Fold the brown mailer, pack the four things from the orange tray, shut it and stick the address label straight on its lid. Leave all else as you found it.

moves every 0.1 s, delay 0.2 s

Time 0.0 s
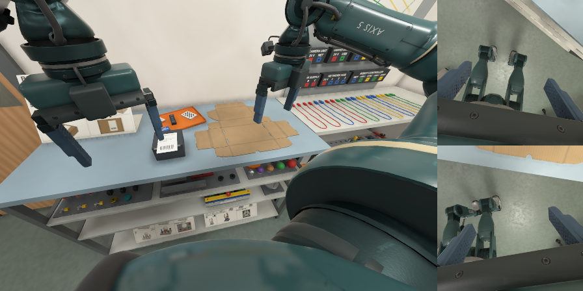C542 R538550339499600500583501555110e604516311 L459543298499600500584500555110e400509255 E467542

hold
E510500
E535500
E568499
E596499
E607499
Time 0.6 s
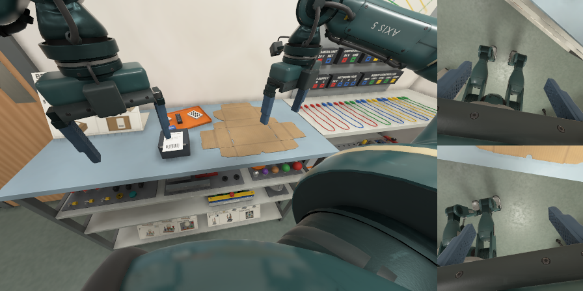C542 R545550336499600500587501549110e610516303 L464543301499600500588500548110e403509262 E471542

E598499
E569499
hold
hold
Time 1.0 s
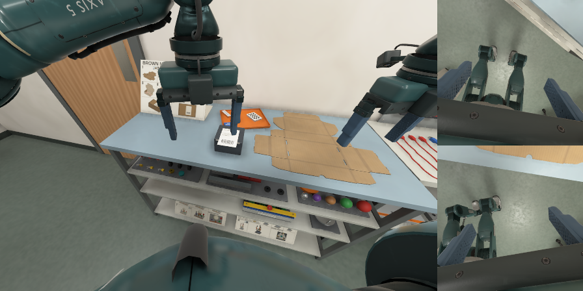C542 R585550308499600500600501509110e631517252 L497543309500600500600500508110e425509299 E495542

hold
hold
hold
hold
hold
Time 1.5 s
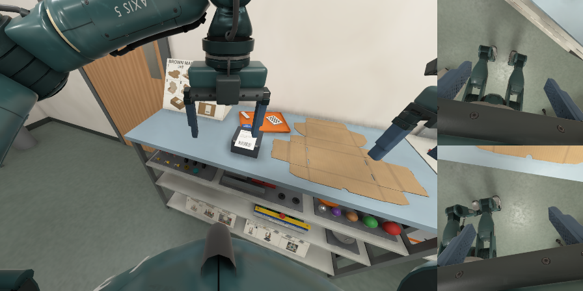C542 R592550300499600500600501501110e632517240 L504543309500600500600500499110e431509306 E500542

R500497500e500497500 L500497500e500497500
R500490500e500490500 L500490500e500490500
R500483500e500483500 L500483500e500483500
R500481500e500481500 L500481500e500481500
R500487500e500486500 L500487500e500486500
hold
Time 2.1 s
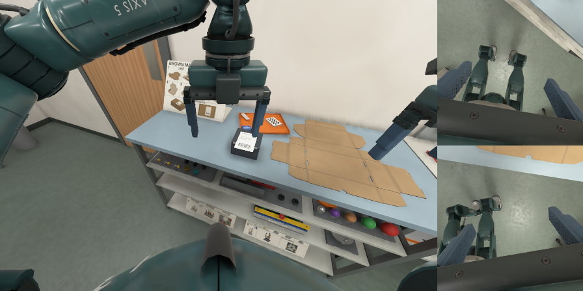C542 R592550300499600500600501500110e632516240 L504543309500600500600500499110e431509305 E500542

R500499500 L500499500
hold
hold
hold
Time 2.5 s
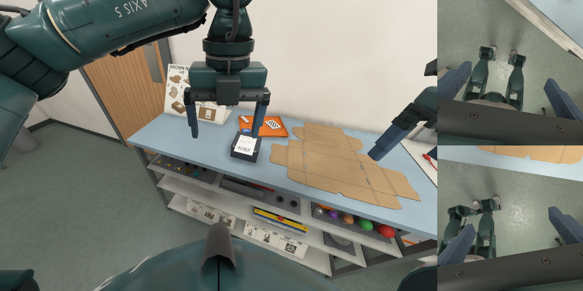C542 R592550300499600500600501501110e632516240 L504544309500600500600500499110e431509306 E500542

hold
B501498499
B502494496
B503490494
B505486492
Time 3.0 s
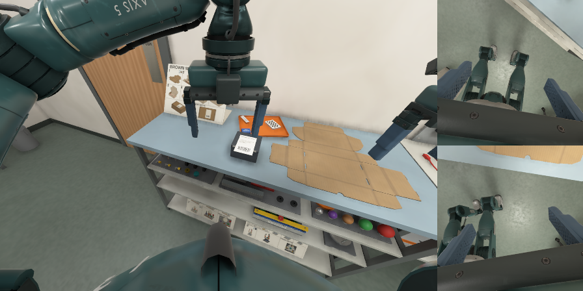C542 R592550300499600500600501500110e632516240 L504543309500600500600500499110e431509306 E500542

B506482490
B507479487
B508476485
B509473484
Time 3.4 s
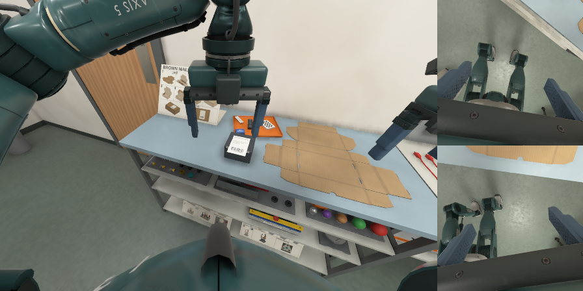C542 R592550300499600500600501500110e632516240 L504543309500600500600500499110e431509306 E500542

B510470482
B510468481
B511466479
B512464478
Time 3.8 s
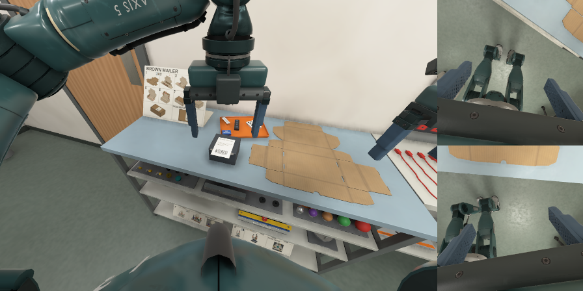C542 R592550300499600500600501500110e632516240 L504543309500600500600500499110e431509305 E500542

B513462477
B513461477
B513460476
B513460476
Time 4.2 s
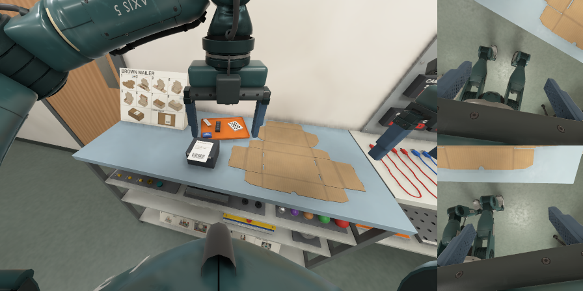C542 R592550300499600500600501500110e632516240 L504543309500600500600500499110e431509305 E500542

B513460476
B512460476
B512461476
B512462477
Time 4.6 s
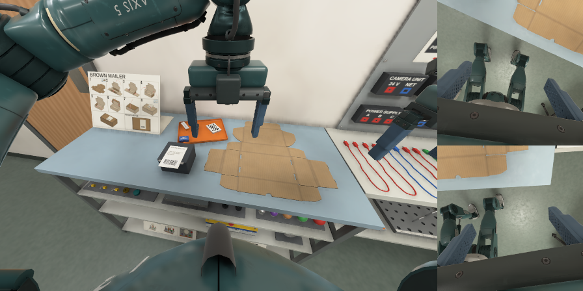C542 R592550300499600500600501500110e632516240 L504543309500600500600500499110e431509305 E500542

B512464478
B512466480
B511468481
B510470482
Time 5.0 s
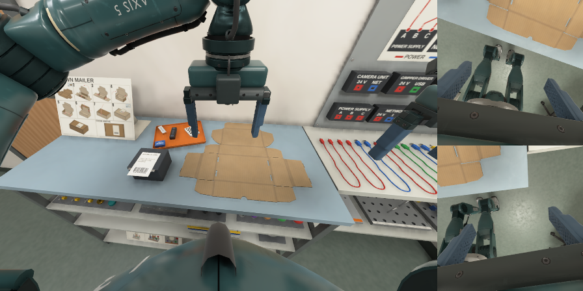C542 R592550300499600500600501500110e632516240 L504543309500600500600500499110e431509305 E500542

B509473483
B508475485
B507479488
B506482490
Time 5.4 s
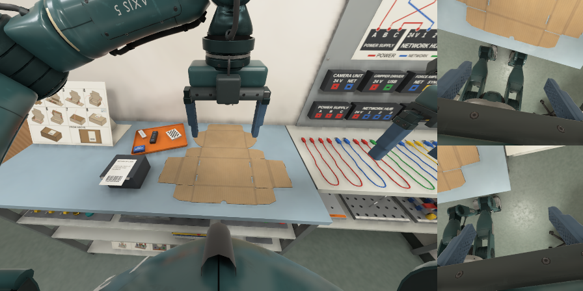C542 R592550300499600500600501501110e632516240 L504543309499600500600501499110e431509305 E500542

B505486492
B503490494
B502494496
hold
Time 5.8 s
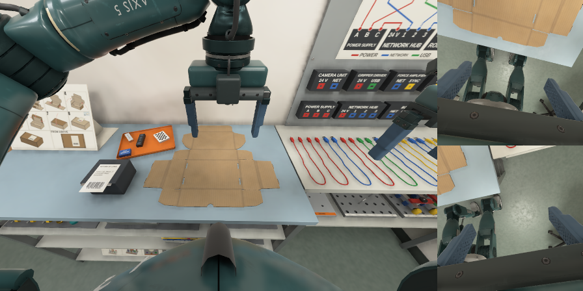C542 R592550300499600500600501501110e632516240 L504543309499600500600501499110e431509305 E500542

hold
hold
hold
L502501499499501499500
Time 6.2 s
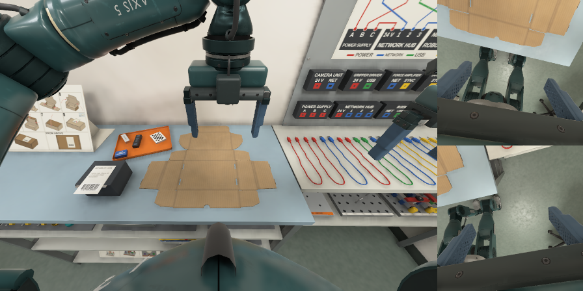C542 R592550300499600500600501501110e632516240 L504543309500600500600500499110e431509305 E500542

L505504498497502497500
L508507497496503495500
L511509495494504492500e496508502
L514510493492505490500e496511503
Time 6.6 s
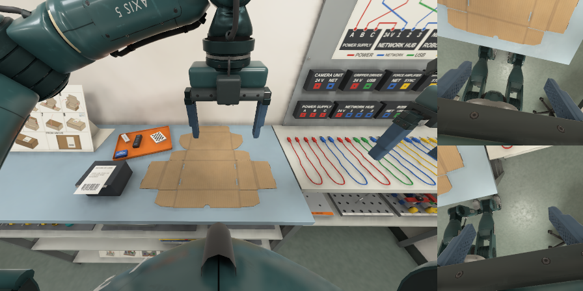C542 R592550300499600500600501501110e632516240 L505544309501600499600499498110e431510306 E500542

L517511492491506487500e495515504
L521511490490507485500e494517504
L523511489489507482500e493520504
L526510489487507479500e494526505
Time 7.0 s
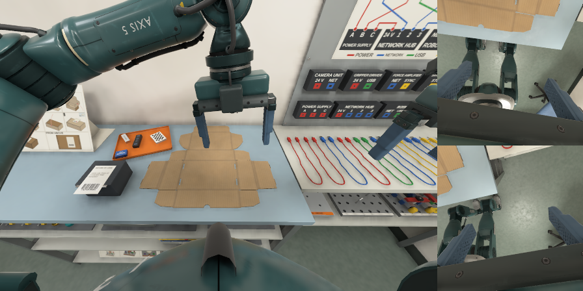C542 R592550300499600500600501500110e632516240 L511548306515598487598484492110e430515307 E500542

L528507489487506477500e492528504
L529504490487504475500e493529503
L529501492487502473500e489531501
L528497496487499471500e490535500
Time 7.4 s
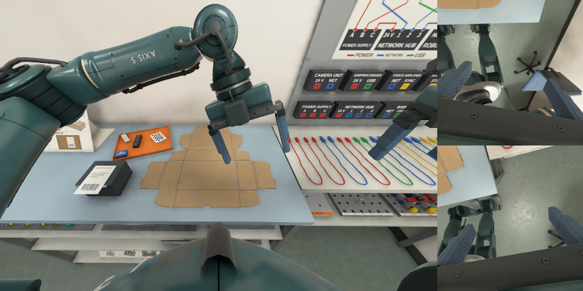C542 R592550300499600500600501501110e632516240 L522552301540586468588455488110e427525309 E500542

L528493502487495470500e489535498
L526488510485490471500e489535496
L523483519482484472500e491532495
L518476532477478475500e491528494
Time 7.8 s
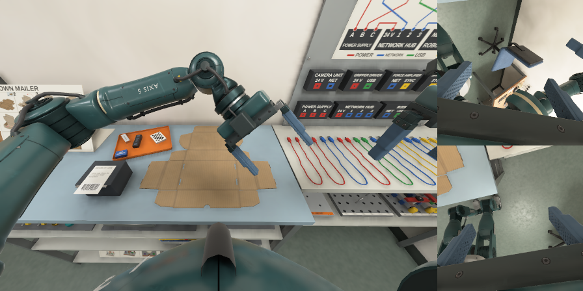C542 R592550300499600500600501500110e632516240 L534551299570555455562422500110e423538309 E500542

L512472548469474478500e490525493
L505470565462470480500e492518494
L495475579455467482500e492515494
L483485589451466484500e492514494
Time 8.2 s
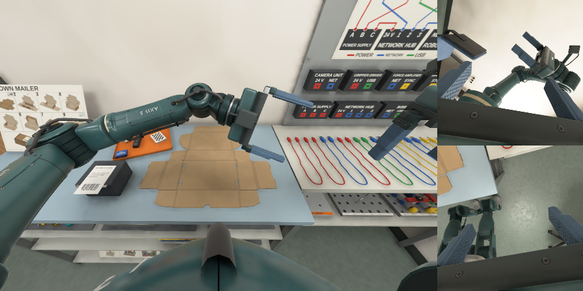C542 R592550300499600500600501501110e632516240 L542541312594511469524413542110e419550307 E500542

L471500595449466484500e493514494
L461517596448465484500
L451536592447465485500
L443552582447465486500e492511493
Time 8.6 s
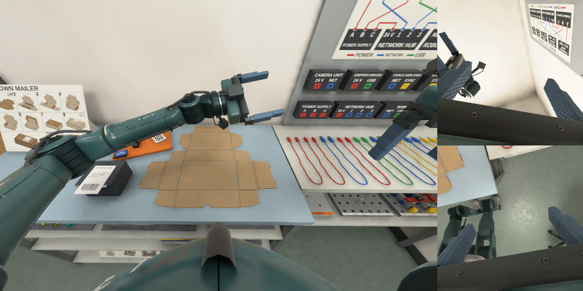C542 R592550300499600500600501501110e632516240 L536535348596483520475461588110e416556304 E500542

L438566568448465488500e493509494
L435577553448465489500e494507495
L434580539449465490500e496503497
L436576524452466491500e499496501
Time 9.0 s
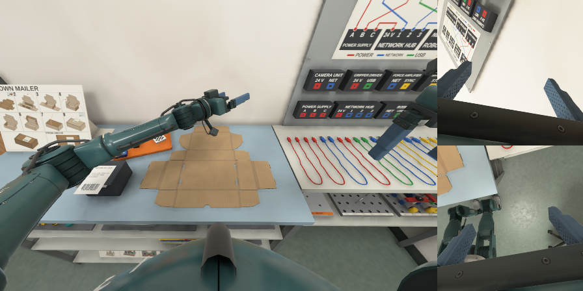C542 R592550300499600500600501500110e632516240 L514555383570503571432534565110e412561301 E500542

L440567512455467493500e501492503
L445555503459468495500e503487505
L451542495463469496500e505483507
L455531488467470496500e505480508
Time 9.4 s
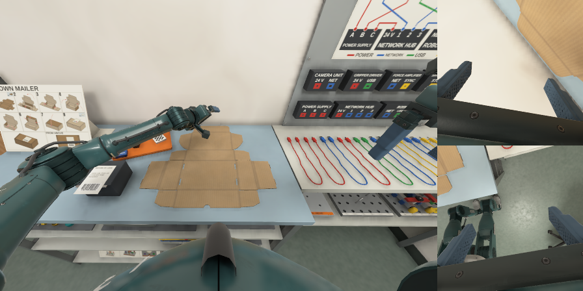C542 R592550300499600500600501501110e632516240 L487587395535552578425565490110e411560301 E500542

L460521483469471497500e505479507
L465514480472473497500e506482507
L471507477474476498500e505484505
L476502477477478498500e505486504
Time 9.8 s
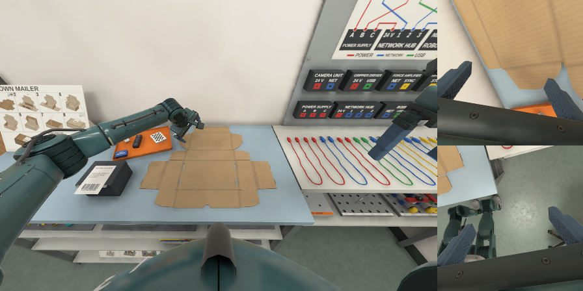C542 R592550300499600500600501501110e632516240 L467602391509585552446549431110e413553304 E500542

L481498478480480498500e505485505
L485495479482482498500e504485504
L488493481484485499500e504490502
L491492484486488499500e505493502
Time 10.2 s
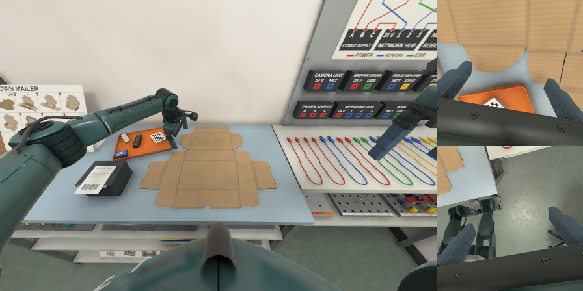C542 R592550300499600500600501501110e632516240 L457603381500597522475522406110e415546306 E500542

L493492486489490499500e502492501
L495493489492492499500e501492502
L496494492494494499500
L498497495496497500500
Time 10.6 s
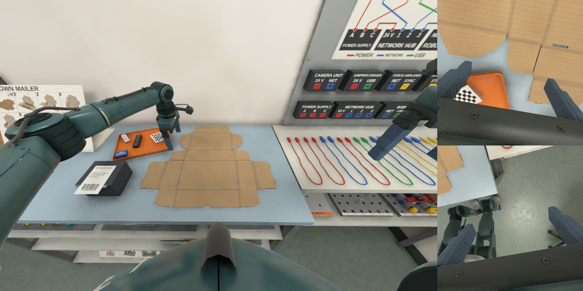C542 R592550300499600500600501501110e632516240 L452600374499600502494502400110e416542307 E500542

L499499498498499500500
hold
hold
hold
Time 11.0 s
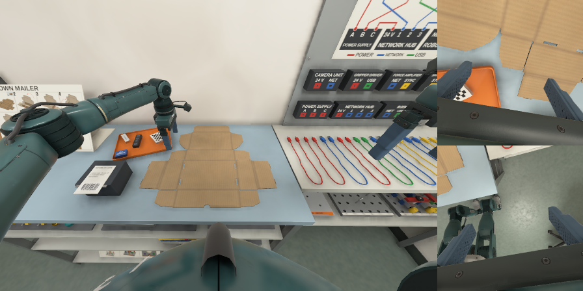C542 R592550300499600500600501500110e632516240 L451598372500600496500496400110e416541307 E500542

hold
hold
L501500500
hold
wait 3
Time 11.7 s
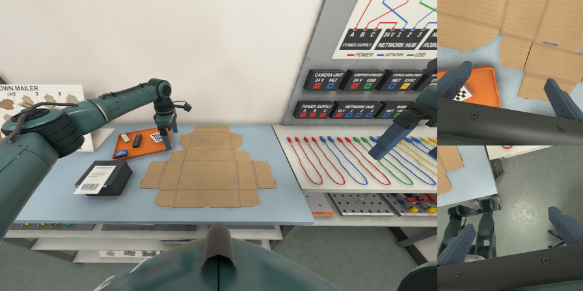C542 R592550300499600500600501501110e632516240 L451598372500600496500496400110e416541307 E500542

R498501500500500501500
R495502501500501504500
R490503501500502508500
R484503501500503513500e502507497
R479503502500504517500e502508497
R474502503500505520500e503512497
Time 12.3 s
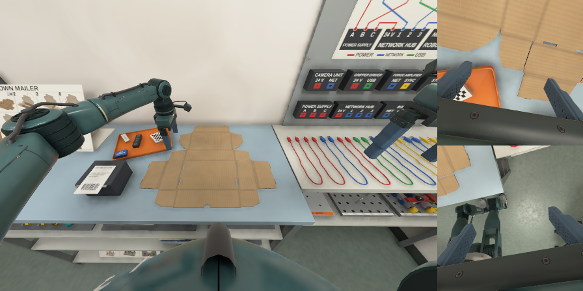C542 R589551300491600500600509499110e632517240 L451598372500600496500496400110e416541307 E500542

R469499505500506524500e503514497
R465494506499508528500e503517498
R463488508497509532500e503519499
R461481510496511536500e503523499
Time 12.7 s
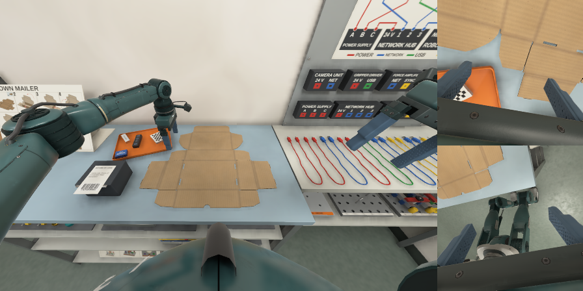C542 R577551302461592502591539491110e634522239 L451598372500600496500496400110e416541307 E500542

R462473514494513539500e503525499
R465464517492514541500
R471457522488515544500
R479451527484516547500e500530506
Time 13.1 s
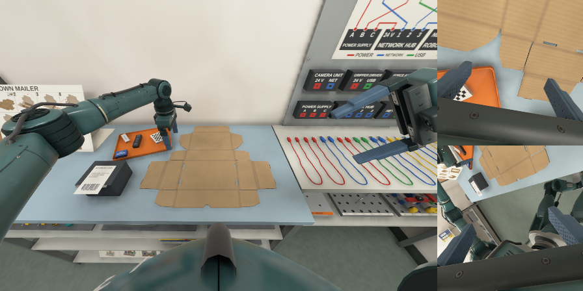C542 R561542307420560507557578473110e635530238 L451598372500600496500496400110e416541307 E500542

R490449534480516548500e498532511
R500450540476516549500e496535513
R510456548471515549500e495532514
R518468555466513548500e493529518
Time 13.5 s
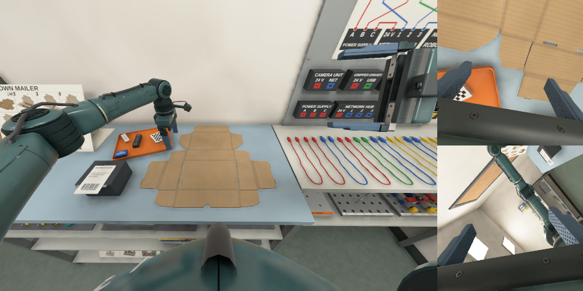C542 R554521319402501521490584446110e635541241 L451598372500600496500496400110e416541307 E500542

R521482561462510547500e491528522
R521500565457507546500e489526524
R516518567453505544500e487524526
R508534566449502541500e486520527
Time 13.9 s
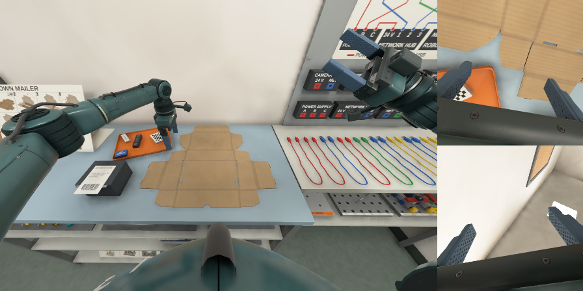C542 R560510343424457549439521424110e632554248 L451598372500600496500496400110e416541307 E500542

R497547561447498538500
R485559554445495535500
R472568544444494532500e482509533
R460572532444493528500e479509534
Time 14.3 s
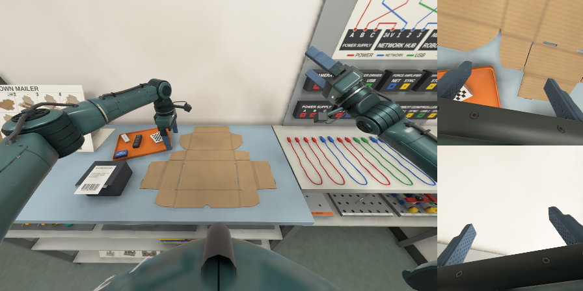C542 R561527369447470579452433443110e626562260 L451598372500600496500496400110e416541307 E500542

R452576521444493522500e477506535
R450576513446495514500e475500537
R452576506449497507500e472495539
R457572500453499501500e470491538
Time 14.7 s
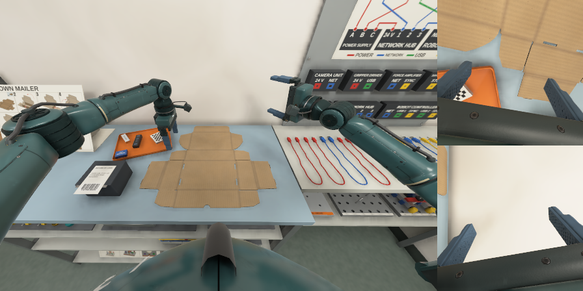C542 R544557381443518580487402512110e618565274 L451598372500600496500496400110e416541307 E500542

R465565494457501495500e469488536
R473554489461503491500e468485534
R480545485465505488500e468482531
R487535483469506486500e469480527
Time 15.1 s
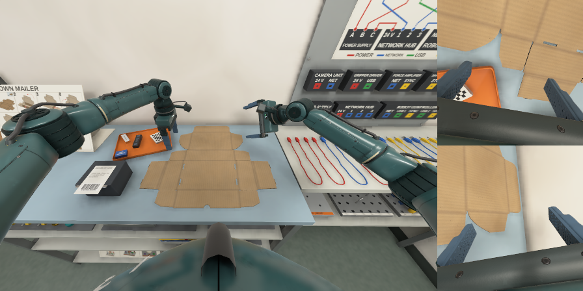C542 R527586380444564553487431571110e605562290 L451598372500600496500496400110e416541307 E500542

R494526482473506485500e470480524
R499517483476507484500e472478520
R503510484480508484500e474480517
R505504487484508485500e476481514
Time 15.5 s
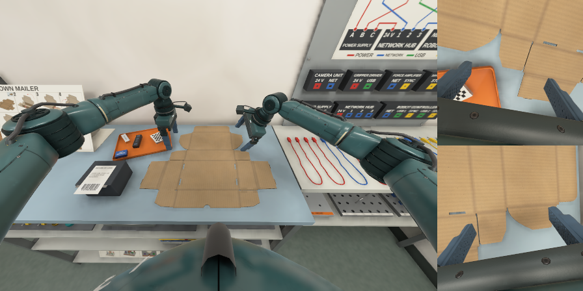C542 R523600373464591523484470594110e593555301 L451598372500600496500496400110e416541307 E500542

R507500489486507486500e478482511
R507497491489506487500e480485509
R506496492492506489500e484488507
R505495494494505491500e487490505
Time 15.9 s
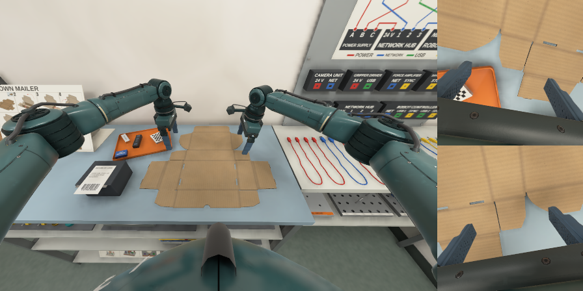C542 R526601368487599504492495600110e583546307 L451598372500600496500496400110e416541307 E500542

R505495496495503493500e490492503
R503497497497502496500e494495502
hold
hold
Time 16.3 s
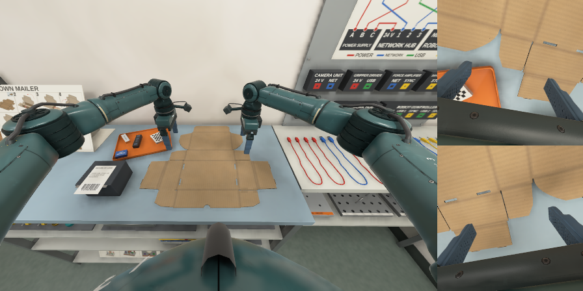C542 R528599365499600496499504600110e577542309 L451598372500600496500496400110e416541307 E500542

hold
hold
R500503502500500500460 L500503501500500500460
R502521510500500500460 L501522502500499500460
R503541518500500499460 L502542503500499500460
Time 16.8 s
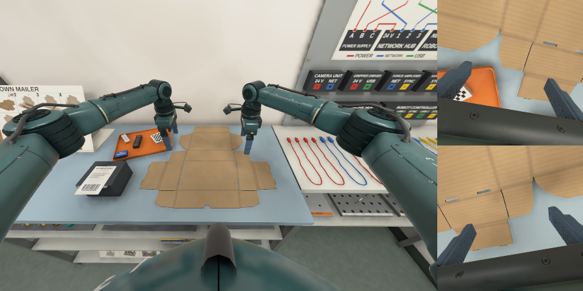C542 R528599365500600496500504600110e577542309 L451599372500600496500496400110e417541307 E500542

R503547519500500499460 L502547503500500500460
R502540516500500500460 L502538502500500500460
R501529509501500500464 L501527500500500501465
R501520503 L501518500
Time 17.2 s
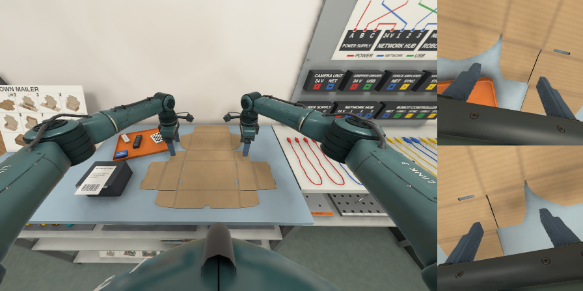C542 R529612371500600495499505600081e569548310 L452613373500600496501496400081e420548307 E500542

R500510501 L500510501501500500500
R500504501
hold
hold
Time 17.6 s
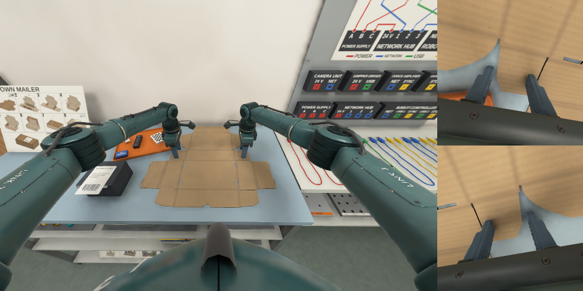C542 R529620374500600496499504600046e564553311 L453620374500600496501496400046e423552308 E500542

R500502495 L500504494
R500501488 L500502487
R500500480e528496498 L500501479
R500500475e529497496 L500501474e473497491
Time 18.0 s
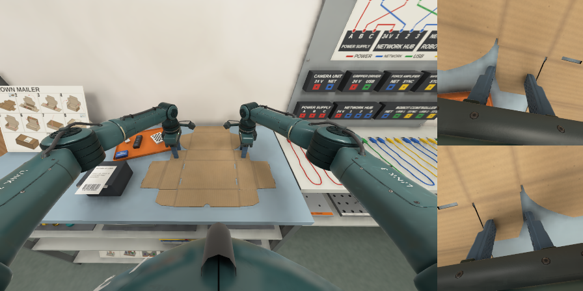C542 R529620373501600496499504600045e565553310 L453620373500600496501496400045e421552307 E500542

R500500473e528500494 L500501471
R500500472e526500493 L500501470
R500500472 L500501471
R500499474 L500501473499499500500
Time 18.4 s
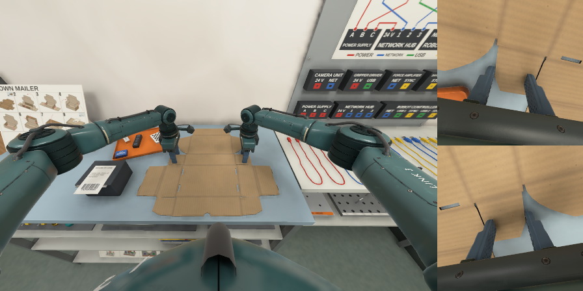C542 R530620363501600496499504600045e577552308 L453619363500600496501496400046e411550303 E500542

R500500478499499500500 L500501477
R500500484 L500501483
R500500491 L500501490
R500497497501500500495
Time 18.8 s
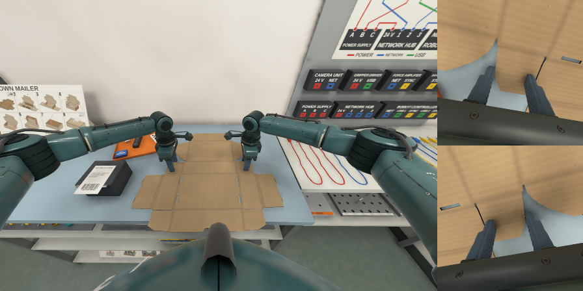C542 R530620352500600497499503600045e585551305 L453619352500600496502496400046e402550299 E500542

R499483502508500500500
R499470505518500500500
R500471502530501500500
R500481496538501500500
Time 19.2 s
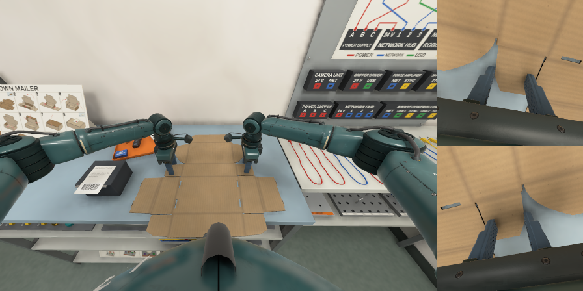C542 R529617350501600501498499600040e588550304 L453619349500600496502496400046e401550298 E500542

R499486491541499501500e526495485
R498487489539497502500e519501487
R498488484536493504500e522510483
R500490477532487506500
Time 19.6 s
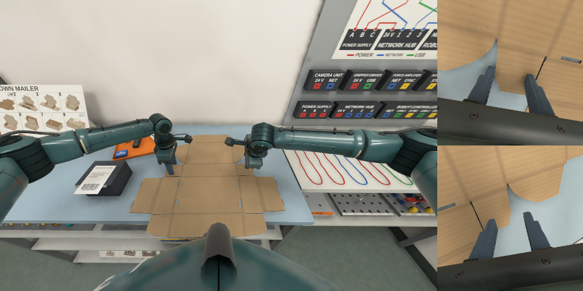C542 R529608349500587550498450587040e600546299 L453619349500600496502496400046e401550298 E500542

R501490472530482507500
R501490470528481507500
R500491470526481507500
R500493468524481506500e526510461
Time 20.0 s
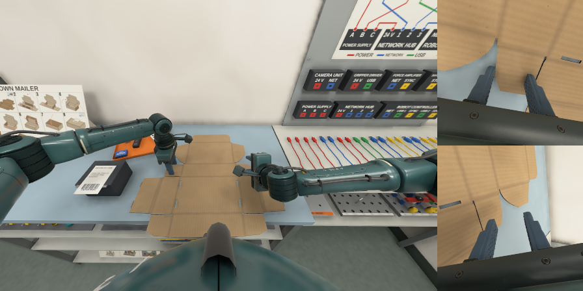C542 R529603340482554582493416553040e611552288 L453619349500600496502496400046e401550298 E500542

R497495459522480506500e522508463
R493497449518480506500e518507466
R489501441512481505500e512507472
R486503439508484504500e507508480
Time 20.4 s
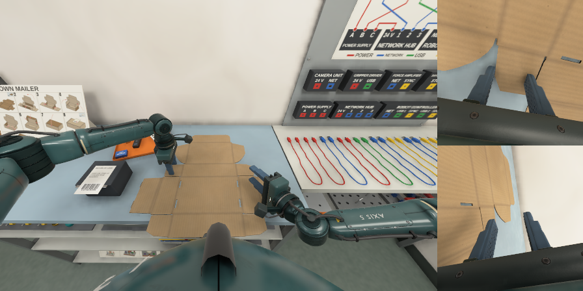C542 R528599325453520586492402519040e622557272 L453619349500600496502496400046e401550298 E500542

R485503439506485504500e504511481
R485506440505485503500e503514478
R487515446504488502500
R490526456503491502500e494523490
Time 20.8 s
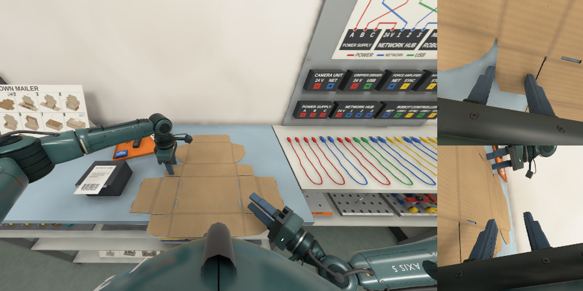C542 R523600300433505574497400505040e626561262 L453619349500600496502496400046e401550298 E500542

R492540474e487530497
R492547491501500500500
R488534505501505500500
R489514508500505500500
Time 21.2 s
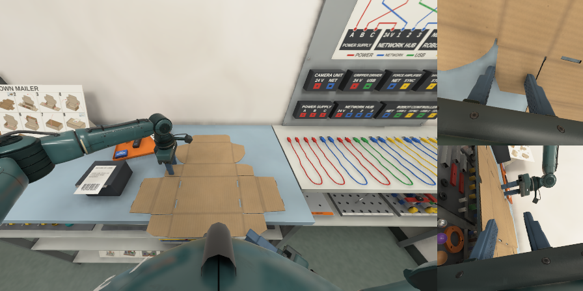C542 R518610281423500564500400501040e624570257 L453619349500600496502496400046e401550298 E500542

R495503505
hold
hold
hold
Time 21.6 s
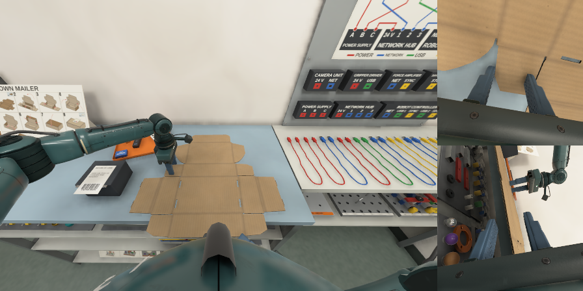C542 R515619283426500568500400500040e618579259 L453619349500600496502496400046e401550298 E500542

R506502509500506500500
R510503517500511499500
R504503520500510499500
R495501518500505500460
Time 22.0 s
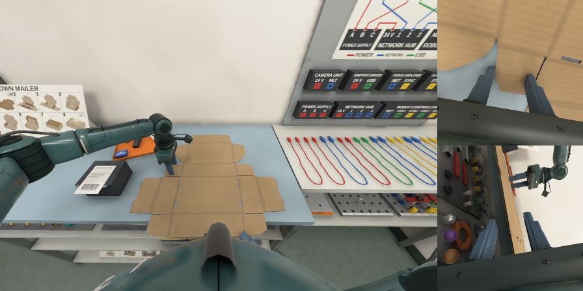C542 R516619285430500572500400500040e618579259 L453619349500600496502496400046e401550298 E500542

R493501513
R495500507
hold
hold
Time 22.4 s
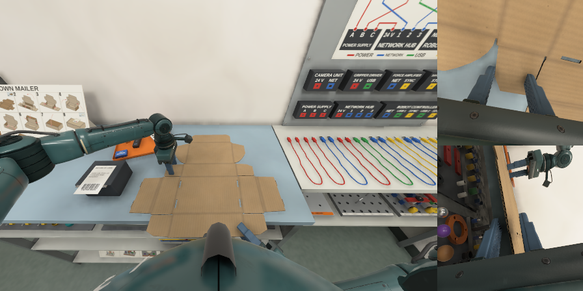C542 R515620291435500576500400500023e615582260 L453619349500600496502496400046e401550298 E500542

hold
L499497499500499499500
L493478495501490492500
R500499502498501500500 L487458491501481485500
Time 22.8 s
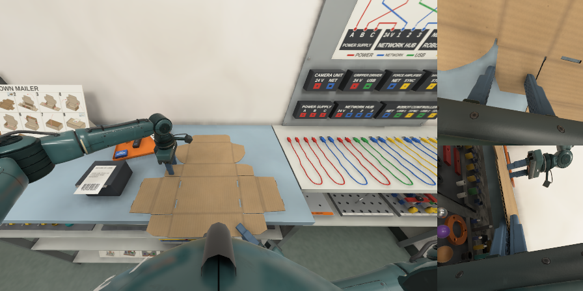C542 R515620292435500576500400500003e615582260 L453619349500600496502496400046e401550298 E500542

R500495508488501500500 L484452490498476483500
R500490515477500500500 L487459493494476484500e476488480
R500487519472500500500e514472510 L492473498487477486500
R500484522472501500500e511471515 L495485503482479488500
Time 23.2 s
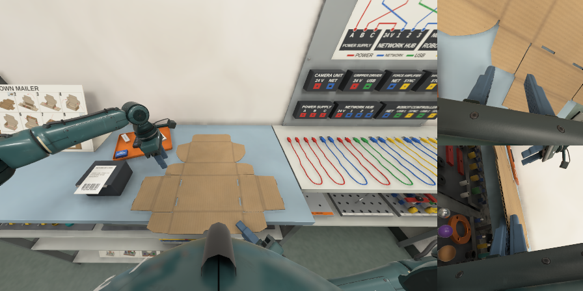C542 R515618294436509576499401511003e616581260 L448604346520598497527491404046e390547290 E500542

R499482526473501501500e508469519 L497492506479480489500
R497488517471500501500e506470520 L498494506479481489500
R498488512471500501500e503466522 L498493505480481490500
R499488510472499501500 L498494505480481491500
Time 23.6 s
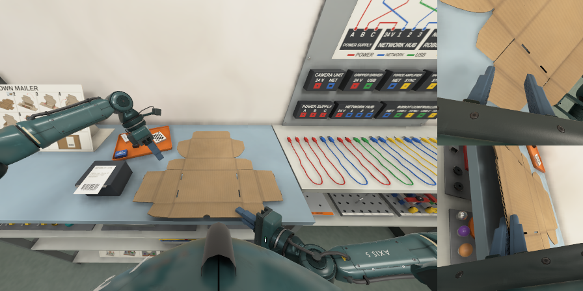C542 R515613302436539566498414550003e621569265 L446597347540590482551462423046e388545288 E500542

R499486509472499500500 L498495505480482491500
R499482506473500500500 L498495505482483491500
R498479502474500500500 L498495504483483491500
R499477499476500500500 L498495504483484491500
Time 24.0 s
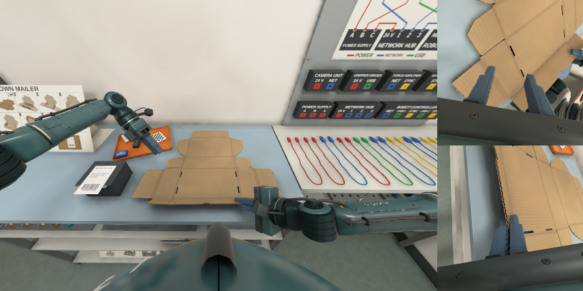C542 R515607306436562546498439579003e622554274 L445594349558576471560436453046e392548292 E500542

R499475498477500501500e492446512 L498495504484485492500e503506502
R499470496478500501500 L499494504483484492500
R499464494481500500500e494457499 L498494504482482491500
R499459488484500500500 L498494505480481490500
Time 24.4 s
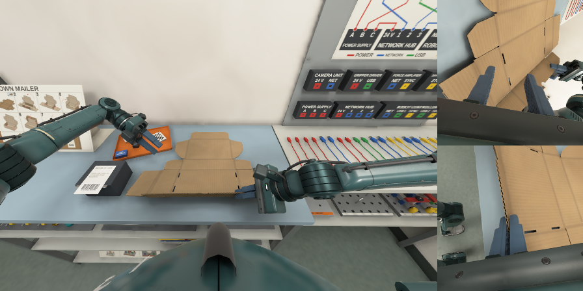C542 R515597307436573524498468595003e620533281 L444592351574560469559420485046e394551293 E500542

R500455483489500501500 L497494505479481490500
R500451480492500502500 L499497506480482490500
R500450478493499502500e508487481 L500504506483483491500e497517491
R500451478493499502500e506487483 L502518507487487494500e505524495
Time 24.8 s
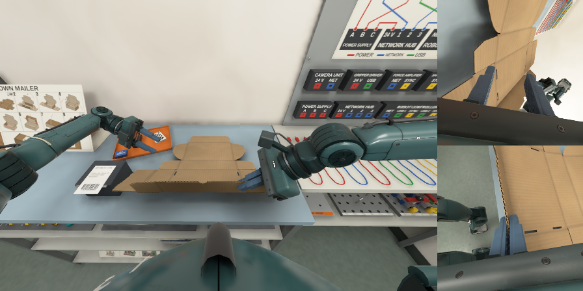C542 R515579302436577510498486599003e620519277 L443589353589540477546415525046e393555291 E500542

R500450479493500502500e505488484 L505536508493493497500
R500459483494500501500 L507539507497497499500
R500479491 L504523504
R500495497 L501506501
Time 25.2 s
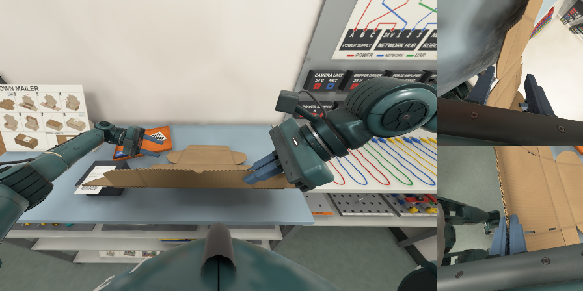C542 R515558293435576504498494600003e623514270 L445599356594530485533417545046e396563290 E500542

R500500499499500501500
L500500500500500500500
hold
hold
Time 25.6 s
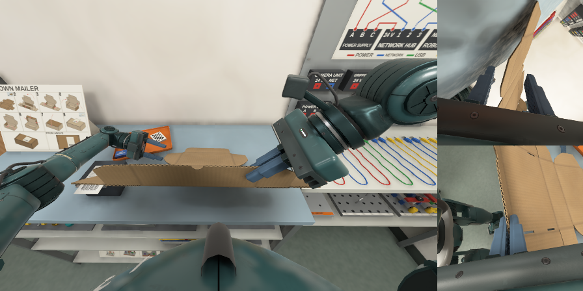C542 R515555292435576502498496600003e623512268 L445602356594530486533417545046e400566292 E500542

L507501495
L516503491
L525503492
R500500500499499501500 L528501498
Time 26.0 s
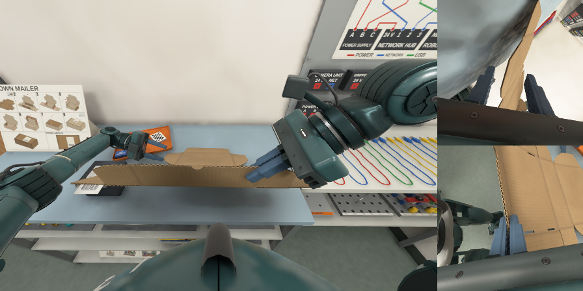C542 R515555291434576502498496600003e623513268 L447603355594530486533417545046e399566291 E500542

L520500500
hold
R499500500499500500500
L499500500500500500460
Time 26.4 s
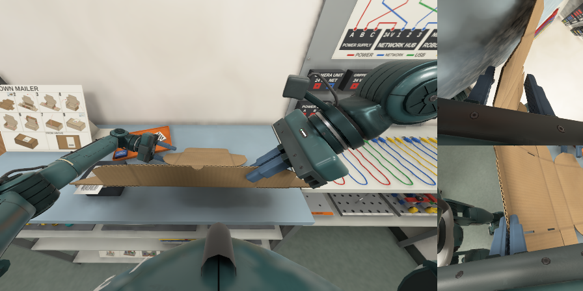C542 R515555291434575501497496600003e623513268 L456603354594530485533417545046e397568289 E500542

L500500500500500500460
L500500500500500500460
L500499500500500500464
hold
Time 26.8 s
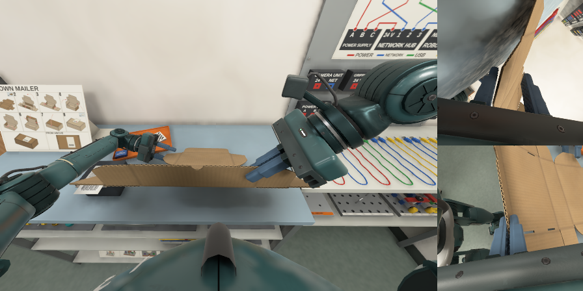C542 R515555292434575501498496600003e623513268 L456603354594530486533417545031e397568289 E500542

hold
L500500500
hold
hold
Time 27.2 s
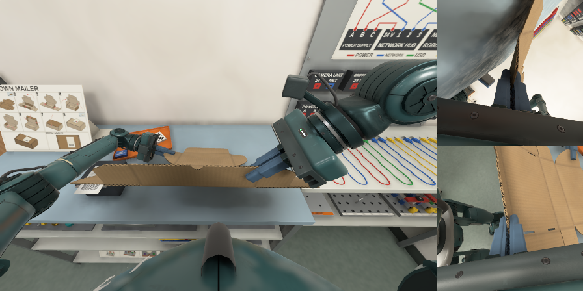C542 R515555292434575501498496600003e623513268 L456603354594530485533417545003e397568289 E500542

hold
R500509502499500500500 L500498508507500501500
R501518503 L501495517516500501500
R504526505 L506490523523500501500
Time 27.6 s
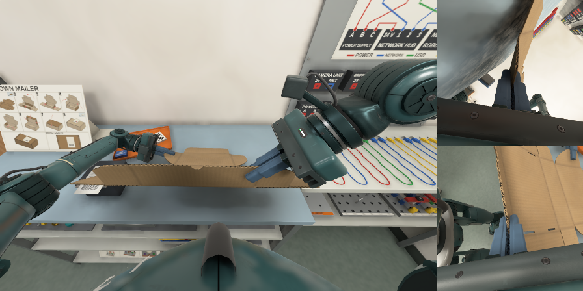C542 R515555292434575501498496600003e623513269 L456603354595529486533416544002e397568289 E500542

R508530506499500498500 L511488523527499501500
R511535508500501498500e504511499 L515487523529499501500e500497502
R514539510501501498500 L519488522529499500500e501499501
R516543511 L521489519528499498500e502504499
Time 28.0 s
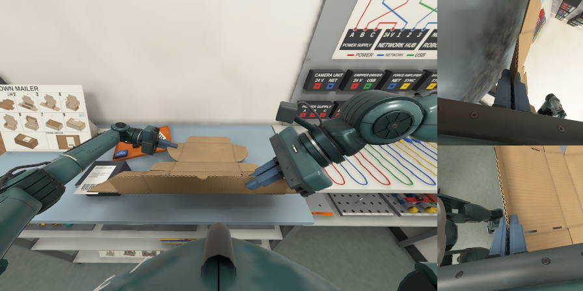C542 R517566294435576500497497600003e624517270 L459599363594533496533407514002e400567291 E500542

R516546512502502499500 L522491515528499497500e502508496
R516546512503502499500 L521491508527500496500
R516543512504502500500 L521489502526500495500
R516539512505502500500 L520488496525501495500
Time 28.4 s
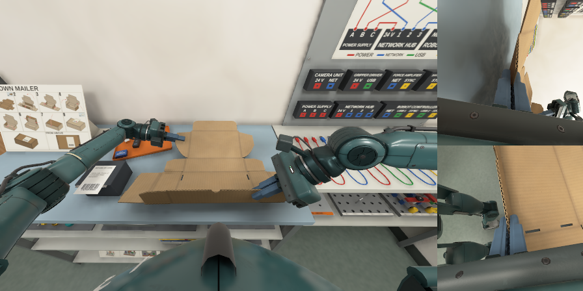C542 R524585297436577502497495600003e626524268 L466595370595530508531408475002e401568291 E500542

R516535511506502500500e507520490 L521486491524503494500
R516531511506502500500 L521485485522504494500
R517526511506502501500 L521485480521504494500
R517518510506502500500e506512485 L521485475522505495500e493512485
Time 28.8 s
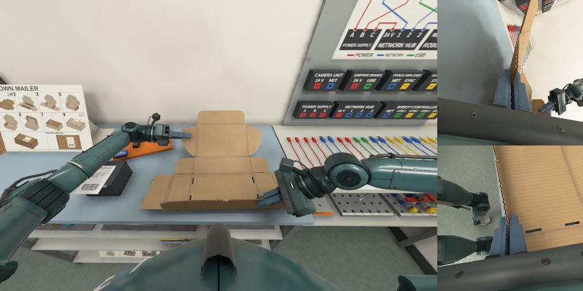C542 R531601300437577506496490599003e628532266 L474590369597520515525422443002e400573288 E500542

R515511508506502500500 L520484471522505495500
R509507507506502500500 L514486466521506496500
R503504506506502501500 L508489463520506497500
R500502504505502500500 L505493460520507497500
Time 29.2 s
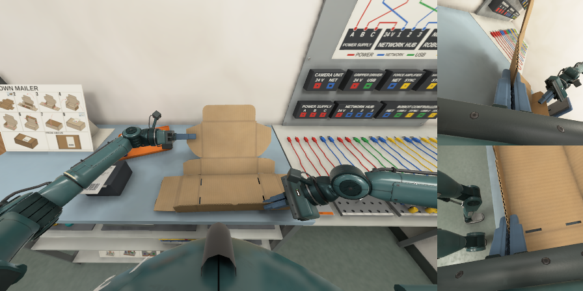C542 R537609302436577510496484599003e631537260 L480584359598510515518445419002e397578282 E500542

R500500504504502500500 L505496456520507497500
R500499504504502501500 L505501455520508498500e490509475
R499498504 L505507456519508499500
L505512461517507500500
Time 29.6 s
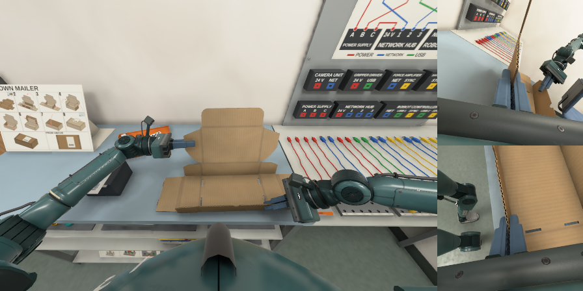C542 R538610302437576514496479598003e631538258 L481580345599502512512475404003e393583272 E500542

R499498504502502501500 L505516466515506500500
L504520470514506501500
L504521474513505501500
R499499505 L504517484508503501500
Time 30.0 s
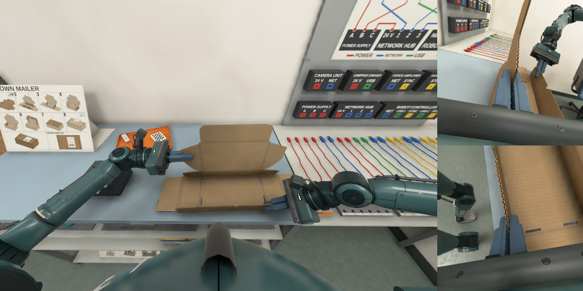C542 R538610302437576516496477597003e632538258 L481582331600500505505504400002e390586263 E500542

L503509495
L502499506501501500500
L502491514502501500500
L501489519505500501500e505496517
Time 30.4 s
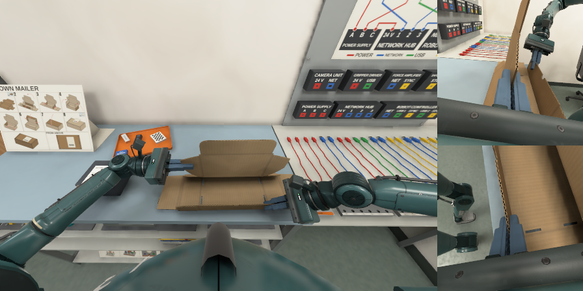C542 R538610303437576517497476597003e632538258 L481585326600499502502516401002e390588258 E500542

R499499502499500501500 L501491519505500501500e506496517
R499499502497500501500 L500494523500500500500e509496519
R499500503494500501500 L500497529493500500500e511495523
R500500503491500501500 L499500538479500500500
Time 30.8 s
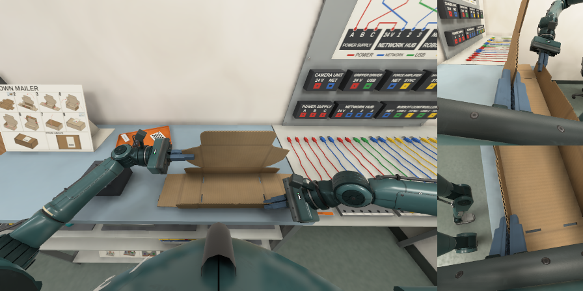C542 R537610303437575517498476597003e632538258 L482581333600500501502522403002e392588264 E500542

R500500502490500501500 L498502543468499500500
R500500502490500501500 L498507542463499499500
R499500502491500501500 L498510535466499499500
L498508520478499500500
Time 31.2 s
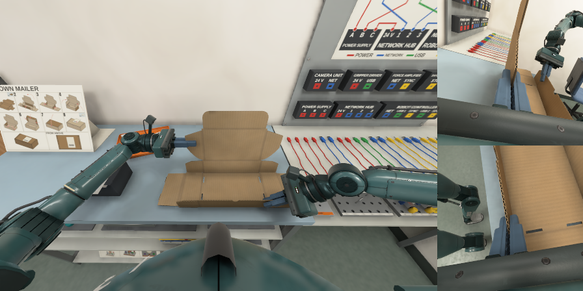C542 R537609305437577509498487599003e630538261 L482580349600500501501488401002e398584276 E500542

L499504507491499500500
hold
hold
L500501500500500499520
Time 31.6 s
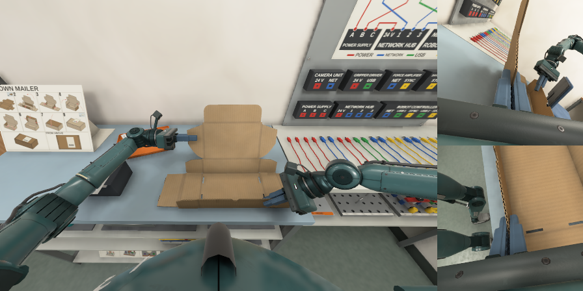C542 R537609305436577504498493600003e629537263 L481582357600501501501463407002e403582284 E500542

R500501500499501500500
hold
L500500499
hold
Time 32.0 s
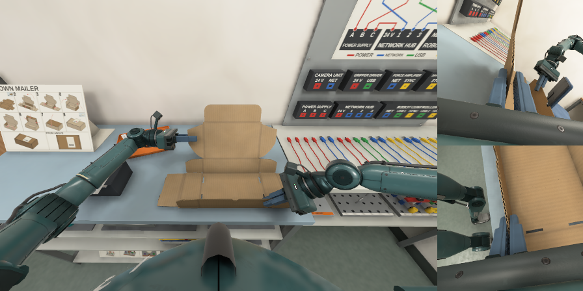C542 R537609305436577504498493600003e630537263 L481582357600500501501463407016e404582284 E500542

R500500500
L496500500
L477500500e489494496
L458503500501500503478e482489494
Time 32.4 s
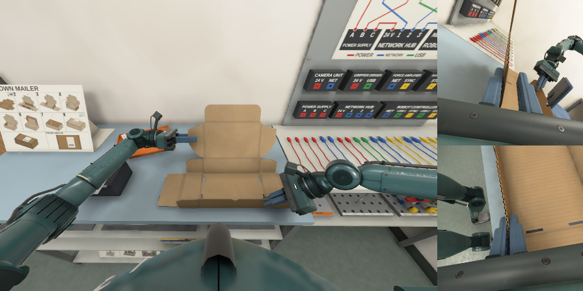C542 R537609305436577504498493600003e630537263 L481582356600500501501463407022e403582283 E500542

L457511500504502511500e483484498
L469520501508504520500e488481505
L481528502510506528500e491479509
L486533503512507533500e494479510
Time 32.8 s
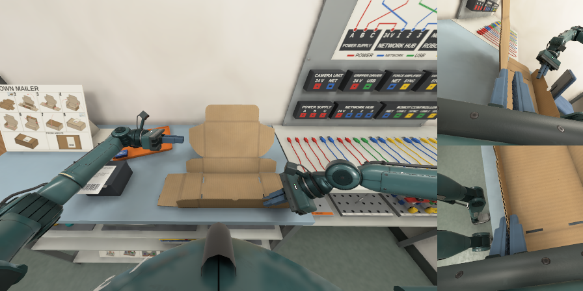C542 R537609305436577505499493600003e630538263 L467586356599510500503467406004e398578282 E500542

L489536502513507534500e495481509
L492538501513507534500
L499542497511506531500
L509542495510505526500
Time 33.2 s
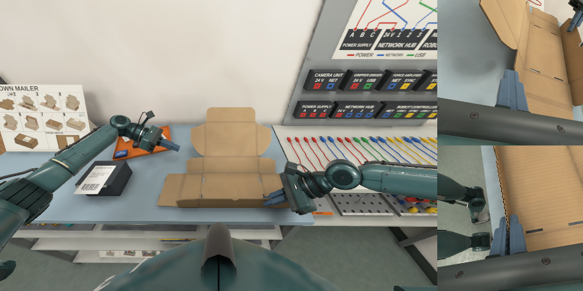C542 R537609305436577504498493600003e630537263 L461600357584554497505487401000e395569286 E500542

L522532495506503517500
L530518494503501508500
L523504485
L512496474
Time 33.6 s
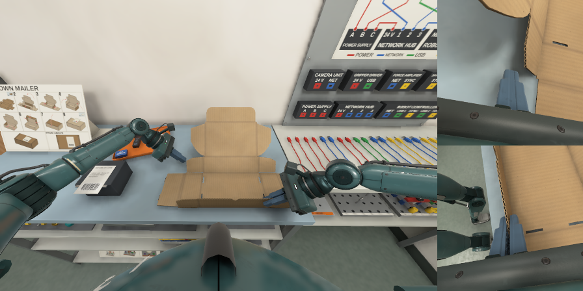C542 R537609305436577504498493600003e630537263 L467614356563578500501500400000e396568288 E500542

L504490469500500500500e481494486
L504491468499498501500
L508492474499486503500
L512492479498474506500
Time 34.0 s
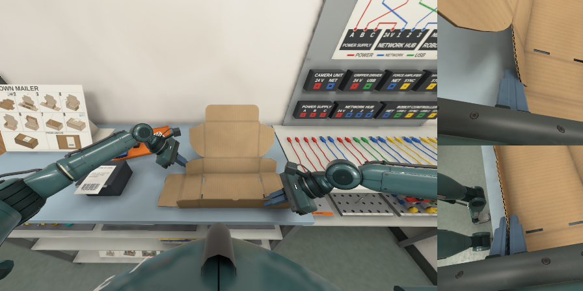C542 R537609305436577504498493600003e630537263 L472612345561579502502501400000e393568285 E500542

L516492481498467507500e495500494
L519494486497464507500
L521496489496463506500
L523498494494461506500
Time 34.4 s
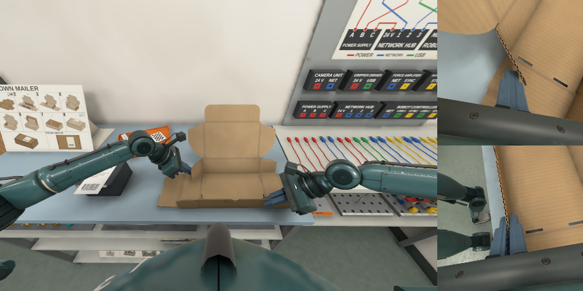C542 R537609305436577504498493600003e630538263 L477609337550584522539501408000e388566280 E500542

L528500499492456506500
L530503505491453506500
L528506511491452505500
L523508516491458503500
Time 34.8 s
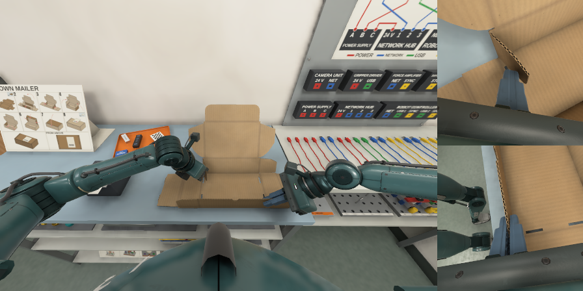C542 R537609305436577504498493600003e630537263 L487609335524590536584500446000e400572289 E500542

L518511519493468502500
L512510517495481501500
L506506509498491500500
hold
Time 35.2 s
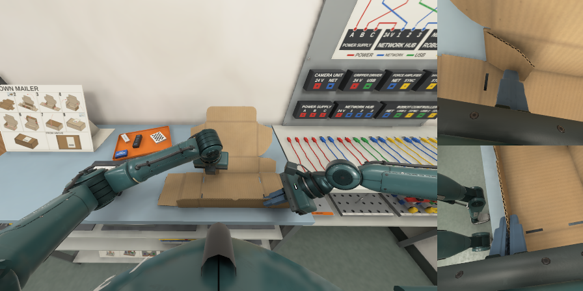C542 R537609305436577505499493600003e629537263 L496612341500595532600501497000e424576298 E500542

L500501500
hold
L499491493
L497472476499500500500e493492503
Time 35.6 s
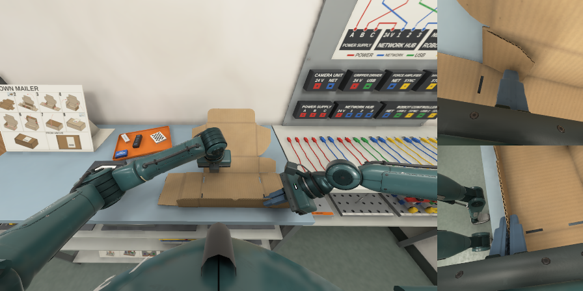C542 R537609305436577505499493600003e630537263 L497613343499595531600500501000e428577299 E500542

L493459461495500499500e486479508
L486460452489500499500e478467511
L478469449483501500500e472459510
L472478447480501500500e465458504
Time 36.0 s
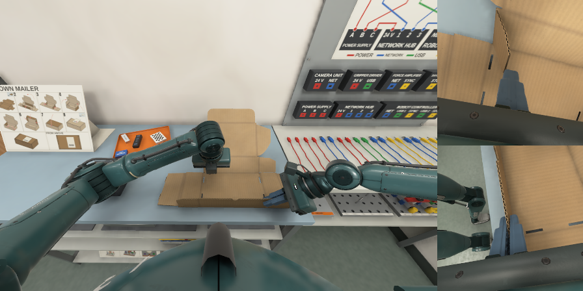C542 R537609305436577505499493600003e629537263 L495602331500596527600500501000e425573301 E500542

L467487448482500500500e459460496
L463498451489499500500e455467487
L466511459494499500500e461485482
L476526473e473504482
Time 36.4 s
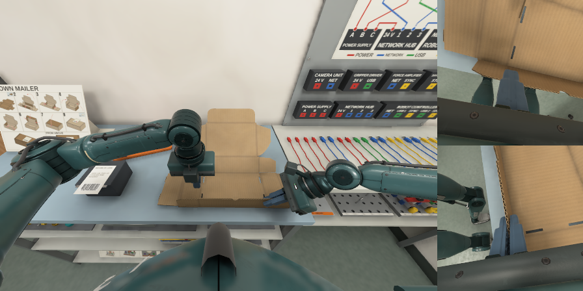C542 R537609305436577505499493600003e630537263 L483594310500600504600500500000e411556302 E500542

L486539487e485518484
L494546498e494522488
L498541505e500517493
L499521512
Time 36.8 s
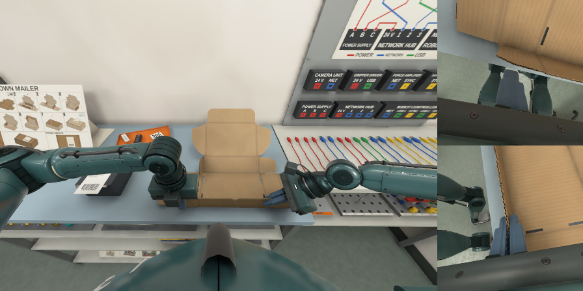C542 R537609305436577505499493600003e630537263 L474606300500600500600500501000e398556295 E500542

L499504519
L501498524
L505498527
L513498528
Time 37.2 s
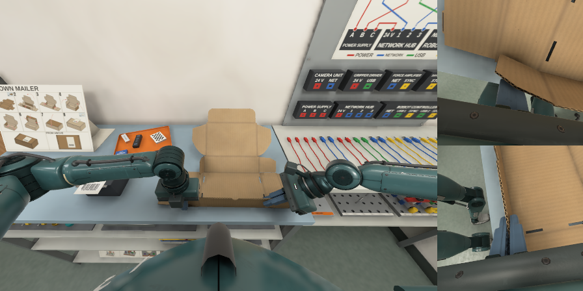C542 R537609305436577505500493600003e630537263 L473614306500600500600500501000e398560293 E500542

L520498524
L526498518
L529499510
L530500501
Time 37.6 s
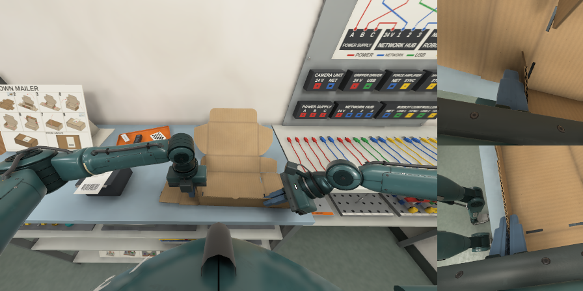C542 R537609305437577505500493600003e630537263 L479613316500600500600500501000e404559298 E500542

L528500494
L525501486
L520501482
L514502481
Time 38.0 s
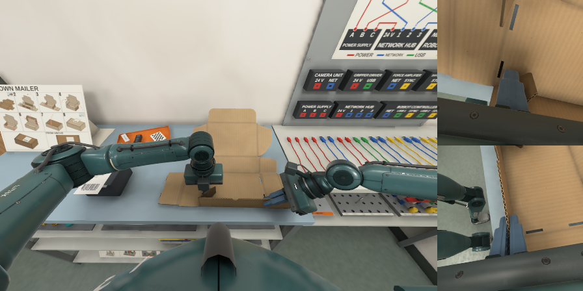C542 R537609305436577505499493600003e630537263 L491613316500600500600500501000e416561303 E500542

L507501486
L502501493
hold
L501500499
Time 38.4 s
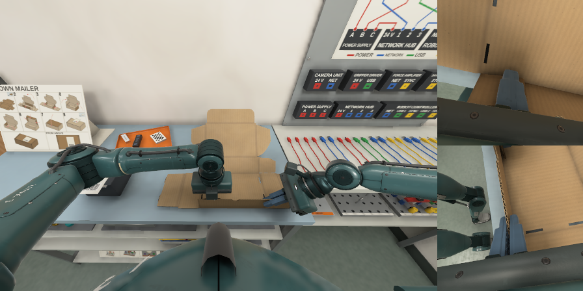C542 R537609304436577504498493600003e630537263 L496614310500600501600500501000e421563304 E500542

hold
L500489503499501500500e500491503
L499468510500502500500e500479507
L498457514503507498532
L497465508507518494500
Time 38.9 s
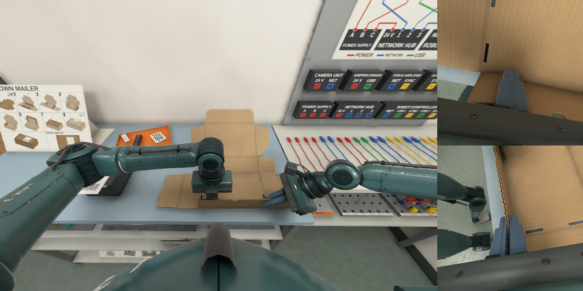C542 R537609305436577504498493600003e630538263 L496611310500600500600500500000e421562304 E500542

L496480501510529491500
L496490496513536489500
L497495493514540488500
L497497492515541488500
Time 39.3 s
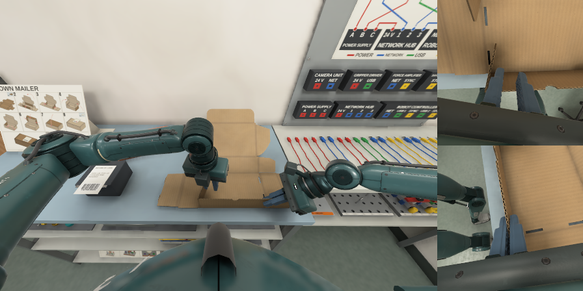C542 R537609305436577504499493600003e630537263 L495598313511599510595492470025e416554305 E500542

L497497492515541488500
L497498491515541488500
L498500491515541488500e466501473
L500505490515540488500e471501474
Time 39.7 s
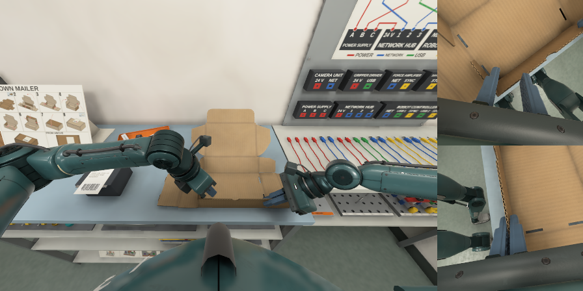C542 R537609305436577504499493600003e630537263 L494596310536592516559491420032e401555296 E500542

L503511491513535489500
L509517494509525492500
L514523498505514496500
L519526500502506499500
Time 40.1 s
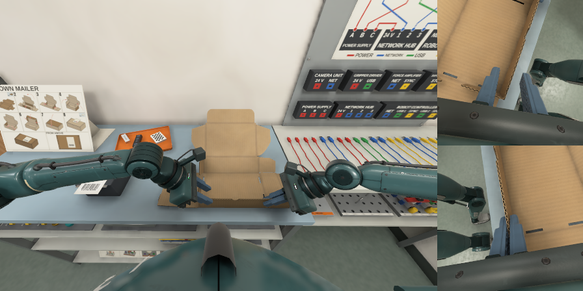C542 R537609305436577505499493600003e630537263 L494599306558581508509503400032e389557286 E500542

L517523501501502500468
L509512501
L502504500
hold
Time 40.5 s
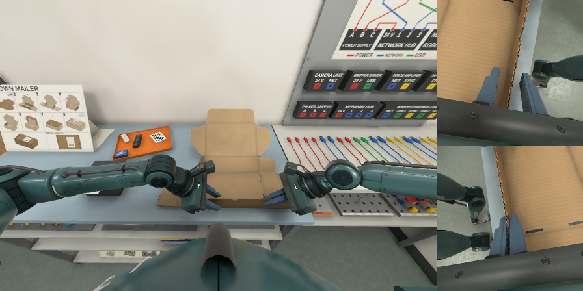C542 R537609305436577504499493600003e629537263 L501609306560580505501506400027e393563288 E500542

hold
hold
hold
hold
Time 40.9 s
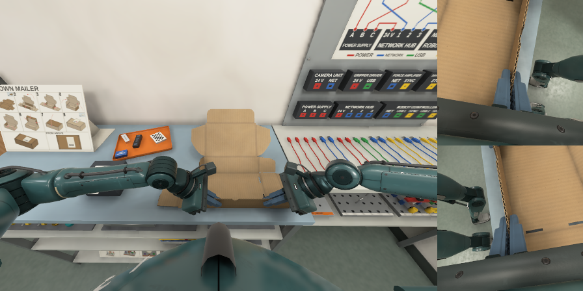C542 R537609305436577504498493600003e629537263 L501609305560580505500506400003e394564288 E500542

hold
hold
L499499501
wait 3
R501501500501500499517
hold
R500500500500500500500 L499500500499499500500
hold
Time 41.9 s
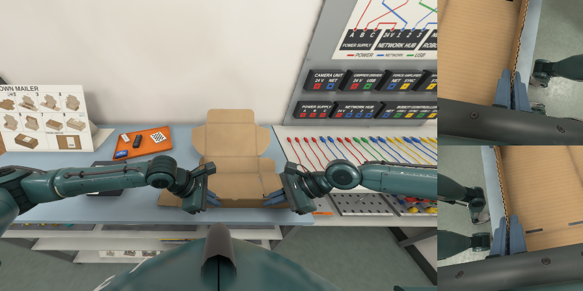C542 R537610305436577504498493600006e629537263 L501609306560580505500507400003e394564288 E500542

R506492499 L500501500
R519477497500500498500
R526468493499500495480
R523471486497501489500 L500501499
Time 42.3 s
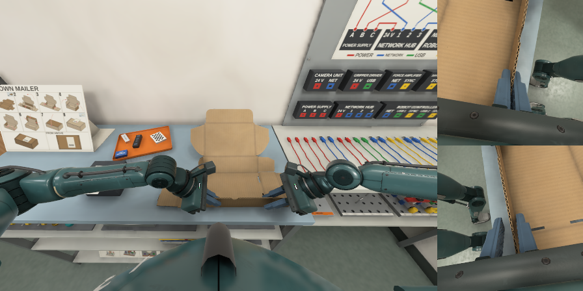C542 R538609305436577504499493600020e630537262 L501609306560580505501506400003e394564288 E500542

R519483482495501485500 L500503500
R519498484496502484500 L500503500
R520514491497502488500 L500503500
R517527499498501493500
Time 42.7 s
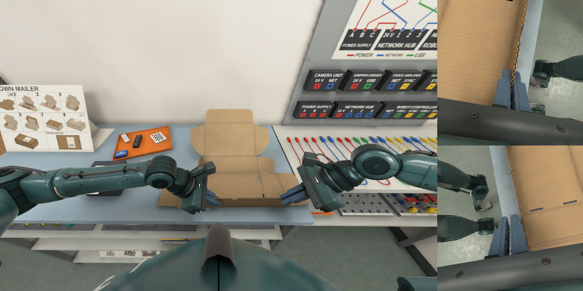C542 R548597300448585502499497600000e633535251 L501609306560580505501506400003e394564288 E500542

R511535505
R501537509
R496529511e495501524
R498514515e494498519
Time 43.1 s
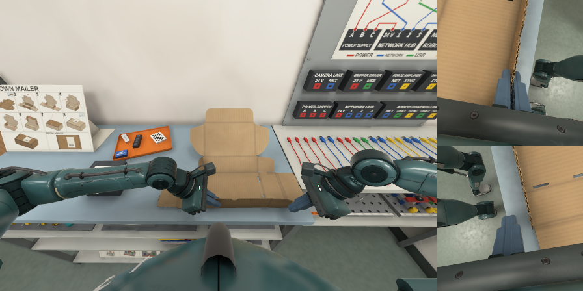C542 R555607298458591501501500600000e633536251 L501610306560580505501506400003e394564288 E500542

R500502520500500500500e494496516
R499498524e493497519
R494498527e491496523
R487498528 L500500499
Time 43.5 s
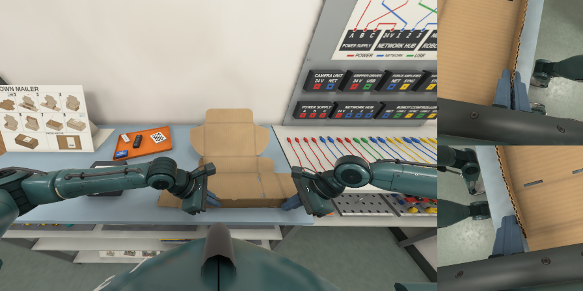C542 R554615304458591500500500600000e631536260 L501610306560580505501506400003e394564288 E500542

R479498524
R473498517
R470499509
R470499501
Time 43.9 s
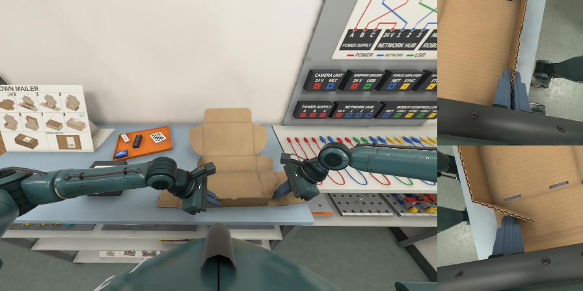C542 R549614315458591500500500600000e626535271 L501610306560580506502506400003e394564287 E500542

R472500493500500501500e488497517
R476501486e490495513
R481501482e492498509
R487501482
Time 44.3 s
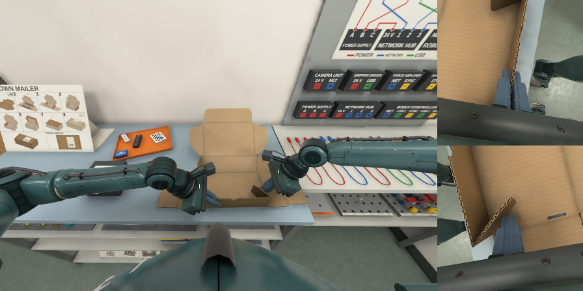C542 R537614316458591500500500600000e620534281 L501610306560580506501506400003e394564287 E500542

R492501486
R497501492
hold
hold
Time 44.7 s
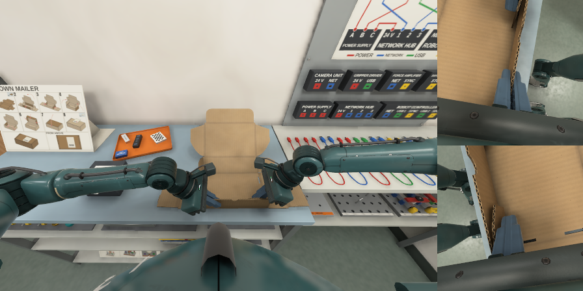C542 R531614310458591501501499600000e618534283 L501610305560580504499506400003e394564288 E500542

hold
R504480514
R510460528500500501500
R524457533500500506500
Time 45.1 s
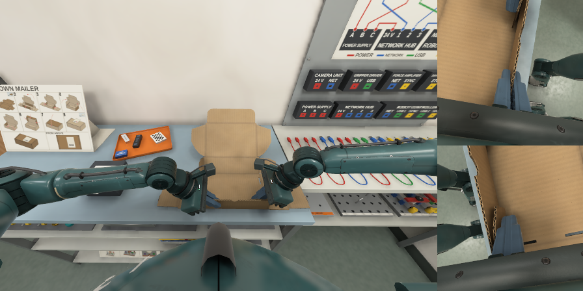C542 R531614310458591500501500600000e618534283 L501610305560580504499506400003e394564288 E500542

R538469527500500512500
R550483525501500515500
R553498524501500514500
R551515528500500509500e505511487
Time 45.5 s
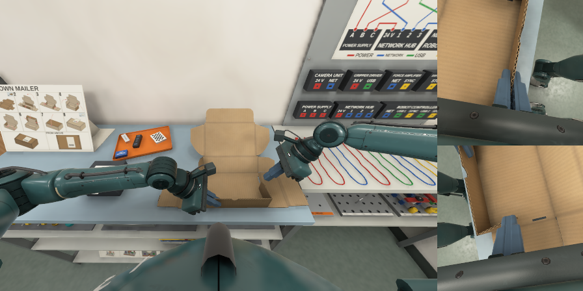C542 R542598322448585501501500600000e624532275 L501610306560580505501506400003e394564288 E500542

R545528534e496508508
R534532541
R523530546
R509524551
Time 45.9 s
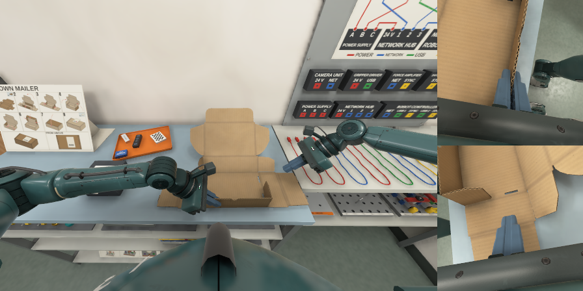C542 R562605335438579500500500600000e627536269 L501609306560580505501506400003e394564288 E500542

R496520552
R479515537e470512533
R468512516e480504520
R474505489e501496499
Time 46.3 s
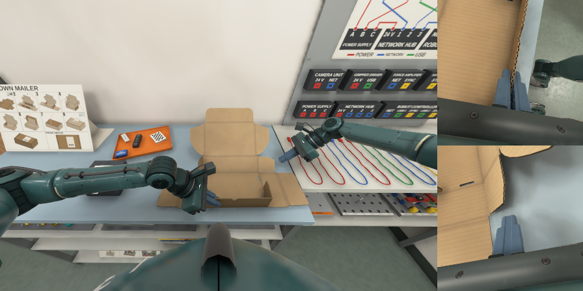C542 R564614355438579500500501600000e616543284 L501609306560580505501506400003e394564288 E500542

R486499470e518491481
R496490465e524488474
R496485470500502500500e520486477
R493485479499512497500e516481481
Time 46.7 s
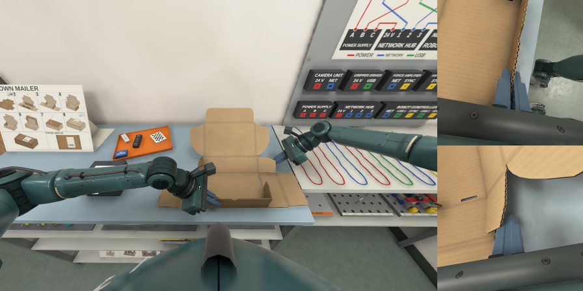C542 R556616349439579500500500600000e615543286 L501610306560580505500506400003e394564288 E500542

R490487485498523495500e512477482
R487489486498528495500e508476487
R486491488498528495500e503475493
R485494491497526496500e495474503
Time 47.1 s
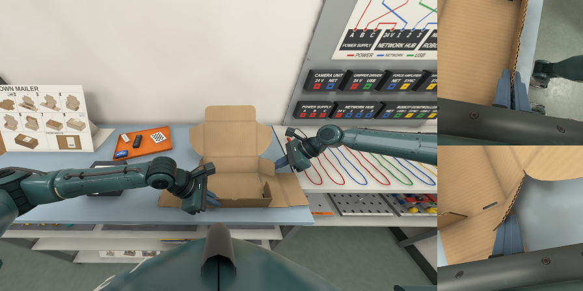C542 R553610341445582513523500597000e622536278 L501610306561579505500506400003e394564287 E500542

R484496493496524496500e491479509
R484497493495524496500e491491511
R483498495495526496500e492504513
R481500498494530496500e487515520
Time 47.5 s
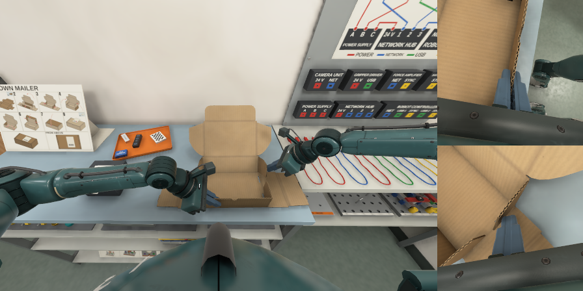C542 R547607337459587529557499582000e621525278 L501609306560580505500506400003e394564288 E500542

R479503501493533496500e482520526
R478506505492536497500e471520533
R476509510491541497500
R478513514491539498500
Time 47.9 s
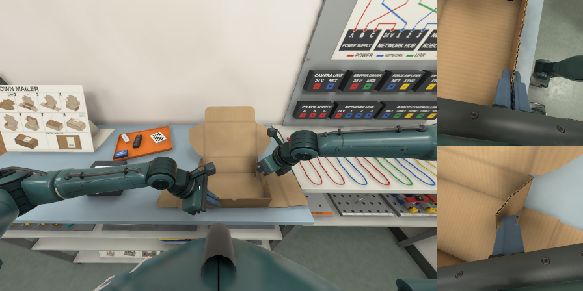C542 R539608337480591536587500550000e615531286 L501610306560580505501506400003e394564288 E500542

R482517517492530499500
R489515513495518500500
R495508506498508500500
hold
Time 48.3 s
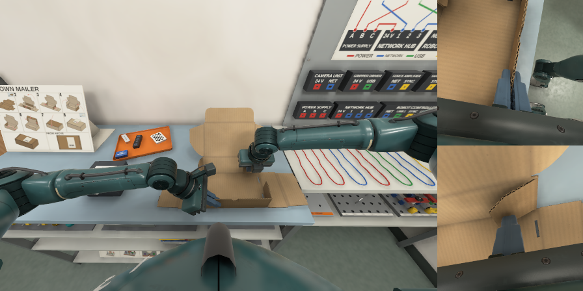C542 R530614343500595531600500503000e599536300 L501610306560580505501506400003e394564287 E500542

hold
hold
hold
R501500501
hold
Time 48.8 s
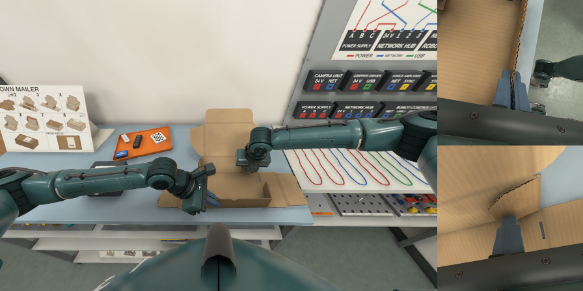C542 R530615344501595530600500499000e596538302 L501610306560580506501506400003e394564287 E500542

R501500501
hold
hold
hold
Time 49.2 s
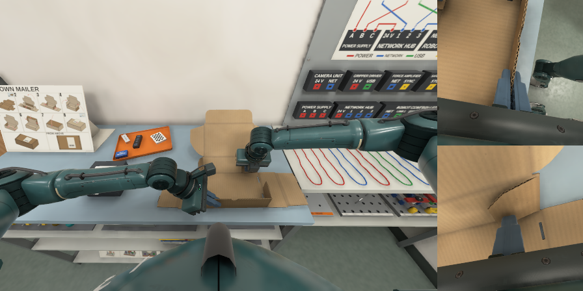C542 R530615344501595530600500499000e596538302 L501610306560580505501506400003e394564287 E500542

R504478486
R507457473500497500540e519475487
R509455473499488499540 L500500500499500500500
R510469481497478496540
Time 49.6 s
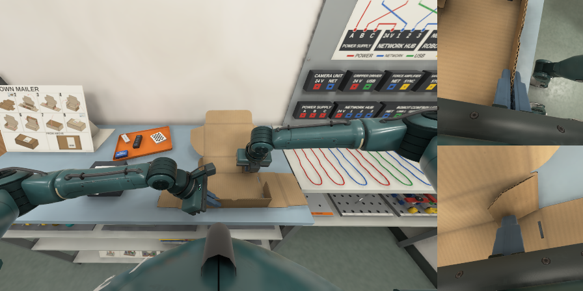C542 R531612342501595530600500499000e598536300 L501610306560580505501506400003e394564287 E500542

R510481492495466494540
R510489499494458493533 L500500501498500500500
R510493503493454493500
R511495505493453493500e501495498
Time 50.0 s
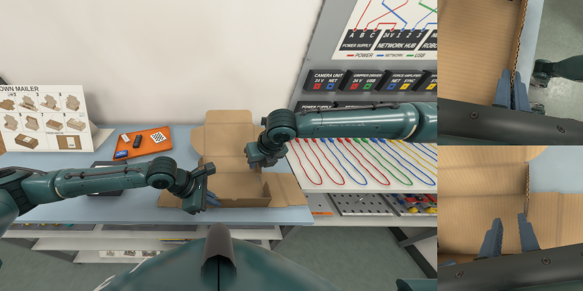C542 R535597334497597526596496529028e606528294 L501610306560580505501506400003e394564288 E500542

R511498511494453492500
R512501517494453492500 L500501500499501500500
R512504521494453493500
R512507522494456493500 L500500500
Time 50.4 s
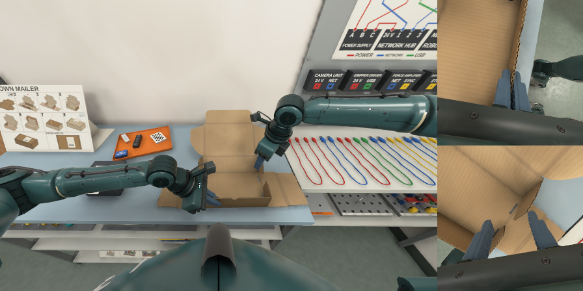C542 R539595336494599511557494582052e607526293 L501610306560580504501504400003e394564288 E500542

R507514513496472495500e487505510 L500500500
R502520502499489498500e495505504
R501514489 L500501500498500500500
R500505482 L500500500
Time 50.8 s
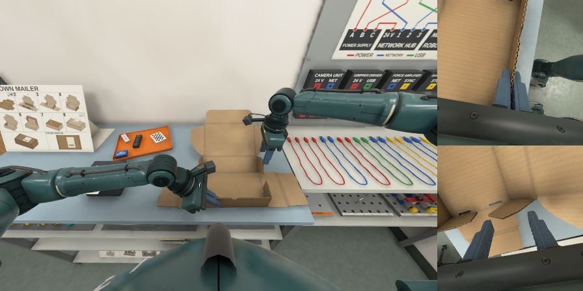C542 R543598344500600499502501600052e601529298 L501610306560580503500504400003e394564288 E500542

R500499480
R499500481 L499500500499501500500
R500501483
R500503483
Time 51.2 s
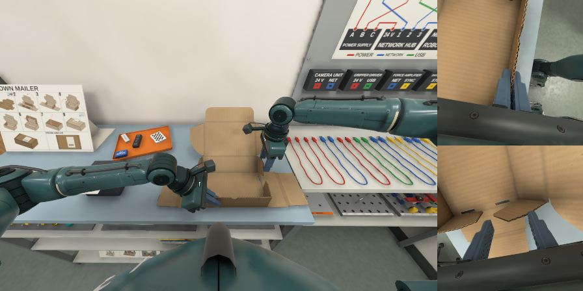C542 R544601338500600500501500600052e604529296 L501609306560580502500503400003e394564288 E500542

R500504483 L500501501499500500500
R500506484
R500506487
R500506489 L500500500499500500500
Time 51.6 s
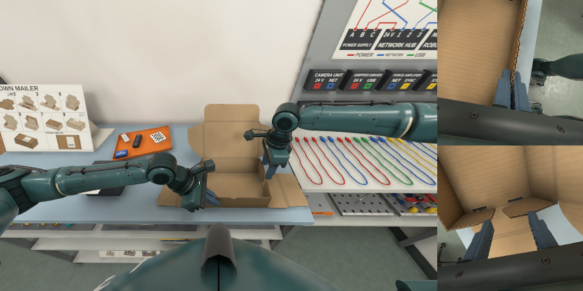C542 R543602331500600501501499600052e607529294 L501610306560580501499502400003e394563288 E500542

R500505491
R500504492
R500503494
hold
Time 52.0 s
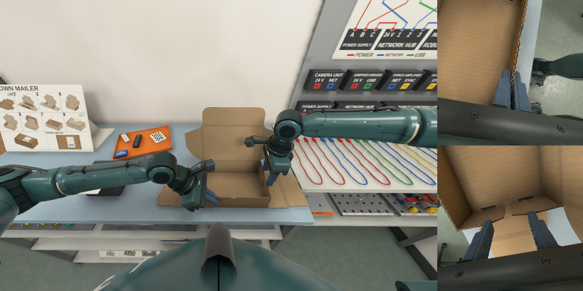C542 R543604326500600501501499600052e609530292 L500610306560580500499501400003e394563288 E500542

L501499501499499499500
hold
hold
L500499501500499499519
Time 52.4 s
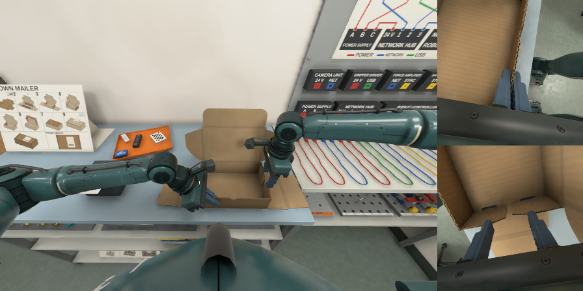C542 R543604325500600501501499600052e609530292 L500610306560580499498501400003e394563288 E500542

hold
hold
R500502500
L498498500
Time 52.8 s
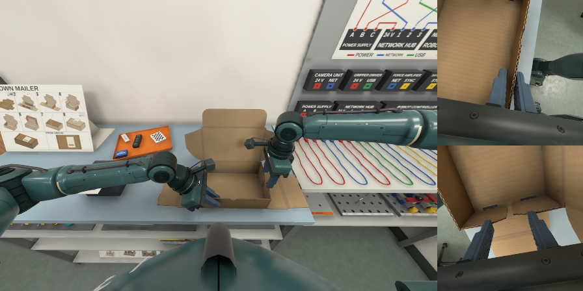C542 R543604325500600500501500600052e609530292 L501609307560580500499501400017e394563288 E500542

L487483501500498500500
L475467503500495500516
L475468509500483500500
L482480514499471501500
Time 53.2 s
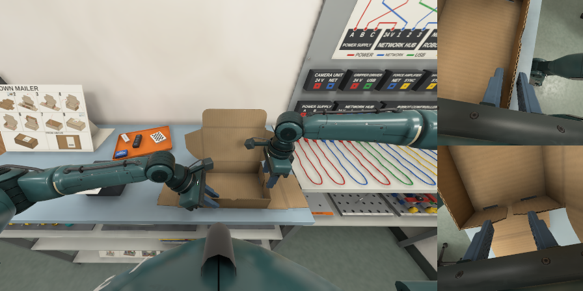C542 R543604325500600500501500600052e609530292 L498607307560580500500500400022e392562287 E500542

L488489519499463501500
L490492521499459501500
L491494521499457500500
L492494522499456500500e520508518
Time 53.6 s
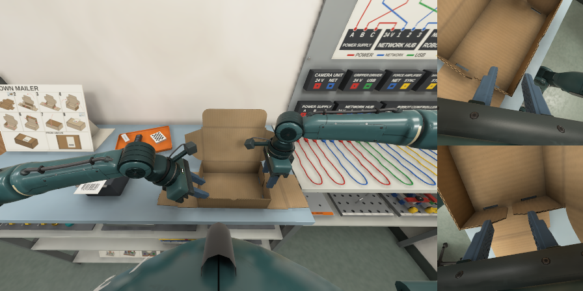C542 R543604325500600500501500600052e609530292 L490597312555580521536500407038e386557283 E500542

L492498522499457501500
L492502522499457501500
L492508520499458501500
L493515518499462501500
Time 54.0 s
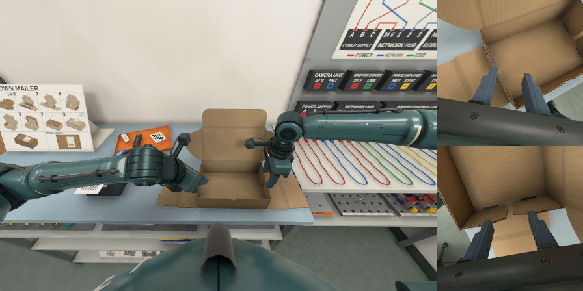C542 R543604325500600500501500600052e609530292 L486595321532581549584500445038e394561289 E500542

L496524512500474501500
L498532506500486501500e511515499
L498536502e502513494
L500535500500499500484e499513492
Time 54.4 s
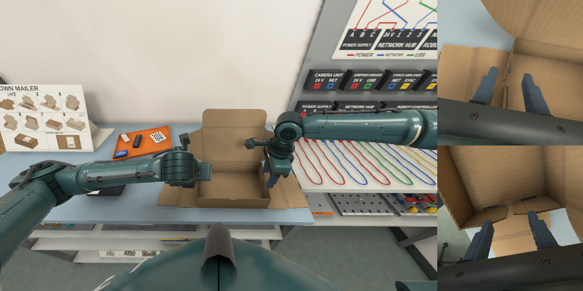C542 R543604324500600500501500600052e609530292 L484601328503582557600500494038e407568295 E500542

L502523499
L503508500500500499468
L503501500
hold
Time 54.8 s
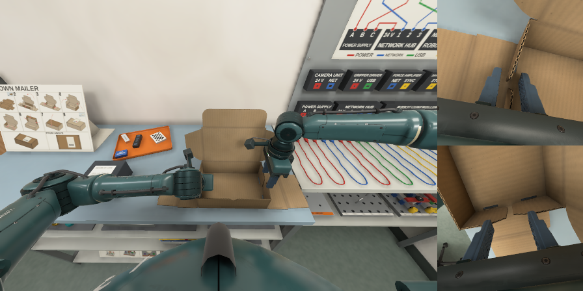C542 R543604325500600500501500600052e609530292 L484614329500582558600501499023e408574293 E500542

hold
hold
hold
hold
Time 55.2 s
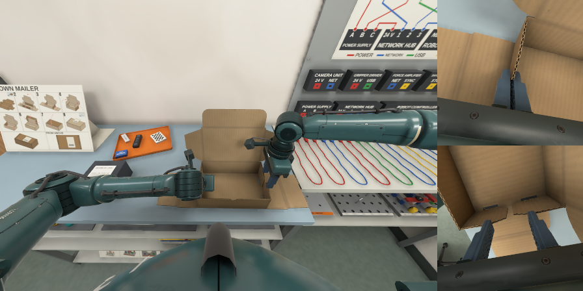C542 R543604325500600500501500600052e609530292 L484614329501582558600500498003e408574293 E500542

hold
R504487498498505503460
R509474496496512507460e516489483
R516474494494522513460
R521484491492530517460
R525491489490534520500
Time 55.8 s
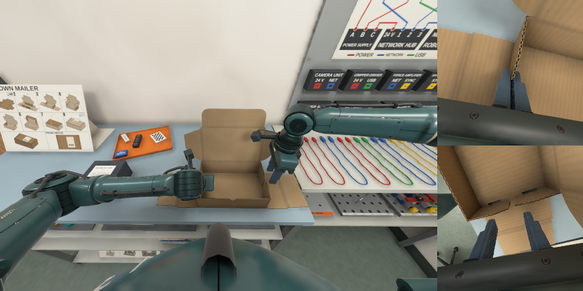C542 R546597323493600497513504599036e612528289 L484614329501582558600500499003e408574293 E500542

R526494488490535521500
R527495490490535521500
R529497492490535521500
R533501497490535521500 L499500500500500499500
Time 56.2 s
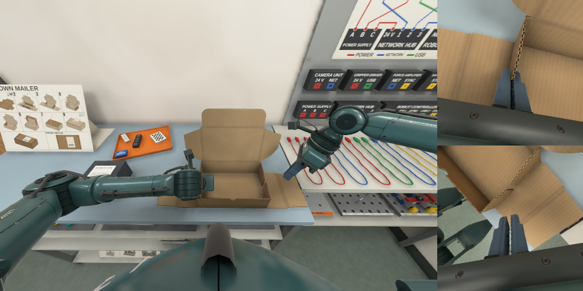C542 R556594318462592495554527580000e627533269 L484614329501582558600500499003e408574293 E500542

R537506501490536521500 L499500500500500496500
R541509504489536521500 L499500500500500494500
R541511506490534520500 L499500500500500494500
R535518507492529517500 L499500500500500494500
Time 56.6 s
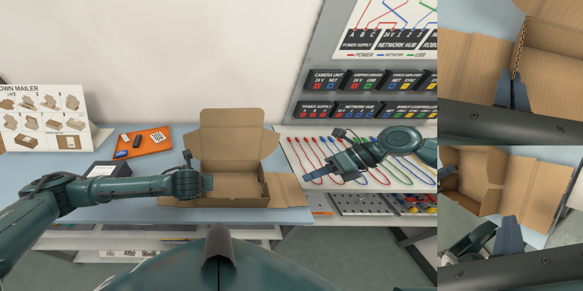C542 R570595317436576510573556538000e634537246 L484614329504582558600497499003e407574292 E500542

R528527508494524514500 L499500500500500494500
R517542509496515509500
R507550509498507504500 L500500500500500498500
R501536505
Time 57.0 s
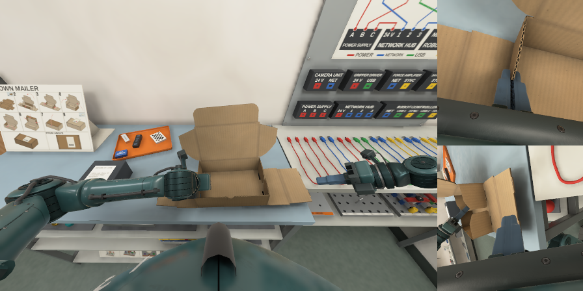C542 R583604320427562530565576502000e635538236 L483614329510581557599489498003e403574289 E500542

hold
hold
R500499500
R500500501
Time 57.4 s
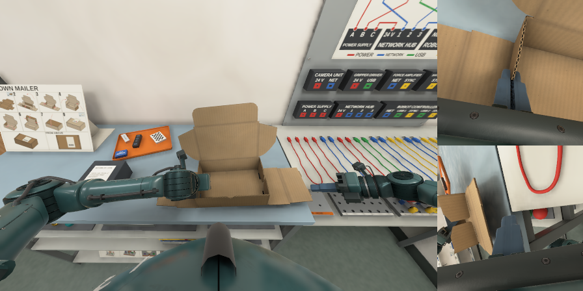C542 R584616322427561531564577500000e635540242 L484614329511581557599488498003e402574289 E500542

hold
R490500500
R474501500
R470496503
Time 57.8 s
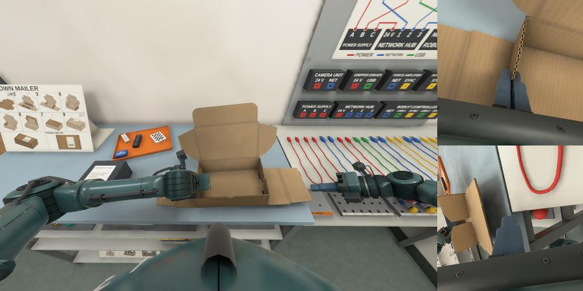C542 R584616322427561532564577500000e635540242 L483614329511581557599488499003e402574289 E500542

R480484508
R489476508500500499515 L500500500500500502500
R490475504500500497500 L501500500500500504500
R486477501500500498529 L502500500500501505500
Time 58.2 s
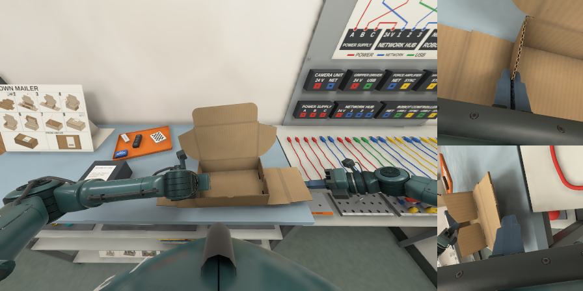C542 R574612324427561532564577500000e634541244 L483614329510581557599488499003e402574289 E500542

R480477500500500502500 L502500500500501506500
R474480500500500506526 L502500500500500506500
R470483501500500509500 L502500499500500505500
R467488501499499511523e499499515 L501500500500500503500
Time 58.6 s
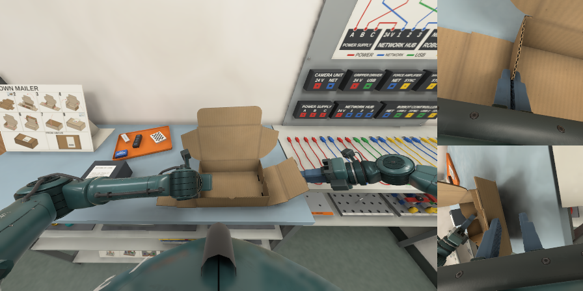C542 R568602324428561532565576500033e635539243 L484614329504582557600496498003e406574291 E500542

R465493500499497512500e498499521 L500500500500500502500
R466499501498496510518
R469505501498496505500
R471509500497496500500 L500500500
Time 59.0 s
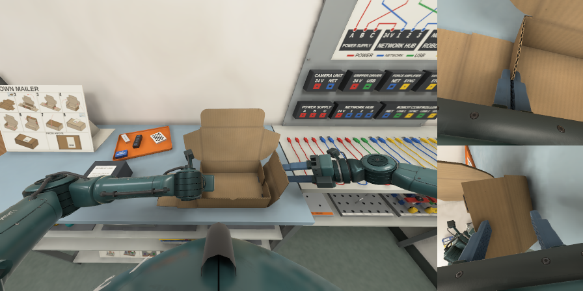C542 R554598325418550529552585500064e634539248 L484614329501582557600500498003e408574292 E500542

R473511500497496496500
R477512500497496492497
R483512500497496489500
R489512499497496485493e489487524
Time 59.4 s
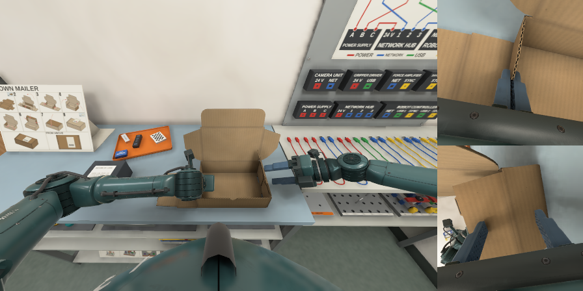C542 R542601325417552522553585499072e631540259 L484614329500582558600500499003e408574293 E500542

R493512499497496481500e488482525
R496512500498498478490e486477526
R497511501502502478500
R499509502505504478500
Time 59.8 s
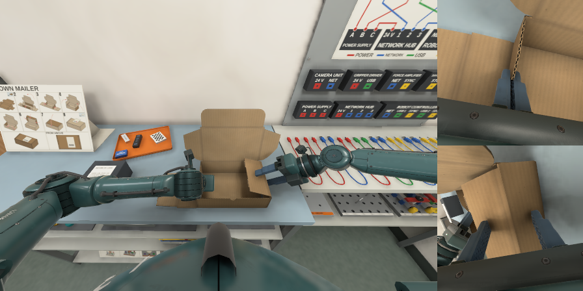C542 R538606325431571516571570500058e627535269 L484614329501582558600500499003e408574292 E500542

R500507502507505476492e477473526
R501508504509505473500e478493526
R502508507511505473495e480509526
R504508510512504474500e480516526
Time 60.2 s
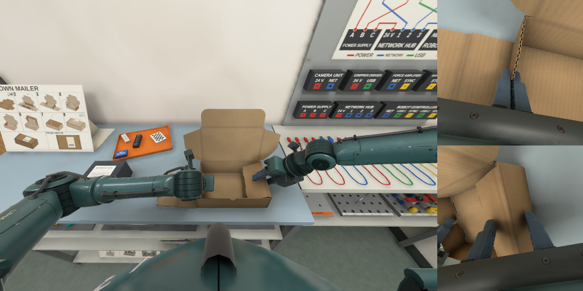C542 R538609326460588526591542500045e618523280 L484614329501582558600500499003e408574293 E500542

R505508511513504476495e476513527
R505507511514503478500
R505505510514501482494
R505503510513500488500
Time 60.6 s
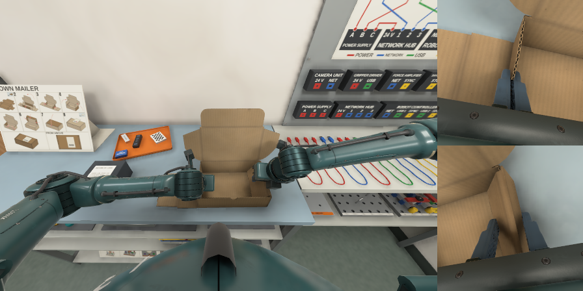C542 R539612330494590544600507500036e609527291 L484614329500582558600500499003e408574293 E500542

R505502509512500494490e495513505
R505502505510500499500e504517498
R507503503508501502490e511517493
R507504502504502504500e513513491
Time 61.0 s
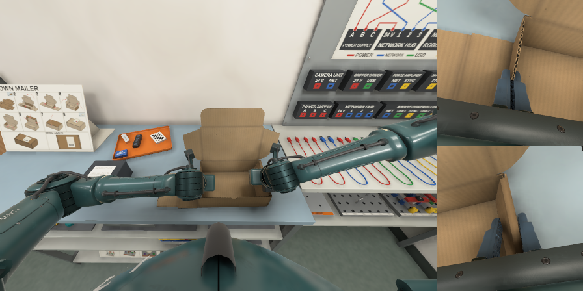C542 R540612333505580560600493501025e602529297 L484614329500582558600501499003e409574293 E500542

R507505502502503504490e510507493
R506505502501502502491e504506496
R506506502500502499492
R505506502499502498493
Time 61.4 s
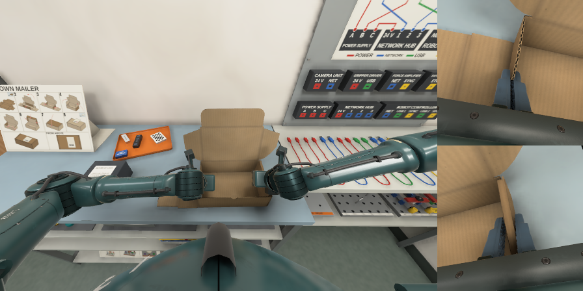C542 R541612333498576564600501501015e608534294 L484614329500582558600501500003e409574293 E500542

R505506501499502498493
R505506501499502498493
hold
hold
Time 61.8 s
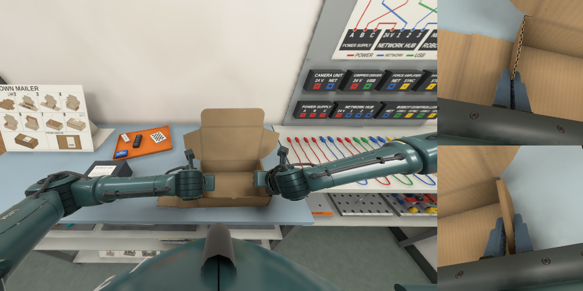C542 R541611333498576565600502501013e609534293 L484614329500582558600501500003e409575293 E500542

hold
R503503501
R501500500
R501499500
R501499501499502498494
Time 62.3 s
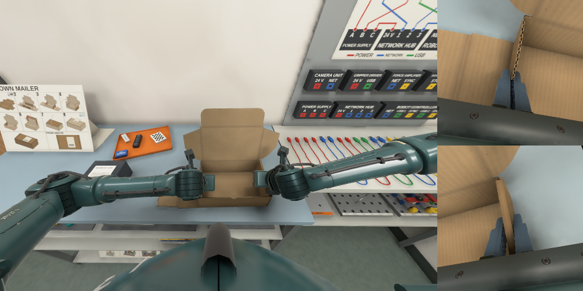C542 R541611333498576565600502501012e609534293 L484614329500582558600501500003e409574293 E500542

R501500501499501498495
R501501501499501499495
hold
hold
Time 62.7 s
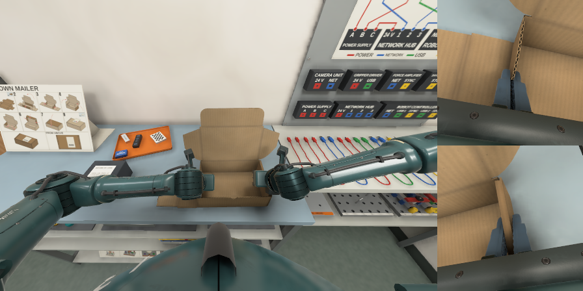C542 R541611333499576564600500501009e608534293 L484614329500582557600500499003e408574293 E500542

R500500501
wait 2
R501500501499502500509 L500500499500501500523
hold
L500500500
R499500500
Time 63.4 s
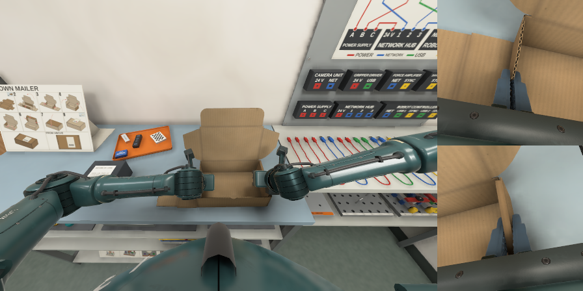C542 R541611333500577564600500500010e608534293 L484614329500582557600500499008e408574293 E500542

hold
hold
R500502500
R500504500
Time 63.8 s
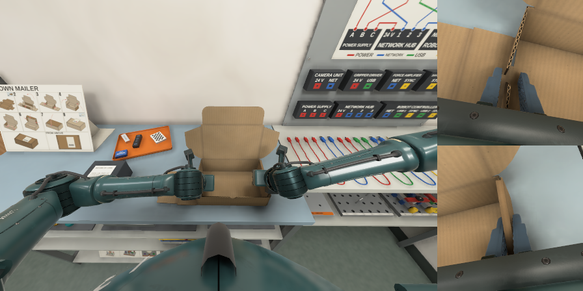C542 R541611333501577564600500499010e607534294 L484614329501582557600500498026e408574293 E500542

R500506499
R500509499
R500511499
R501511500
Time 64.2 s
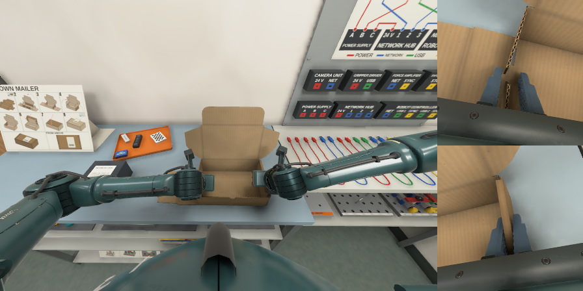C542 R541612334501576565600500499010e607535294 L484614329501582557600500498026e408574293 E500542

R501511500499500500509
R501512500
R500509500
R501507500
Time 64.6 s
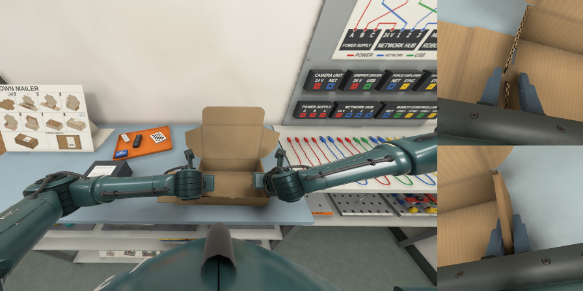C542 R541615334501577564600500499011e607537294 L484614329501582557600500498026e408574293 E500542

Re498500502
hold
R501506500
hold
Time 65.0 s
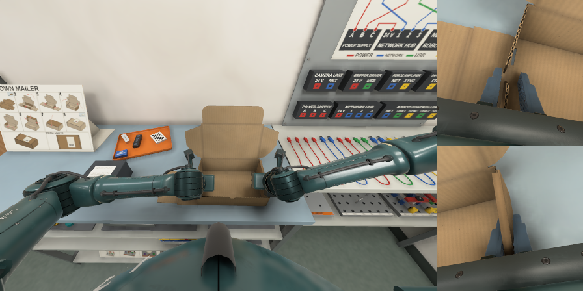C542 R541615334501577564600500499010e607536295 L484614329501582557600500498026e408574293 E500542

hold
hold
hold
L501501501
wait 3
R501508500
R501509500
hold
R500509500
hold
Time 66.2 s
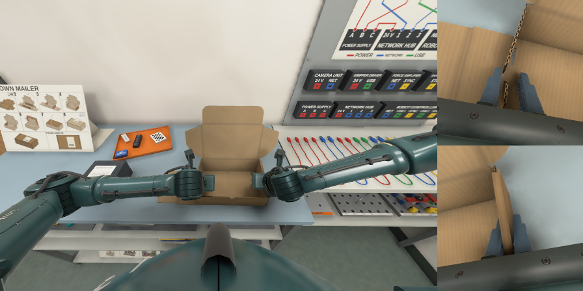C542 R541615334501577564600500499010e606536295 L484614329501582557600500498026e409574293 E500542

hold
R501505500501500500490
R501502500
R500501500
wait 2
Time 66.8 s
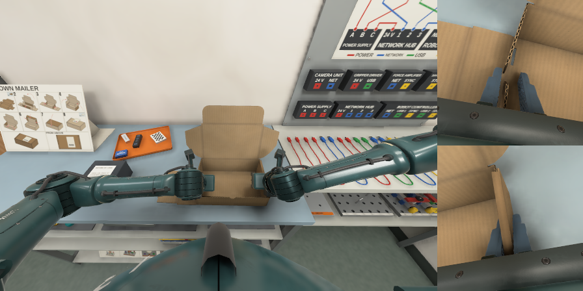C542 R541615333501578563600500499010e607536294 L484614329501582557600500498026e409574293 E500542

hold
R500500500501500501514 L498496504500500500497
R500499500501500501504 L497492507500500500496
L497493506501500500497
R501500500
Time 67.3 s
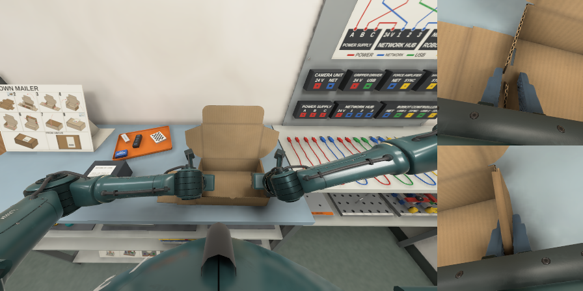C542 R541615333501577563600500500010e606536294 L484613329501582557600500498023e408574293 E500542

L500501500500500500497
hold
L501500500500500500497
hold
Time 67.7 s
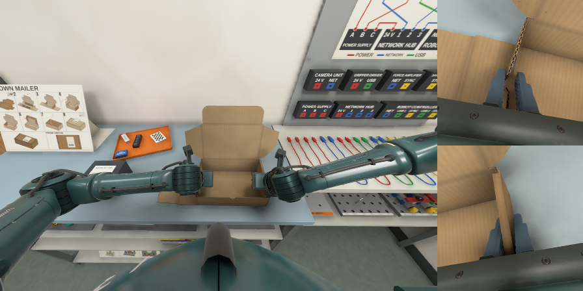C542 R541615333500577564600500499013e607536294 L483612331501582558600500498017e408573293 E500542

L500500500500500500497
hold
L500500500500500500497
hold
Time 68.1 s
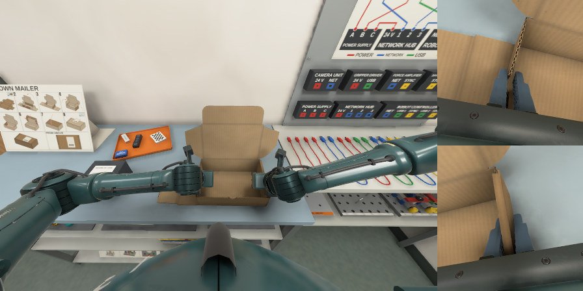C542 R541615333500577564600500499013e607536294 L483612331501582558600500498011e408573293 E500542

L500500500500500500497
hold
hold
L500501500
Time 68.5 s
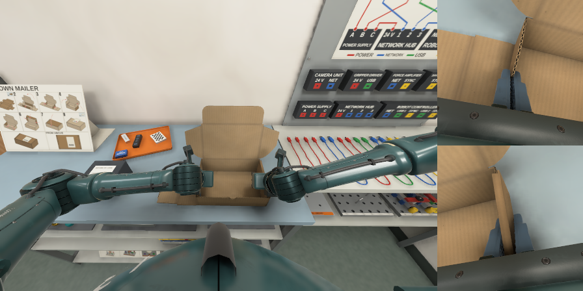C542 R541615333500577564600500499013e607536294 L484612331501582558600500498003e408573293 E500542

L500503500e499497501
L499506500500500500508
L499509500
L499511500
hold
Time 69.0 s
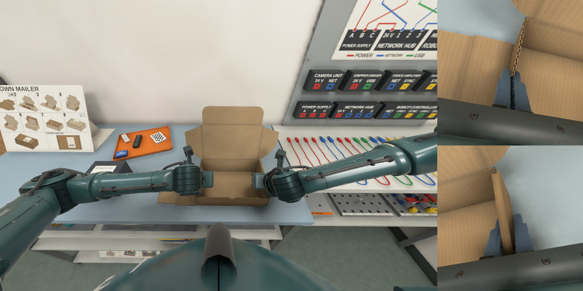C542 R541615333500577564600500499013e607536294 L484612331501582558600500498003e407572294 E500542

R500501501
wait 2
L499507501499500501509
L499508501
hold
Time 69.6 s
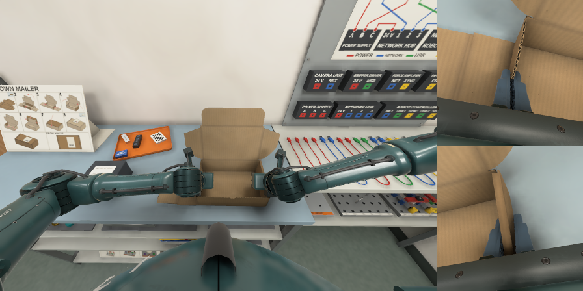C542 R541615333500577564600500500013e607536294 L484614331501581558600500498003e407573293 E500542

hold
L499503500
hold
hold
L499503500499500500506
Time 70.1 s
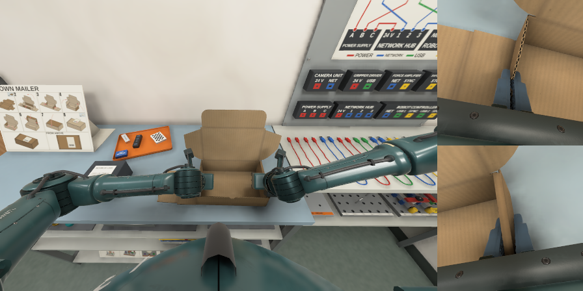C542 R541615333500577564600500499013e607536294 L484615331501582558600500498003e407574293 E500542

hold
L499505502
L499507503
L499509504
L499510505
L498510504500499501500
hold
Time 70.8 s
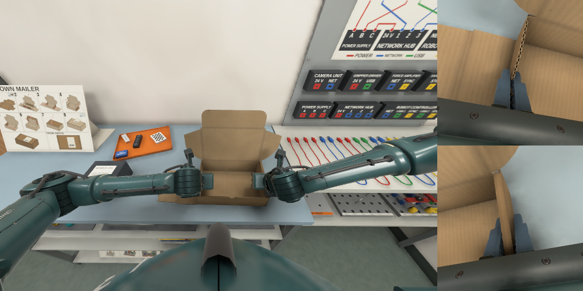C542 R541615333500577564600500499013e607536295 L484615332502582558600500497003e407574293 E500542

hold
hold
R501501501500500499497 L499505502
L499503501
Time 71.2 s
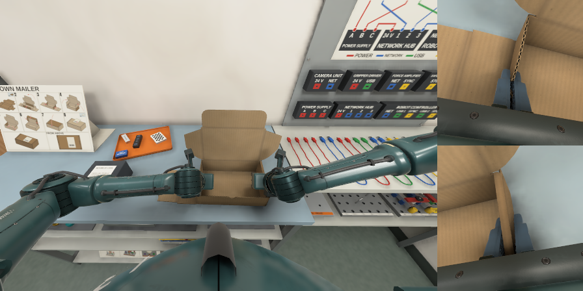C542 R541615333500577564600500499013e607536295 L484616332502581558600500497003e407574293 E500542

R500501501500500500497
L499502501499499501514
L499502501499499501513
hold
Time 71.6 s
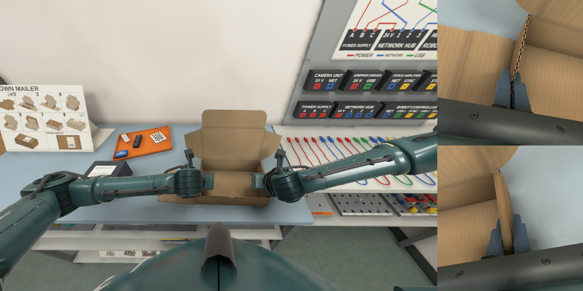C542 R541615333501577564600500499010e607536295 L484616332502581558600500497003e407574292 E500542

L500501500
L500500499
L500496493
L500491486500501500500
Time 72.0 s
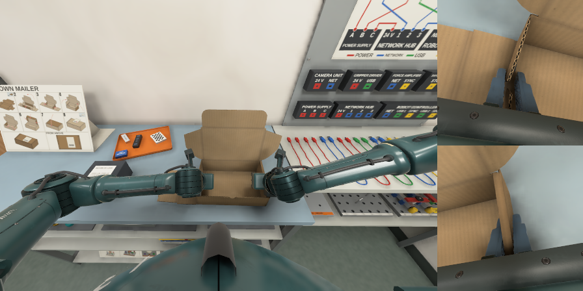C542 R541615333501577564600499499010e607536294 L483616332500582558600501498016e408574292 E500542

L500489483
L500490484500501500500
L500494490
hold
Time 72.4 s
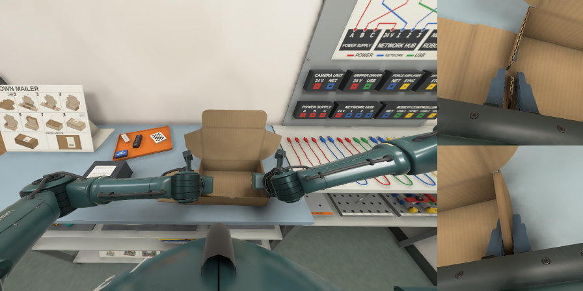C542 R541615333501577564600499499010e607536295 L483613326501582558600501497016e407574292 E500542

hold
L500501501500500500497
hold
L500500500500500500497
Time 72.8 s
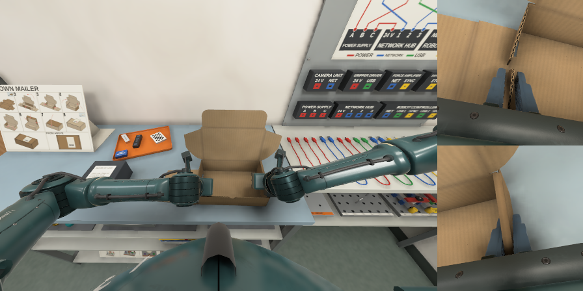C542 R541615333501577564600499499010e607536294 L483612325501582558600501497016e407574292 E500542

L500500500500500500497
L500500500500500500497
hold
L500500500500500500497
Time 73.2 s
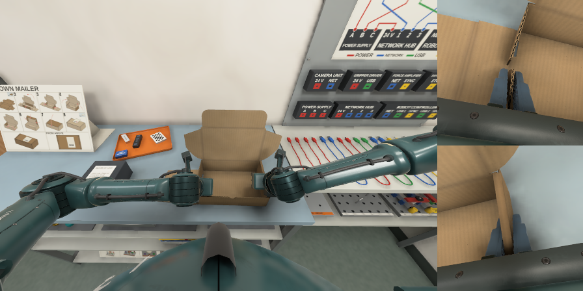C542 R541615333501577564600499499010e607536294 L483612325501582558600501497007e407574292 E500542

hold
L499501500499500500500
L499502501496500500500
L500504502493500500500
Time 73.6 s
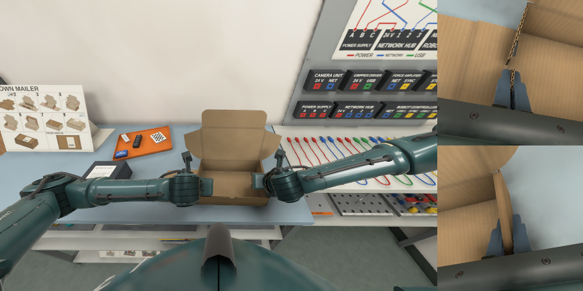C542 R541615333501577564600499499010e606536295 L483612325501582558600500497003e407574292 E500542

L500505502491501500507
L500505502491501500500e500494504
L499503501494500500500e500495503
hold
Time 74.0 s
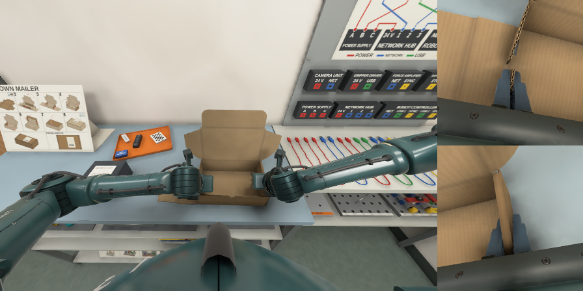C542 R541615333502577564600499498010e606536295 L484613325502586551600500497003e407574292 E500542

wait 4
R500503501
R500506501
R500509501500499501496
R500511500500499501509
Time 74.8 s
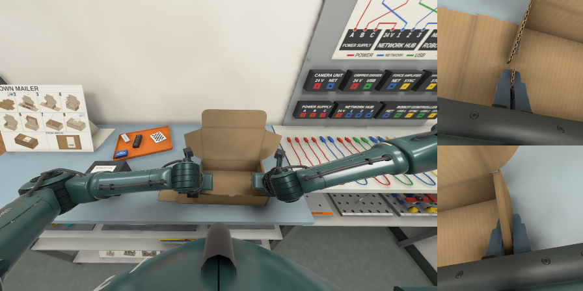C542 R541615333502577564600499498010e606536295 L483613325501588548600500497003e407573293 E500542

R500512500
hold
hold
hold
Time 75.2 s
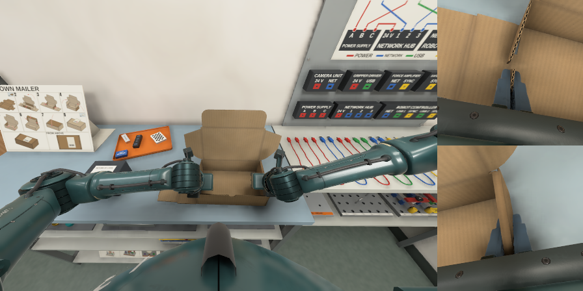C542 R541616334502577563600499498010e606537295 L483613326501588548600500497003e407573294 E500542

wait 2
R500505501501499500507
R500501501
hold
L500501501
R500503501502500501500
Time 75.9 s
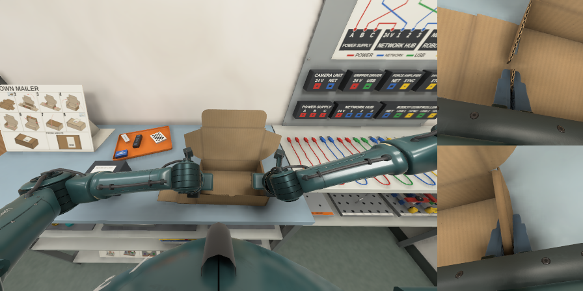C542 R541615333502578563600499499010e606537295 L483613325501588548600500497003e407573293 E500542

R500505501
R500508501
R500510501
hold
hold
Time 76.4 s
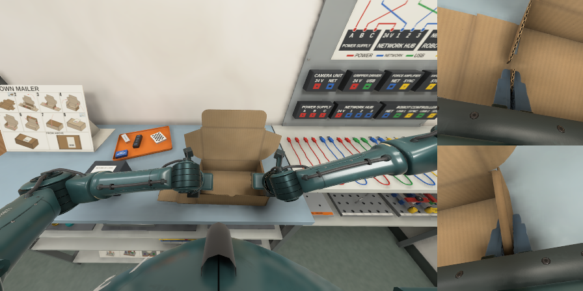C542 R541616333502578563600499498010e606537295 L483613326501588548600500497003e407573294 E500542

R501506501502499498508e495501504
R502502501501499495500
R502501501
R501501501502500497500
R501503501
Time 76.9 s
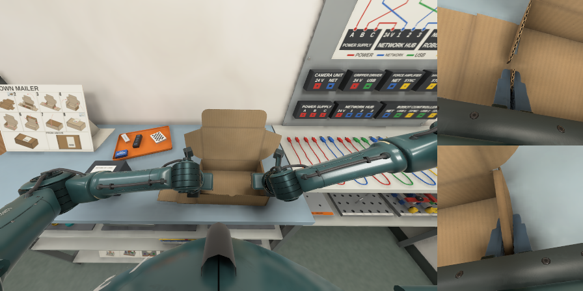C542 R541615333503578562600496500010e605535295 L483613325501588548600500497003e407572293 E500542

R501505501
R501506501 L500501500
R501508501
R501510501
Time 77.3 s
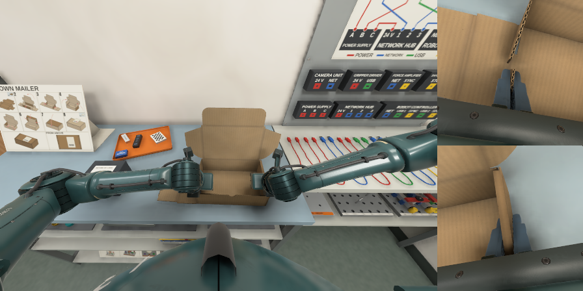C542 R541615333504578563600495499010e605536296 L483613326501588548600500497003e407572293 E500542

R501511501
hold
hold
hold
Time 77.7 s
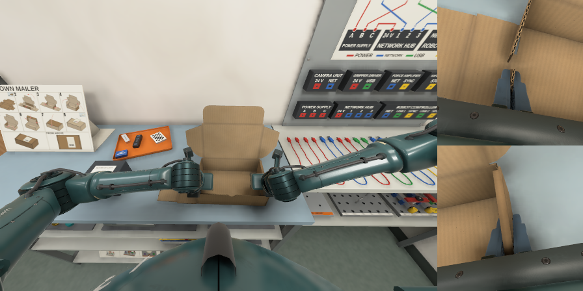C542 R541616334504578563600495499010e605536296 L483613326501588548600500497003e407573294 E500542

hold
hold
R501510501
hold
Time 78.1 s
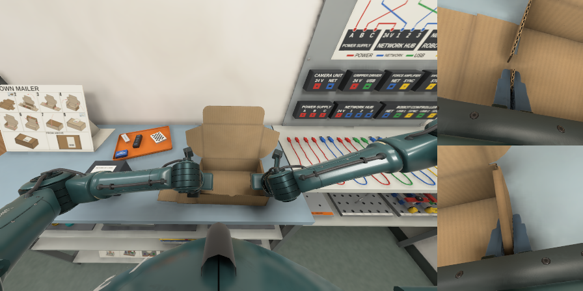C542 R541616333504578563600495499010e605536296 L483613326501588548600500497003e407573294 E500542

hold
hold
R501510501501500499514
R501510501501500499510
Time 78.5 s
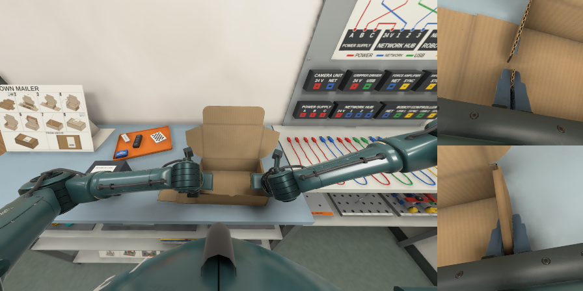C542 R541616333504578563600495499010e605536296 L483613326501588548600500497003e407573294 E500542

hold
hold
hold
hold
Re500512500
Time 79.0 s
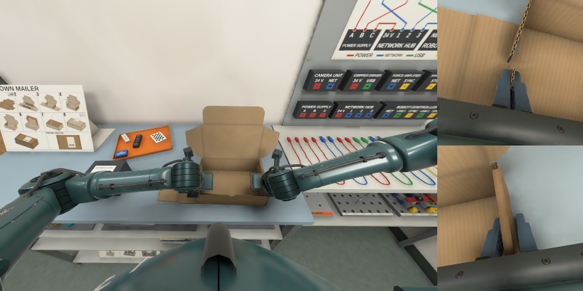C542 R541616333504579562600495499020e605536296 L483613326501588548600500497003e407573294 E500542

hold
hold
R501499502504500501496 L500501501499500500490
R501490502504500502480
R500489502
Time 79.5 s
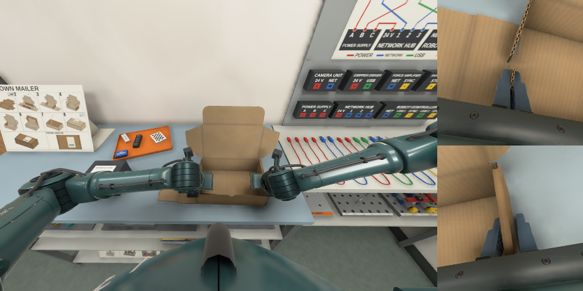C542 R541616333504579561600495500020e605537296 L483613326501588548600500497003e407573294 E500542

hold
L498502500
L498502500500500502522
hold
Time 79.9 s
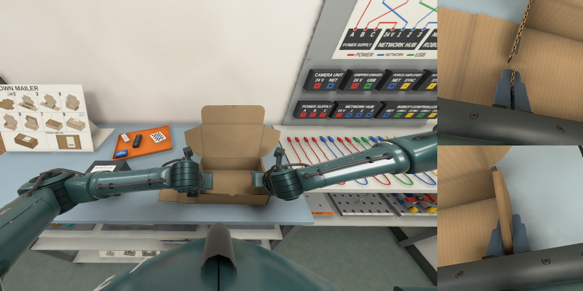C542 R542613333504577563600496499009e606536295 L484613325503588547600499497002e407572293 E500542

hold
hold
hold
hold
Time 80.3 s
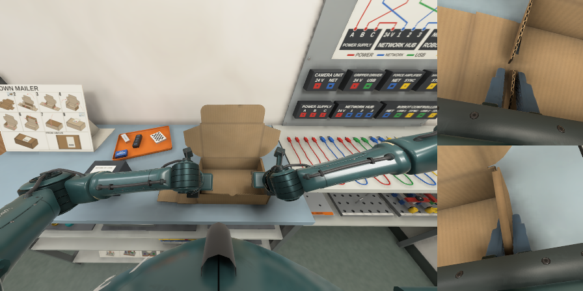C542 R541613333503577564600497500009e607536294 L483613325501588547600500497022e407573293 E500542

R501500500 L502500500
R509500500 L510500499
R518500500500499500500 L519500497500499500500
R526500499500498501500e527502475 L527501495500498500500
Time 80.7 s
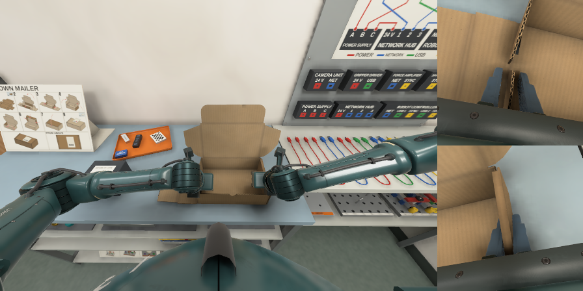C542 R542613333503577564600497500009e607536294 L484613325501588547600500497024e408573293 E500542

R530500499500498501500e530504468 L530501495500498500500
R528500499500498500500e525503470 L528500495500498500500
R523500500e521502474 L523500496500498500500
R513500500 L513500498
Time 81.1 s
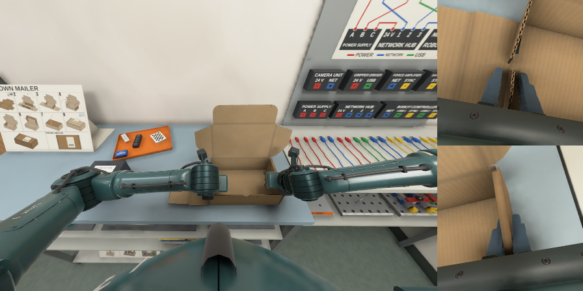C542 R553613333501577564600497502009e616537285 L495613323500588547600500499024e418575297 E500542

R505500500501500501500 L505501499
hold
hold
hold
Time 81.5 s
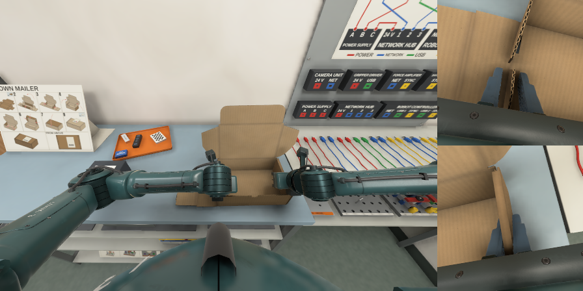C542 R558613333500577564600497503009e622538278 L500613323499588547600500501024e425576298 E500542

hold
R499502500499500500500 L499479500
R499505500498500500500 L498460500500500499500e500476513
R500506501 L494455499499500494500e487470512
R501506500499500500500 L485463496498501489476e470481500
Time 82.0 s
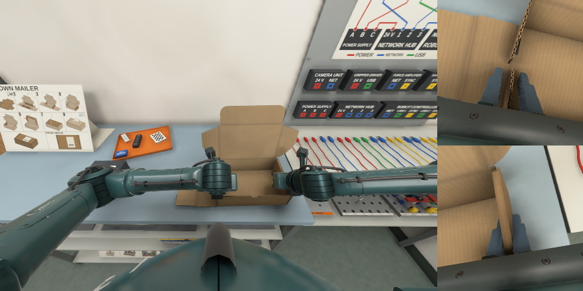C542 R557614333500577564600497503009e622538278 L500608322500588547600500501024e425576299 E500542

R500503500499500500500 L472475492496501479500e441497477
L461486490495502472500e419511450
R500500500500500502500 L454495492494502469500e412513426
R501500500500500503500 L452501494495503471500
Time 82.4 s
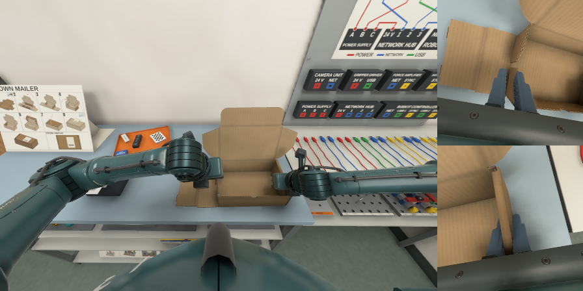C542 R557616333500579562600497503009e621538278 L491594320520588543598478500008e412568298 E500542

R501500500500500505500 L451506499496503473500
R500499500500500506500 L450511503496503474500
R501499500500500506500 L455518507497501477500
R501499500500500506500 L464526510498500482500
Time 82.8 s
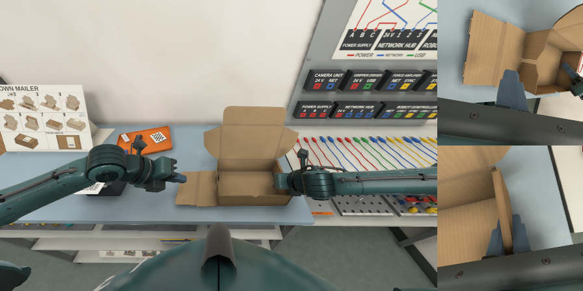C542 R558616333496579562600502504009e623538277 L471595318556575535580440499000e378566265 E500542

R501500500500500505500 L477537510499500489500
L490547509
L498538505
L500518501
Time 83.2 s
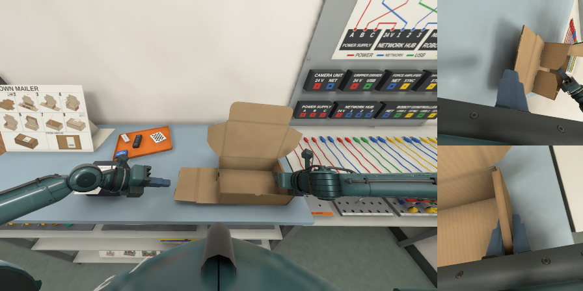C542 R558616333490578562599509503009e625539273 L458608322572561533565424501000e370557248 E500542

L500503500
hold
hold
hold
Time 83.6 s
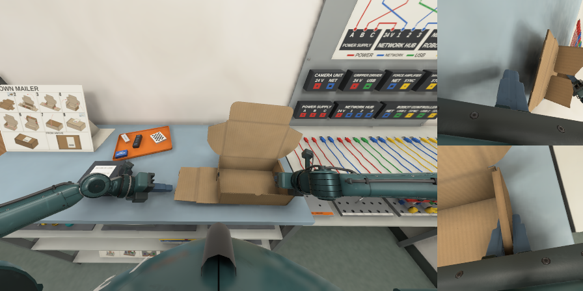C542 R558616333490578562600509503009e625539273 L458615323572561533565424501000e371563249 E500542

hold
L500499500
hold
L500499500
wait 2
L517501501
L531500502
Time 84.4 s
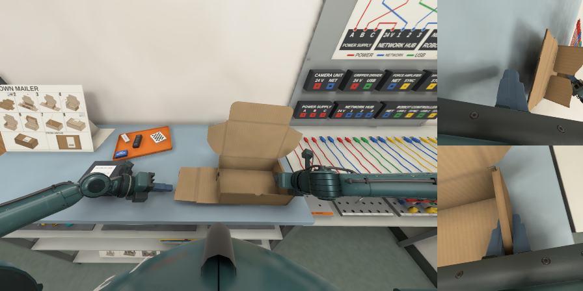C542 R558616333490578562600509504009e625539272 L458615323572562532565424501000e371562249 E500542

L528490505
R500500500500500500500 L514480508500500500515
R500500500501500497500 L509475507500500501500
R498500500501500495500 L511476503500500503530
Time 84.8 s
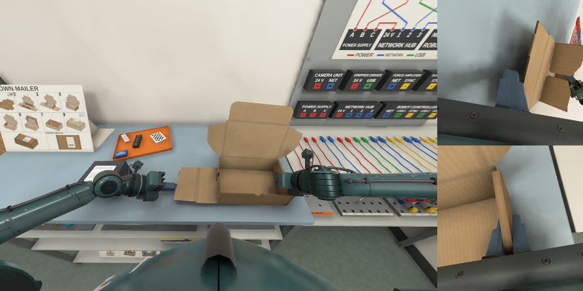C542 R558616333490578562599509504009e625539272 L467614324572562532565424501000e374568253 E500542

R497500500500499494500 L518478501500500501500
R498501500500499494500 L523479501500500497528
R497501499500499495500 L529482500500500492500
R498501499500499496500 L532486501500500489525
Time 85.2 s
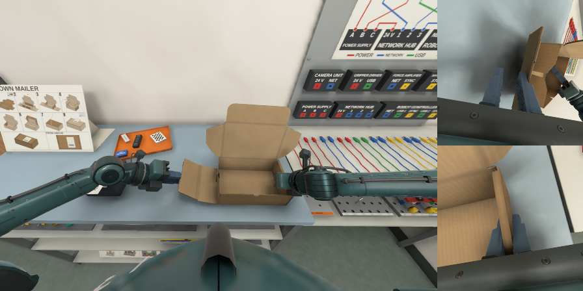C542 R558616333496578562600503503009e623539275 L472604326570563532567426501026e376568258 E500542

L534491501499501488500
L535495501499503488519e517517514
L533502501498504492500
L531507501498504498500
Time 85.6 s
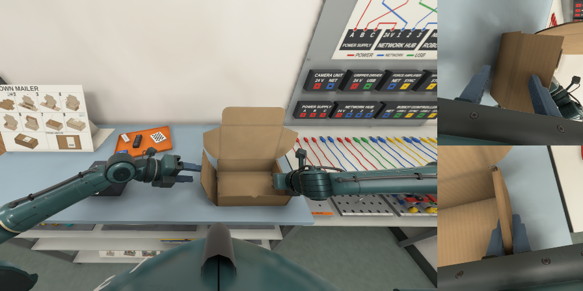C542 R557616333499579562600498503009e622539278 L485598326579553531556417501060e381574263 E500542

R500501500 L528510501497504503500
L525512500497504506497
L518513500497504510500
L512513501497504514490
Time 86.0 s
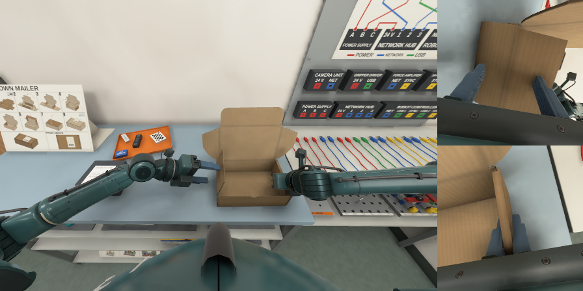C542 R557616333500579562600497504009e622539278 L498599326583550525552414501073e390580271 E500542

L507512501496503517500
L504512501497502521481
L502512502502499526500
L500512504507495531479
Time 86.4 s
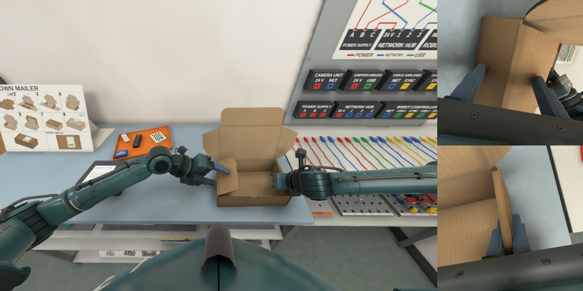C542 R558616333500579562600497504009e622539278 L504604326573565518566425501072e398581280 E500542

R500501500500500500500 L499509507511493534500
L498508509513494533490
L497508511513495530495e539485526
L496507511513497526496e536485521
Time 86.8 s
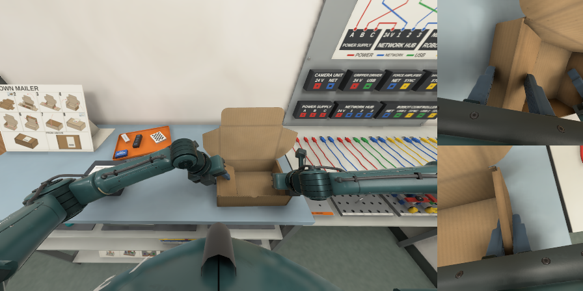C542 R558616333500579562600497503009e622539278 L504608328539588527591459501045e411576293 E500542

L495505511514498522496
L495504510514499518494
L495503509513500513500
L495502508512500508487
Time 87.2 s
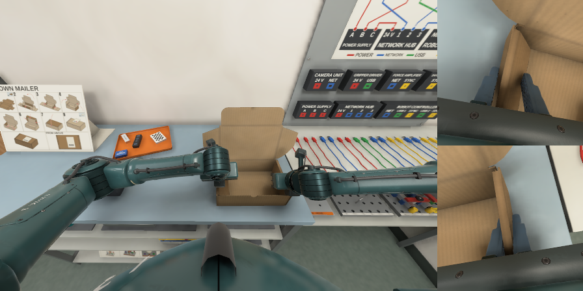C542 R557615333500579562600497503009e621539278 L503611332503588547600496501036e426571302 E500542

L496501506510500502500
L495502504508500498490
L495504502505499497500
L495505502502499498490
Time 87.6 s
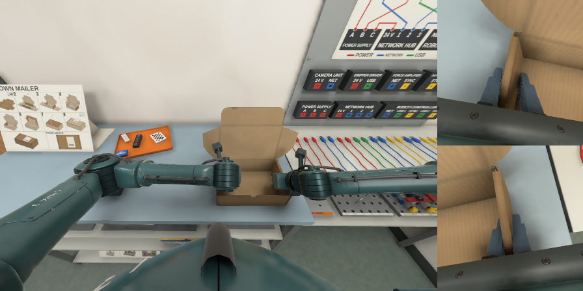C542 R558616333501578562600497502009e621539279 L502611335494579561600507501024e429570303 E500542

L496504502500498499491
L496504502499498501492
L497504501499498503493
L498504501499498503494
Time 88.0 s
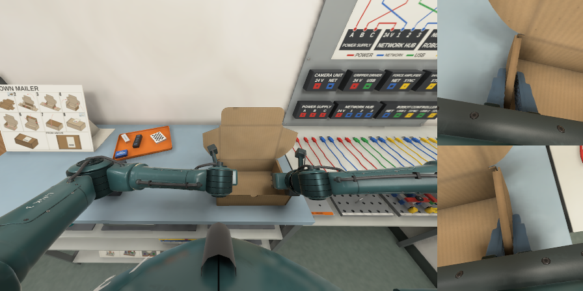C542 R557616333501578562600497502009e621539279 L501611335499576565600501500014e425571302 E500542

L499504501499498502495
L499504501499498502495
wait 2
L499503501499498503508
L499504501499498504500
L499506501
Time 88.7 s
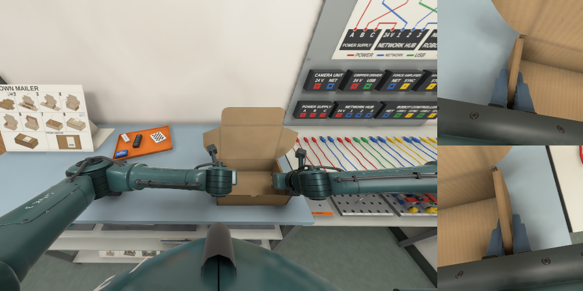C542 R558616333501578562600497502009e621539279 L500611335499576565600501500009e425570302 E500542

L499509501500499502508
L499512501
L499514501499499501508
L499515500
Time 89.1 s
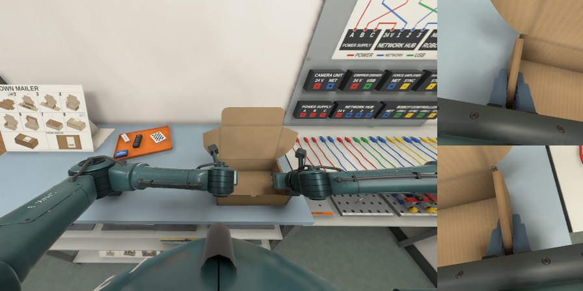C542 R558616333501578562600497502009e621539279 L500611335496576565600504501011e426571302 E500542

L499513500
hold
hold
L499508500
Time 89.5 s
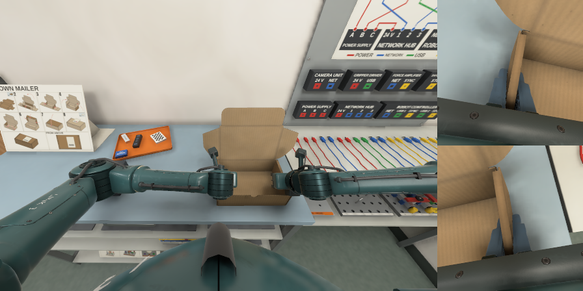C542 R558616333501578562600497503009e621539279 L500614335497576565600504501011e426572302 E500542

hold
L499508500500499502515
L499508500500499502511
hold
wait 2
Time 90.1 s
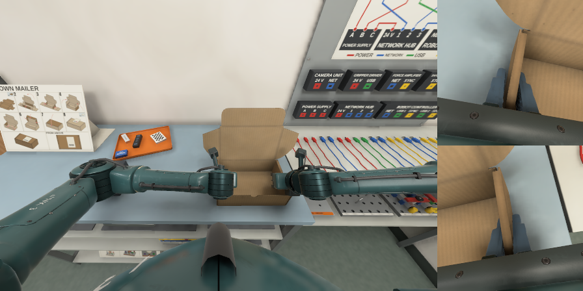C542 R558616333501578562600497503009e621539279 L500614335496577564600505501021e426572302 E500542

L500507500
L500508500
hold
L500507500501500500504
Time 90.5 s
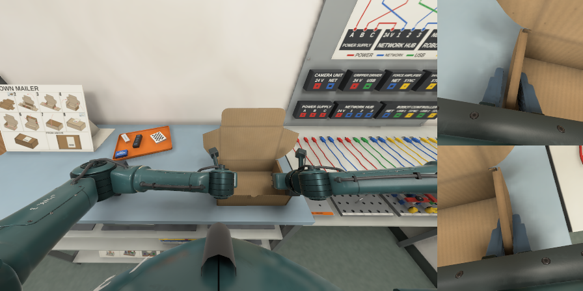C542 R558616333501578562600497502009e621539279 L500615335495577564600505501022e427572302 E500542

L500498501501500498500e497497501
L500489501501500496500e494494501
L501488501502500496500e495495501
hold
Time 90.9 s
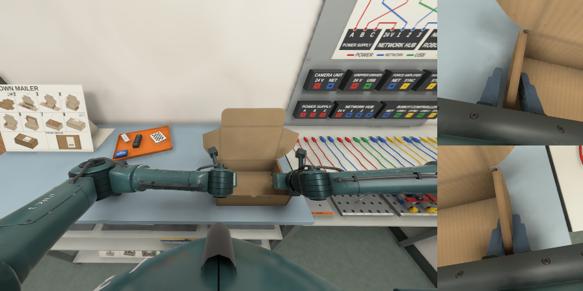C542 R557615333500578562600497503009e621539278 L500614335496577563600503502026e426571302 E500542

hold
hold
R493501505 L493479505
R485501510 L483458511500500500540
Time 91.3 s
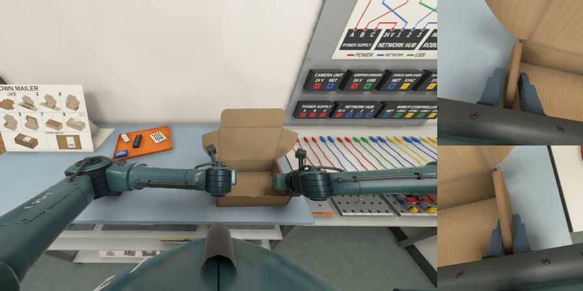C542 R557616333500579562600497504009e622539278 L500611335499577564600501501026e425570302 E500542

R478501515500501500500 L467455519499502500540
R475501517e476500528 L452468523497505501540e449473490
R472501519 L432484529495509502540e432473475
R470501519 L418497533493512502540e426476460
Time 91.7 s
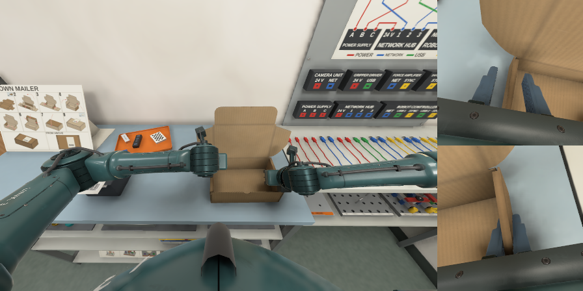C542 R551616337500578562600497503009e617539284 L490597341500577564600501499043e418564302 E500542

R471501518 L411504535492513502540e434480453
R473501517500501500500 L411504535492513502540e450481456
R478501515 L414505532492514503532
R482501512 L418505529492514503500
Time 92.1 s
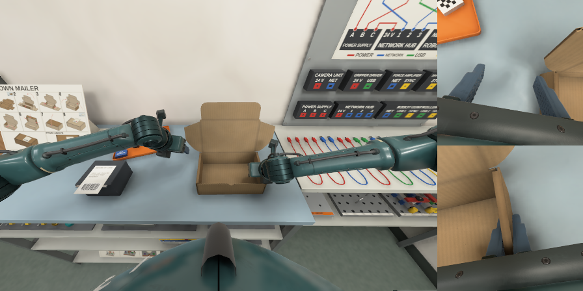C542 R539615345501578562600497502009e606539295 L456595354508583555598503482079e390554288 E500542

R490501507 L427506523493514503500
R496501503 L433506518493513503500
L437507515492513503500
L439506516492513503500
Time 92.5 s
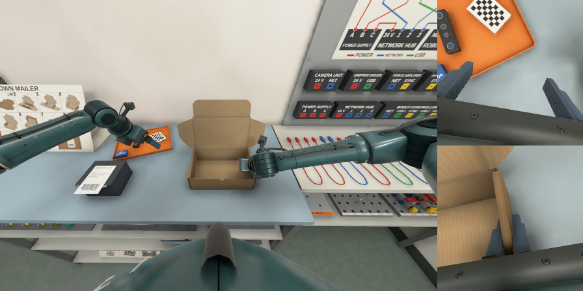C542 R533616349501578562600497502009e599540300 L423597366514589543593503463106e379549276 E500542

L441506515492513503500
L444505514493512503500
L462504509495508502500
L484503504
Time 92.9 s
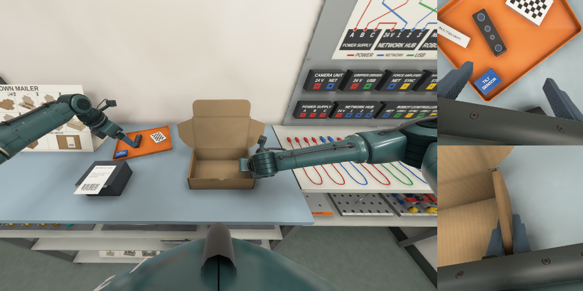C542 R532615349501578562600497502009e598540300 L398600372518594529584500446106e381548280 E500542

L497501501500501502500
hold
hold
B500502493
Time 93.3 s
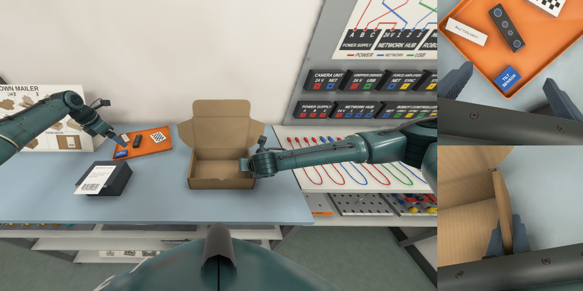C542 R532615349501578562600497502009e598540300 L391601374518595525581500441106e385548285 E500542

B499508477
B499516458
B498522446
B498522444
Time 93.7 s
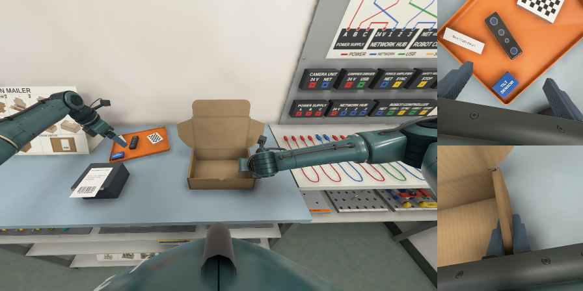C542 R532615349501578562600497502009e598540302 L391601374518595525581501442106e385548283 E500542

B498519451
B499513466
B500506485
hold
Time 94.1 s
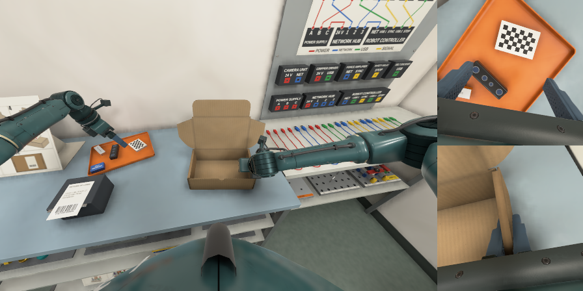C542 R532616349501578562600497502009e598540302 L391601374518595525581501441106e385548283 E500542

hold
hold
hold
R500500500500500500517 L501502502
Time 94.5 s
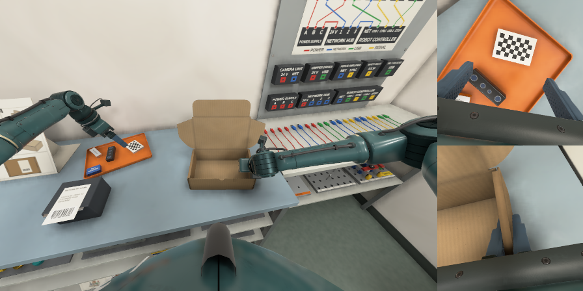C542 R532616349501578562600497502009e598540300 L391601374517595525581501442106e385548285 E500542

L509513512500501500500
R500496500 L518524522500502500500
R500477501 L520529524499502500500
R501455500500499500500 L515528519500502500500
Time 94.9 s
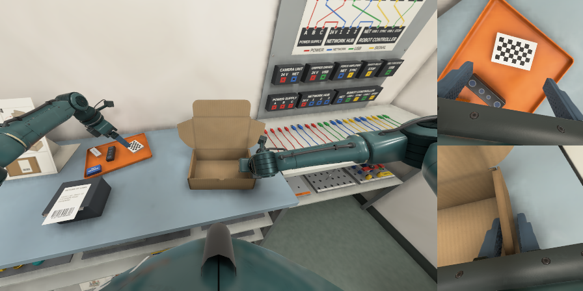C542 R533615349501578562600497502026e599540300 L393604377518595525581500441106e387549287 E500542

R503447495500494500500e518468487 L508525510
R507452488499488500509e525469479 L502522503500500500460
R514463479498478501500e539476463 L500513501500500500460
R519473473497469501500e549485449 L500502501500500500460
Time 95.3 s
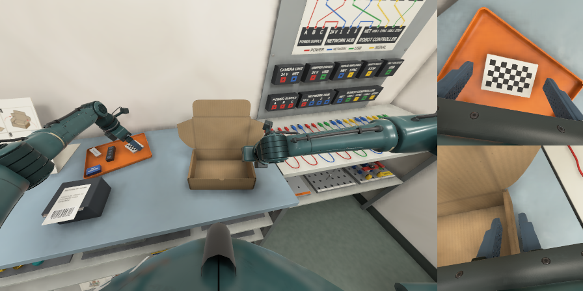C542 R534598347498579562600497507026e603532297 L399615384519595524579500439106e399553296 E500542

R520479476497467502500e541487448 L501489500500500500460
R518482485498470502500 L501479500500500500460
R514485491498475501500 L499479500500500500490
R508491496499485501500 L499486500500500500490
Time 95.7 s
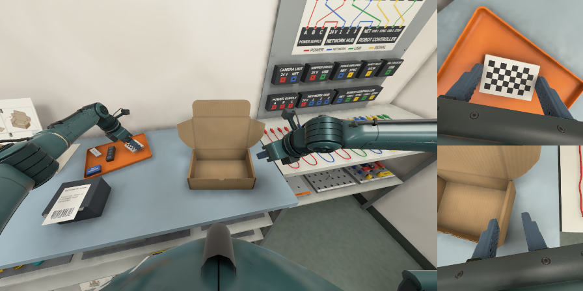C542 R541587338472581551588500547035e620524279 L399615384519595524579500439079e400554297 E500542

R503497499 L500495500500500500490
hold
hold
hold
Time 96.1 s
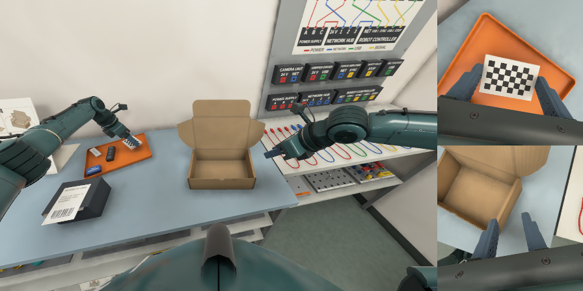C542 R544584336462581544578503562035e625524270 L399610384519595524579500439079e399552296 E500542

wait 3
R499500500
L500500500
hold
hold
R507493504499489500500 L509490493500498500500
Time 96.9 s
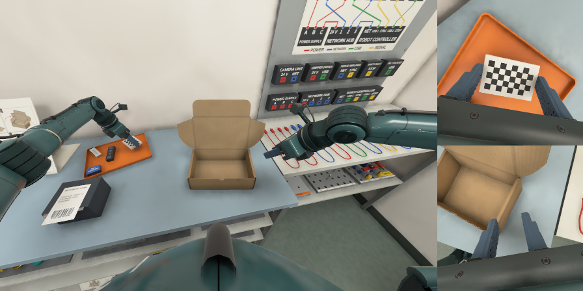C542 R544584336462582544578502562035e625524270 L399610384519595524579500439079e399552296 E500542

R514485509498479500500 L518481486500497500500
R518480512498474501500e504510496 L523477481500496500500
R518479514498471501500e499513506 L532481475500494500500
R518478517497468501500e493509516 L541487468500492500500e476495477
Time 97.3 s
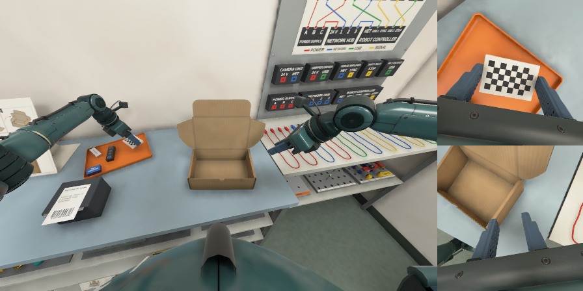C542 R547580338455583534565504576035e626524268 L403605380518595525581500441079e393551292 E500542

R512478526498468502500e481501532 L549490462500492499500e480495478
R503480537498471502500 L553489459500491499500e486495484
R495486542498477501500 L549491462499491499500
R491490542499483500500 L541493467499493499500
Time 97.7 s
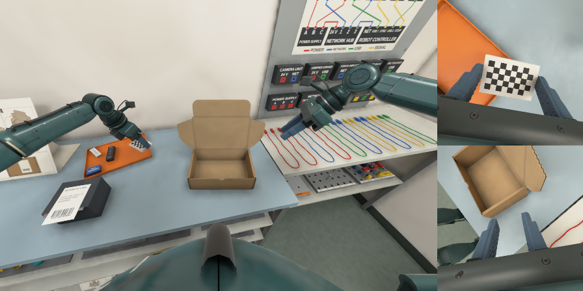C542 R553571348443582506525510596035e623527275 L421599366515595528587501451079e383549283 E500542

R490494541499487500500 L537493471499494499500
R492496529500491500500 L541492471500493500500
R496499514 L551492469500491500500
L560494475500490500500e521502525
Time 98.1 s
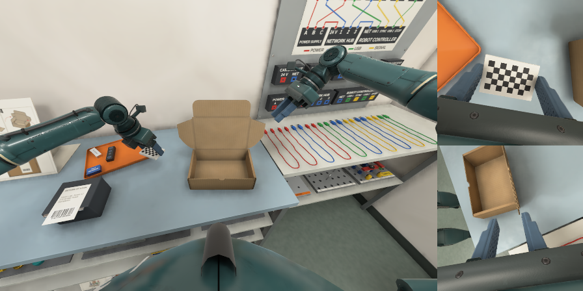C542 R550567364442581489500513599035e604527296 L438596352512595529592500461079e381549280 E500542

L564497488499490499500e535503536
L567501501499490499500e546505541
L568503508499490499500e556506541
L569503510500490500500e562506537
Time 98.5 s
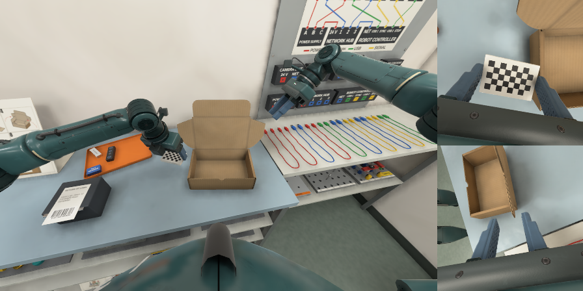C542 R549566366443581489499513599035e599527299 L463594344508595530597500474079e390550290 E500542

L569502511501490500500e566503531
L569504511501490500500e569500525
L567505511500490499500
L557512509500492499500
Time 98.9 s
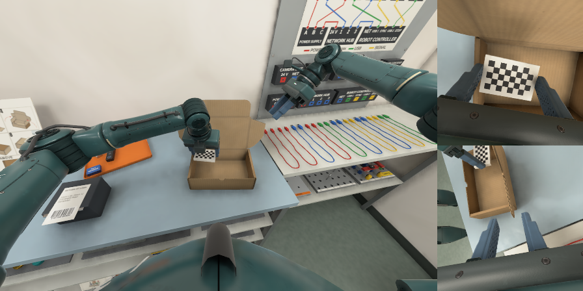C542 R549566366443581489499512599035e599527299 L492596348503595530599500489079e416552305 E500542

L541522507501494500500
L523533504501496500500
L509540502
L501539501
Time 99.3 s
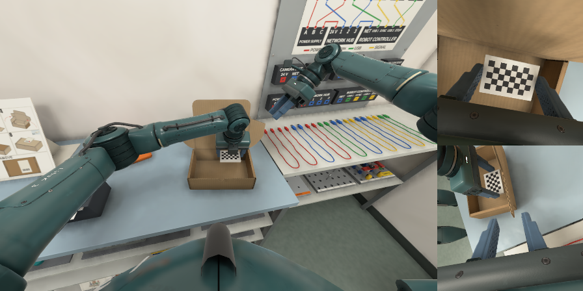C542 R549566366443581489499512599035e599527299 L514602351499595531600501500079e441553310 E500542

L499531501500501499514
L499520500500500500509
L499509500500500500500
hold
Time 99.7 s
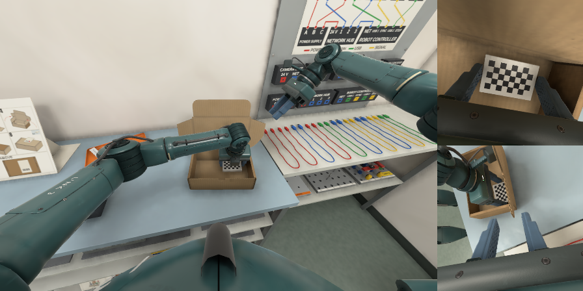C542 R549566366443581489499512599035e599527299 L515617352500595531600500501085e445561308 E500542

hold
hold
L499476500e497485505
L497454500500500500461
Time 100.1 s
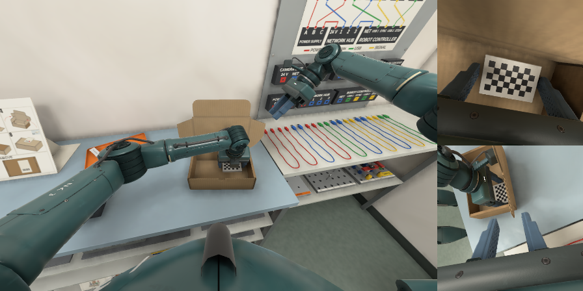C542 R549566366443581489499512599035e599527299 L515618352500595531600500501088e445562307 E500542

L488449499500499500500
L475461495499498500500
L456475493498496500500
L442486491498495500500e447495493
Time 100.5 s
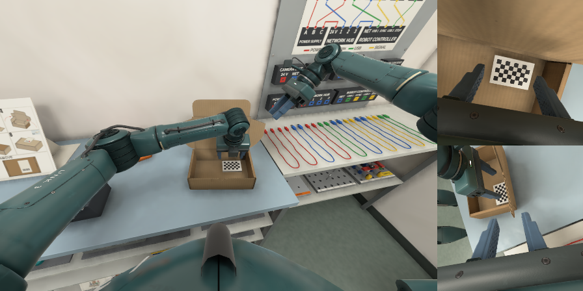C542 R549566366443581489499512599035e599527299 L512601351500595531600500501070e441555310 E500542

L433494490497494500500e441497487
L431495489497494500500e440498481
L430497488497494500500e440498475
L430496489498494500500
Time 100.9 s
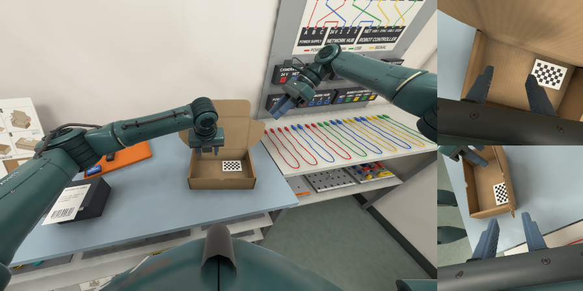C542 R549566366443581489499512599035e599527299 L487596348498596528600499509049e421552307 E500542

L429497491498494500500
L429499494497494500500
L431502502497494500500
L431503510498494500500
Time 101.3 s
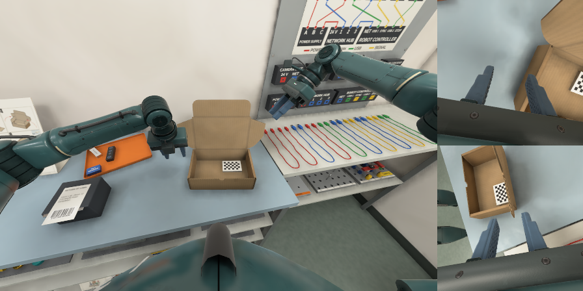C542 R549566366443581489499512599035e599527299 L458594344497597525599499517049e397551295 E500542

L432506515498494500500e475491473
L432506517498495500500
L432506518498495500500
L432507518498495500500
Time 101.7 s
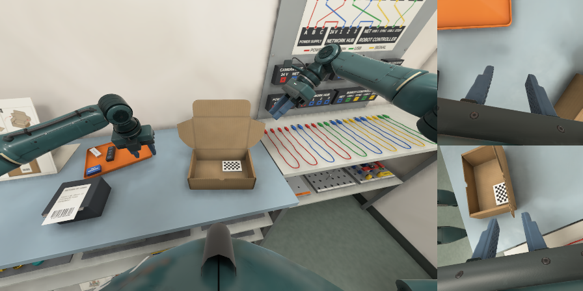C542 R549566366443581489499512599035e599527299 L429596348495598522597499525049e382549281 E500542

L432507518498495500500
L432507518498495500500
L432507518499495501500
L438506517499495501500
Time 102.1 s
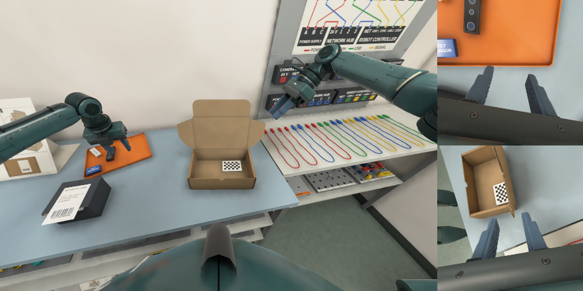C542 R549566366443581489499512599035e599527299 L400599356495598518595499532049e378548275 E500542

L460503510
L486501504
hold
hold
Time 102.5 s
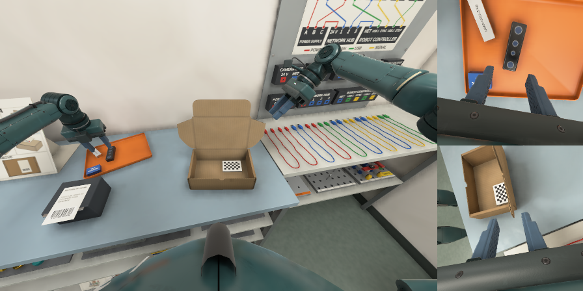C542 R549566366443581489499512599035e599527299 L380601361494599516593500537049e379548277 E500542

hold
L500500501500499500500
L498507507
L495520517500500500500
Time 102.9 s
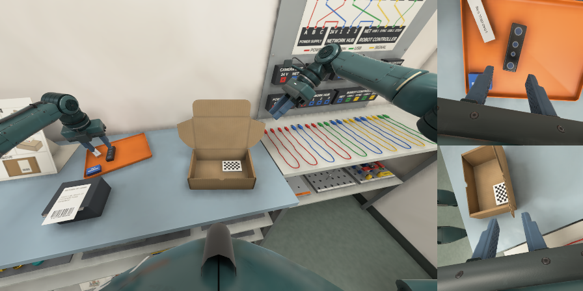C542 R549566366443581489499512599035e599527299 L380601362494598516593500537049e379548277 E500542

L494530522e519506523
L495530519e519507521
L496525512
L499523505500501500500
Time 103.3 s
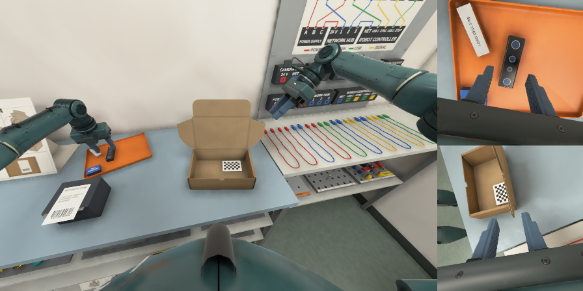C542 R549566366443581489499512599035e599527299 L378609368494599516593500537049e384550283 E500542

L499517502
L500508500
L500501500
R500500500
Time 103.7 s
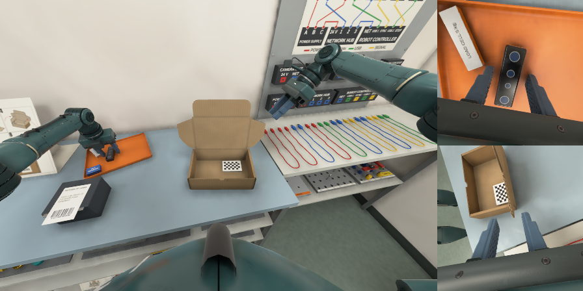C542 R549566366443581489499512599035e599527299 L377618371494599516593500537049e389553287 E500542

L500500500500500500460
L500500500500500500460
L500500500500500500460
L500500500500500500462
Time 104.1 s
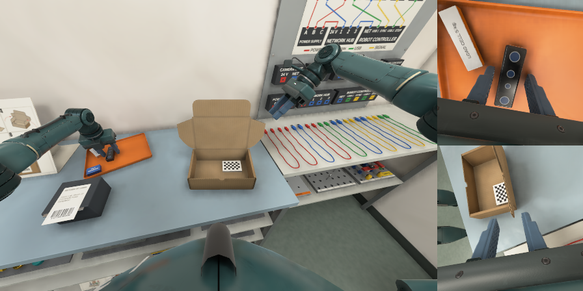C542 R549566366443581489499512599035e599527299 L377618371494599516593500537042e389554287 E500542

hold
hold
L500492500
L500478500
L500475500
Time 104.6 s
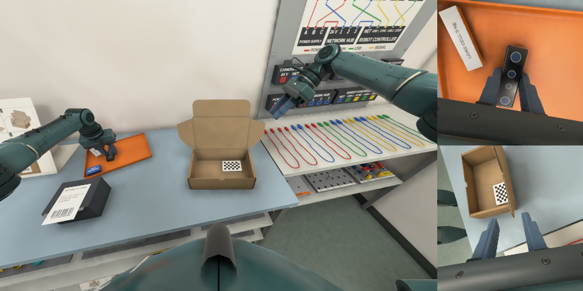C542 R549566366443581489499512599035e599527299 L377618371494599516593500537027e389554287 E500542

L500485500
hold
hold
hold
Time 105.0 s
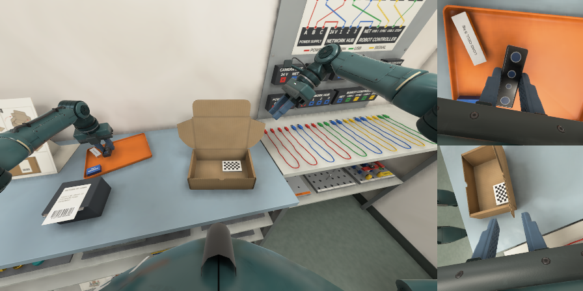C542 R549566366443581489499512599035e599527299 L377610370494599516593500537027e387551287 E500542

L516486495500501500500
L532474489500502500500
L547475482500503500500
L557485478500504500500e488495486
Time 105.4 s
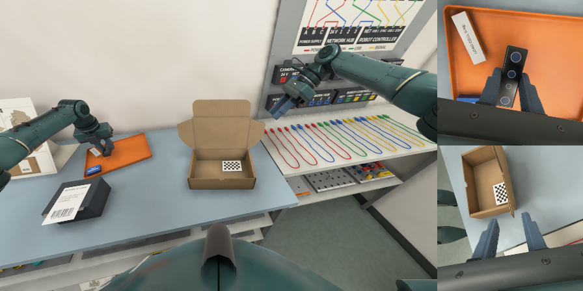C542 R549566366443581489499512599035e599527299 L379608370494599516593500536027e387550285 E500542

L562491476500504500500
L564491476499504499500
L565491476499505499500
L565491476499505499500
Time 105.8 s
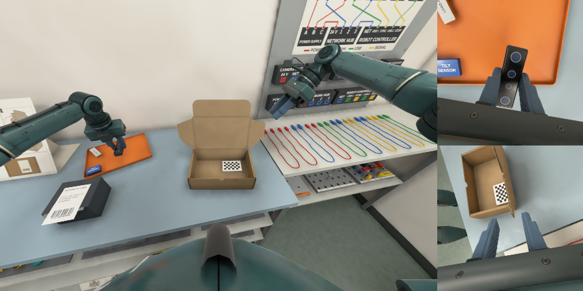C542 R549566366443581489499512599035e599527299 L401600361494598517595501531027e381548280 E500542

L564491476499504500500e510499513
L565492476499504500500
L565492478500505499500
L564493481500505499500
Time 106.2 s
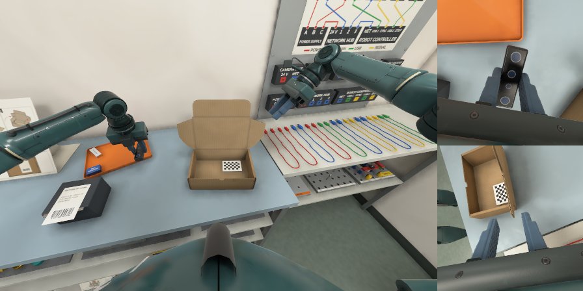C542 R549566366443581489499512599035e599527299 L428596351495598517597500525027e384549283 E500542

L565497489500506500500
L566501498499507500500e541504532
L567504504499507499500e548503532
L567504507500508499500e551502529
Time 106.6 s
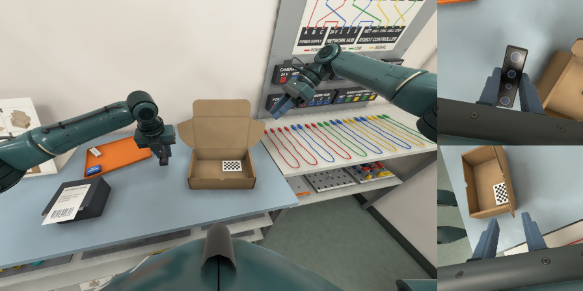C542 R549566366443582489499512599035e599527299 L455594344496598517598500518027e394550293 E500542

L565506507501508500500e552502524
L560509507501507499500e549503518
L546519505500505499500
L529530503500504500500
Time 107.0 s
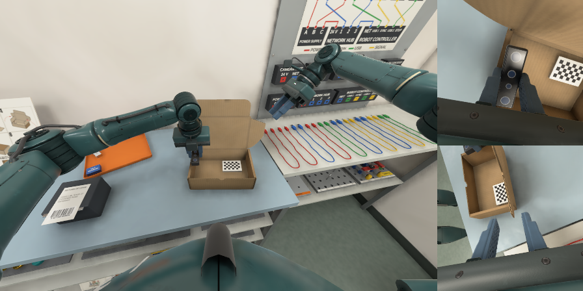C542 R549566366443582489499512599035e599527299 L483596346498599517600501507027e415551305 E500542

L513537501
L504539501
L500534500
L499526500500500500514
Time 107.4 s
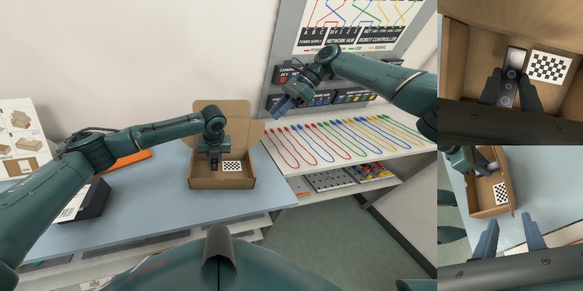C542 R549566366443581489499512599035e599527299 L497607347499599517600501501027e428556308 E500542

L499514500500500500509
hold
L500500500
hold
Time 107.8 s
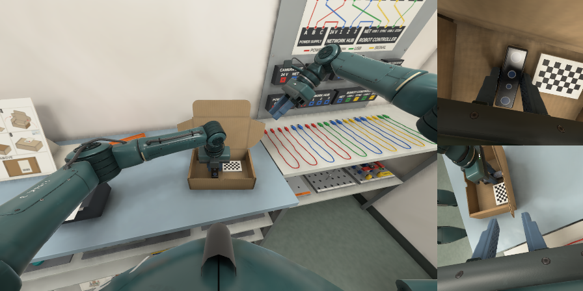C542 R549566366443581489499512599035e599527299 L497618347499599517600501501036e429562306 E500542

hold
L500477500
L499455500500499500500e495477506
L492449499501497500500
L481458498501494500506
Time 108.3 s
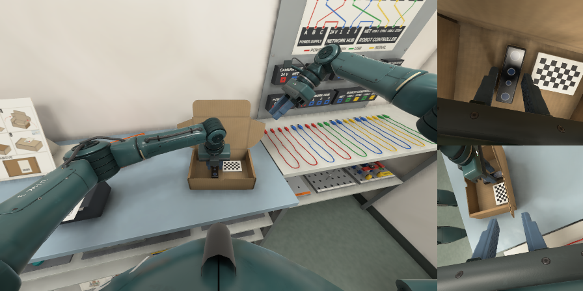C542 R549566366443581489499512599035e599527299 L497612347499599517600500501036e428561306 E500542

L463472496501489501500
L447484495502484501500
L438491493502480502500
L434494493502479502500e452494478
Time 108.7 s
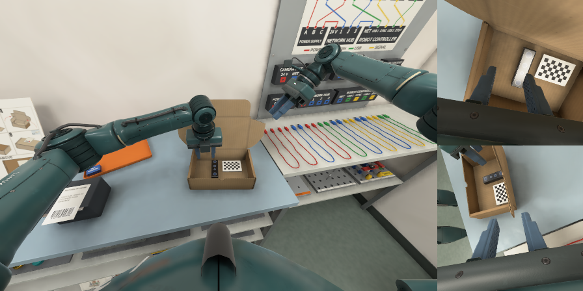C542 R549566366443581489499512599035e599527299 L486596346497598519599501513042e421552307 E500542

L434496494502480502500
L434497497502481502500
L434500502502483502500
L434503509502485501500
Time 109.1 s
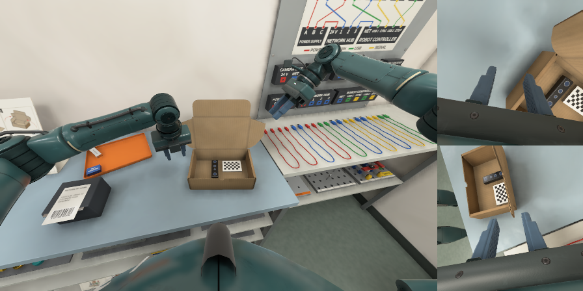C542 R549566366443581489499512599035e599527299 L459594343489597520591501542042e401551298 E500542

L435505513501487501500
L435505515501488501500e478494477
L436506516501489502500e481493479
L436506517502489502500
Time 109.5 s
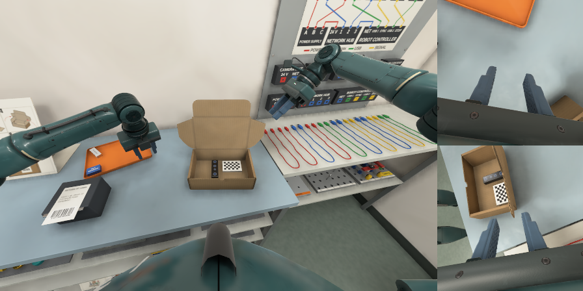C542 R549566366443581489499512599035e599527299 L431595347484597520580501560042e387550286 E500542

L436506516502489501500
L435505516502489501500
L434505516501489501500
L435505517501489501500
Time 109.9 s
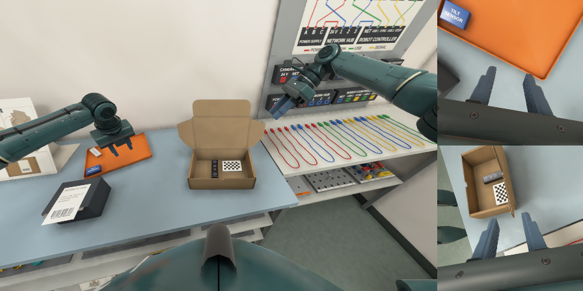C542 R549566366443581489499512599035e599527299 L404598354479596519569501572042e380548278 E500542

L437505517502489501500e502498504
L440506515502489502500e504496506
L462503509e504499507
L487501504501498501500e502501502
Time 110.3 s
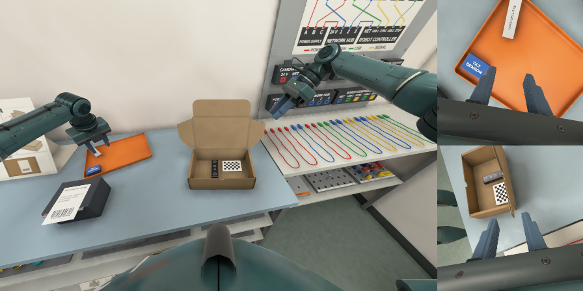C542 R549566366443581489499512599035e599527299 L376600362475596516556500583042e379548277 E500542

hold
hold
hold
hold
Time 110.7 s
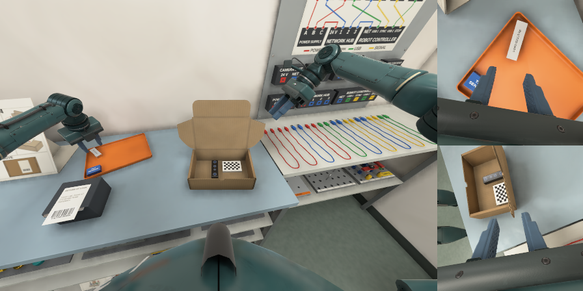C542 R549566366443581489499512599035e599527299 L370601363474595516553500585042e380548279 E500542

L489512509500502500500
L479525517500505500500
L478531518500505500500
L483527513500504500500
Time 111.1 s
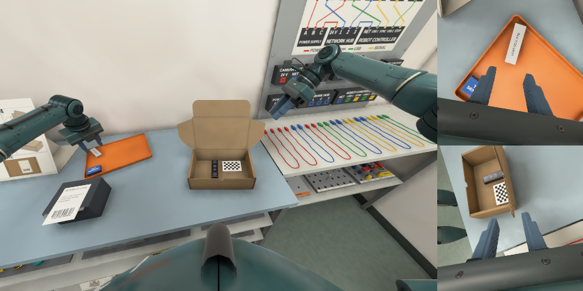C542 R549566366443581489499512599035e599527299 L367604366474595517555500584042e381548280 E500542

L491524507
L497521503
L499513501
hold
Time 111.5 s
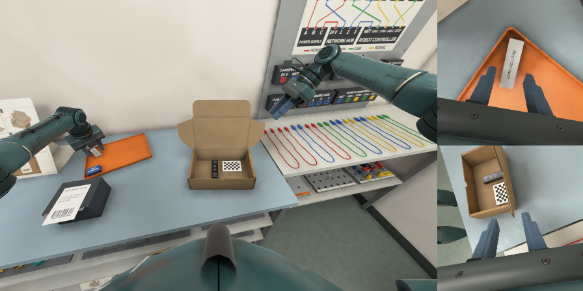C542 R549566366443581489499512599035e599527299 L361615370475595518558500581042e388553287 E500542

L500500500
L501500500500500500460
L500500500500500500460
L500500500500500500461
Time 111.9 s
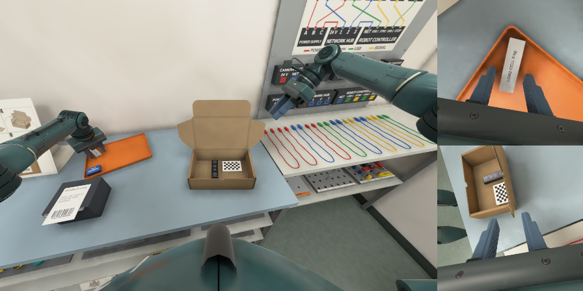C542 R549566366443581489499512599035e599527299 L361617370475595518558500581042e389554287 E500542

hold
hold
hold
L500497500
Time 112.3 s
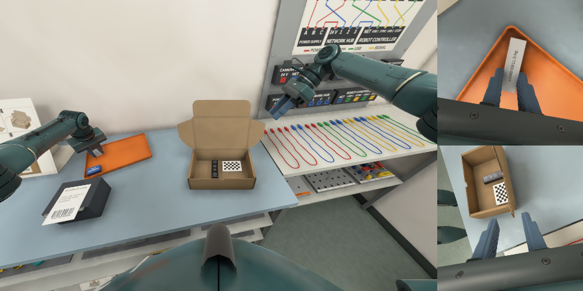C542 R549566366443581489499512599035e599527299 L361618370475595518559500581021e389554287 E500542

L500485500
L500474501
L500479500
hold
hold
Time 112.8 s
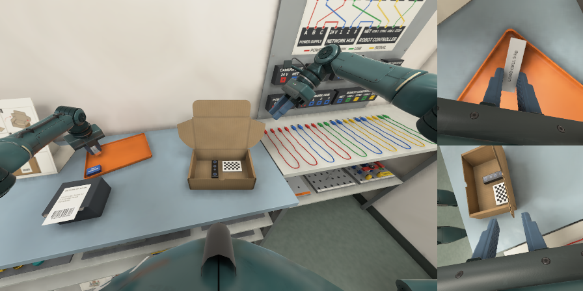C542 R549566366443581489499512599035e599527299 L361612370475595518558500581021e388552286 E500542

hold
L517487497500504500500
L536475494500508500500e484491484
L552477489500511500500e483491482
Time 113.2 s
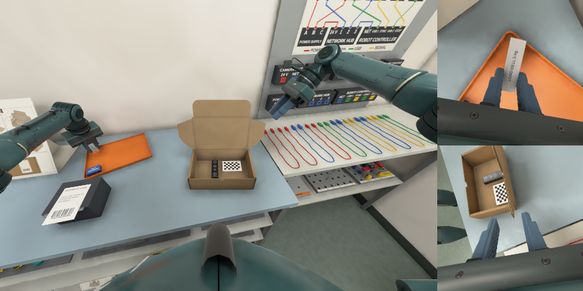C542 R549566366443581489499512599035e599527299 L362610370475595518559500581021e387551286 E500542

L562487487500513500500e488495486
L568494486499514500500
L569495486499514499500
L570495486499515499500
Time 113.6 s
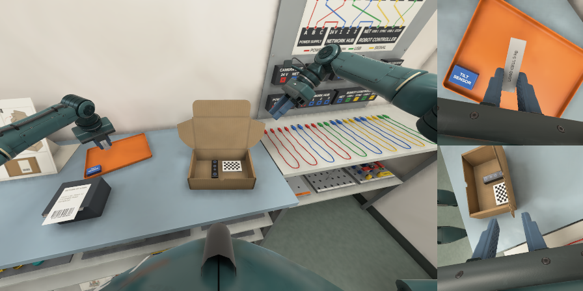C542 R549566366443581489499512599035e599527299 L384601366478595523572500570021e381548279 E500542

L571495486500515499500
L571495486500515500500e509500512
L569495486500515500500
L569494486499515499500
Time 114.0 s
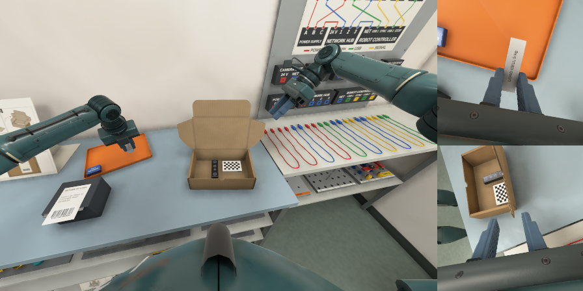C542 R549566366443581489499512599035e599527299 L413599360483595527585500553021e382550280 E500542

L570494486499515499500
L570494486500515500500
L570495486500515500500e528501525
L568495487500514500500e532498526
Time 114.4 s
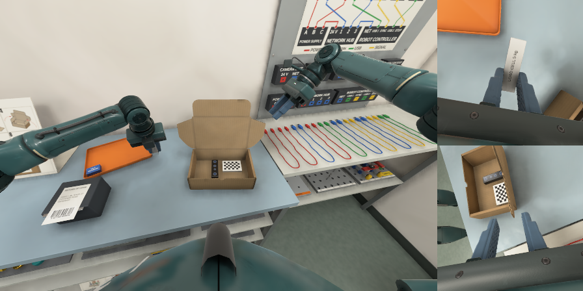C542 R549566366443581489499512599035e599527299 L442596354490595529594500534021e389550288 E500542

L568495487500514499500
L565498487499514499500
L559503488500513500500
L540517492500509500500
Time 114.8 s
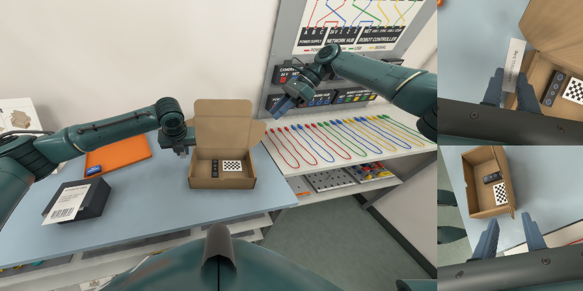C542 R549566366443581489499512599035e599527299 L471595348496595531599500513021e402551299 E500542

L523531495500505499500
L508540498500502499500
L502542499e503517496
L500536499
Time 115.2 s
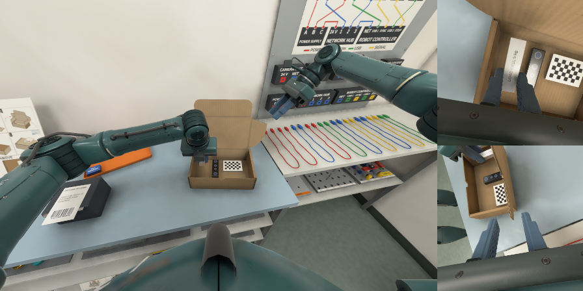C542 R549566366443581489499512599035e599527299 L486603344500595531600500502021e414555304 E500542

L500526500500500500514
L499514500500500500509
L500505500
hold
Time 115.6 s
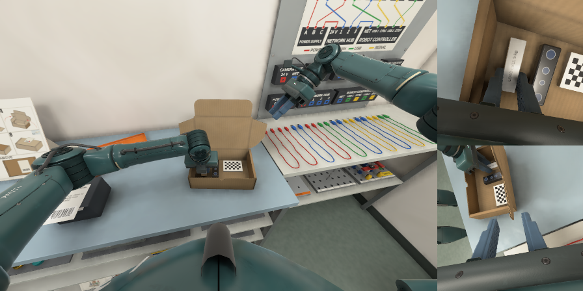C542 R549566366443581489499512599035e599527299 L486617344500595531600500502021e415562302 E500542

hold
hold
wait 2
L500476500
L499452500
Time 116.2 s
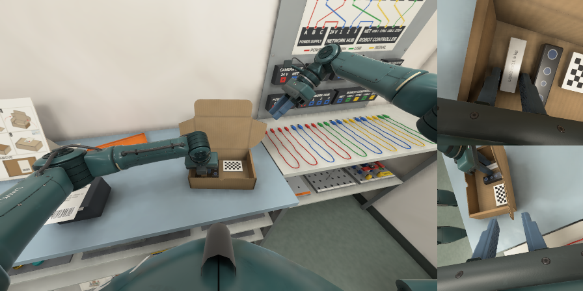C542 R549566366443581489499512599035e599527299 L486618344500595531600500502030e415562302 E500542

L494444500500502500500
L486453500499504501523e486474501
L468470500497507501500
L450486500496511502500
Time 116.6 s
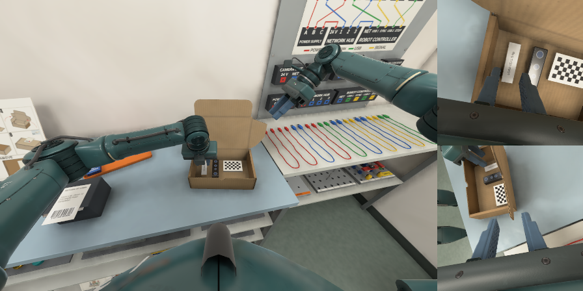C542 R549566366443581489499512599035e599527299 L485602344500595531600500500030e413556303 E500542

L436498499496515503500
L431502499495517503500
L430504498495517503500
L430504498495517503500e461490462
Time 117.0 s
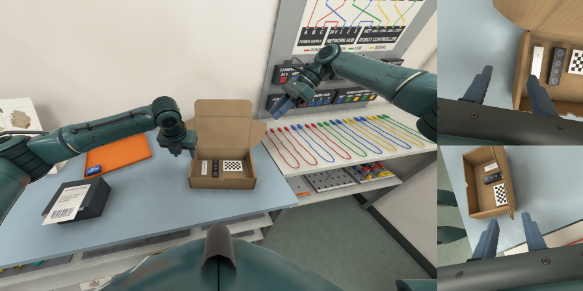C542 R549566366443581489499512599035e599527299 L466594344502596527599502485053e398550296 E500542

L429505498495517503500
L429505499495517503500
L429505499495517503500
L430504499495517503500
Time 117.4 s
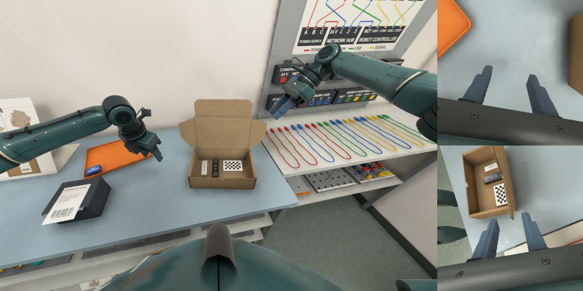C542 R549566366443581489499512599035e599527299 L437596344504598519592504461053e381547280 E500542

L429504498495517503500
L429504498495517503500
L430504498495517503500
L429505498495517504500e497495494
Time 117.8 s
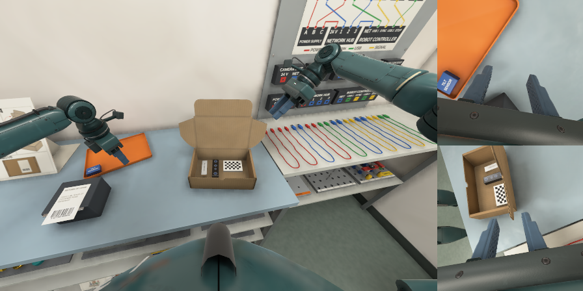C542 R549566366443581489499512599035e599527299 L407598343504599510579503439053e374545268 E500542

L430505499495517503500e500494500
L433504499496517503500e502497506
Re499496501 L459502499497511502500
L486501500499504502500
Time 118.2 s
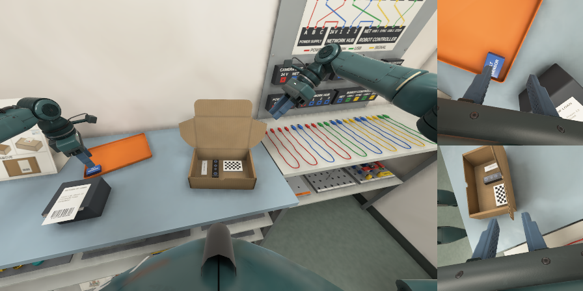C542 R549566366443581489499512599035e599527299 L377600343502600503562501422053e372543266 E500542

hold
hold
L500500500
hold
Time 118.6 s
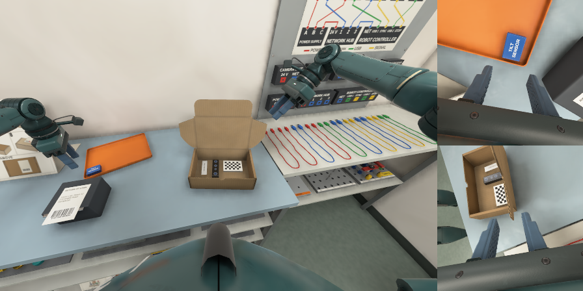C542 R549566366443581489499512599035e599526299 L366601343500600500554500416053e373543267 E500542

L505508504500501500492
L515524510500502500500
L518534512500503500500
L512532508
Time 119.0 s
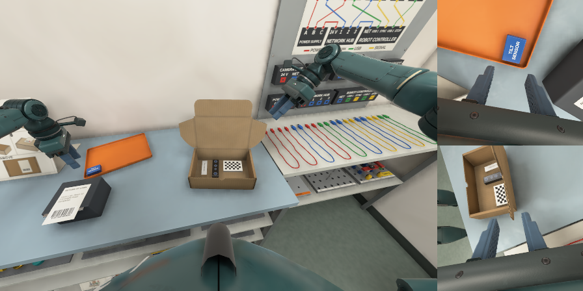C542 R549566366443581489499512599035e599526299 L368603344500600500554500416045e373543268 E500542

L505524503
L502520501
L501514501
L500507501
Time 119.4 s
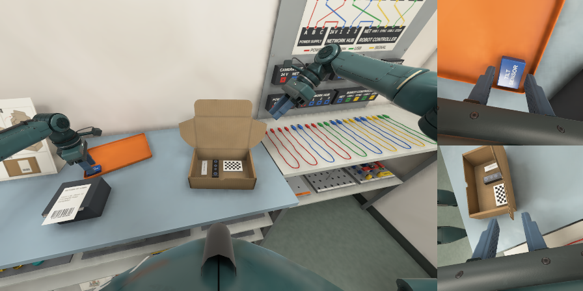C542 R549566366443581489499512599035e599526299 L372615346500600500552500415045e376548271 E500542

hold
hold
L500499500500500500460
L500499500500500500460
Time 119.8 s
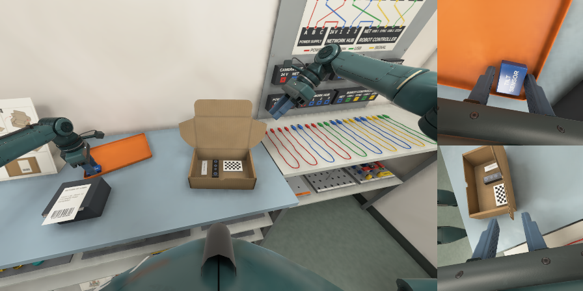C542 R549566366443581489499512599035e599526299 L372618347500600500552500415045e376549272 E500542

L500500500500500500460
hold
L500492500
L500478500
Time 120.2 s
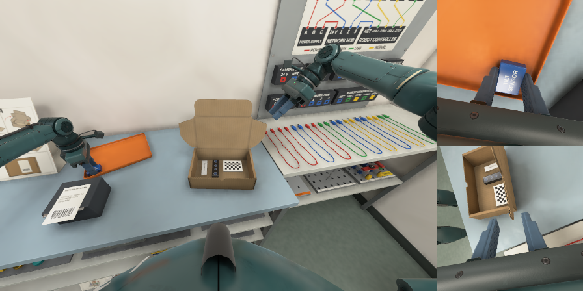C542 R549566366443581489499512599035e599526299 L372618347500600500552500415035e376549272 E500542

L500475500
L501486500
L500497500
hold
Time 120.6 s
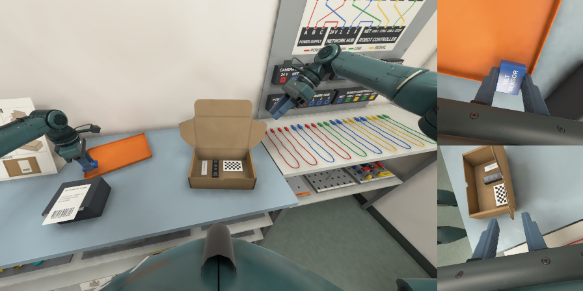C542 R549566366443581489499512599035e599526299 L372611347500600500552500415035e376547271 E500542

hold
L518487499500497500500
L537477498500493500500
L554479497500490500500
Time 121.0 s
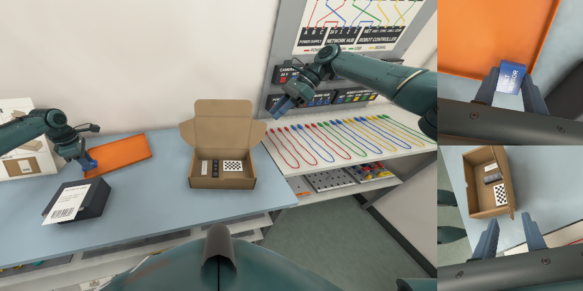C542 R549566366443581489499512599035e599526299 L373610347500600500552500415035e376547271 E500542

L563490495499487500500
L570496495499486500500
L572497495500486499500e510501517
L572497495500487499500
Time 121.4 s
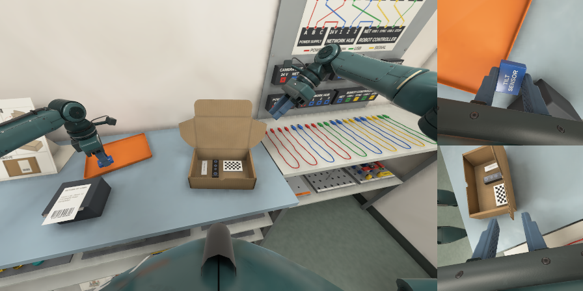C542 R549566366443581489499512599035e599526299 L396603345499600500565501424035e375546271 E500542

L571497496500486499500
L571498496500486499500
L571497496500486500500
L571497495499486500500e531505532
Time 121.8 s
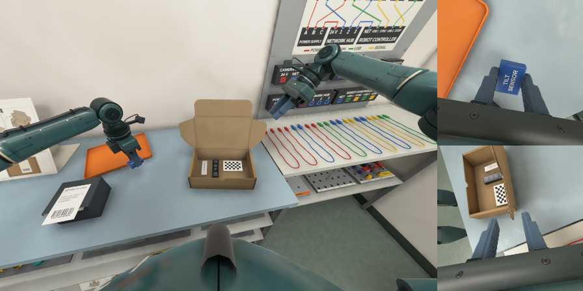C542 R549566366443581489499512599035e599526299 L426602343500600500579500439035e381547279 E500542

L571496495500486499500e536503533
L571497495500486499500e541505532
L571497496500486499500e544504530
L571497496500486500500
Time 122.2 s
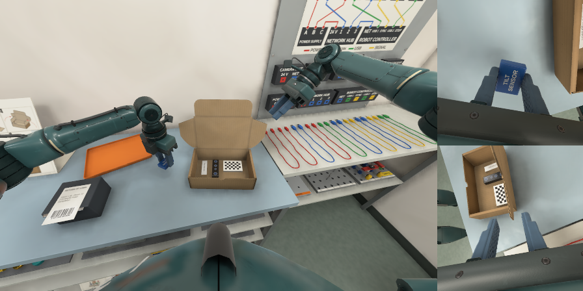C542 R549566366443581489499512599035e599526299 L456600340500600500590500456035e394550293 E500542

L571496495500486500500
L571496495500486500500
L570497496500486499500
L569498496500486499500e560498512
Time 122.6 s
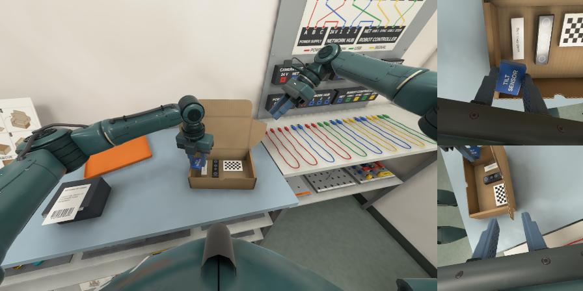C542 R549566366443581489499512599035e599526299 L486599338499600500597501475035e415551305 E500542

L566501495501487499500e559497507
L552511496501490500500
L535523498500493500500
L518534500500496499500
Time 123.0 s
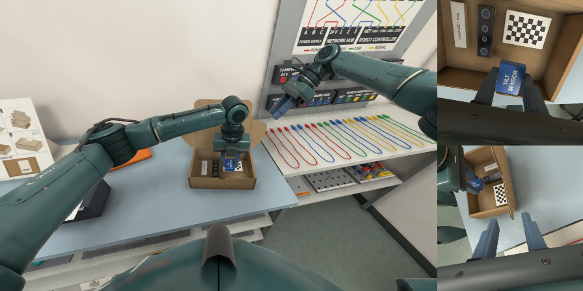C542 R549566366443581489499512599035e599526299 L514599336499600500600500494035e440551310 E500542

L506539500
L500536500
L499527500500500500514
L500515500500500500509
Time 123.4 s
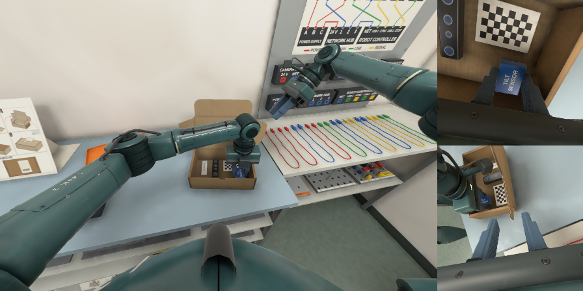C542 R549566366443581489499512599035e599526299 L521613336500600500600500499035e450557309 E500542

L500506500
hold
hold
hold
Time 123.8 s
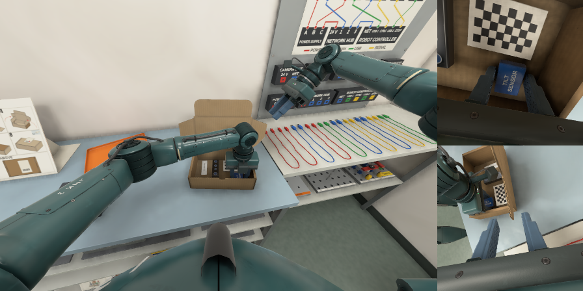C542 R549566366443581489499512599035e599526299 L521619336500600500600500499044e451561308 E500542

L500475500
L499452501e497474508
L495443501502502500500
L488450500503504500491
L471463499507509500500
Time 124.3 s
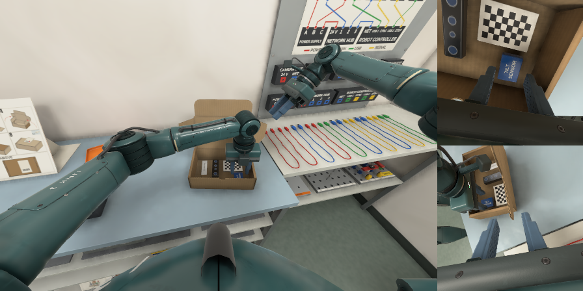C542 R549566366443581489499512599035e599526299 L521606336500600500600500499044e450556309 E500542

L454475499512514501500
L440485499515518501500
L436489499516520501500e428491486
L434491498516521501500
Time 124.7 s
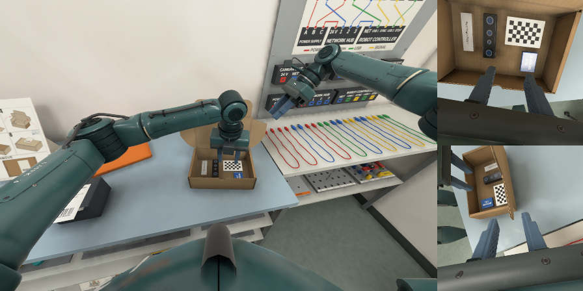C542 R549566366443581489499512599035e599526299 L506591336501599514599502483044e436548311 E500542

L435491498516521501500
L438489500515522500500
L443485504514525499500
L455480510510531498500
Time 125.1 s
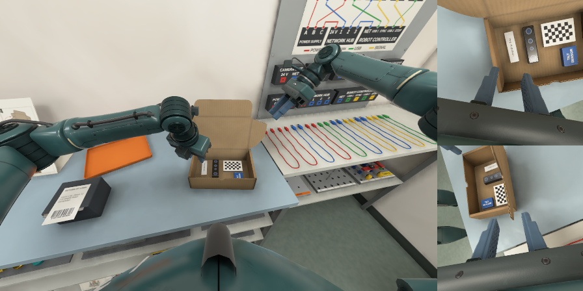C542 R549566366443581489499512599035e599526299 L479587335508593536589509456035e405545301 E500542

L465476514507535498500
L472472519505537497500
L477472521503537496500
L486477529498533495500
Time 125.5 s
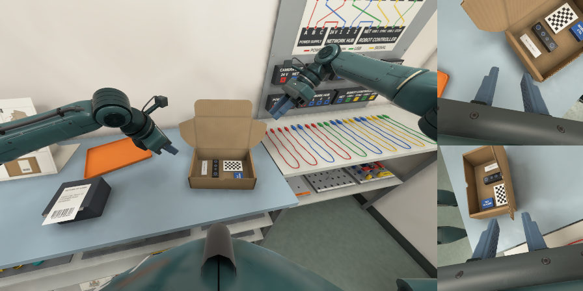C542 R549566366443581489499512599035e599526299 L461578340529587539561515422035e382543282 E500542

L495482536493529494500
L503487537490524494500
L506491532490517495500e534494536
L507494528490512496500
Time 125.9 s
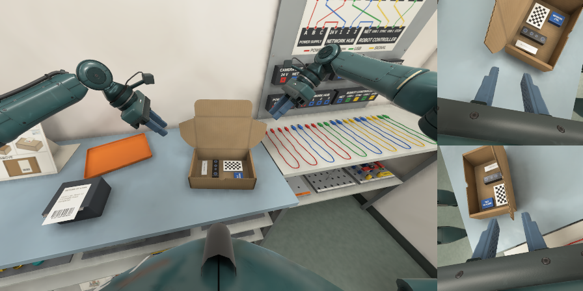C542 R549566366443581489499512599035e599526299 L456569352550585516521506402035e383542283 E500542

L507495528490510496500
L507496526491509497500
L504498515495505498500
L501500505
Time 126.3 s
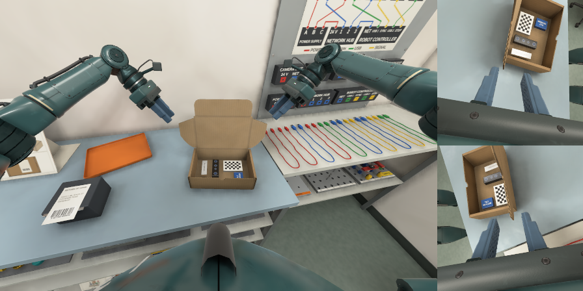C542 R549566366443582489499512599035e599526299 L459566365557582493502490401035e399539298 E500542

hold
hold
hold
R499502500 L501502500
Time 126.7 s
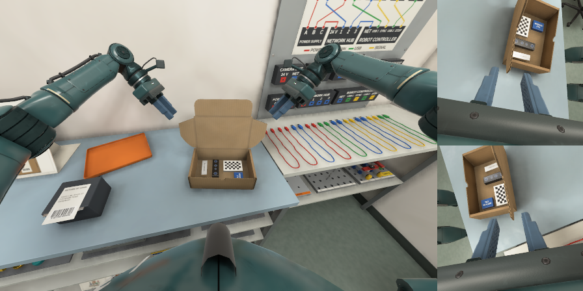C542 R549566366443581489499512599035e599526299 L460565367558581489499487401035e407538303 E500542

R494512497499502500500 L505508497500497501500
R488523494499505500500 L511515495499494501500
R484529494 L514519495499495501500
R483527496500502500465 L514520496
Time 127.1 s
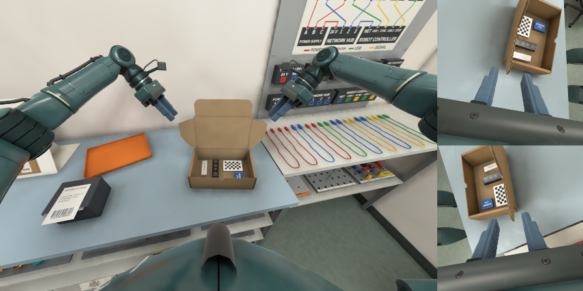C542 R548569365443581490501513599035e599527299 L462567366557582491502487401035e406539302 E500542

R488517498 L514520498
L513519498
L509512498
R500500500
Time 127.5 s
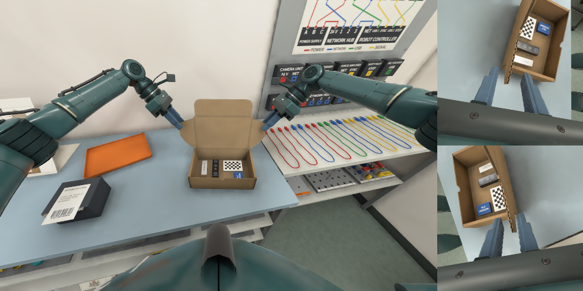C542 R542578364443582491504513599017e601531298 L468576365557582492505487401035e405543301 E500542

hold
L500499500500500500465
R500500500
hold
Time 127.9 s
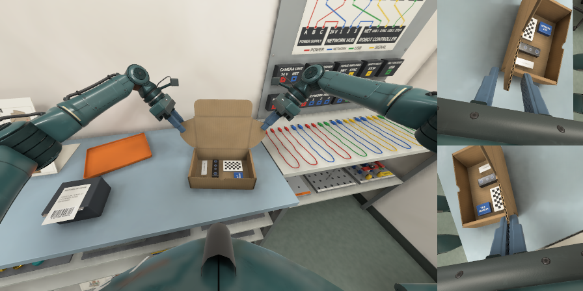C542 R542578364443582492504513599002e601531298 L469578365557582492505487401035e405545301 E500542

hold
hold
hold
L500500500
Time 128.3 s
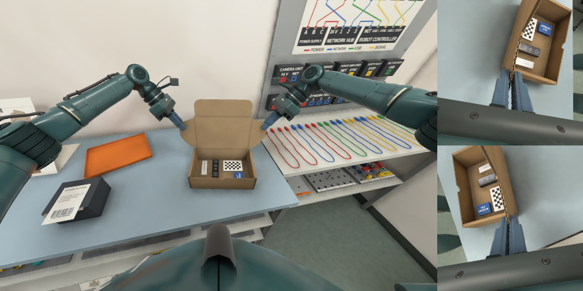C542 R542578364443582492504513599002e601531298 L469578365557582492505487401003e405545301 E500542

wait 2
R500500496501507500500 L500500497502493501500
R499499493503514499500e522491483 L500499493503486502500e477498486
R499499489504520498500 L501499489504481502500e471498480
R498499489504522498500 L502500488504478502500e473498480
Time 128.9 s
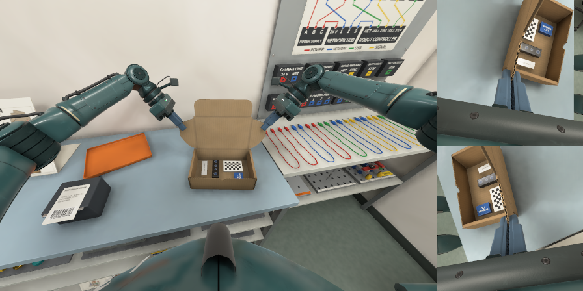C542 R542578363443582494507513599002e603531297 L469578364557582495509488401002e404545300 E500542

R497499488505525499500 L503500488505476501500e475498480
R496500487505527499500 L504500487506474501500e479496482
R495500486505528500500 L505501487506473500500e483494485
R494501486505528501500 L506501487505473500500e489495490
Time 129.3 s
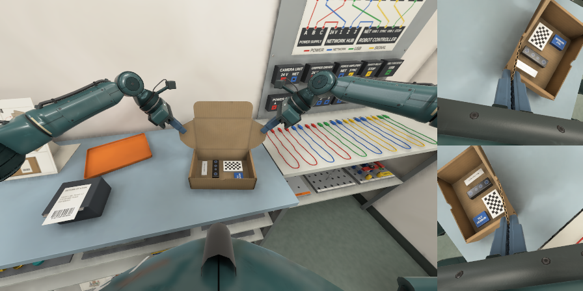C542 R541579359447583518538504592002e613526287 L470578360552583518539496408002e392544292 E500542

R493502486505527501500e505491491 L506502487506474499500
R493504486506525502500e505504496 L506503487507475498500
R493506486507525503500e503518502 L507504487508476497500
R492507486508528504500e498527510 L508506487510473496500
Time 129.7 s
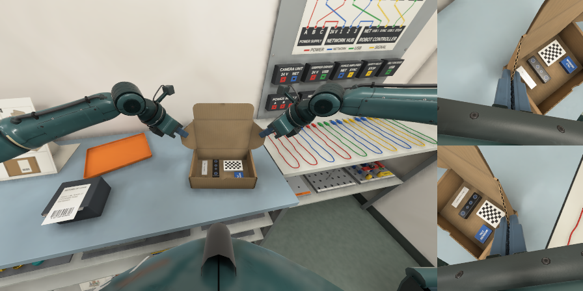C542 R539579353461580545572496570002e617520281 L472578354540580545571504430002e387542288 E500542

R491509487509532506500 L510507487511469495500
R490510488510534508500 L511509488512467493500
R489511489510534509500 L511509489513468491500
R492513490512528509500 L508511490514474491500
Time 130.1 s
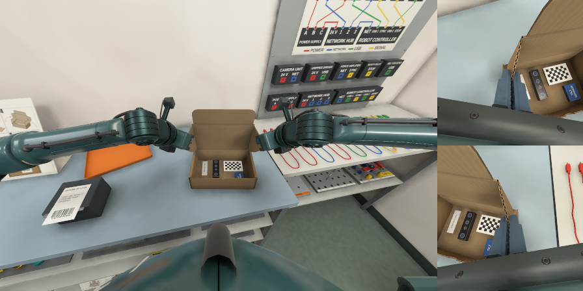C542 R535581347480569570594492534002e616529284 L475580348521569569593507465002e391547291 E500542

R495514490514519508500 L505512490516483492500
R498516490515510505500e481524513 L502514489517491495500e513522501
R501516491515504502500 L500514490517496498500
R502516492514501500500 L499514492515499499500
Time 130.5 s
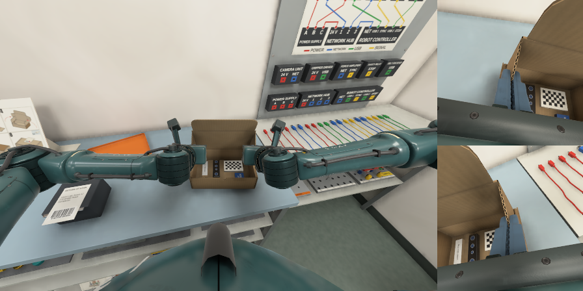C542 R531584342503549587600501496002e603540297 L479584343500550586600498501002e403558297 E500542

R502515493513501500500 L499514493514499499500
R502514494512502500500 L499513494513499499500
R502514496511501500500 L498513495512499500500
R502512497510501500500e497522496 L498512496510500500500e503509497
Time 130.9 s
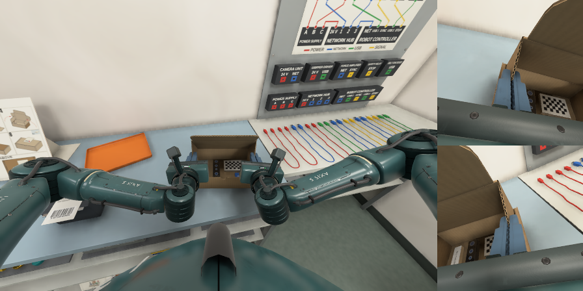C542 R531589339505526596600504494002e598549300 L479589340498527596600495504002e406566296 E500542

R502511498508501500500e500525492 L498511497509500500500e503507498
R502508499505501500500e501518493 L499507498505500499500
hold
hold
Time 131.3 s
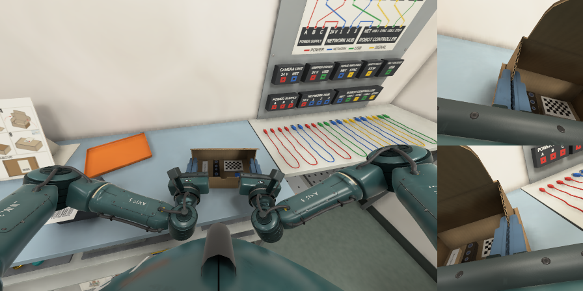C542 R531593336504509599600505495002e595558299 L479593337498510599600495502002e407570295 E500542

hold
R502502501499501500514
R502502501499501500513
hold
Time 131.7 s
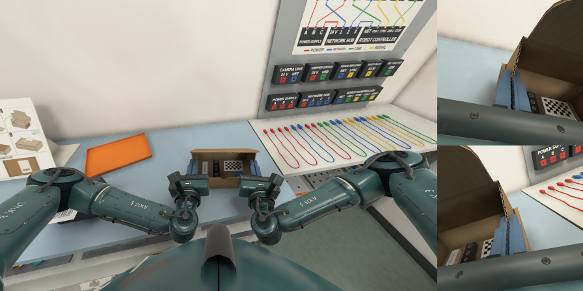C542 R531594336504507600600506495002e595560298 L479593337498508600600495502002e408571295 E500542

hold
R503500495499500499500e506504495
R509498479498497498500e519510483
R518496475497494496500e536508470
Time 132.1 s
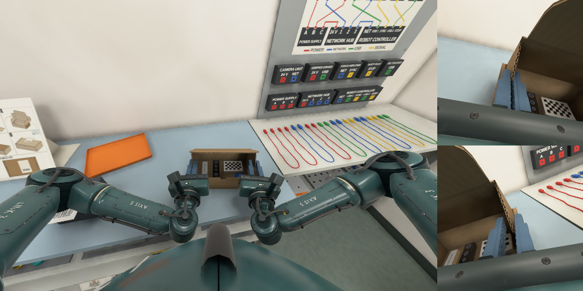C542 R531594336505508600600506494015e596560298 L479593337498508600600494503002e408571294 E500542

R529496492495491491500e552490460
R537495514492489484528 L495503502
R535494525489487477500
R533493530486486473500
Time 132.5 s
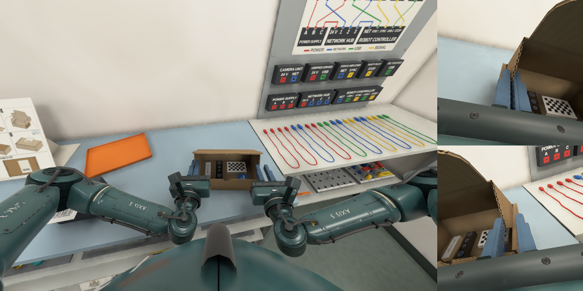C542 R537593331493515599600497508019e609561287 L482593336503509600600495497003e408570295 E500542

R528492531484485471500e526448472
R531491532485486470500e517454477 Le493499496
R531489530486487469500e508461485
R500501498502503503500 L499500500500500500500
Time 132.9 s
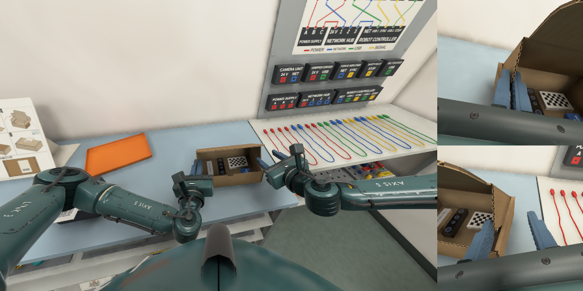C542 R542590340474540588586468540052e623541275 L484593337502509600600493499005e410571295 E500542

R500503495504506507500e500510501 L498501500e498500500
R501501496503502504500
R502495504
L499500499500502499500
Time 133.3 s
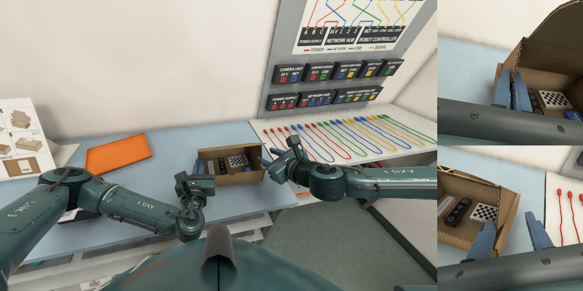C542 R541589341469546584580465548045e624537273 L484593337501509600600493500004e411572296 E500542

hold
R500502502501502500500 L497500501
R496505501501503501500 L493501503500502500500
R493507500501502502500 L491501504500501500500
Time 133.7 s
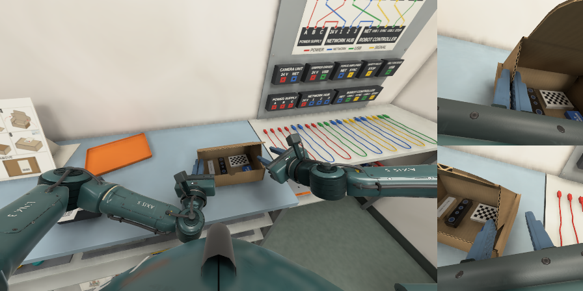C542 R541589341470545584580464548045e624536273 L484593337500509600600493500004e411572296 E500542

R491508500500500502500 L490502505
R491507499500498502500 L491502505499501500500
R492507497501497502500 L492502505
R494504494501494501500 L493502504499499499500
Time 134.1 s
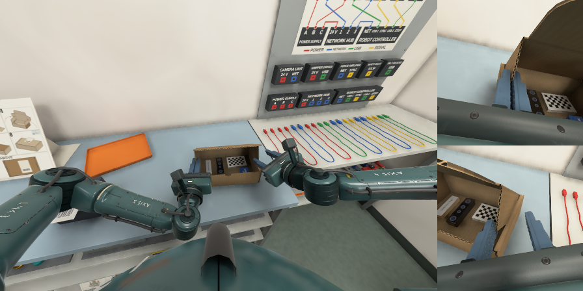C542 R538592340468544584581467548045e623538277 L481593339500508600600494500003e409571295 E500542

R497501491500492501500 L495502503
R502496488500492500500
R506495486500492500500
R511495488500493500500
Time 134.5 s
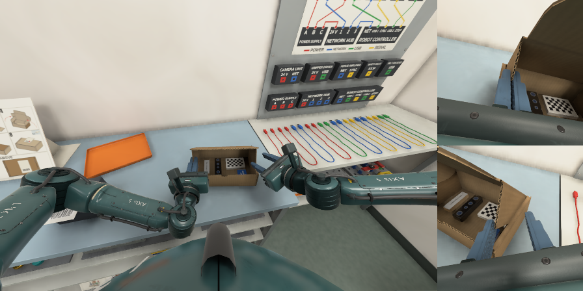C542 R536593337460543581577468555045e624540275 L479593339501509600600493500002e406570294 E500542

R514496492500494500500
R510497496
hold
hold
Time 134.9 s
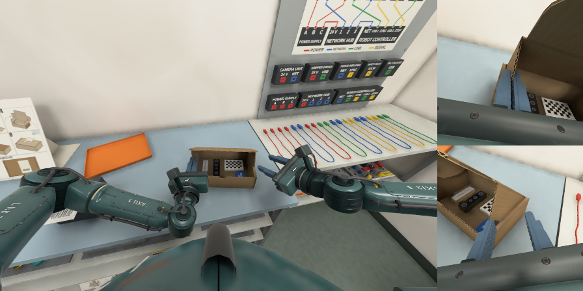C542 R540591332453543577572468562045e629538264 L479593340500509600600493501002e406570294 E500542

hold
hold
R507494505498497492500
R513487509495494483500
R514481511493492480500
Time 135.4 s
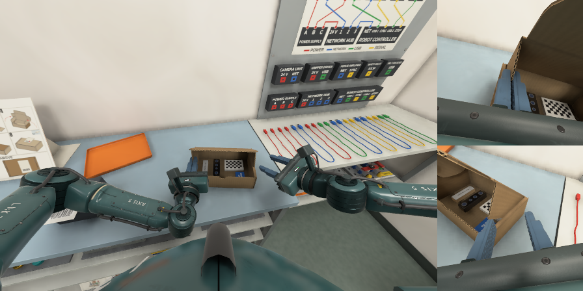C542 R541591332453544576571468562045e630538262 L479593340500509600600493501002e406570294 E500542

R510481510492492479500e489450510
R507479510492492478500e481441515
R501473509491492476500e473440518
R494468508491492474500e469448521
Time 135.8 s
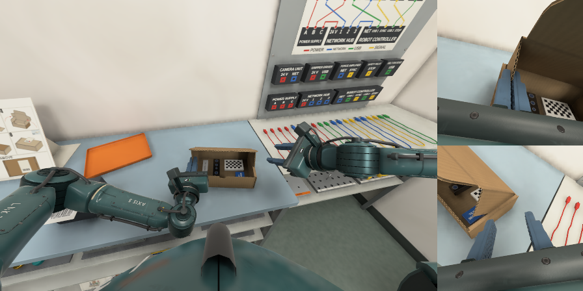C542 R547583337461564566552456573045e628523263 L479593340500508600600493501002e406570294 E500542

R487467505491491473500e466459524
R482467503490491474500e464468526
R473471498491491477500e459473528
R464477495492492481500e452472527
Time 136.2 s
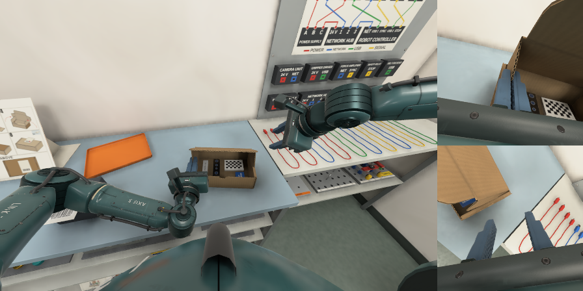C542 R544570340482583553525451584045e616502271 L479593340500509600600494501002e406570294 E500542

R458484492494495486500e449474524
R455490491496497491500e451479520
R454499492498498496500e455487518
R455506494e457493517
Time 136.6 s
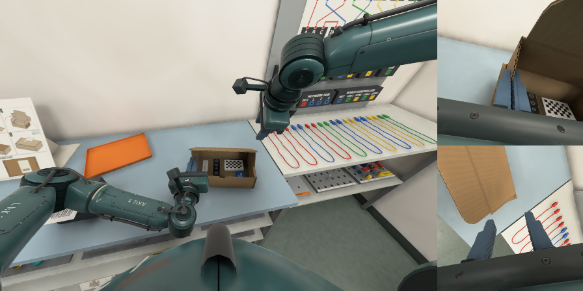C542 R529560338500590543505457590045e597490282 L479593340500508600600494501002e406570294 E500542

R455513496500500500500e458498517
R458517499e459503517
R474513500
R491505501
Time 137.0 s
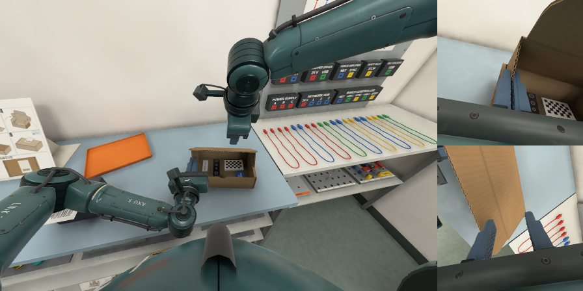C542 R510564335502590543503457590045e578486290 L479593340500508600600494501002e406570294 E500542

hold
L499502501
R500500500
hold
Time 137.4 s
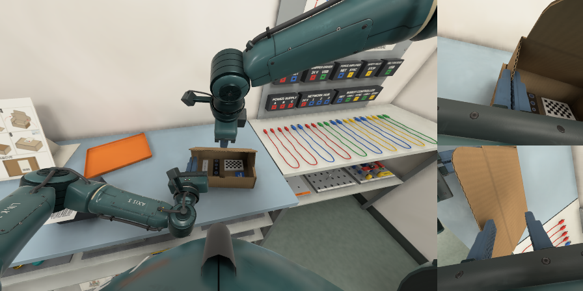C542 R506566336502590543503457590045e571487292 L479593340500508600600493501002e406570294 E500542

R499504497
R499512491
R499517489499501500500
R499517491
R499517494
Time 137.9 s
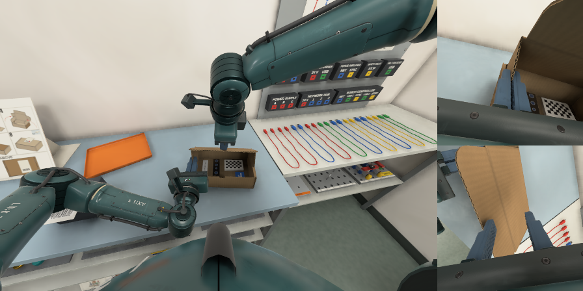C542 R505568334501590543503457590044e571487293 L479593340500508600600493501002e406570294 E500542

R500519496
R500519498
R500518501e494504505
R500517500
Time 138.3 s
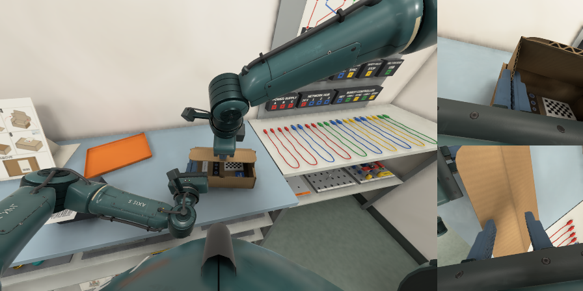C542 R505574331502590543504457590044e569489294 L479594340500508600600494501002e406570294 E500542

R500516497
R500509496
R501496500
R501490503
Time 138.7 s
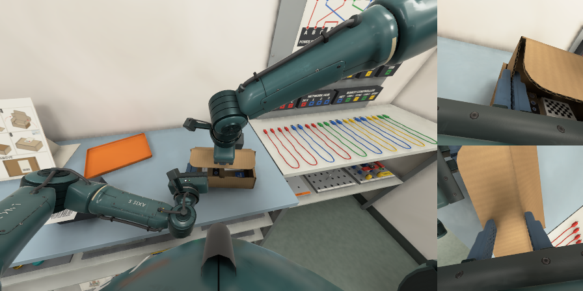C542 R505580331501590543504457590044e567491296 L479594340500508600600494501002e406570294 E500542

R501493503
hold
hold
hold
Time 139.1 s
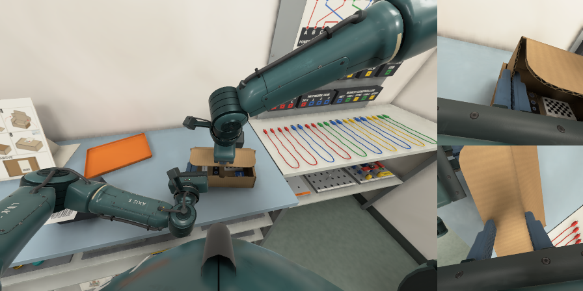C542 R505578331502591542504458591045e568490295 L479594340499509600600494501002e406570294 E500542

L500501500500500500515
L500501500500500500513
hold
hold
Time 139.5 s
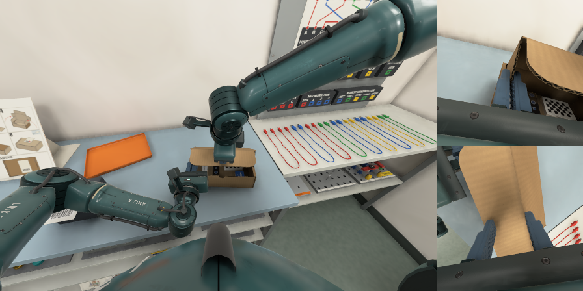C542 R505578331502591542504458591045e568490295 L479594340499509600600494501008e406570294 E500542

L501499492
L501498477
L501497467e501515491
L501497466e500523485
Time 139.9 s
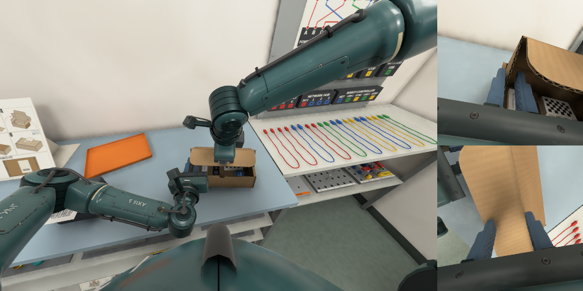C542 R505578331502591542504458591045e568490295 L479594339499509600600494501015e406571294 E500542

L488497478498501500500e482520473
L465498495494502499500e454496466
L452497513489504497485
L456496526483506495500
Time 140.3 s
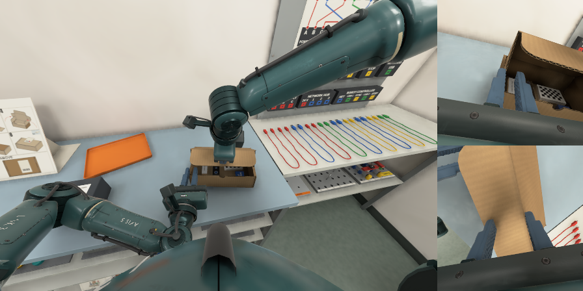C542 R505578331502591542504458591045e568490295 L477592326500511599600494501015e403578287 E500542

L469495532478507494500
L482494530475508493500
L490493527473508493500
L494494526473508493500e490464498
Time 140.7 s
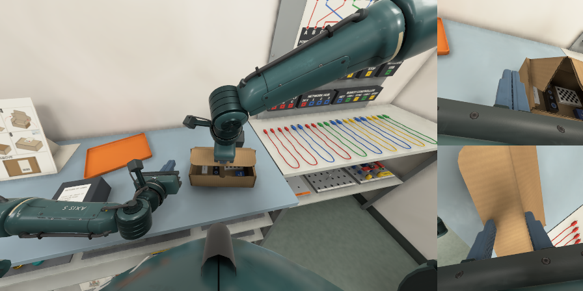C542 R505578331502591542504458591045e568490295 L460591335509533594599487495000e381561274 E500542

L497495525474508493500e496469504
L499496526474508492500e503473511
L507498528473509492500e511485521
L515499531473509492500e523498533
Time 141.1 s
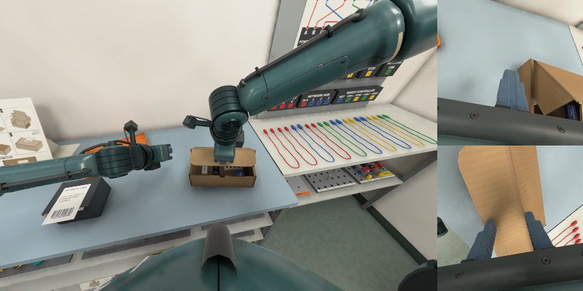C542 R505578331502591542504458591045e568490295 L457588347523563574597476491000e376546273 E500542

L520501530473509492500e532509539
L521503529473509493500e539510541
L521504528474508493500
L524504525477507493500
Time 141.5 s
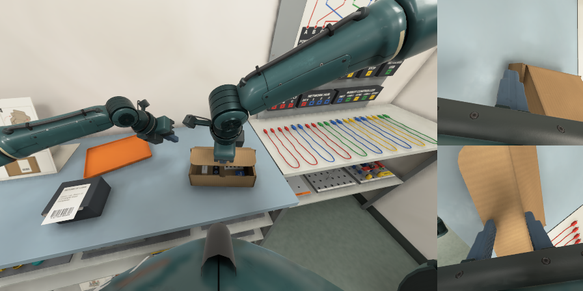C542 R505578331502591542504458591045e568490295 L462587360539582542592461491000e385543285 E500542

L526504523481506494500
L530506519484505496500
L541509510490503498500
L553514502496501499500
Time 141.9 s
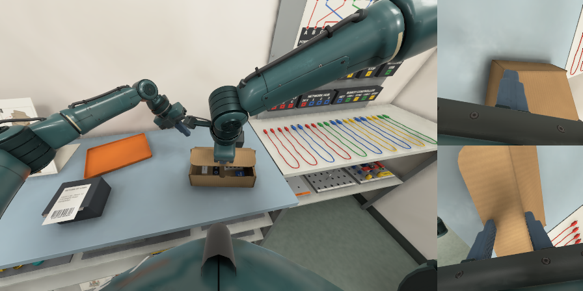C542 R505578331502591542504458591045e568490295 L472589370550586507587450496000e406546302 E500542

L557517498e535506509
L553515498e533504507
L533508499e520501503
hold
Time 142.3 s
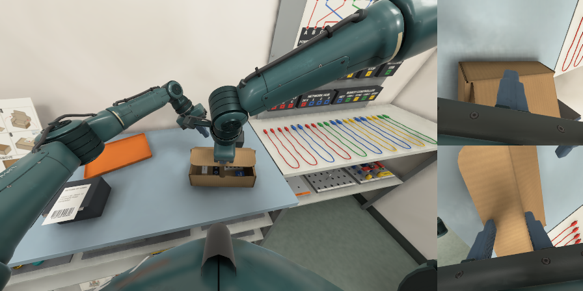C542 R505578331502591542504458591045e568490295 L493594372552585497585448498000e425548309 E500542

hold
L499500500
L500502499
L500510498
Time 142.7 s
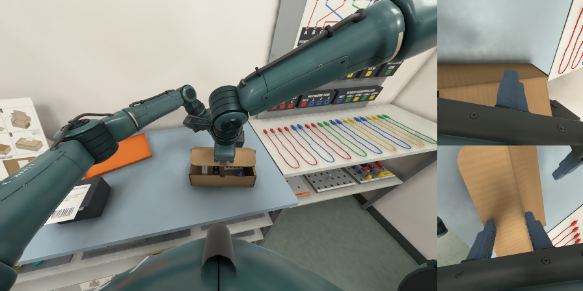C542 R505578331502591542504458591045e568490295 L501596371552586498585448498000e430548310 E500542

R499501502 L499517496
R499501506501499500500 L499520494
R499503510502498500500 L499519492
R500508506503499500500 L499517490
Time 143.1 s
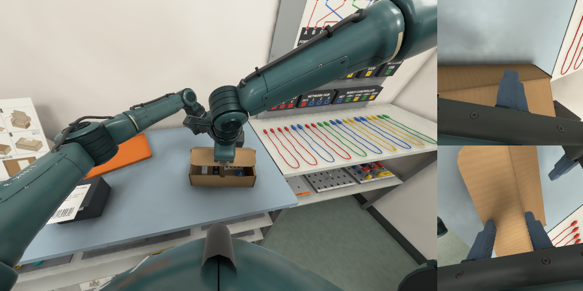C542 R505578331502591542504458591045e568490295 L501599370552585498585448498000e429550309 E500542

R500513500504500500500 L500514488
R499520496506500500500e486501503 L500512489
R500525496509500500500
R500524500511500500500
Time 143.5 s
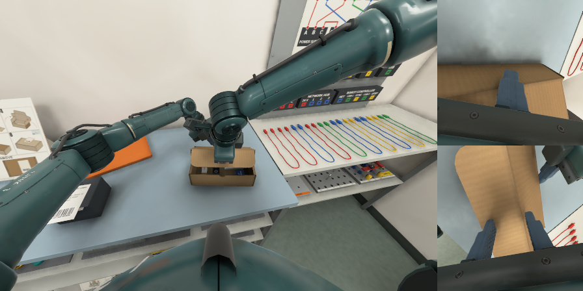C542 R505581333501589545502455589045e567491297 L501605367552585499585448498000e426554308 E500542

R501519506512501499500 L501504496
R501512511512501499500
R501509514512500500500
R501508515512500500500
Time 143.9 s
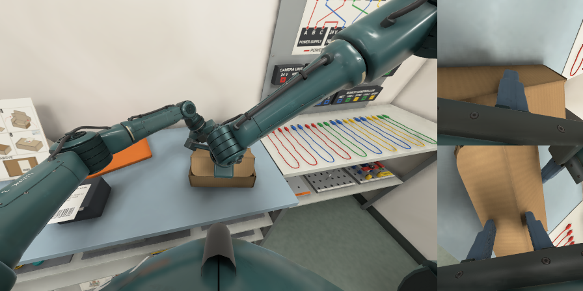C542 R505589332502582557502443582045e559493299 L500606367552585499585448498000e425555308 E500542

R501508513510501500500
R501510509506501499500
R501510506
R501511501498500500500
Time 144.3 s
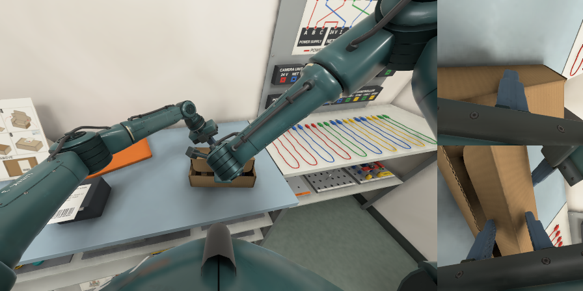C542 R505592337501572569502431572045e555497301 L500606367552585499585448498000e425555308 E500542

R501510498492500501500
R501508494483500501500e520505503
R500506492476500501500e527507503
R500507490474500501500
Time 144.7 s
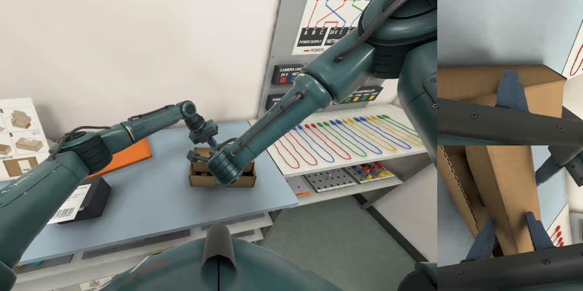C542 R505596337501574567501433574046e555500302 L501606367552585499585448498000e425555308 E500542

R499508490475500501500
R499509492475500502500
R499510495476500502500
R500511497481500501500
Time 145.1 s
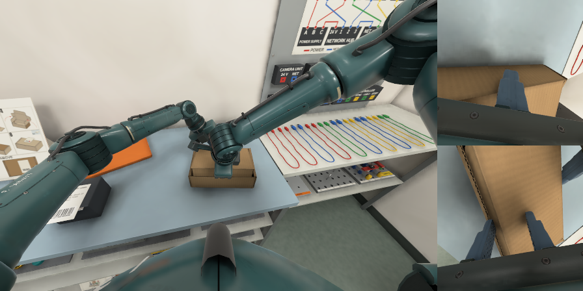C542 R505598333502592539502461592045e564502304 L501606366552585498585448498000e425555308 E500542

R500511499486500501500
R500509500
R500507500
hold
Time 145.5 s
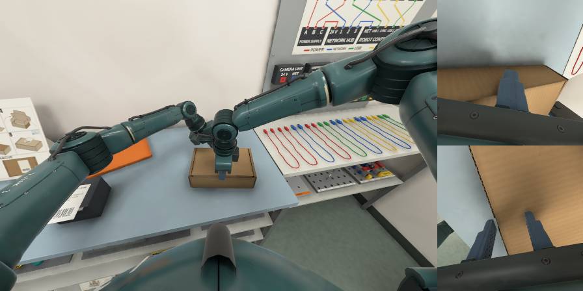C542 R505603331500599511503489599045e568511307 L501607366552585498585448498000e425555307 E500542

hold
R500499500499500500500 L500496501
R501482498e503488495 L499477505
R503463498499500500485 L497457510502501501530
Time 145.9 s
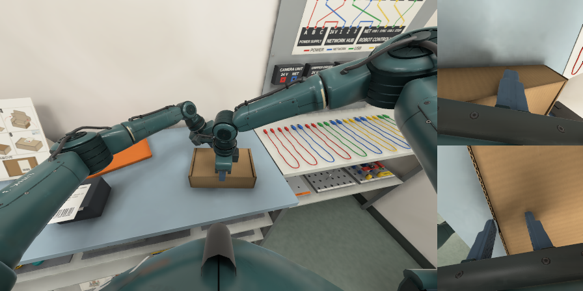C542 R505604332500600510503490599044e568512307 L501607366552585498585448498000e425555308 E500542

R510461504499499500500 L487455507508505505500
R518474513498499500500 L476466502515511509500e479475498
R525486523497500500500 L462481498522516513500e463477491
R529492528496500500500 L453489494527520516500
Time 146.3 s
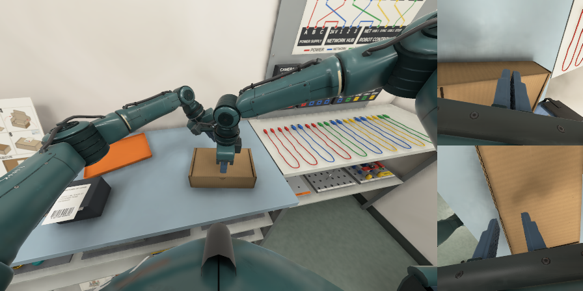C542 R507593332500600508502492600030e571507305 L499593368549587500587451493008e424548309 E500542

R531496529495499500500 L449494491529522518500
R531495530496499500500 L449494491530523519500
R532496530496500500500e509507500 L448495490530523519500
R530496527496500500500 L447495487530522518500
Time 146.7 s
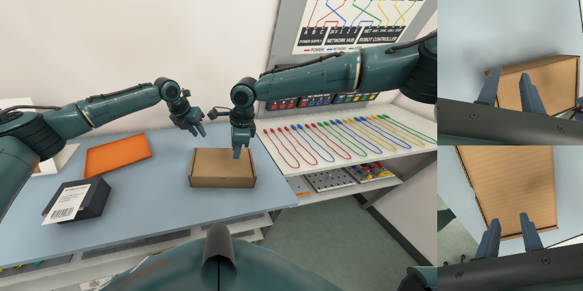C542 R518588342499600502502498600030e579509303 L480587366533592523587480456030e406540302 E500542

R519498517 L445495481528521517500
L445497473525519516500
R500499501 L443498466524518515500
L441498461523517514500
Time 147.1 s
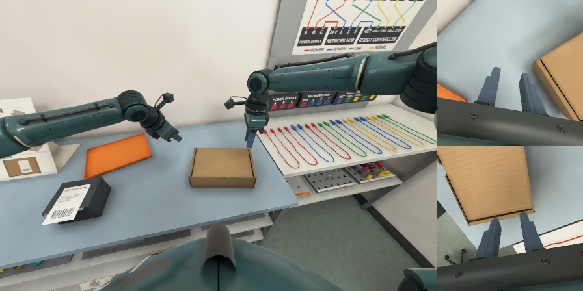C542 R529587352499600496501504600030e583513304 L457585361522582553568527431030e385539286 E500542

L441498460522516514500
L441498459522516514500
L441499459521516514500
L444499459519515512500e503485412
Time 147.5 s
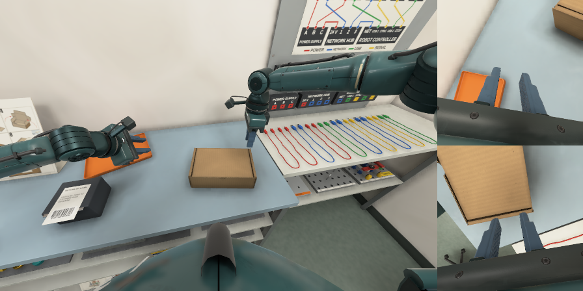C542 R530586352499600497501503600030e583513304 L433584346523564573541562433030e368539252 E500542

L453499461515511509500
L461499463510507506500
L467500462506505504500
L466501455503503502500
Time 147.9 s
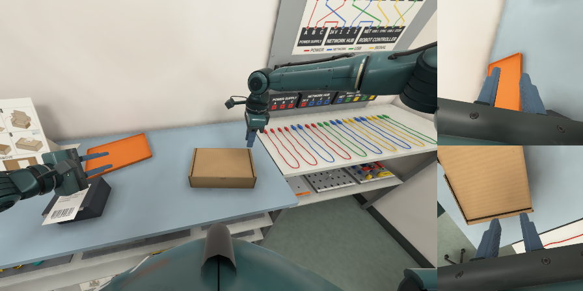C542 R530586353499600497501503600030e583513304 L410584328529546584516584448030e368533216 E500542

L464502445
L463503440
L463504439500500500500
L464504440
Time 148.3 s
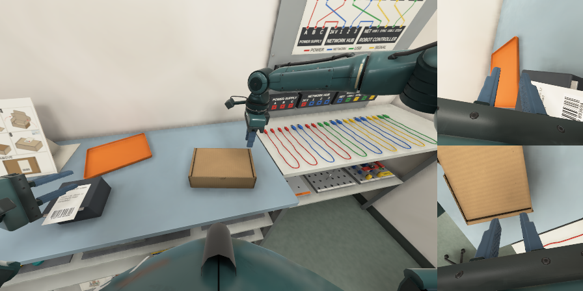C542 R530586352499600497501503600030e582513304 L395585309531543585510587452030e376512205 E500542

L467504445
L479503466
hold
L500502500
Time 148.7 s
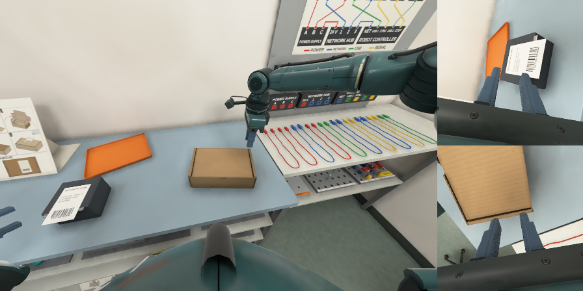C542 R529586352499600497501503600030e582513304 L380586284531543585510587453030e384501199 E500542

hold
L502504500502500500500
L509518502510501502500
L517530504517502503500
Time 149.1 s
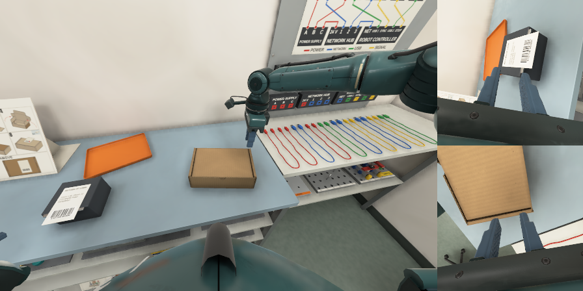C542 R530587352499600497501503600030e582513304 L378586281531543585510587452030e385500198 E500542

L519531509517502503500
L516523514512501502500
L513515519
L509508520501500500470
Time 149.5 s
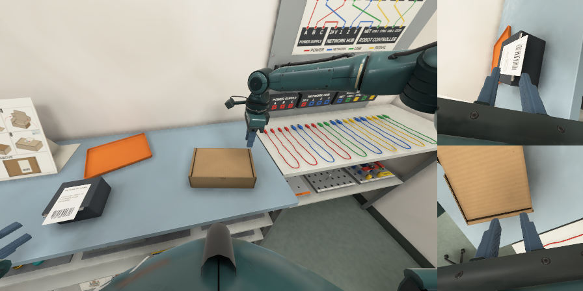C542 R530586352499600497501503600030e583513304 L384596283532527591506595470030e379517195 E500542

L505502513
L501499505
L500498500
hold
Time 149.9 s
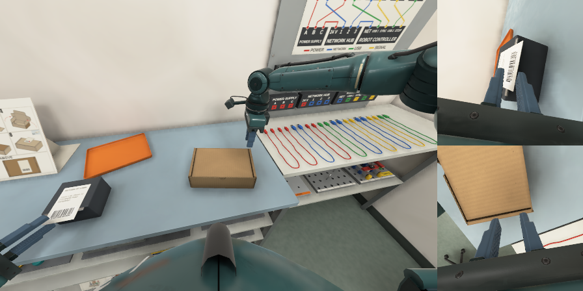C542 R530586352499600497501503600030e583513304 L388600290532522592506597474015e376525197 E500542

hold
hold
hold
L500492494499500500500
L499483489497500500500
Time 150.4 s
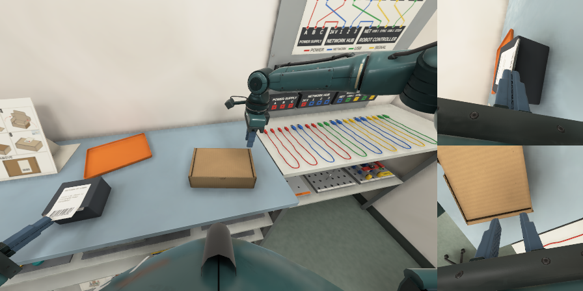C542 R530586352499600497501503600030e583513304 L388600290532523592506596474000e376525197 E500542

L499474485497500500500
L499470485497500499500
L499466485496501499500
L500464489496501499500
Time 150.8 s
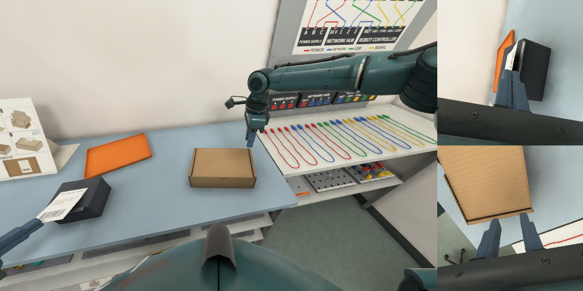C542 R529586352499600497501503600030e582513304 L387593286532525591506596471000e380517194 E500542

L506470505496501500500
L513478524496502501500
L519486543496503501500
L523492555496504501500
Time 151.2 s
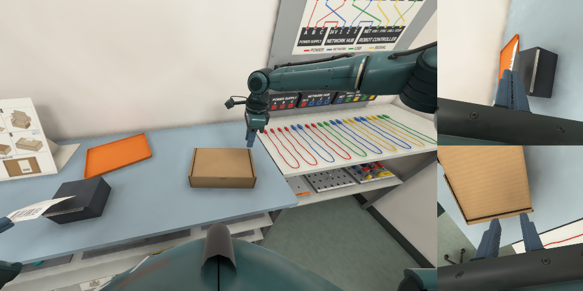C542 R529586353499600497501503600030e582513304 L388580283533531589506594466000e388502192 E500542

L526495560495504502500
L529495560495504502500
L537497552497504501500
L544499544499503501500
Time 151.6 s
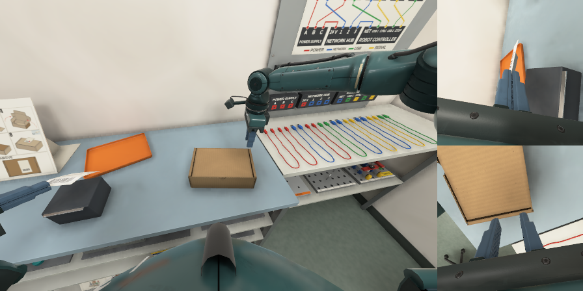C542 R530586352500600497501503600030e583513304 L397575304537537585502591459000e381504201 E500542

L551499537501503500500
L555500533501503499500
L559501531501503499500
L561501532501504500500
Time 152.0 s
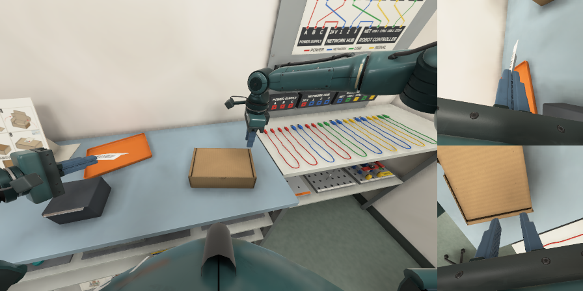C542 R530586352500600497501503600030e582513304 L415574323541540582499590456000e370518215 E500542

L560500532502504500500
L560501529501503499500
L561502521501502499500e512526567
L563505511502502499500
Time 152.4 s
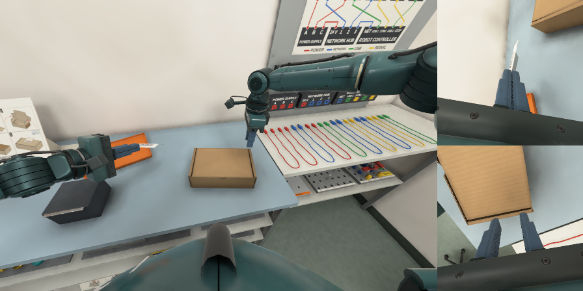C542 R530586352500600497501503600030e582513304 L440574337546539580497591458000e365538238 E500542

L565508501502502498500
L565508494503501498500
L566509489503501498500
L566510488503501498500e547538548
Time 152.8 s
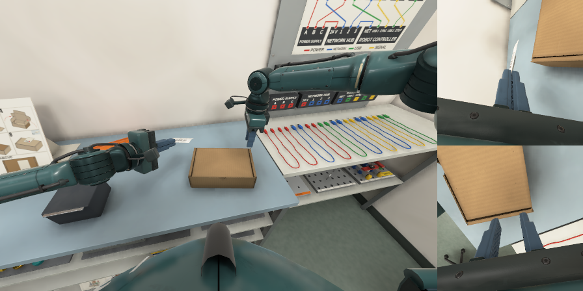C542 R530586352500600497501503600030e582513304 L467576342549536579497592460000e373550264 E500542

L566510489503501499500e553536544
L564509489503501499500e557533537
L542506492e540521522
L516502496500500499500
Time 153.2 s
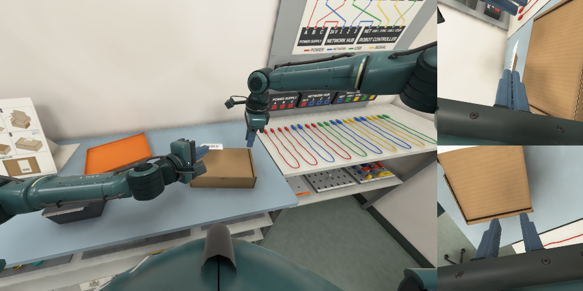C542 R530586352500600497501503600030e582513304 L495580337551531580499593464000e392565285 E500542

hold
L499500500
hold
hold
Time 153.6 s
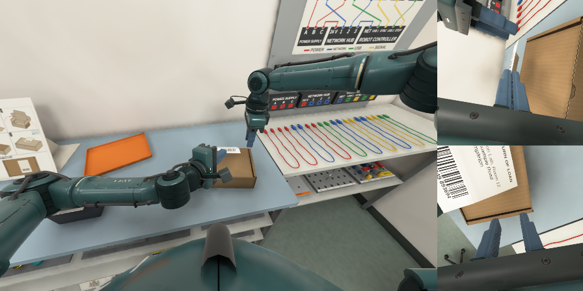C542 R530586352500600497501503600030e583513304 L506581335551530581500594466000e402571291 E500542

R490505500 L497515499500501500500
R479509501 L494529498
R473512500 L495533496
R474512499 L498527495
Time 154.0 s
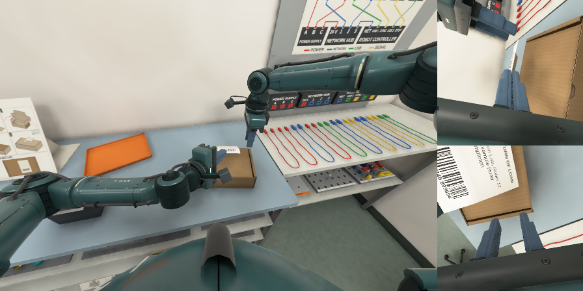C542 R528587353499600497501503600030e581513304 L505583335552530580500594466000e401572290 E500542

R475512498e479504506 L500524495
R475512497 L500521496
R475512497 L499513498
R477513497
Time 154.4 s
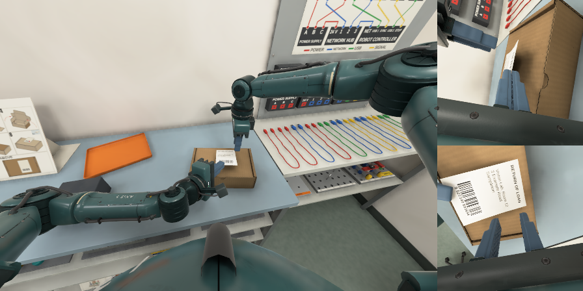C542 R517592352500600497501503600030e573516307 L504595334552530580500594466000e400578284 E500542

R486515498500500500500 L500500499
R494518498
R500519499
R500518499
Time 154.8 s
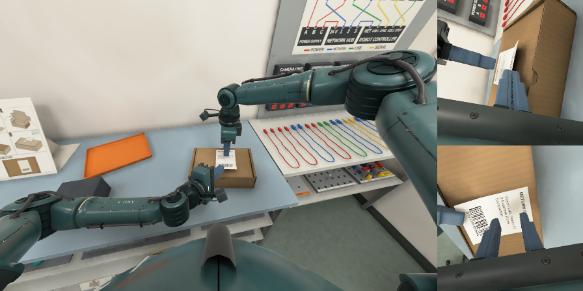C542 R508598351500600497501503600030e566519309 L504598333552530580500594466000e400579283 E500542

R500511500
hold
hold
hold
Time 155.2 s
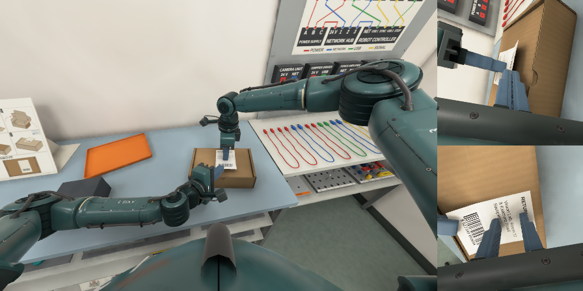C542 R508602351500600498501502600029e565522310 L504598333552530580500594466000e400580283 E500542

L500499500500501500514
L500497500500501500512
L500497500500500500500
L499498497
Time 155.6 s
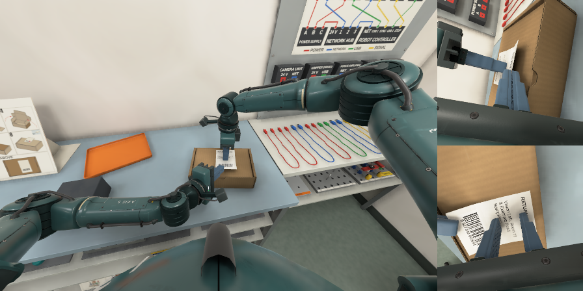C542 R508602351500600498501502600029e565522310 L504598333552530580499594466001e400579283 E500542

L493495487e492496496
R500506499 L487490476500500500503e486494492
R500495495e502492498 L484485471
R500484489 L484485473
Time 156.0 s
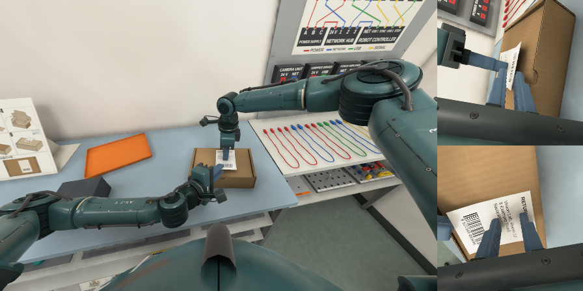C542 R508602351500600498501502600029e565522310 L503597331552530580499594466012e399579283 E500542

R500482479 L490490483
R500490472 L497496493
R500503478
R500512489
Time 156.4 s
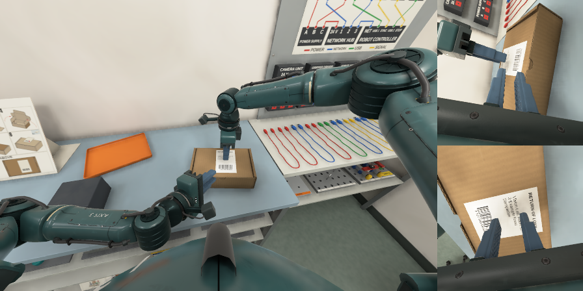C542 R508598347500600498501502600030e568517309 L497591320552530580499594466015e393576278 E500542

R499517495e497505502
R500517498
R500511499
hold
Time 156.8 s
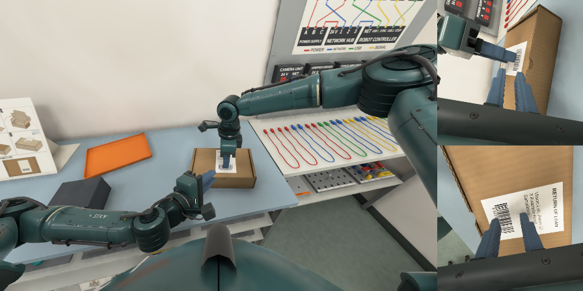C542 R508602340500600497501503600030e569517308 L497591320552530580499594466015e393577278 E500542

hold
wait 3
L500501502
hold
hold
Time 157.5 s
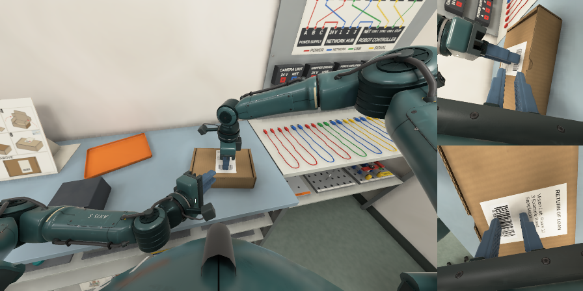C542 R508603340500600498501502600029e569518309 L497591320552530580499594466015e393577278 E500542

hold
R505484501 L488488506500505500535
R512463502498500500521e513481492 L477476511500510500500
R524454504 L472469512500512500500
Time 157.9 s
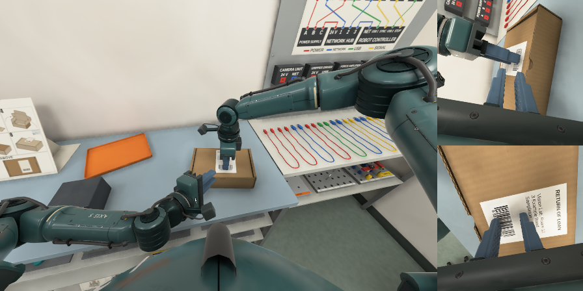C542 R508603340500600498501502600029e569518309 L497591320552529580499594466015e393577278 E500542

R536461502500499500500 L474469510500512500500
R546466504 L474470512500512500500
R548469504e537486480 L474471513500512500500
R543473503e531488481 L476474511500511500500
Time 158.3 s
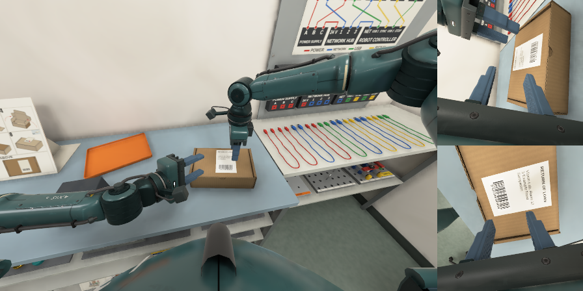C542 R518587341500600497501503600050e578510304 L487580325564530571494594466048e378558271 E500542

R538477502e526492483 L480477508500510500500
R532482502e521496486 L484481507500508499500
R519489502e511497492 L490488505
R506496501
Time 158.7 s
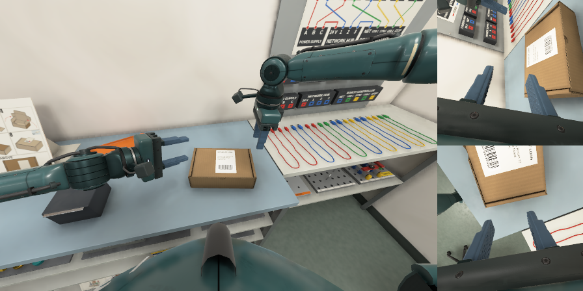C542 R536576342499600497501503600050e592505296 L477570329574530560488594468050e370542260 E500542

R500500500
hold
hold
L500500500
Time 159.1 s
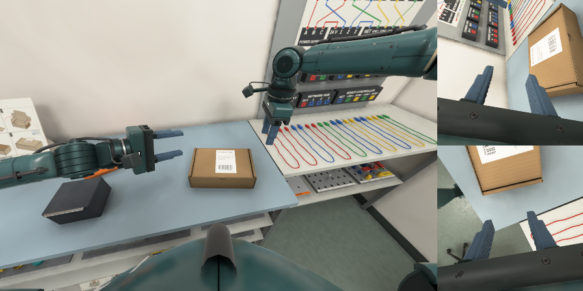C542 R541573343500600497501503600050e595505294 L474567330576530557488594468050e369538258 E500542

L500500500
hold
L501500499
hold
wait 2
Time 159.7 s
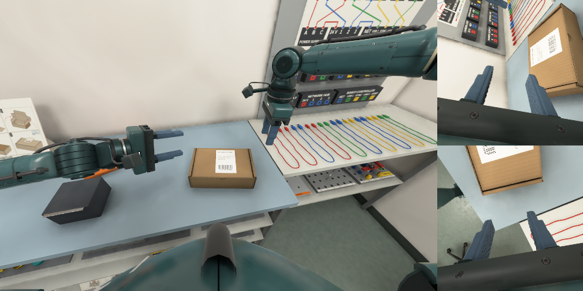C542 R541573343500600496501504600050e595505294 L474567330576530557487594468050e369538258 E500542

hold
hold
hold
hold
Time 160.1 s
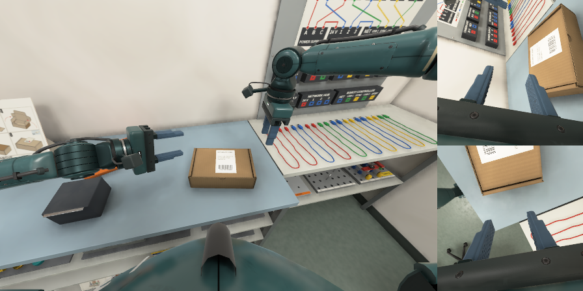C542 R541573343500600496501504600050e595505294 L474567330576530557487594468050e369538258 E500542

hold
hold
hold
hold
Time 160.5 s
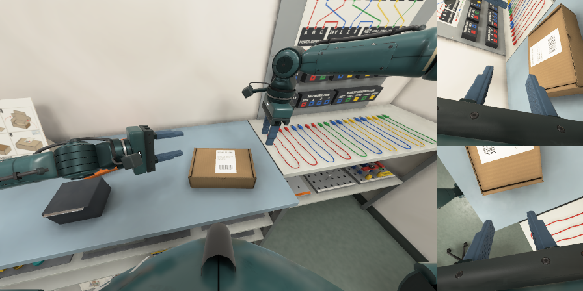C542 R541573343500600496501504600050e595505294 L474567330576530557487594468050e369538258 E500542

done
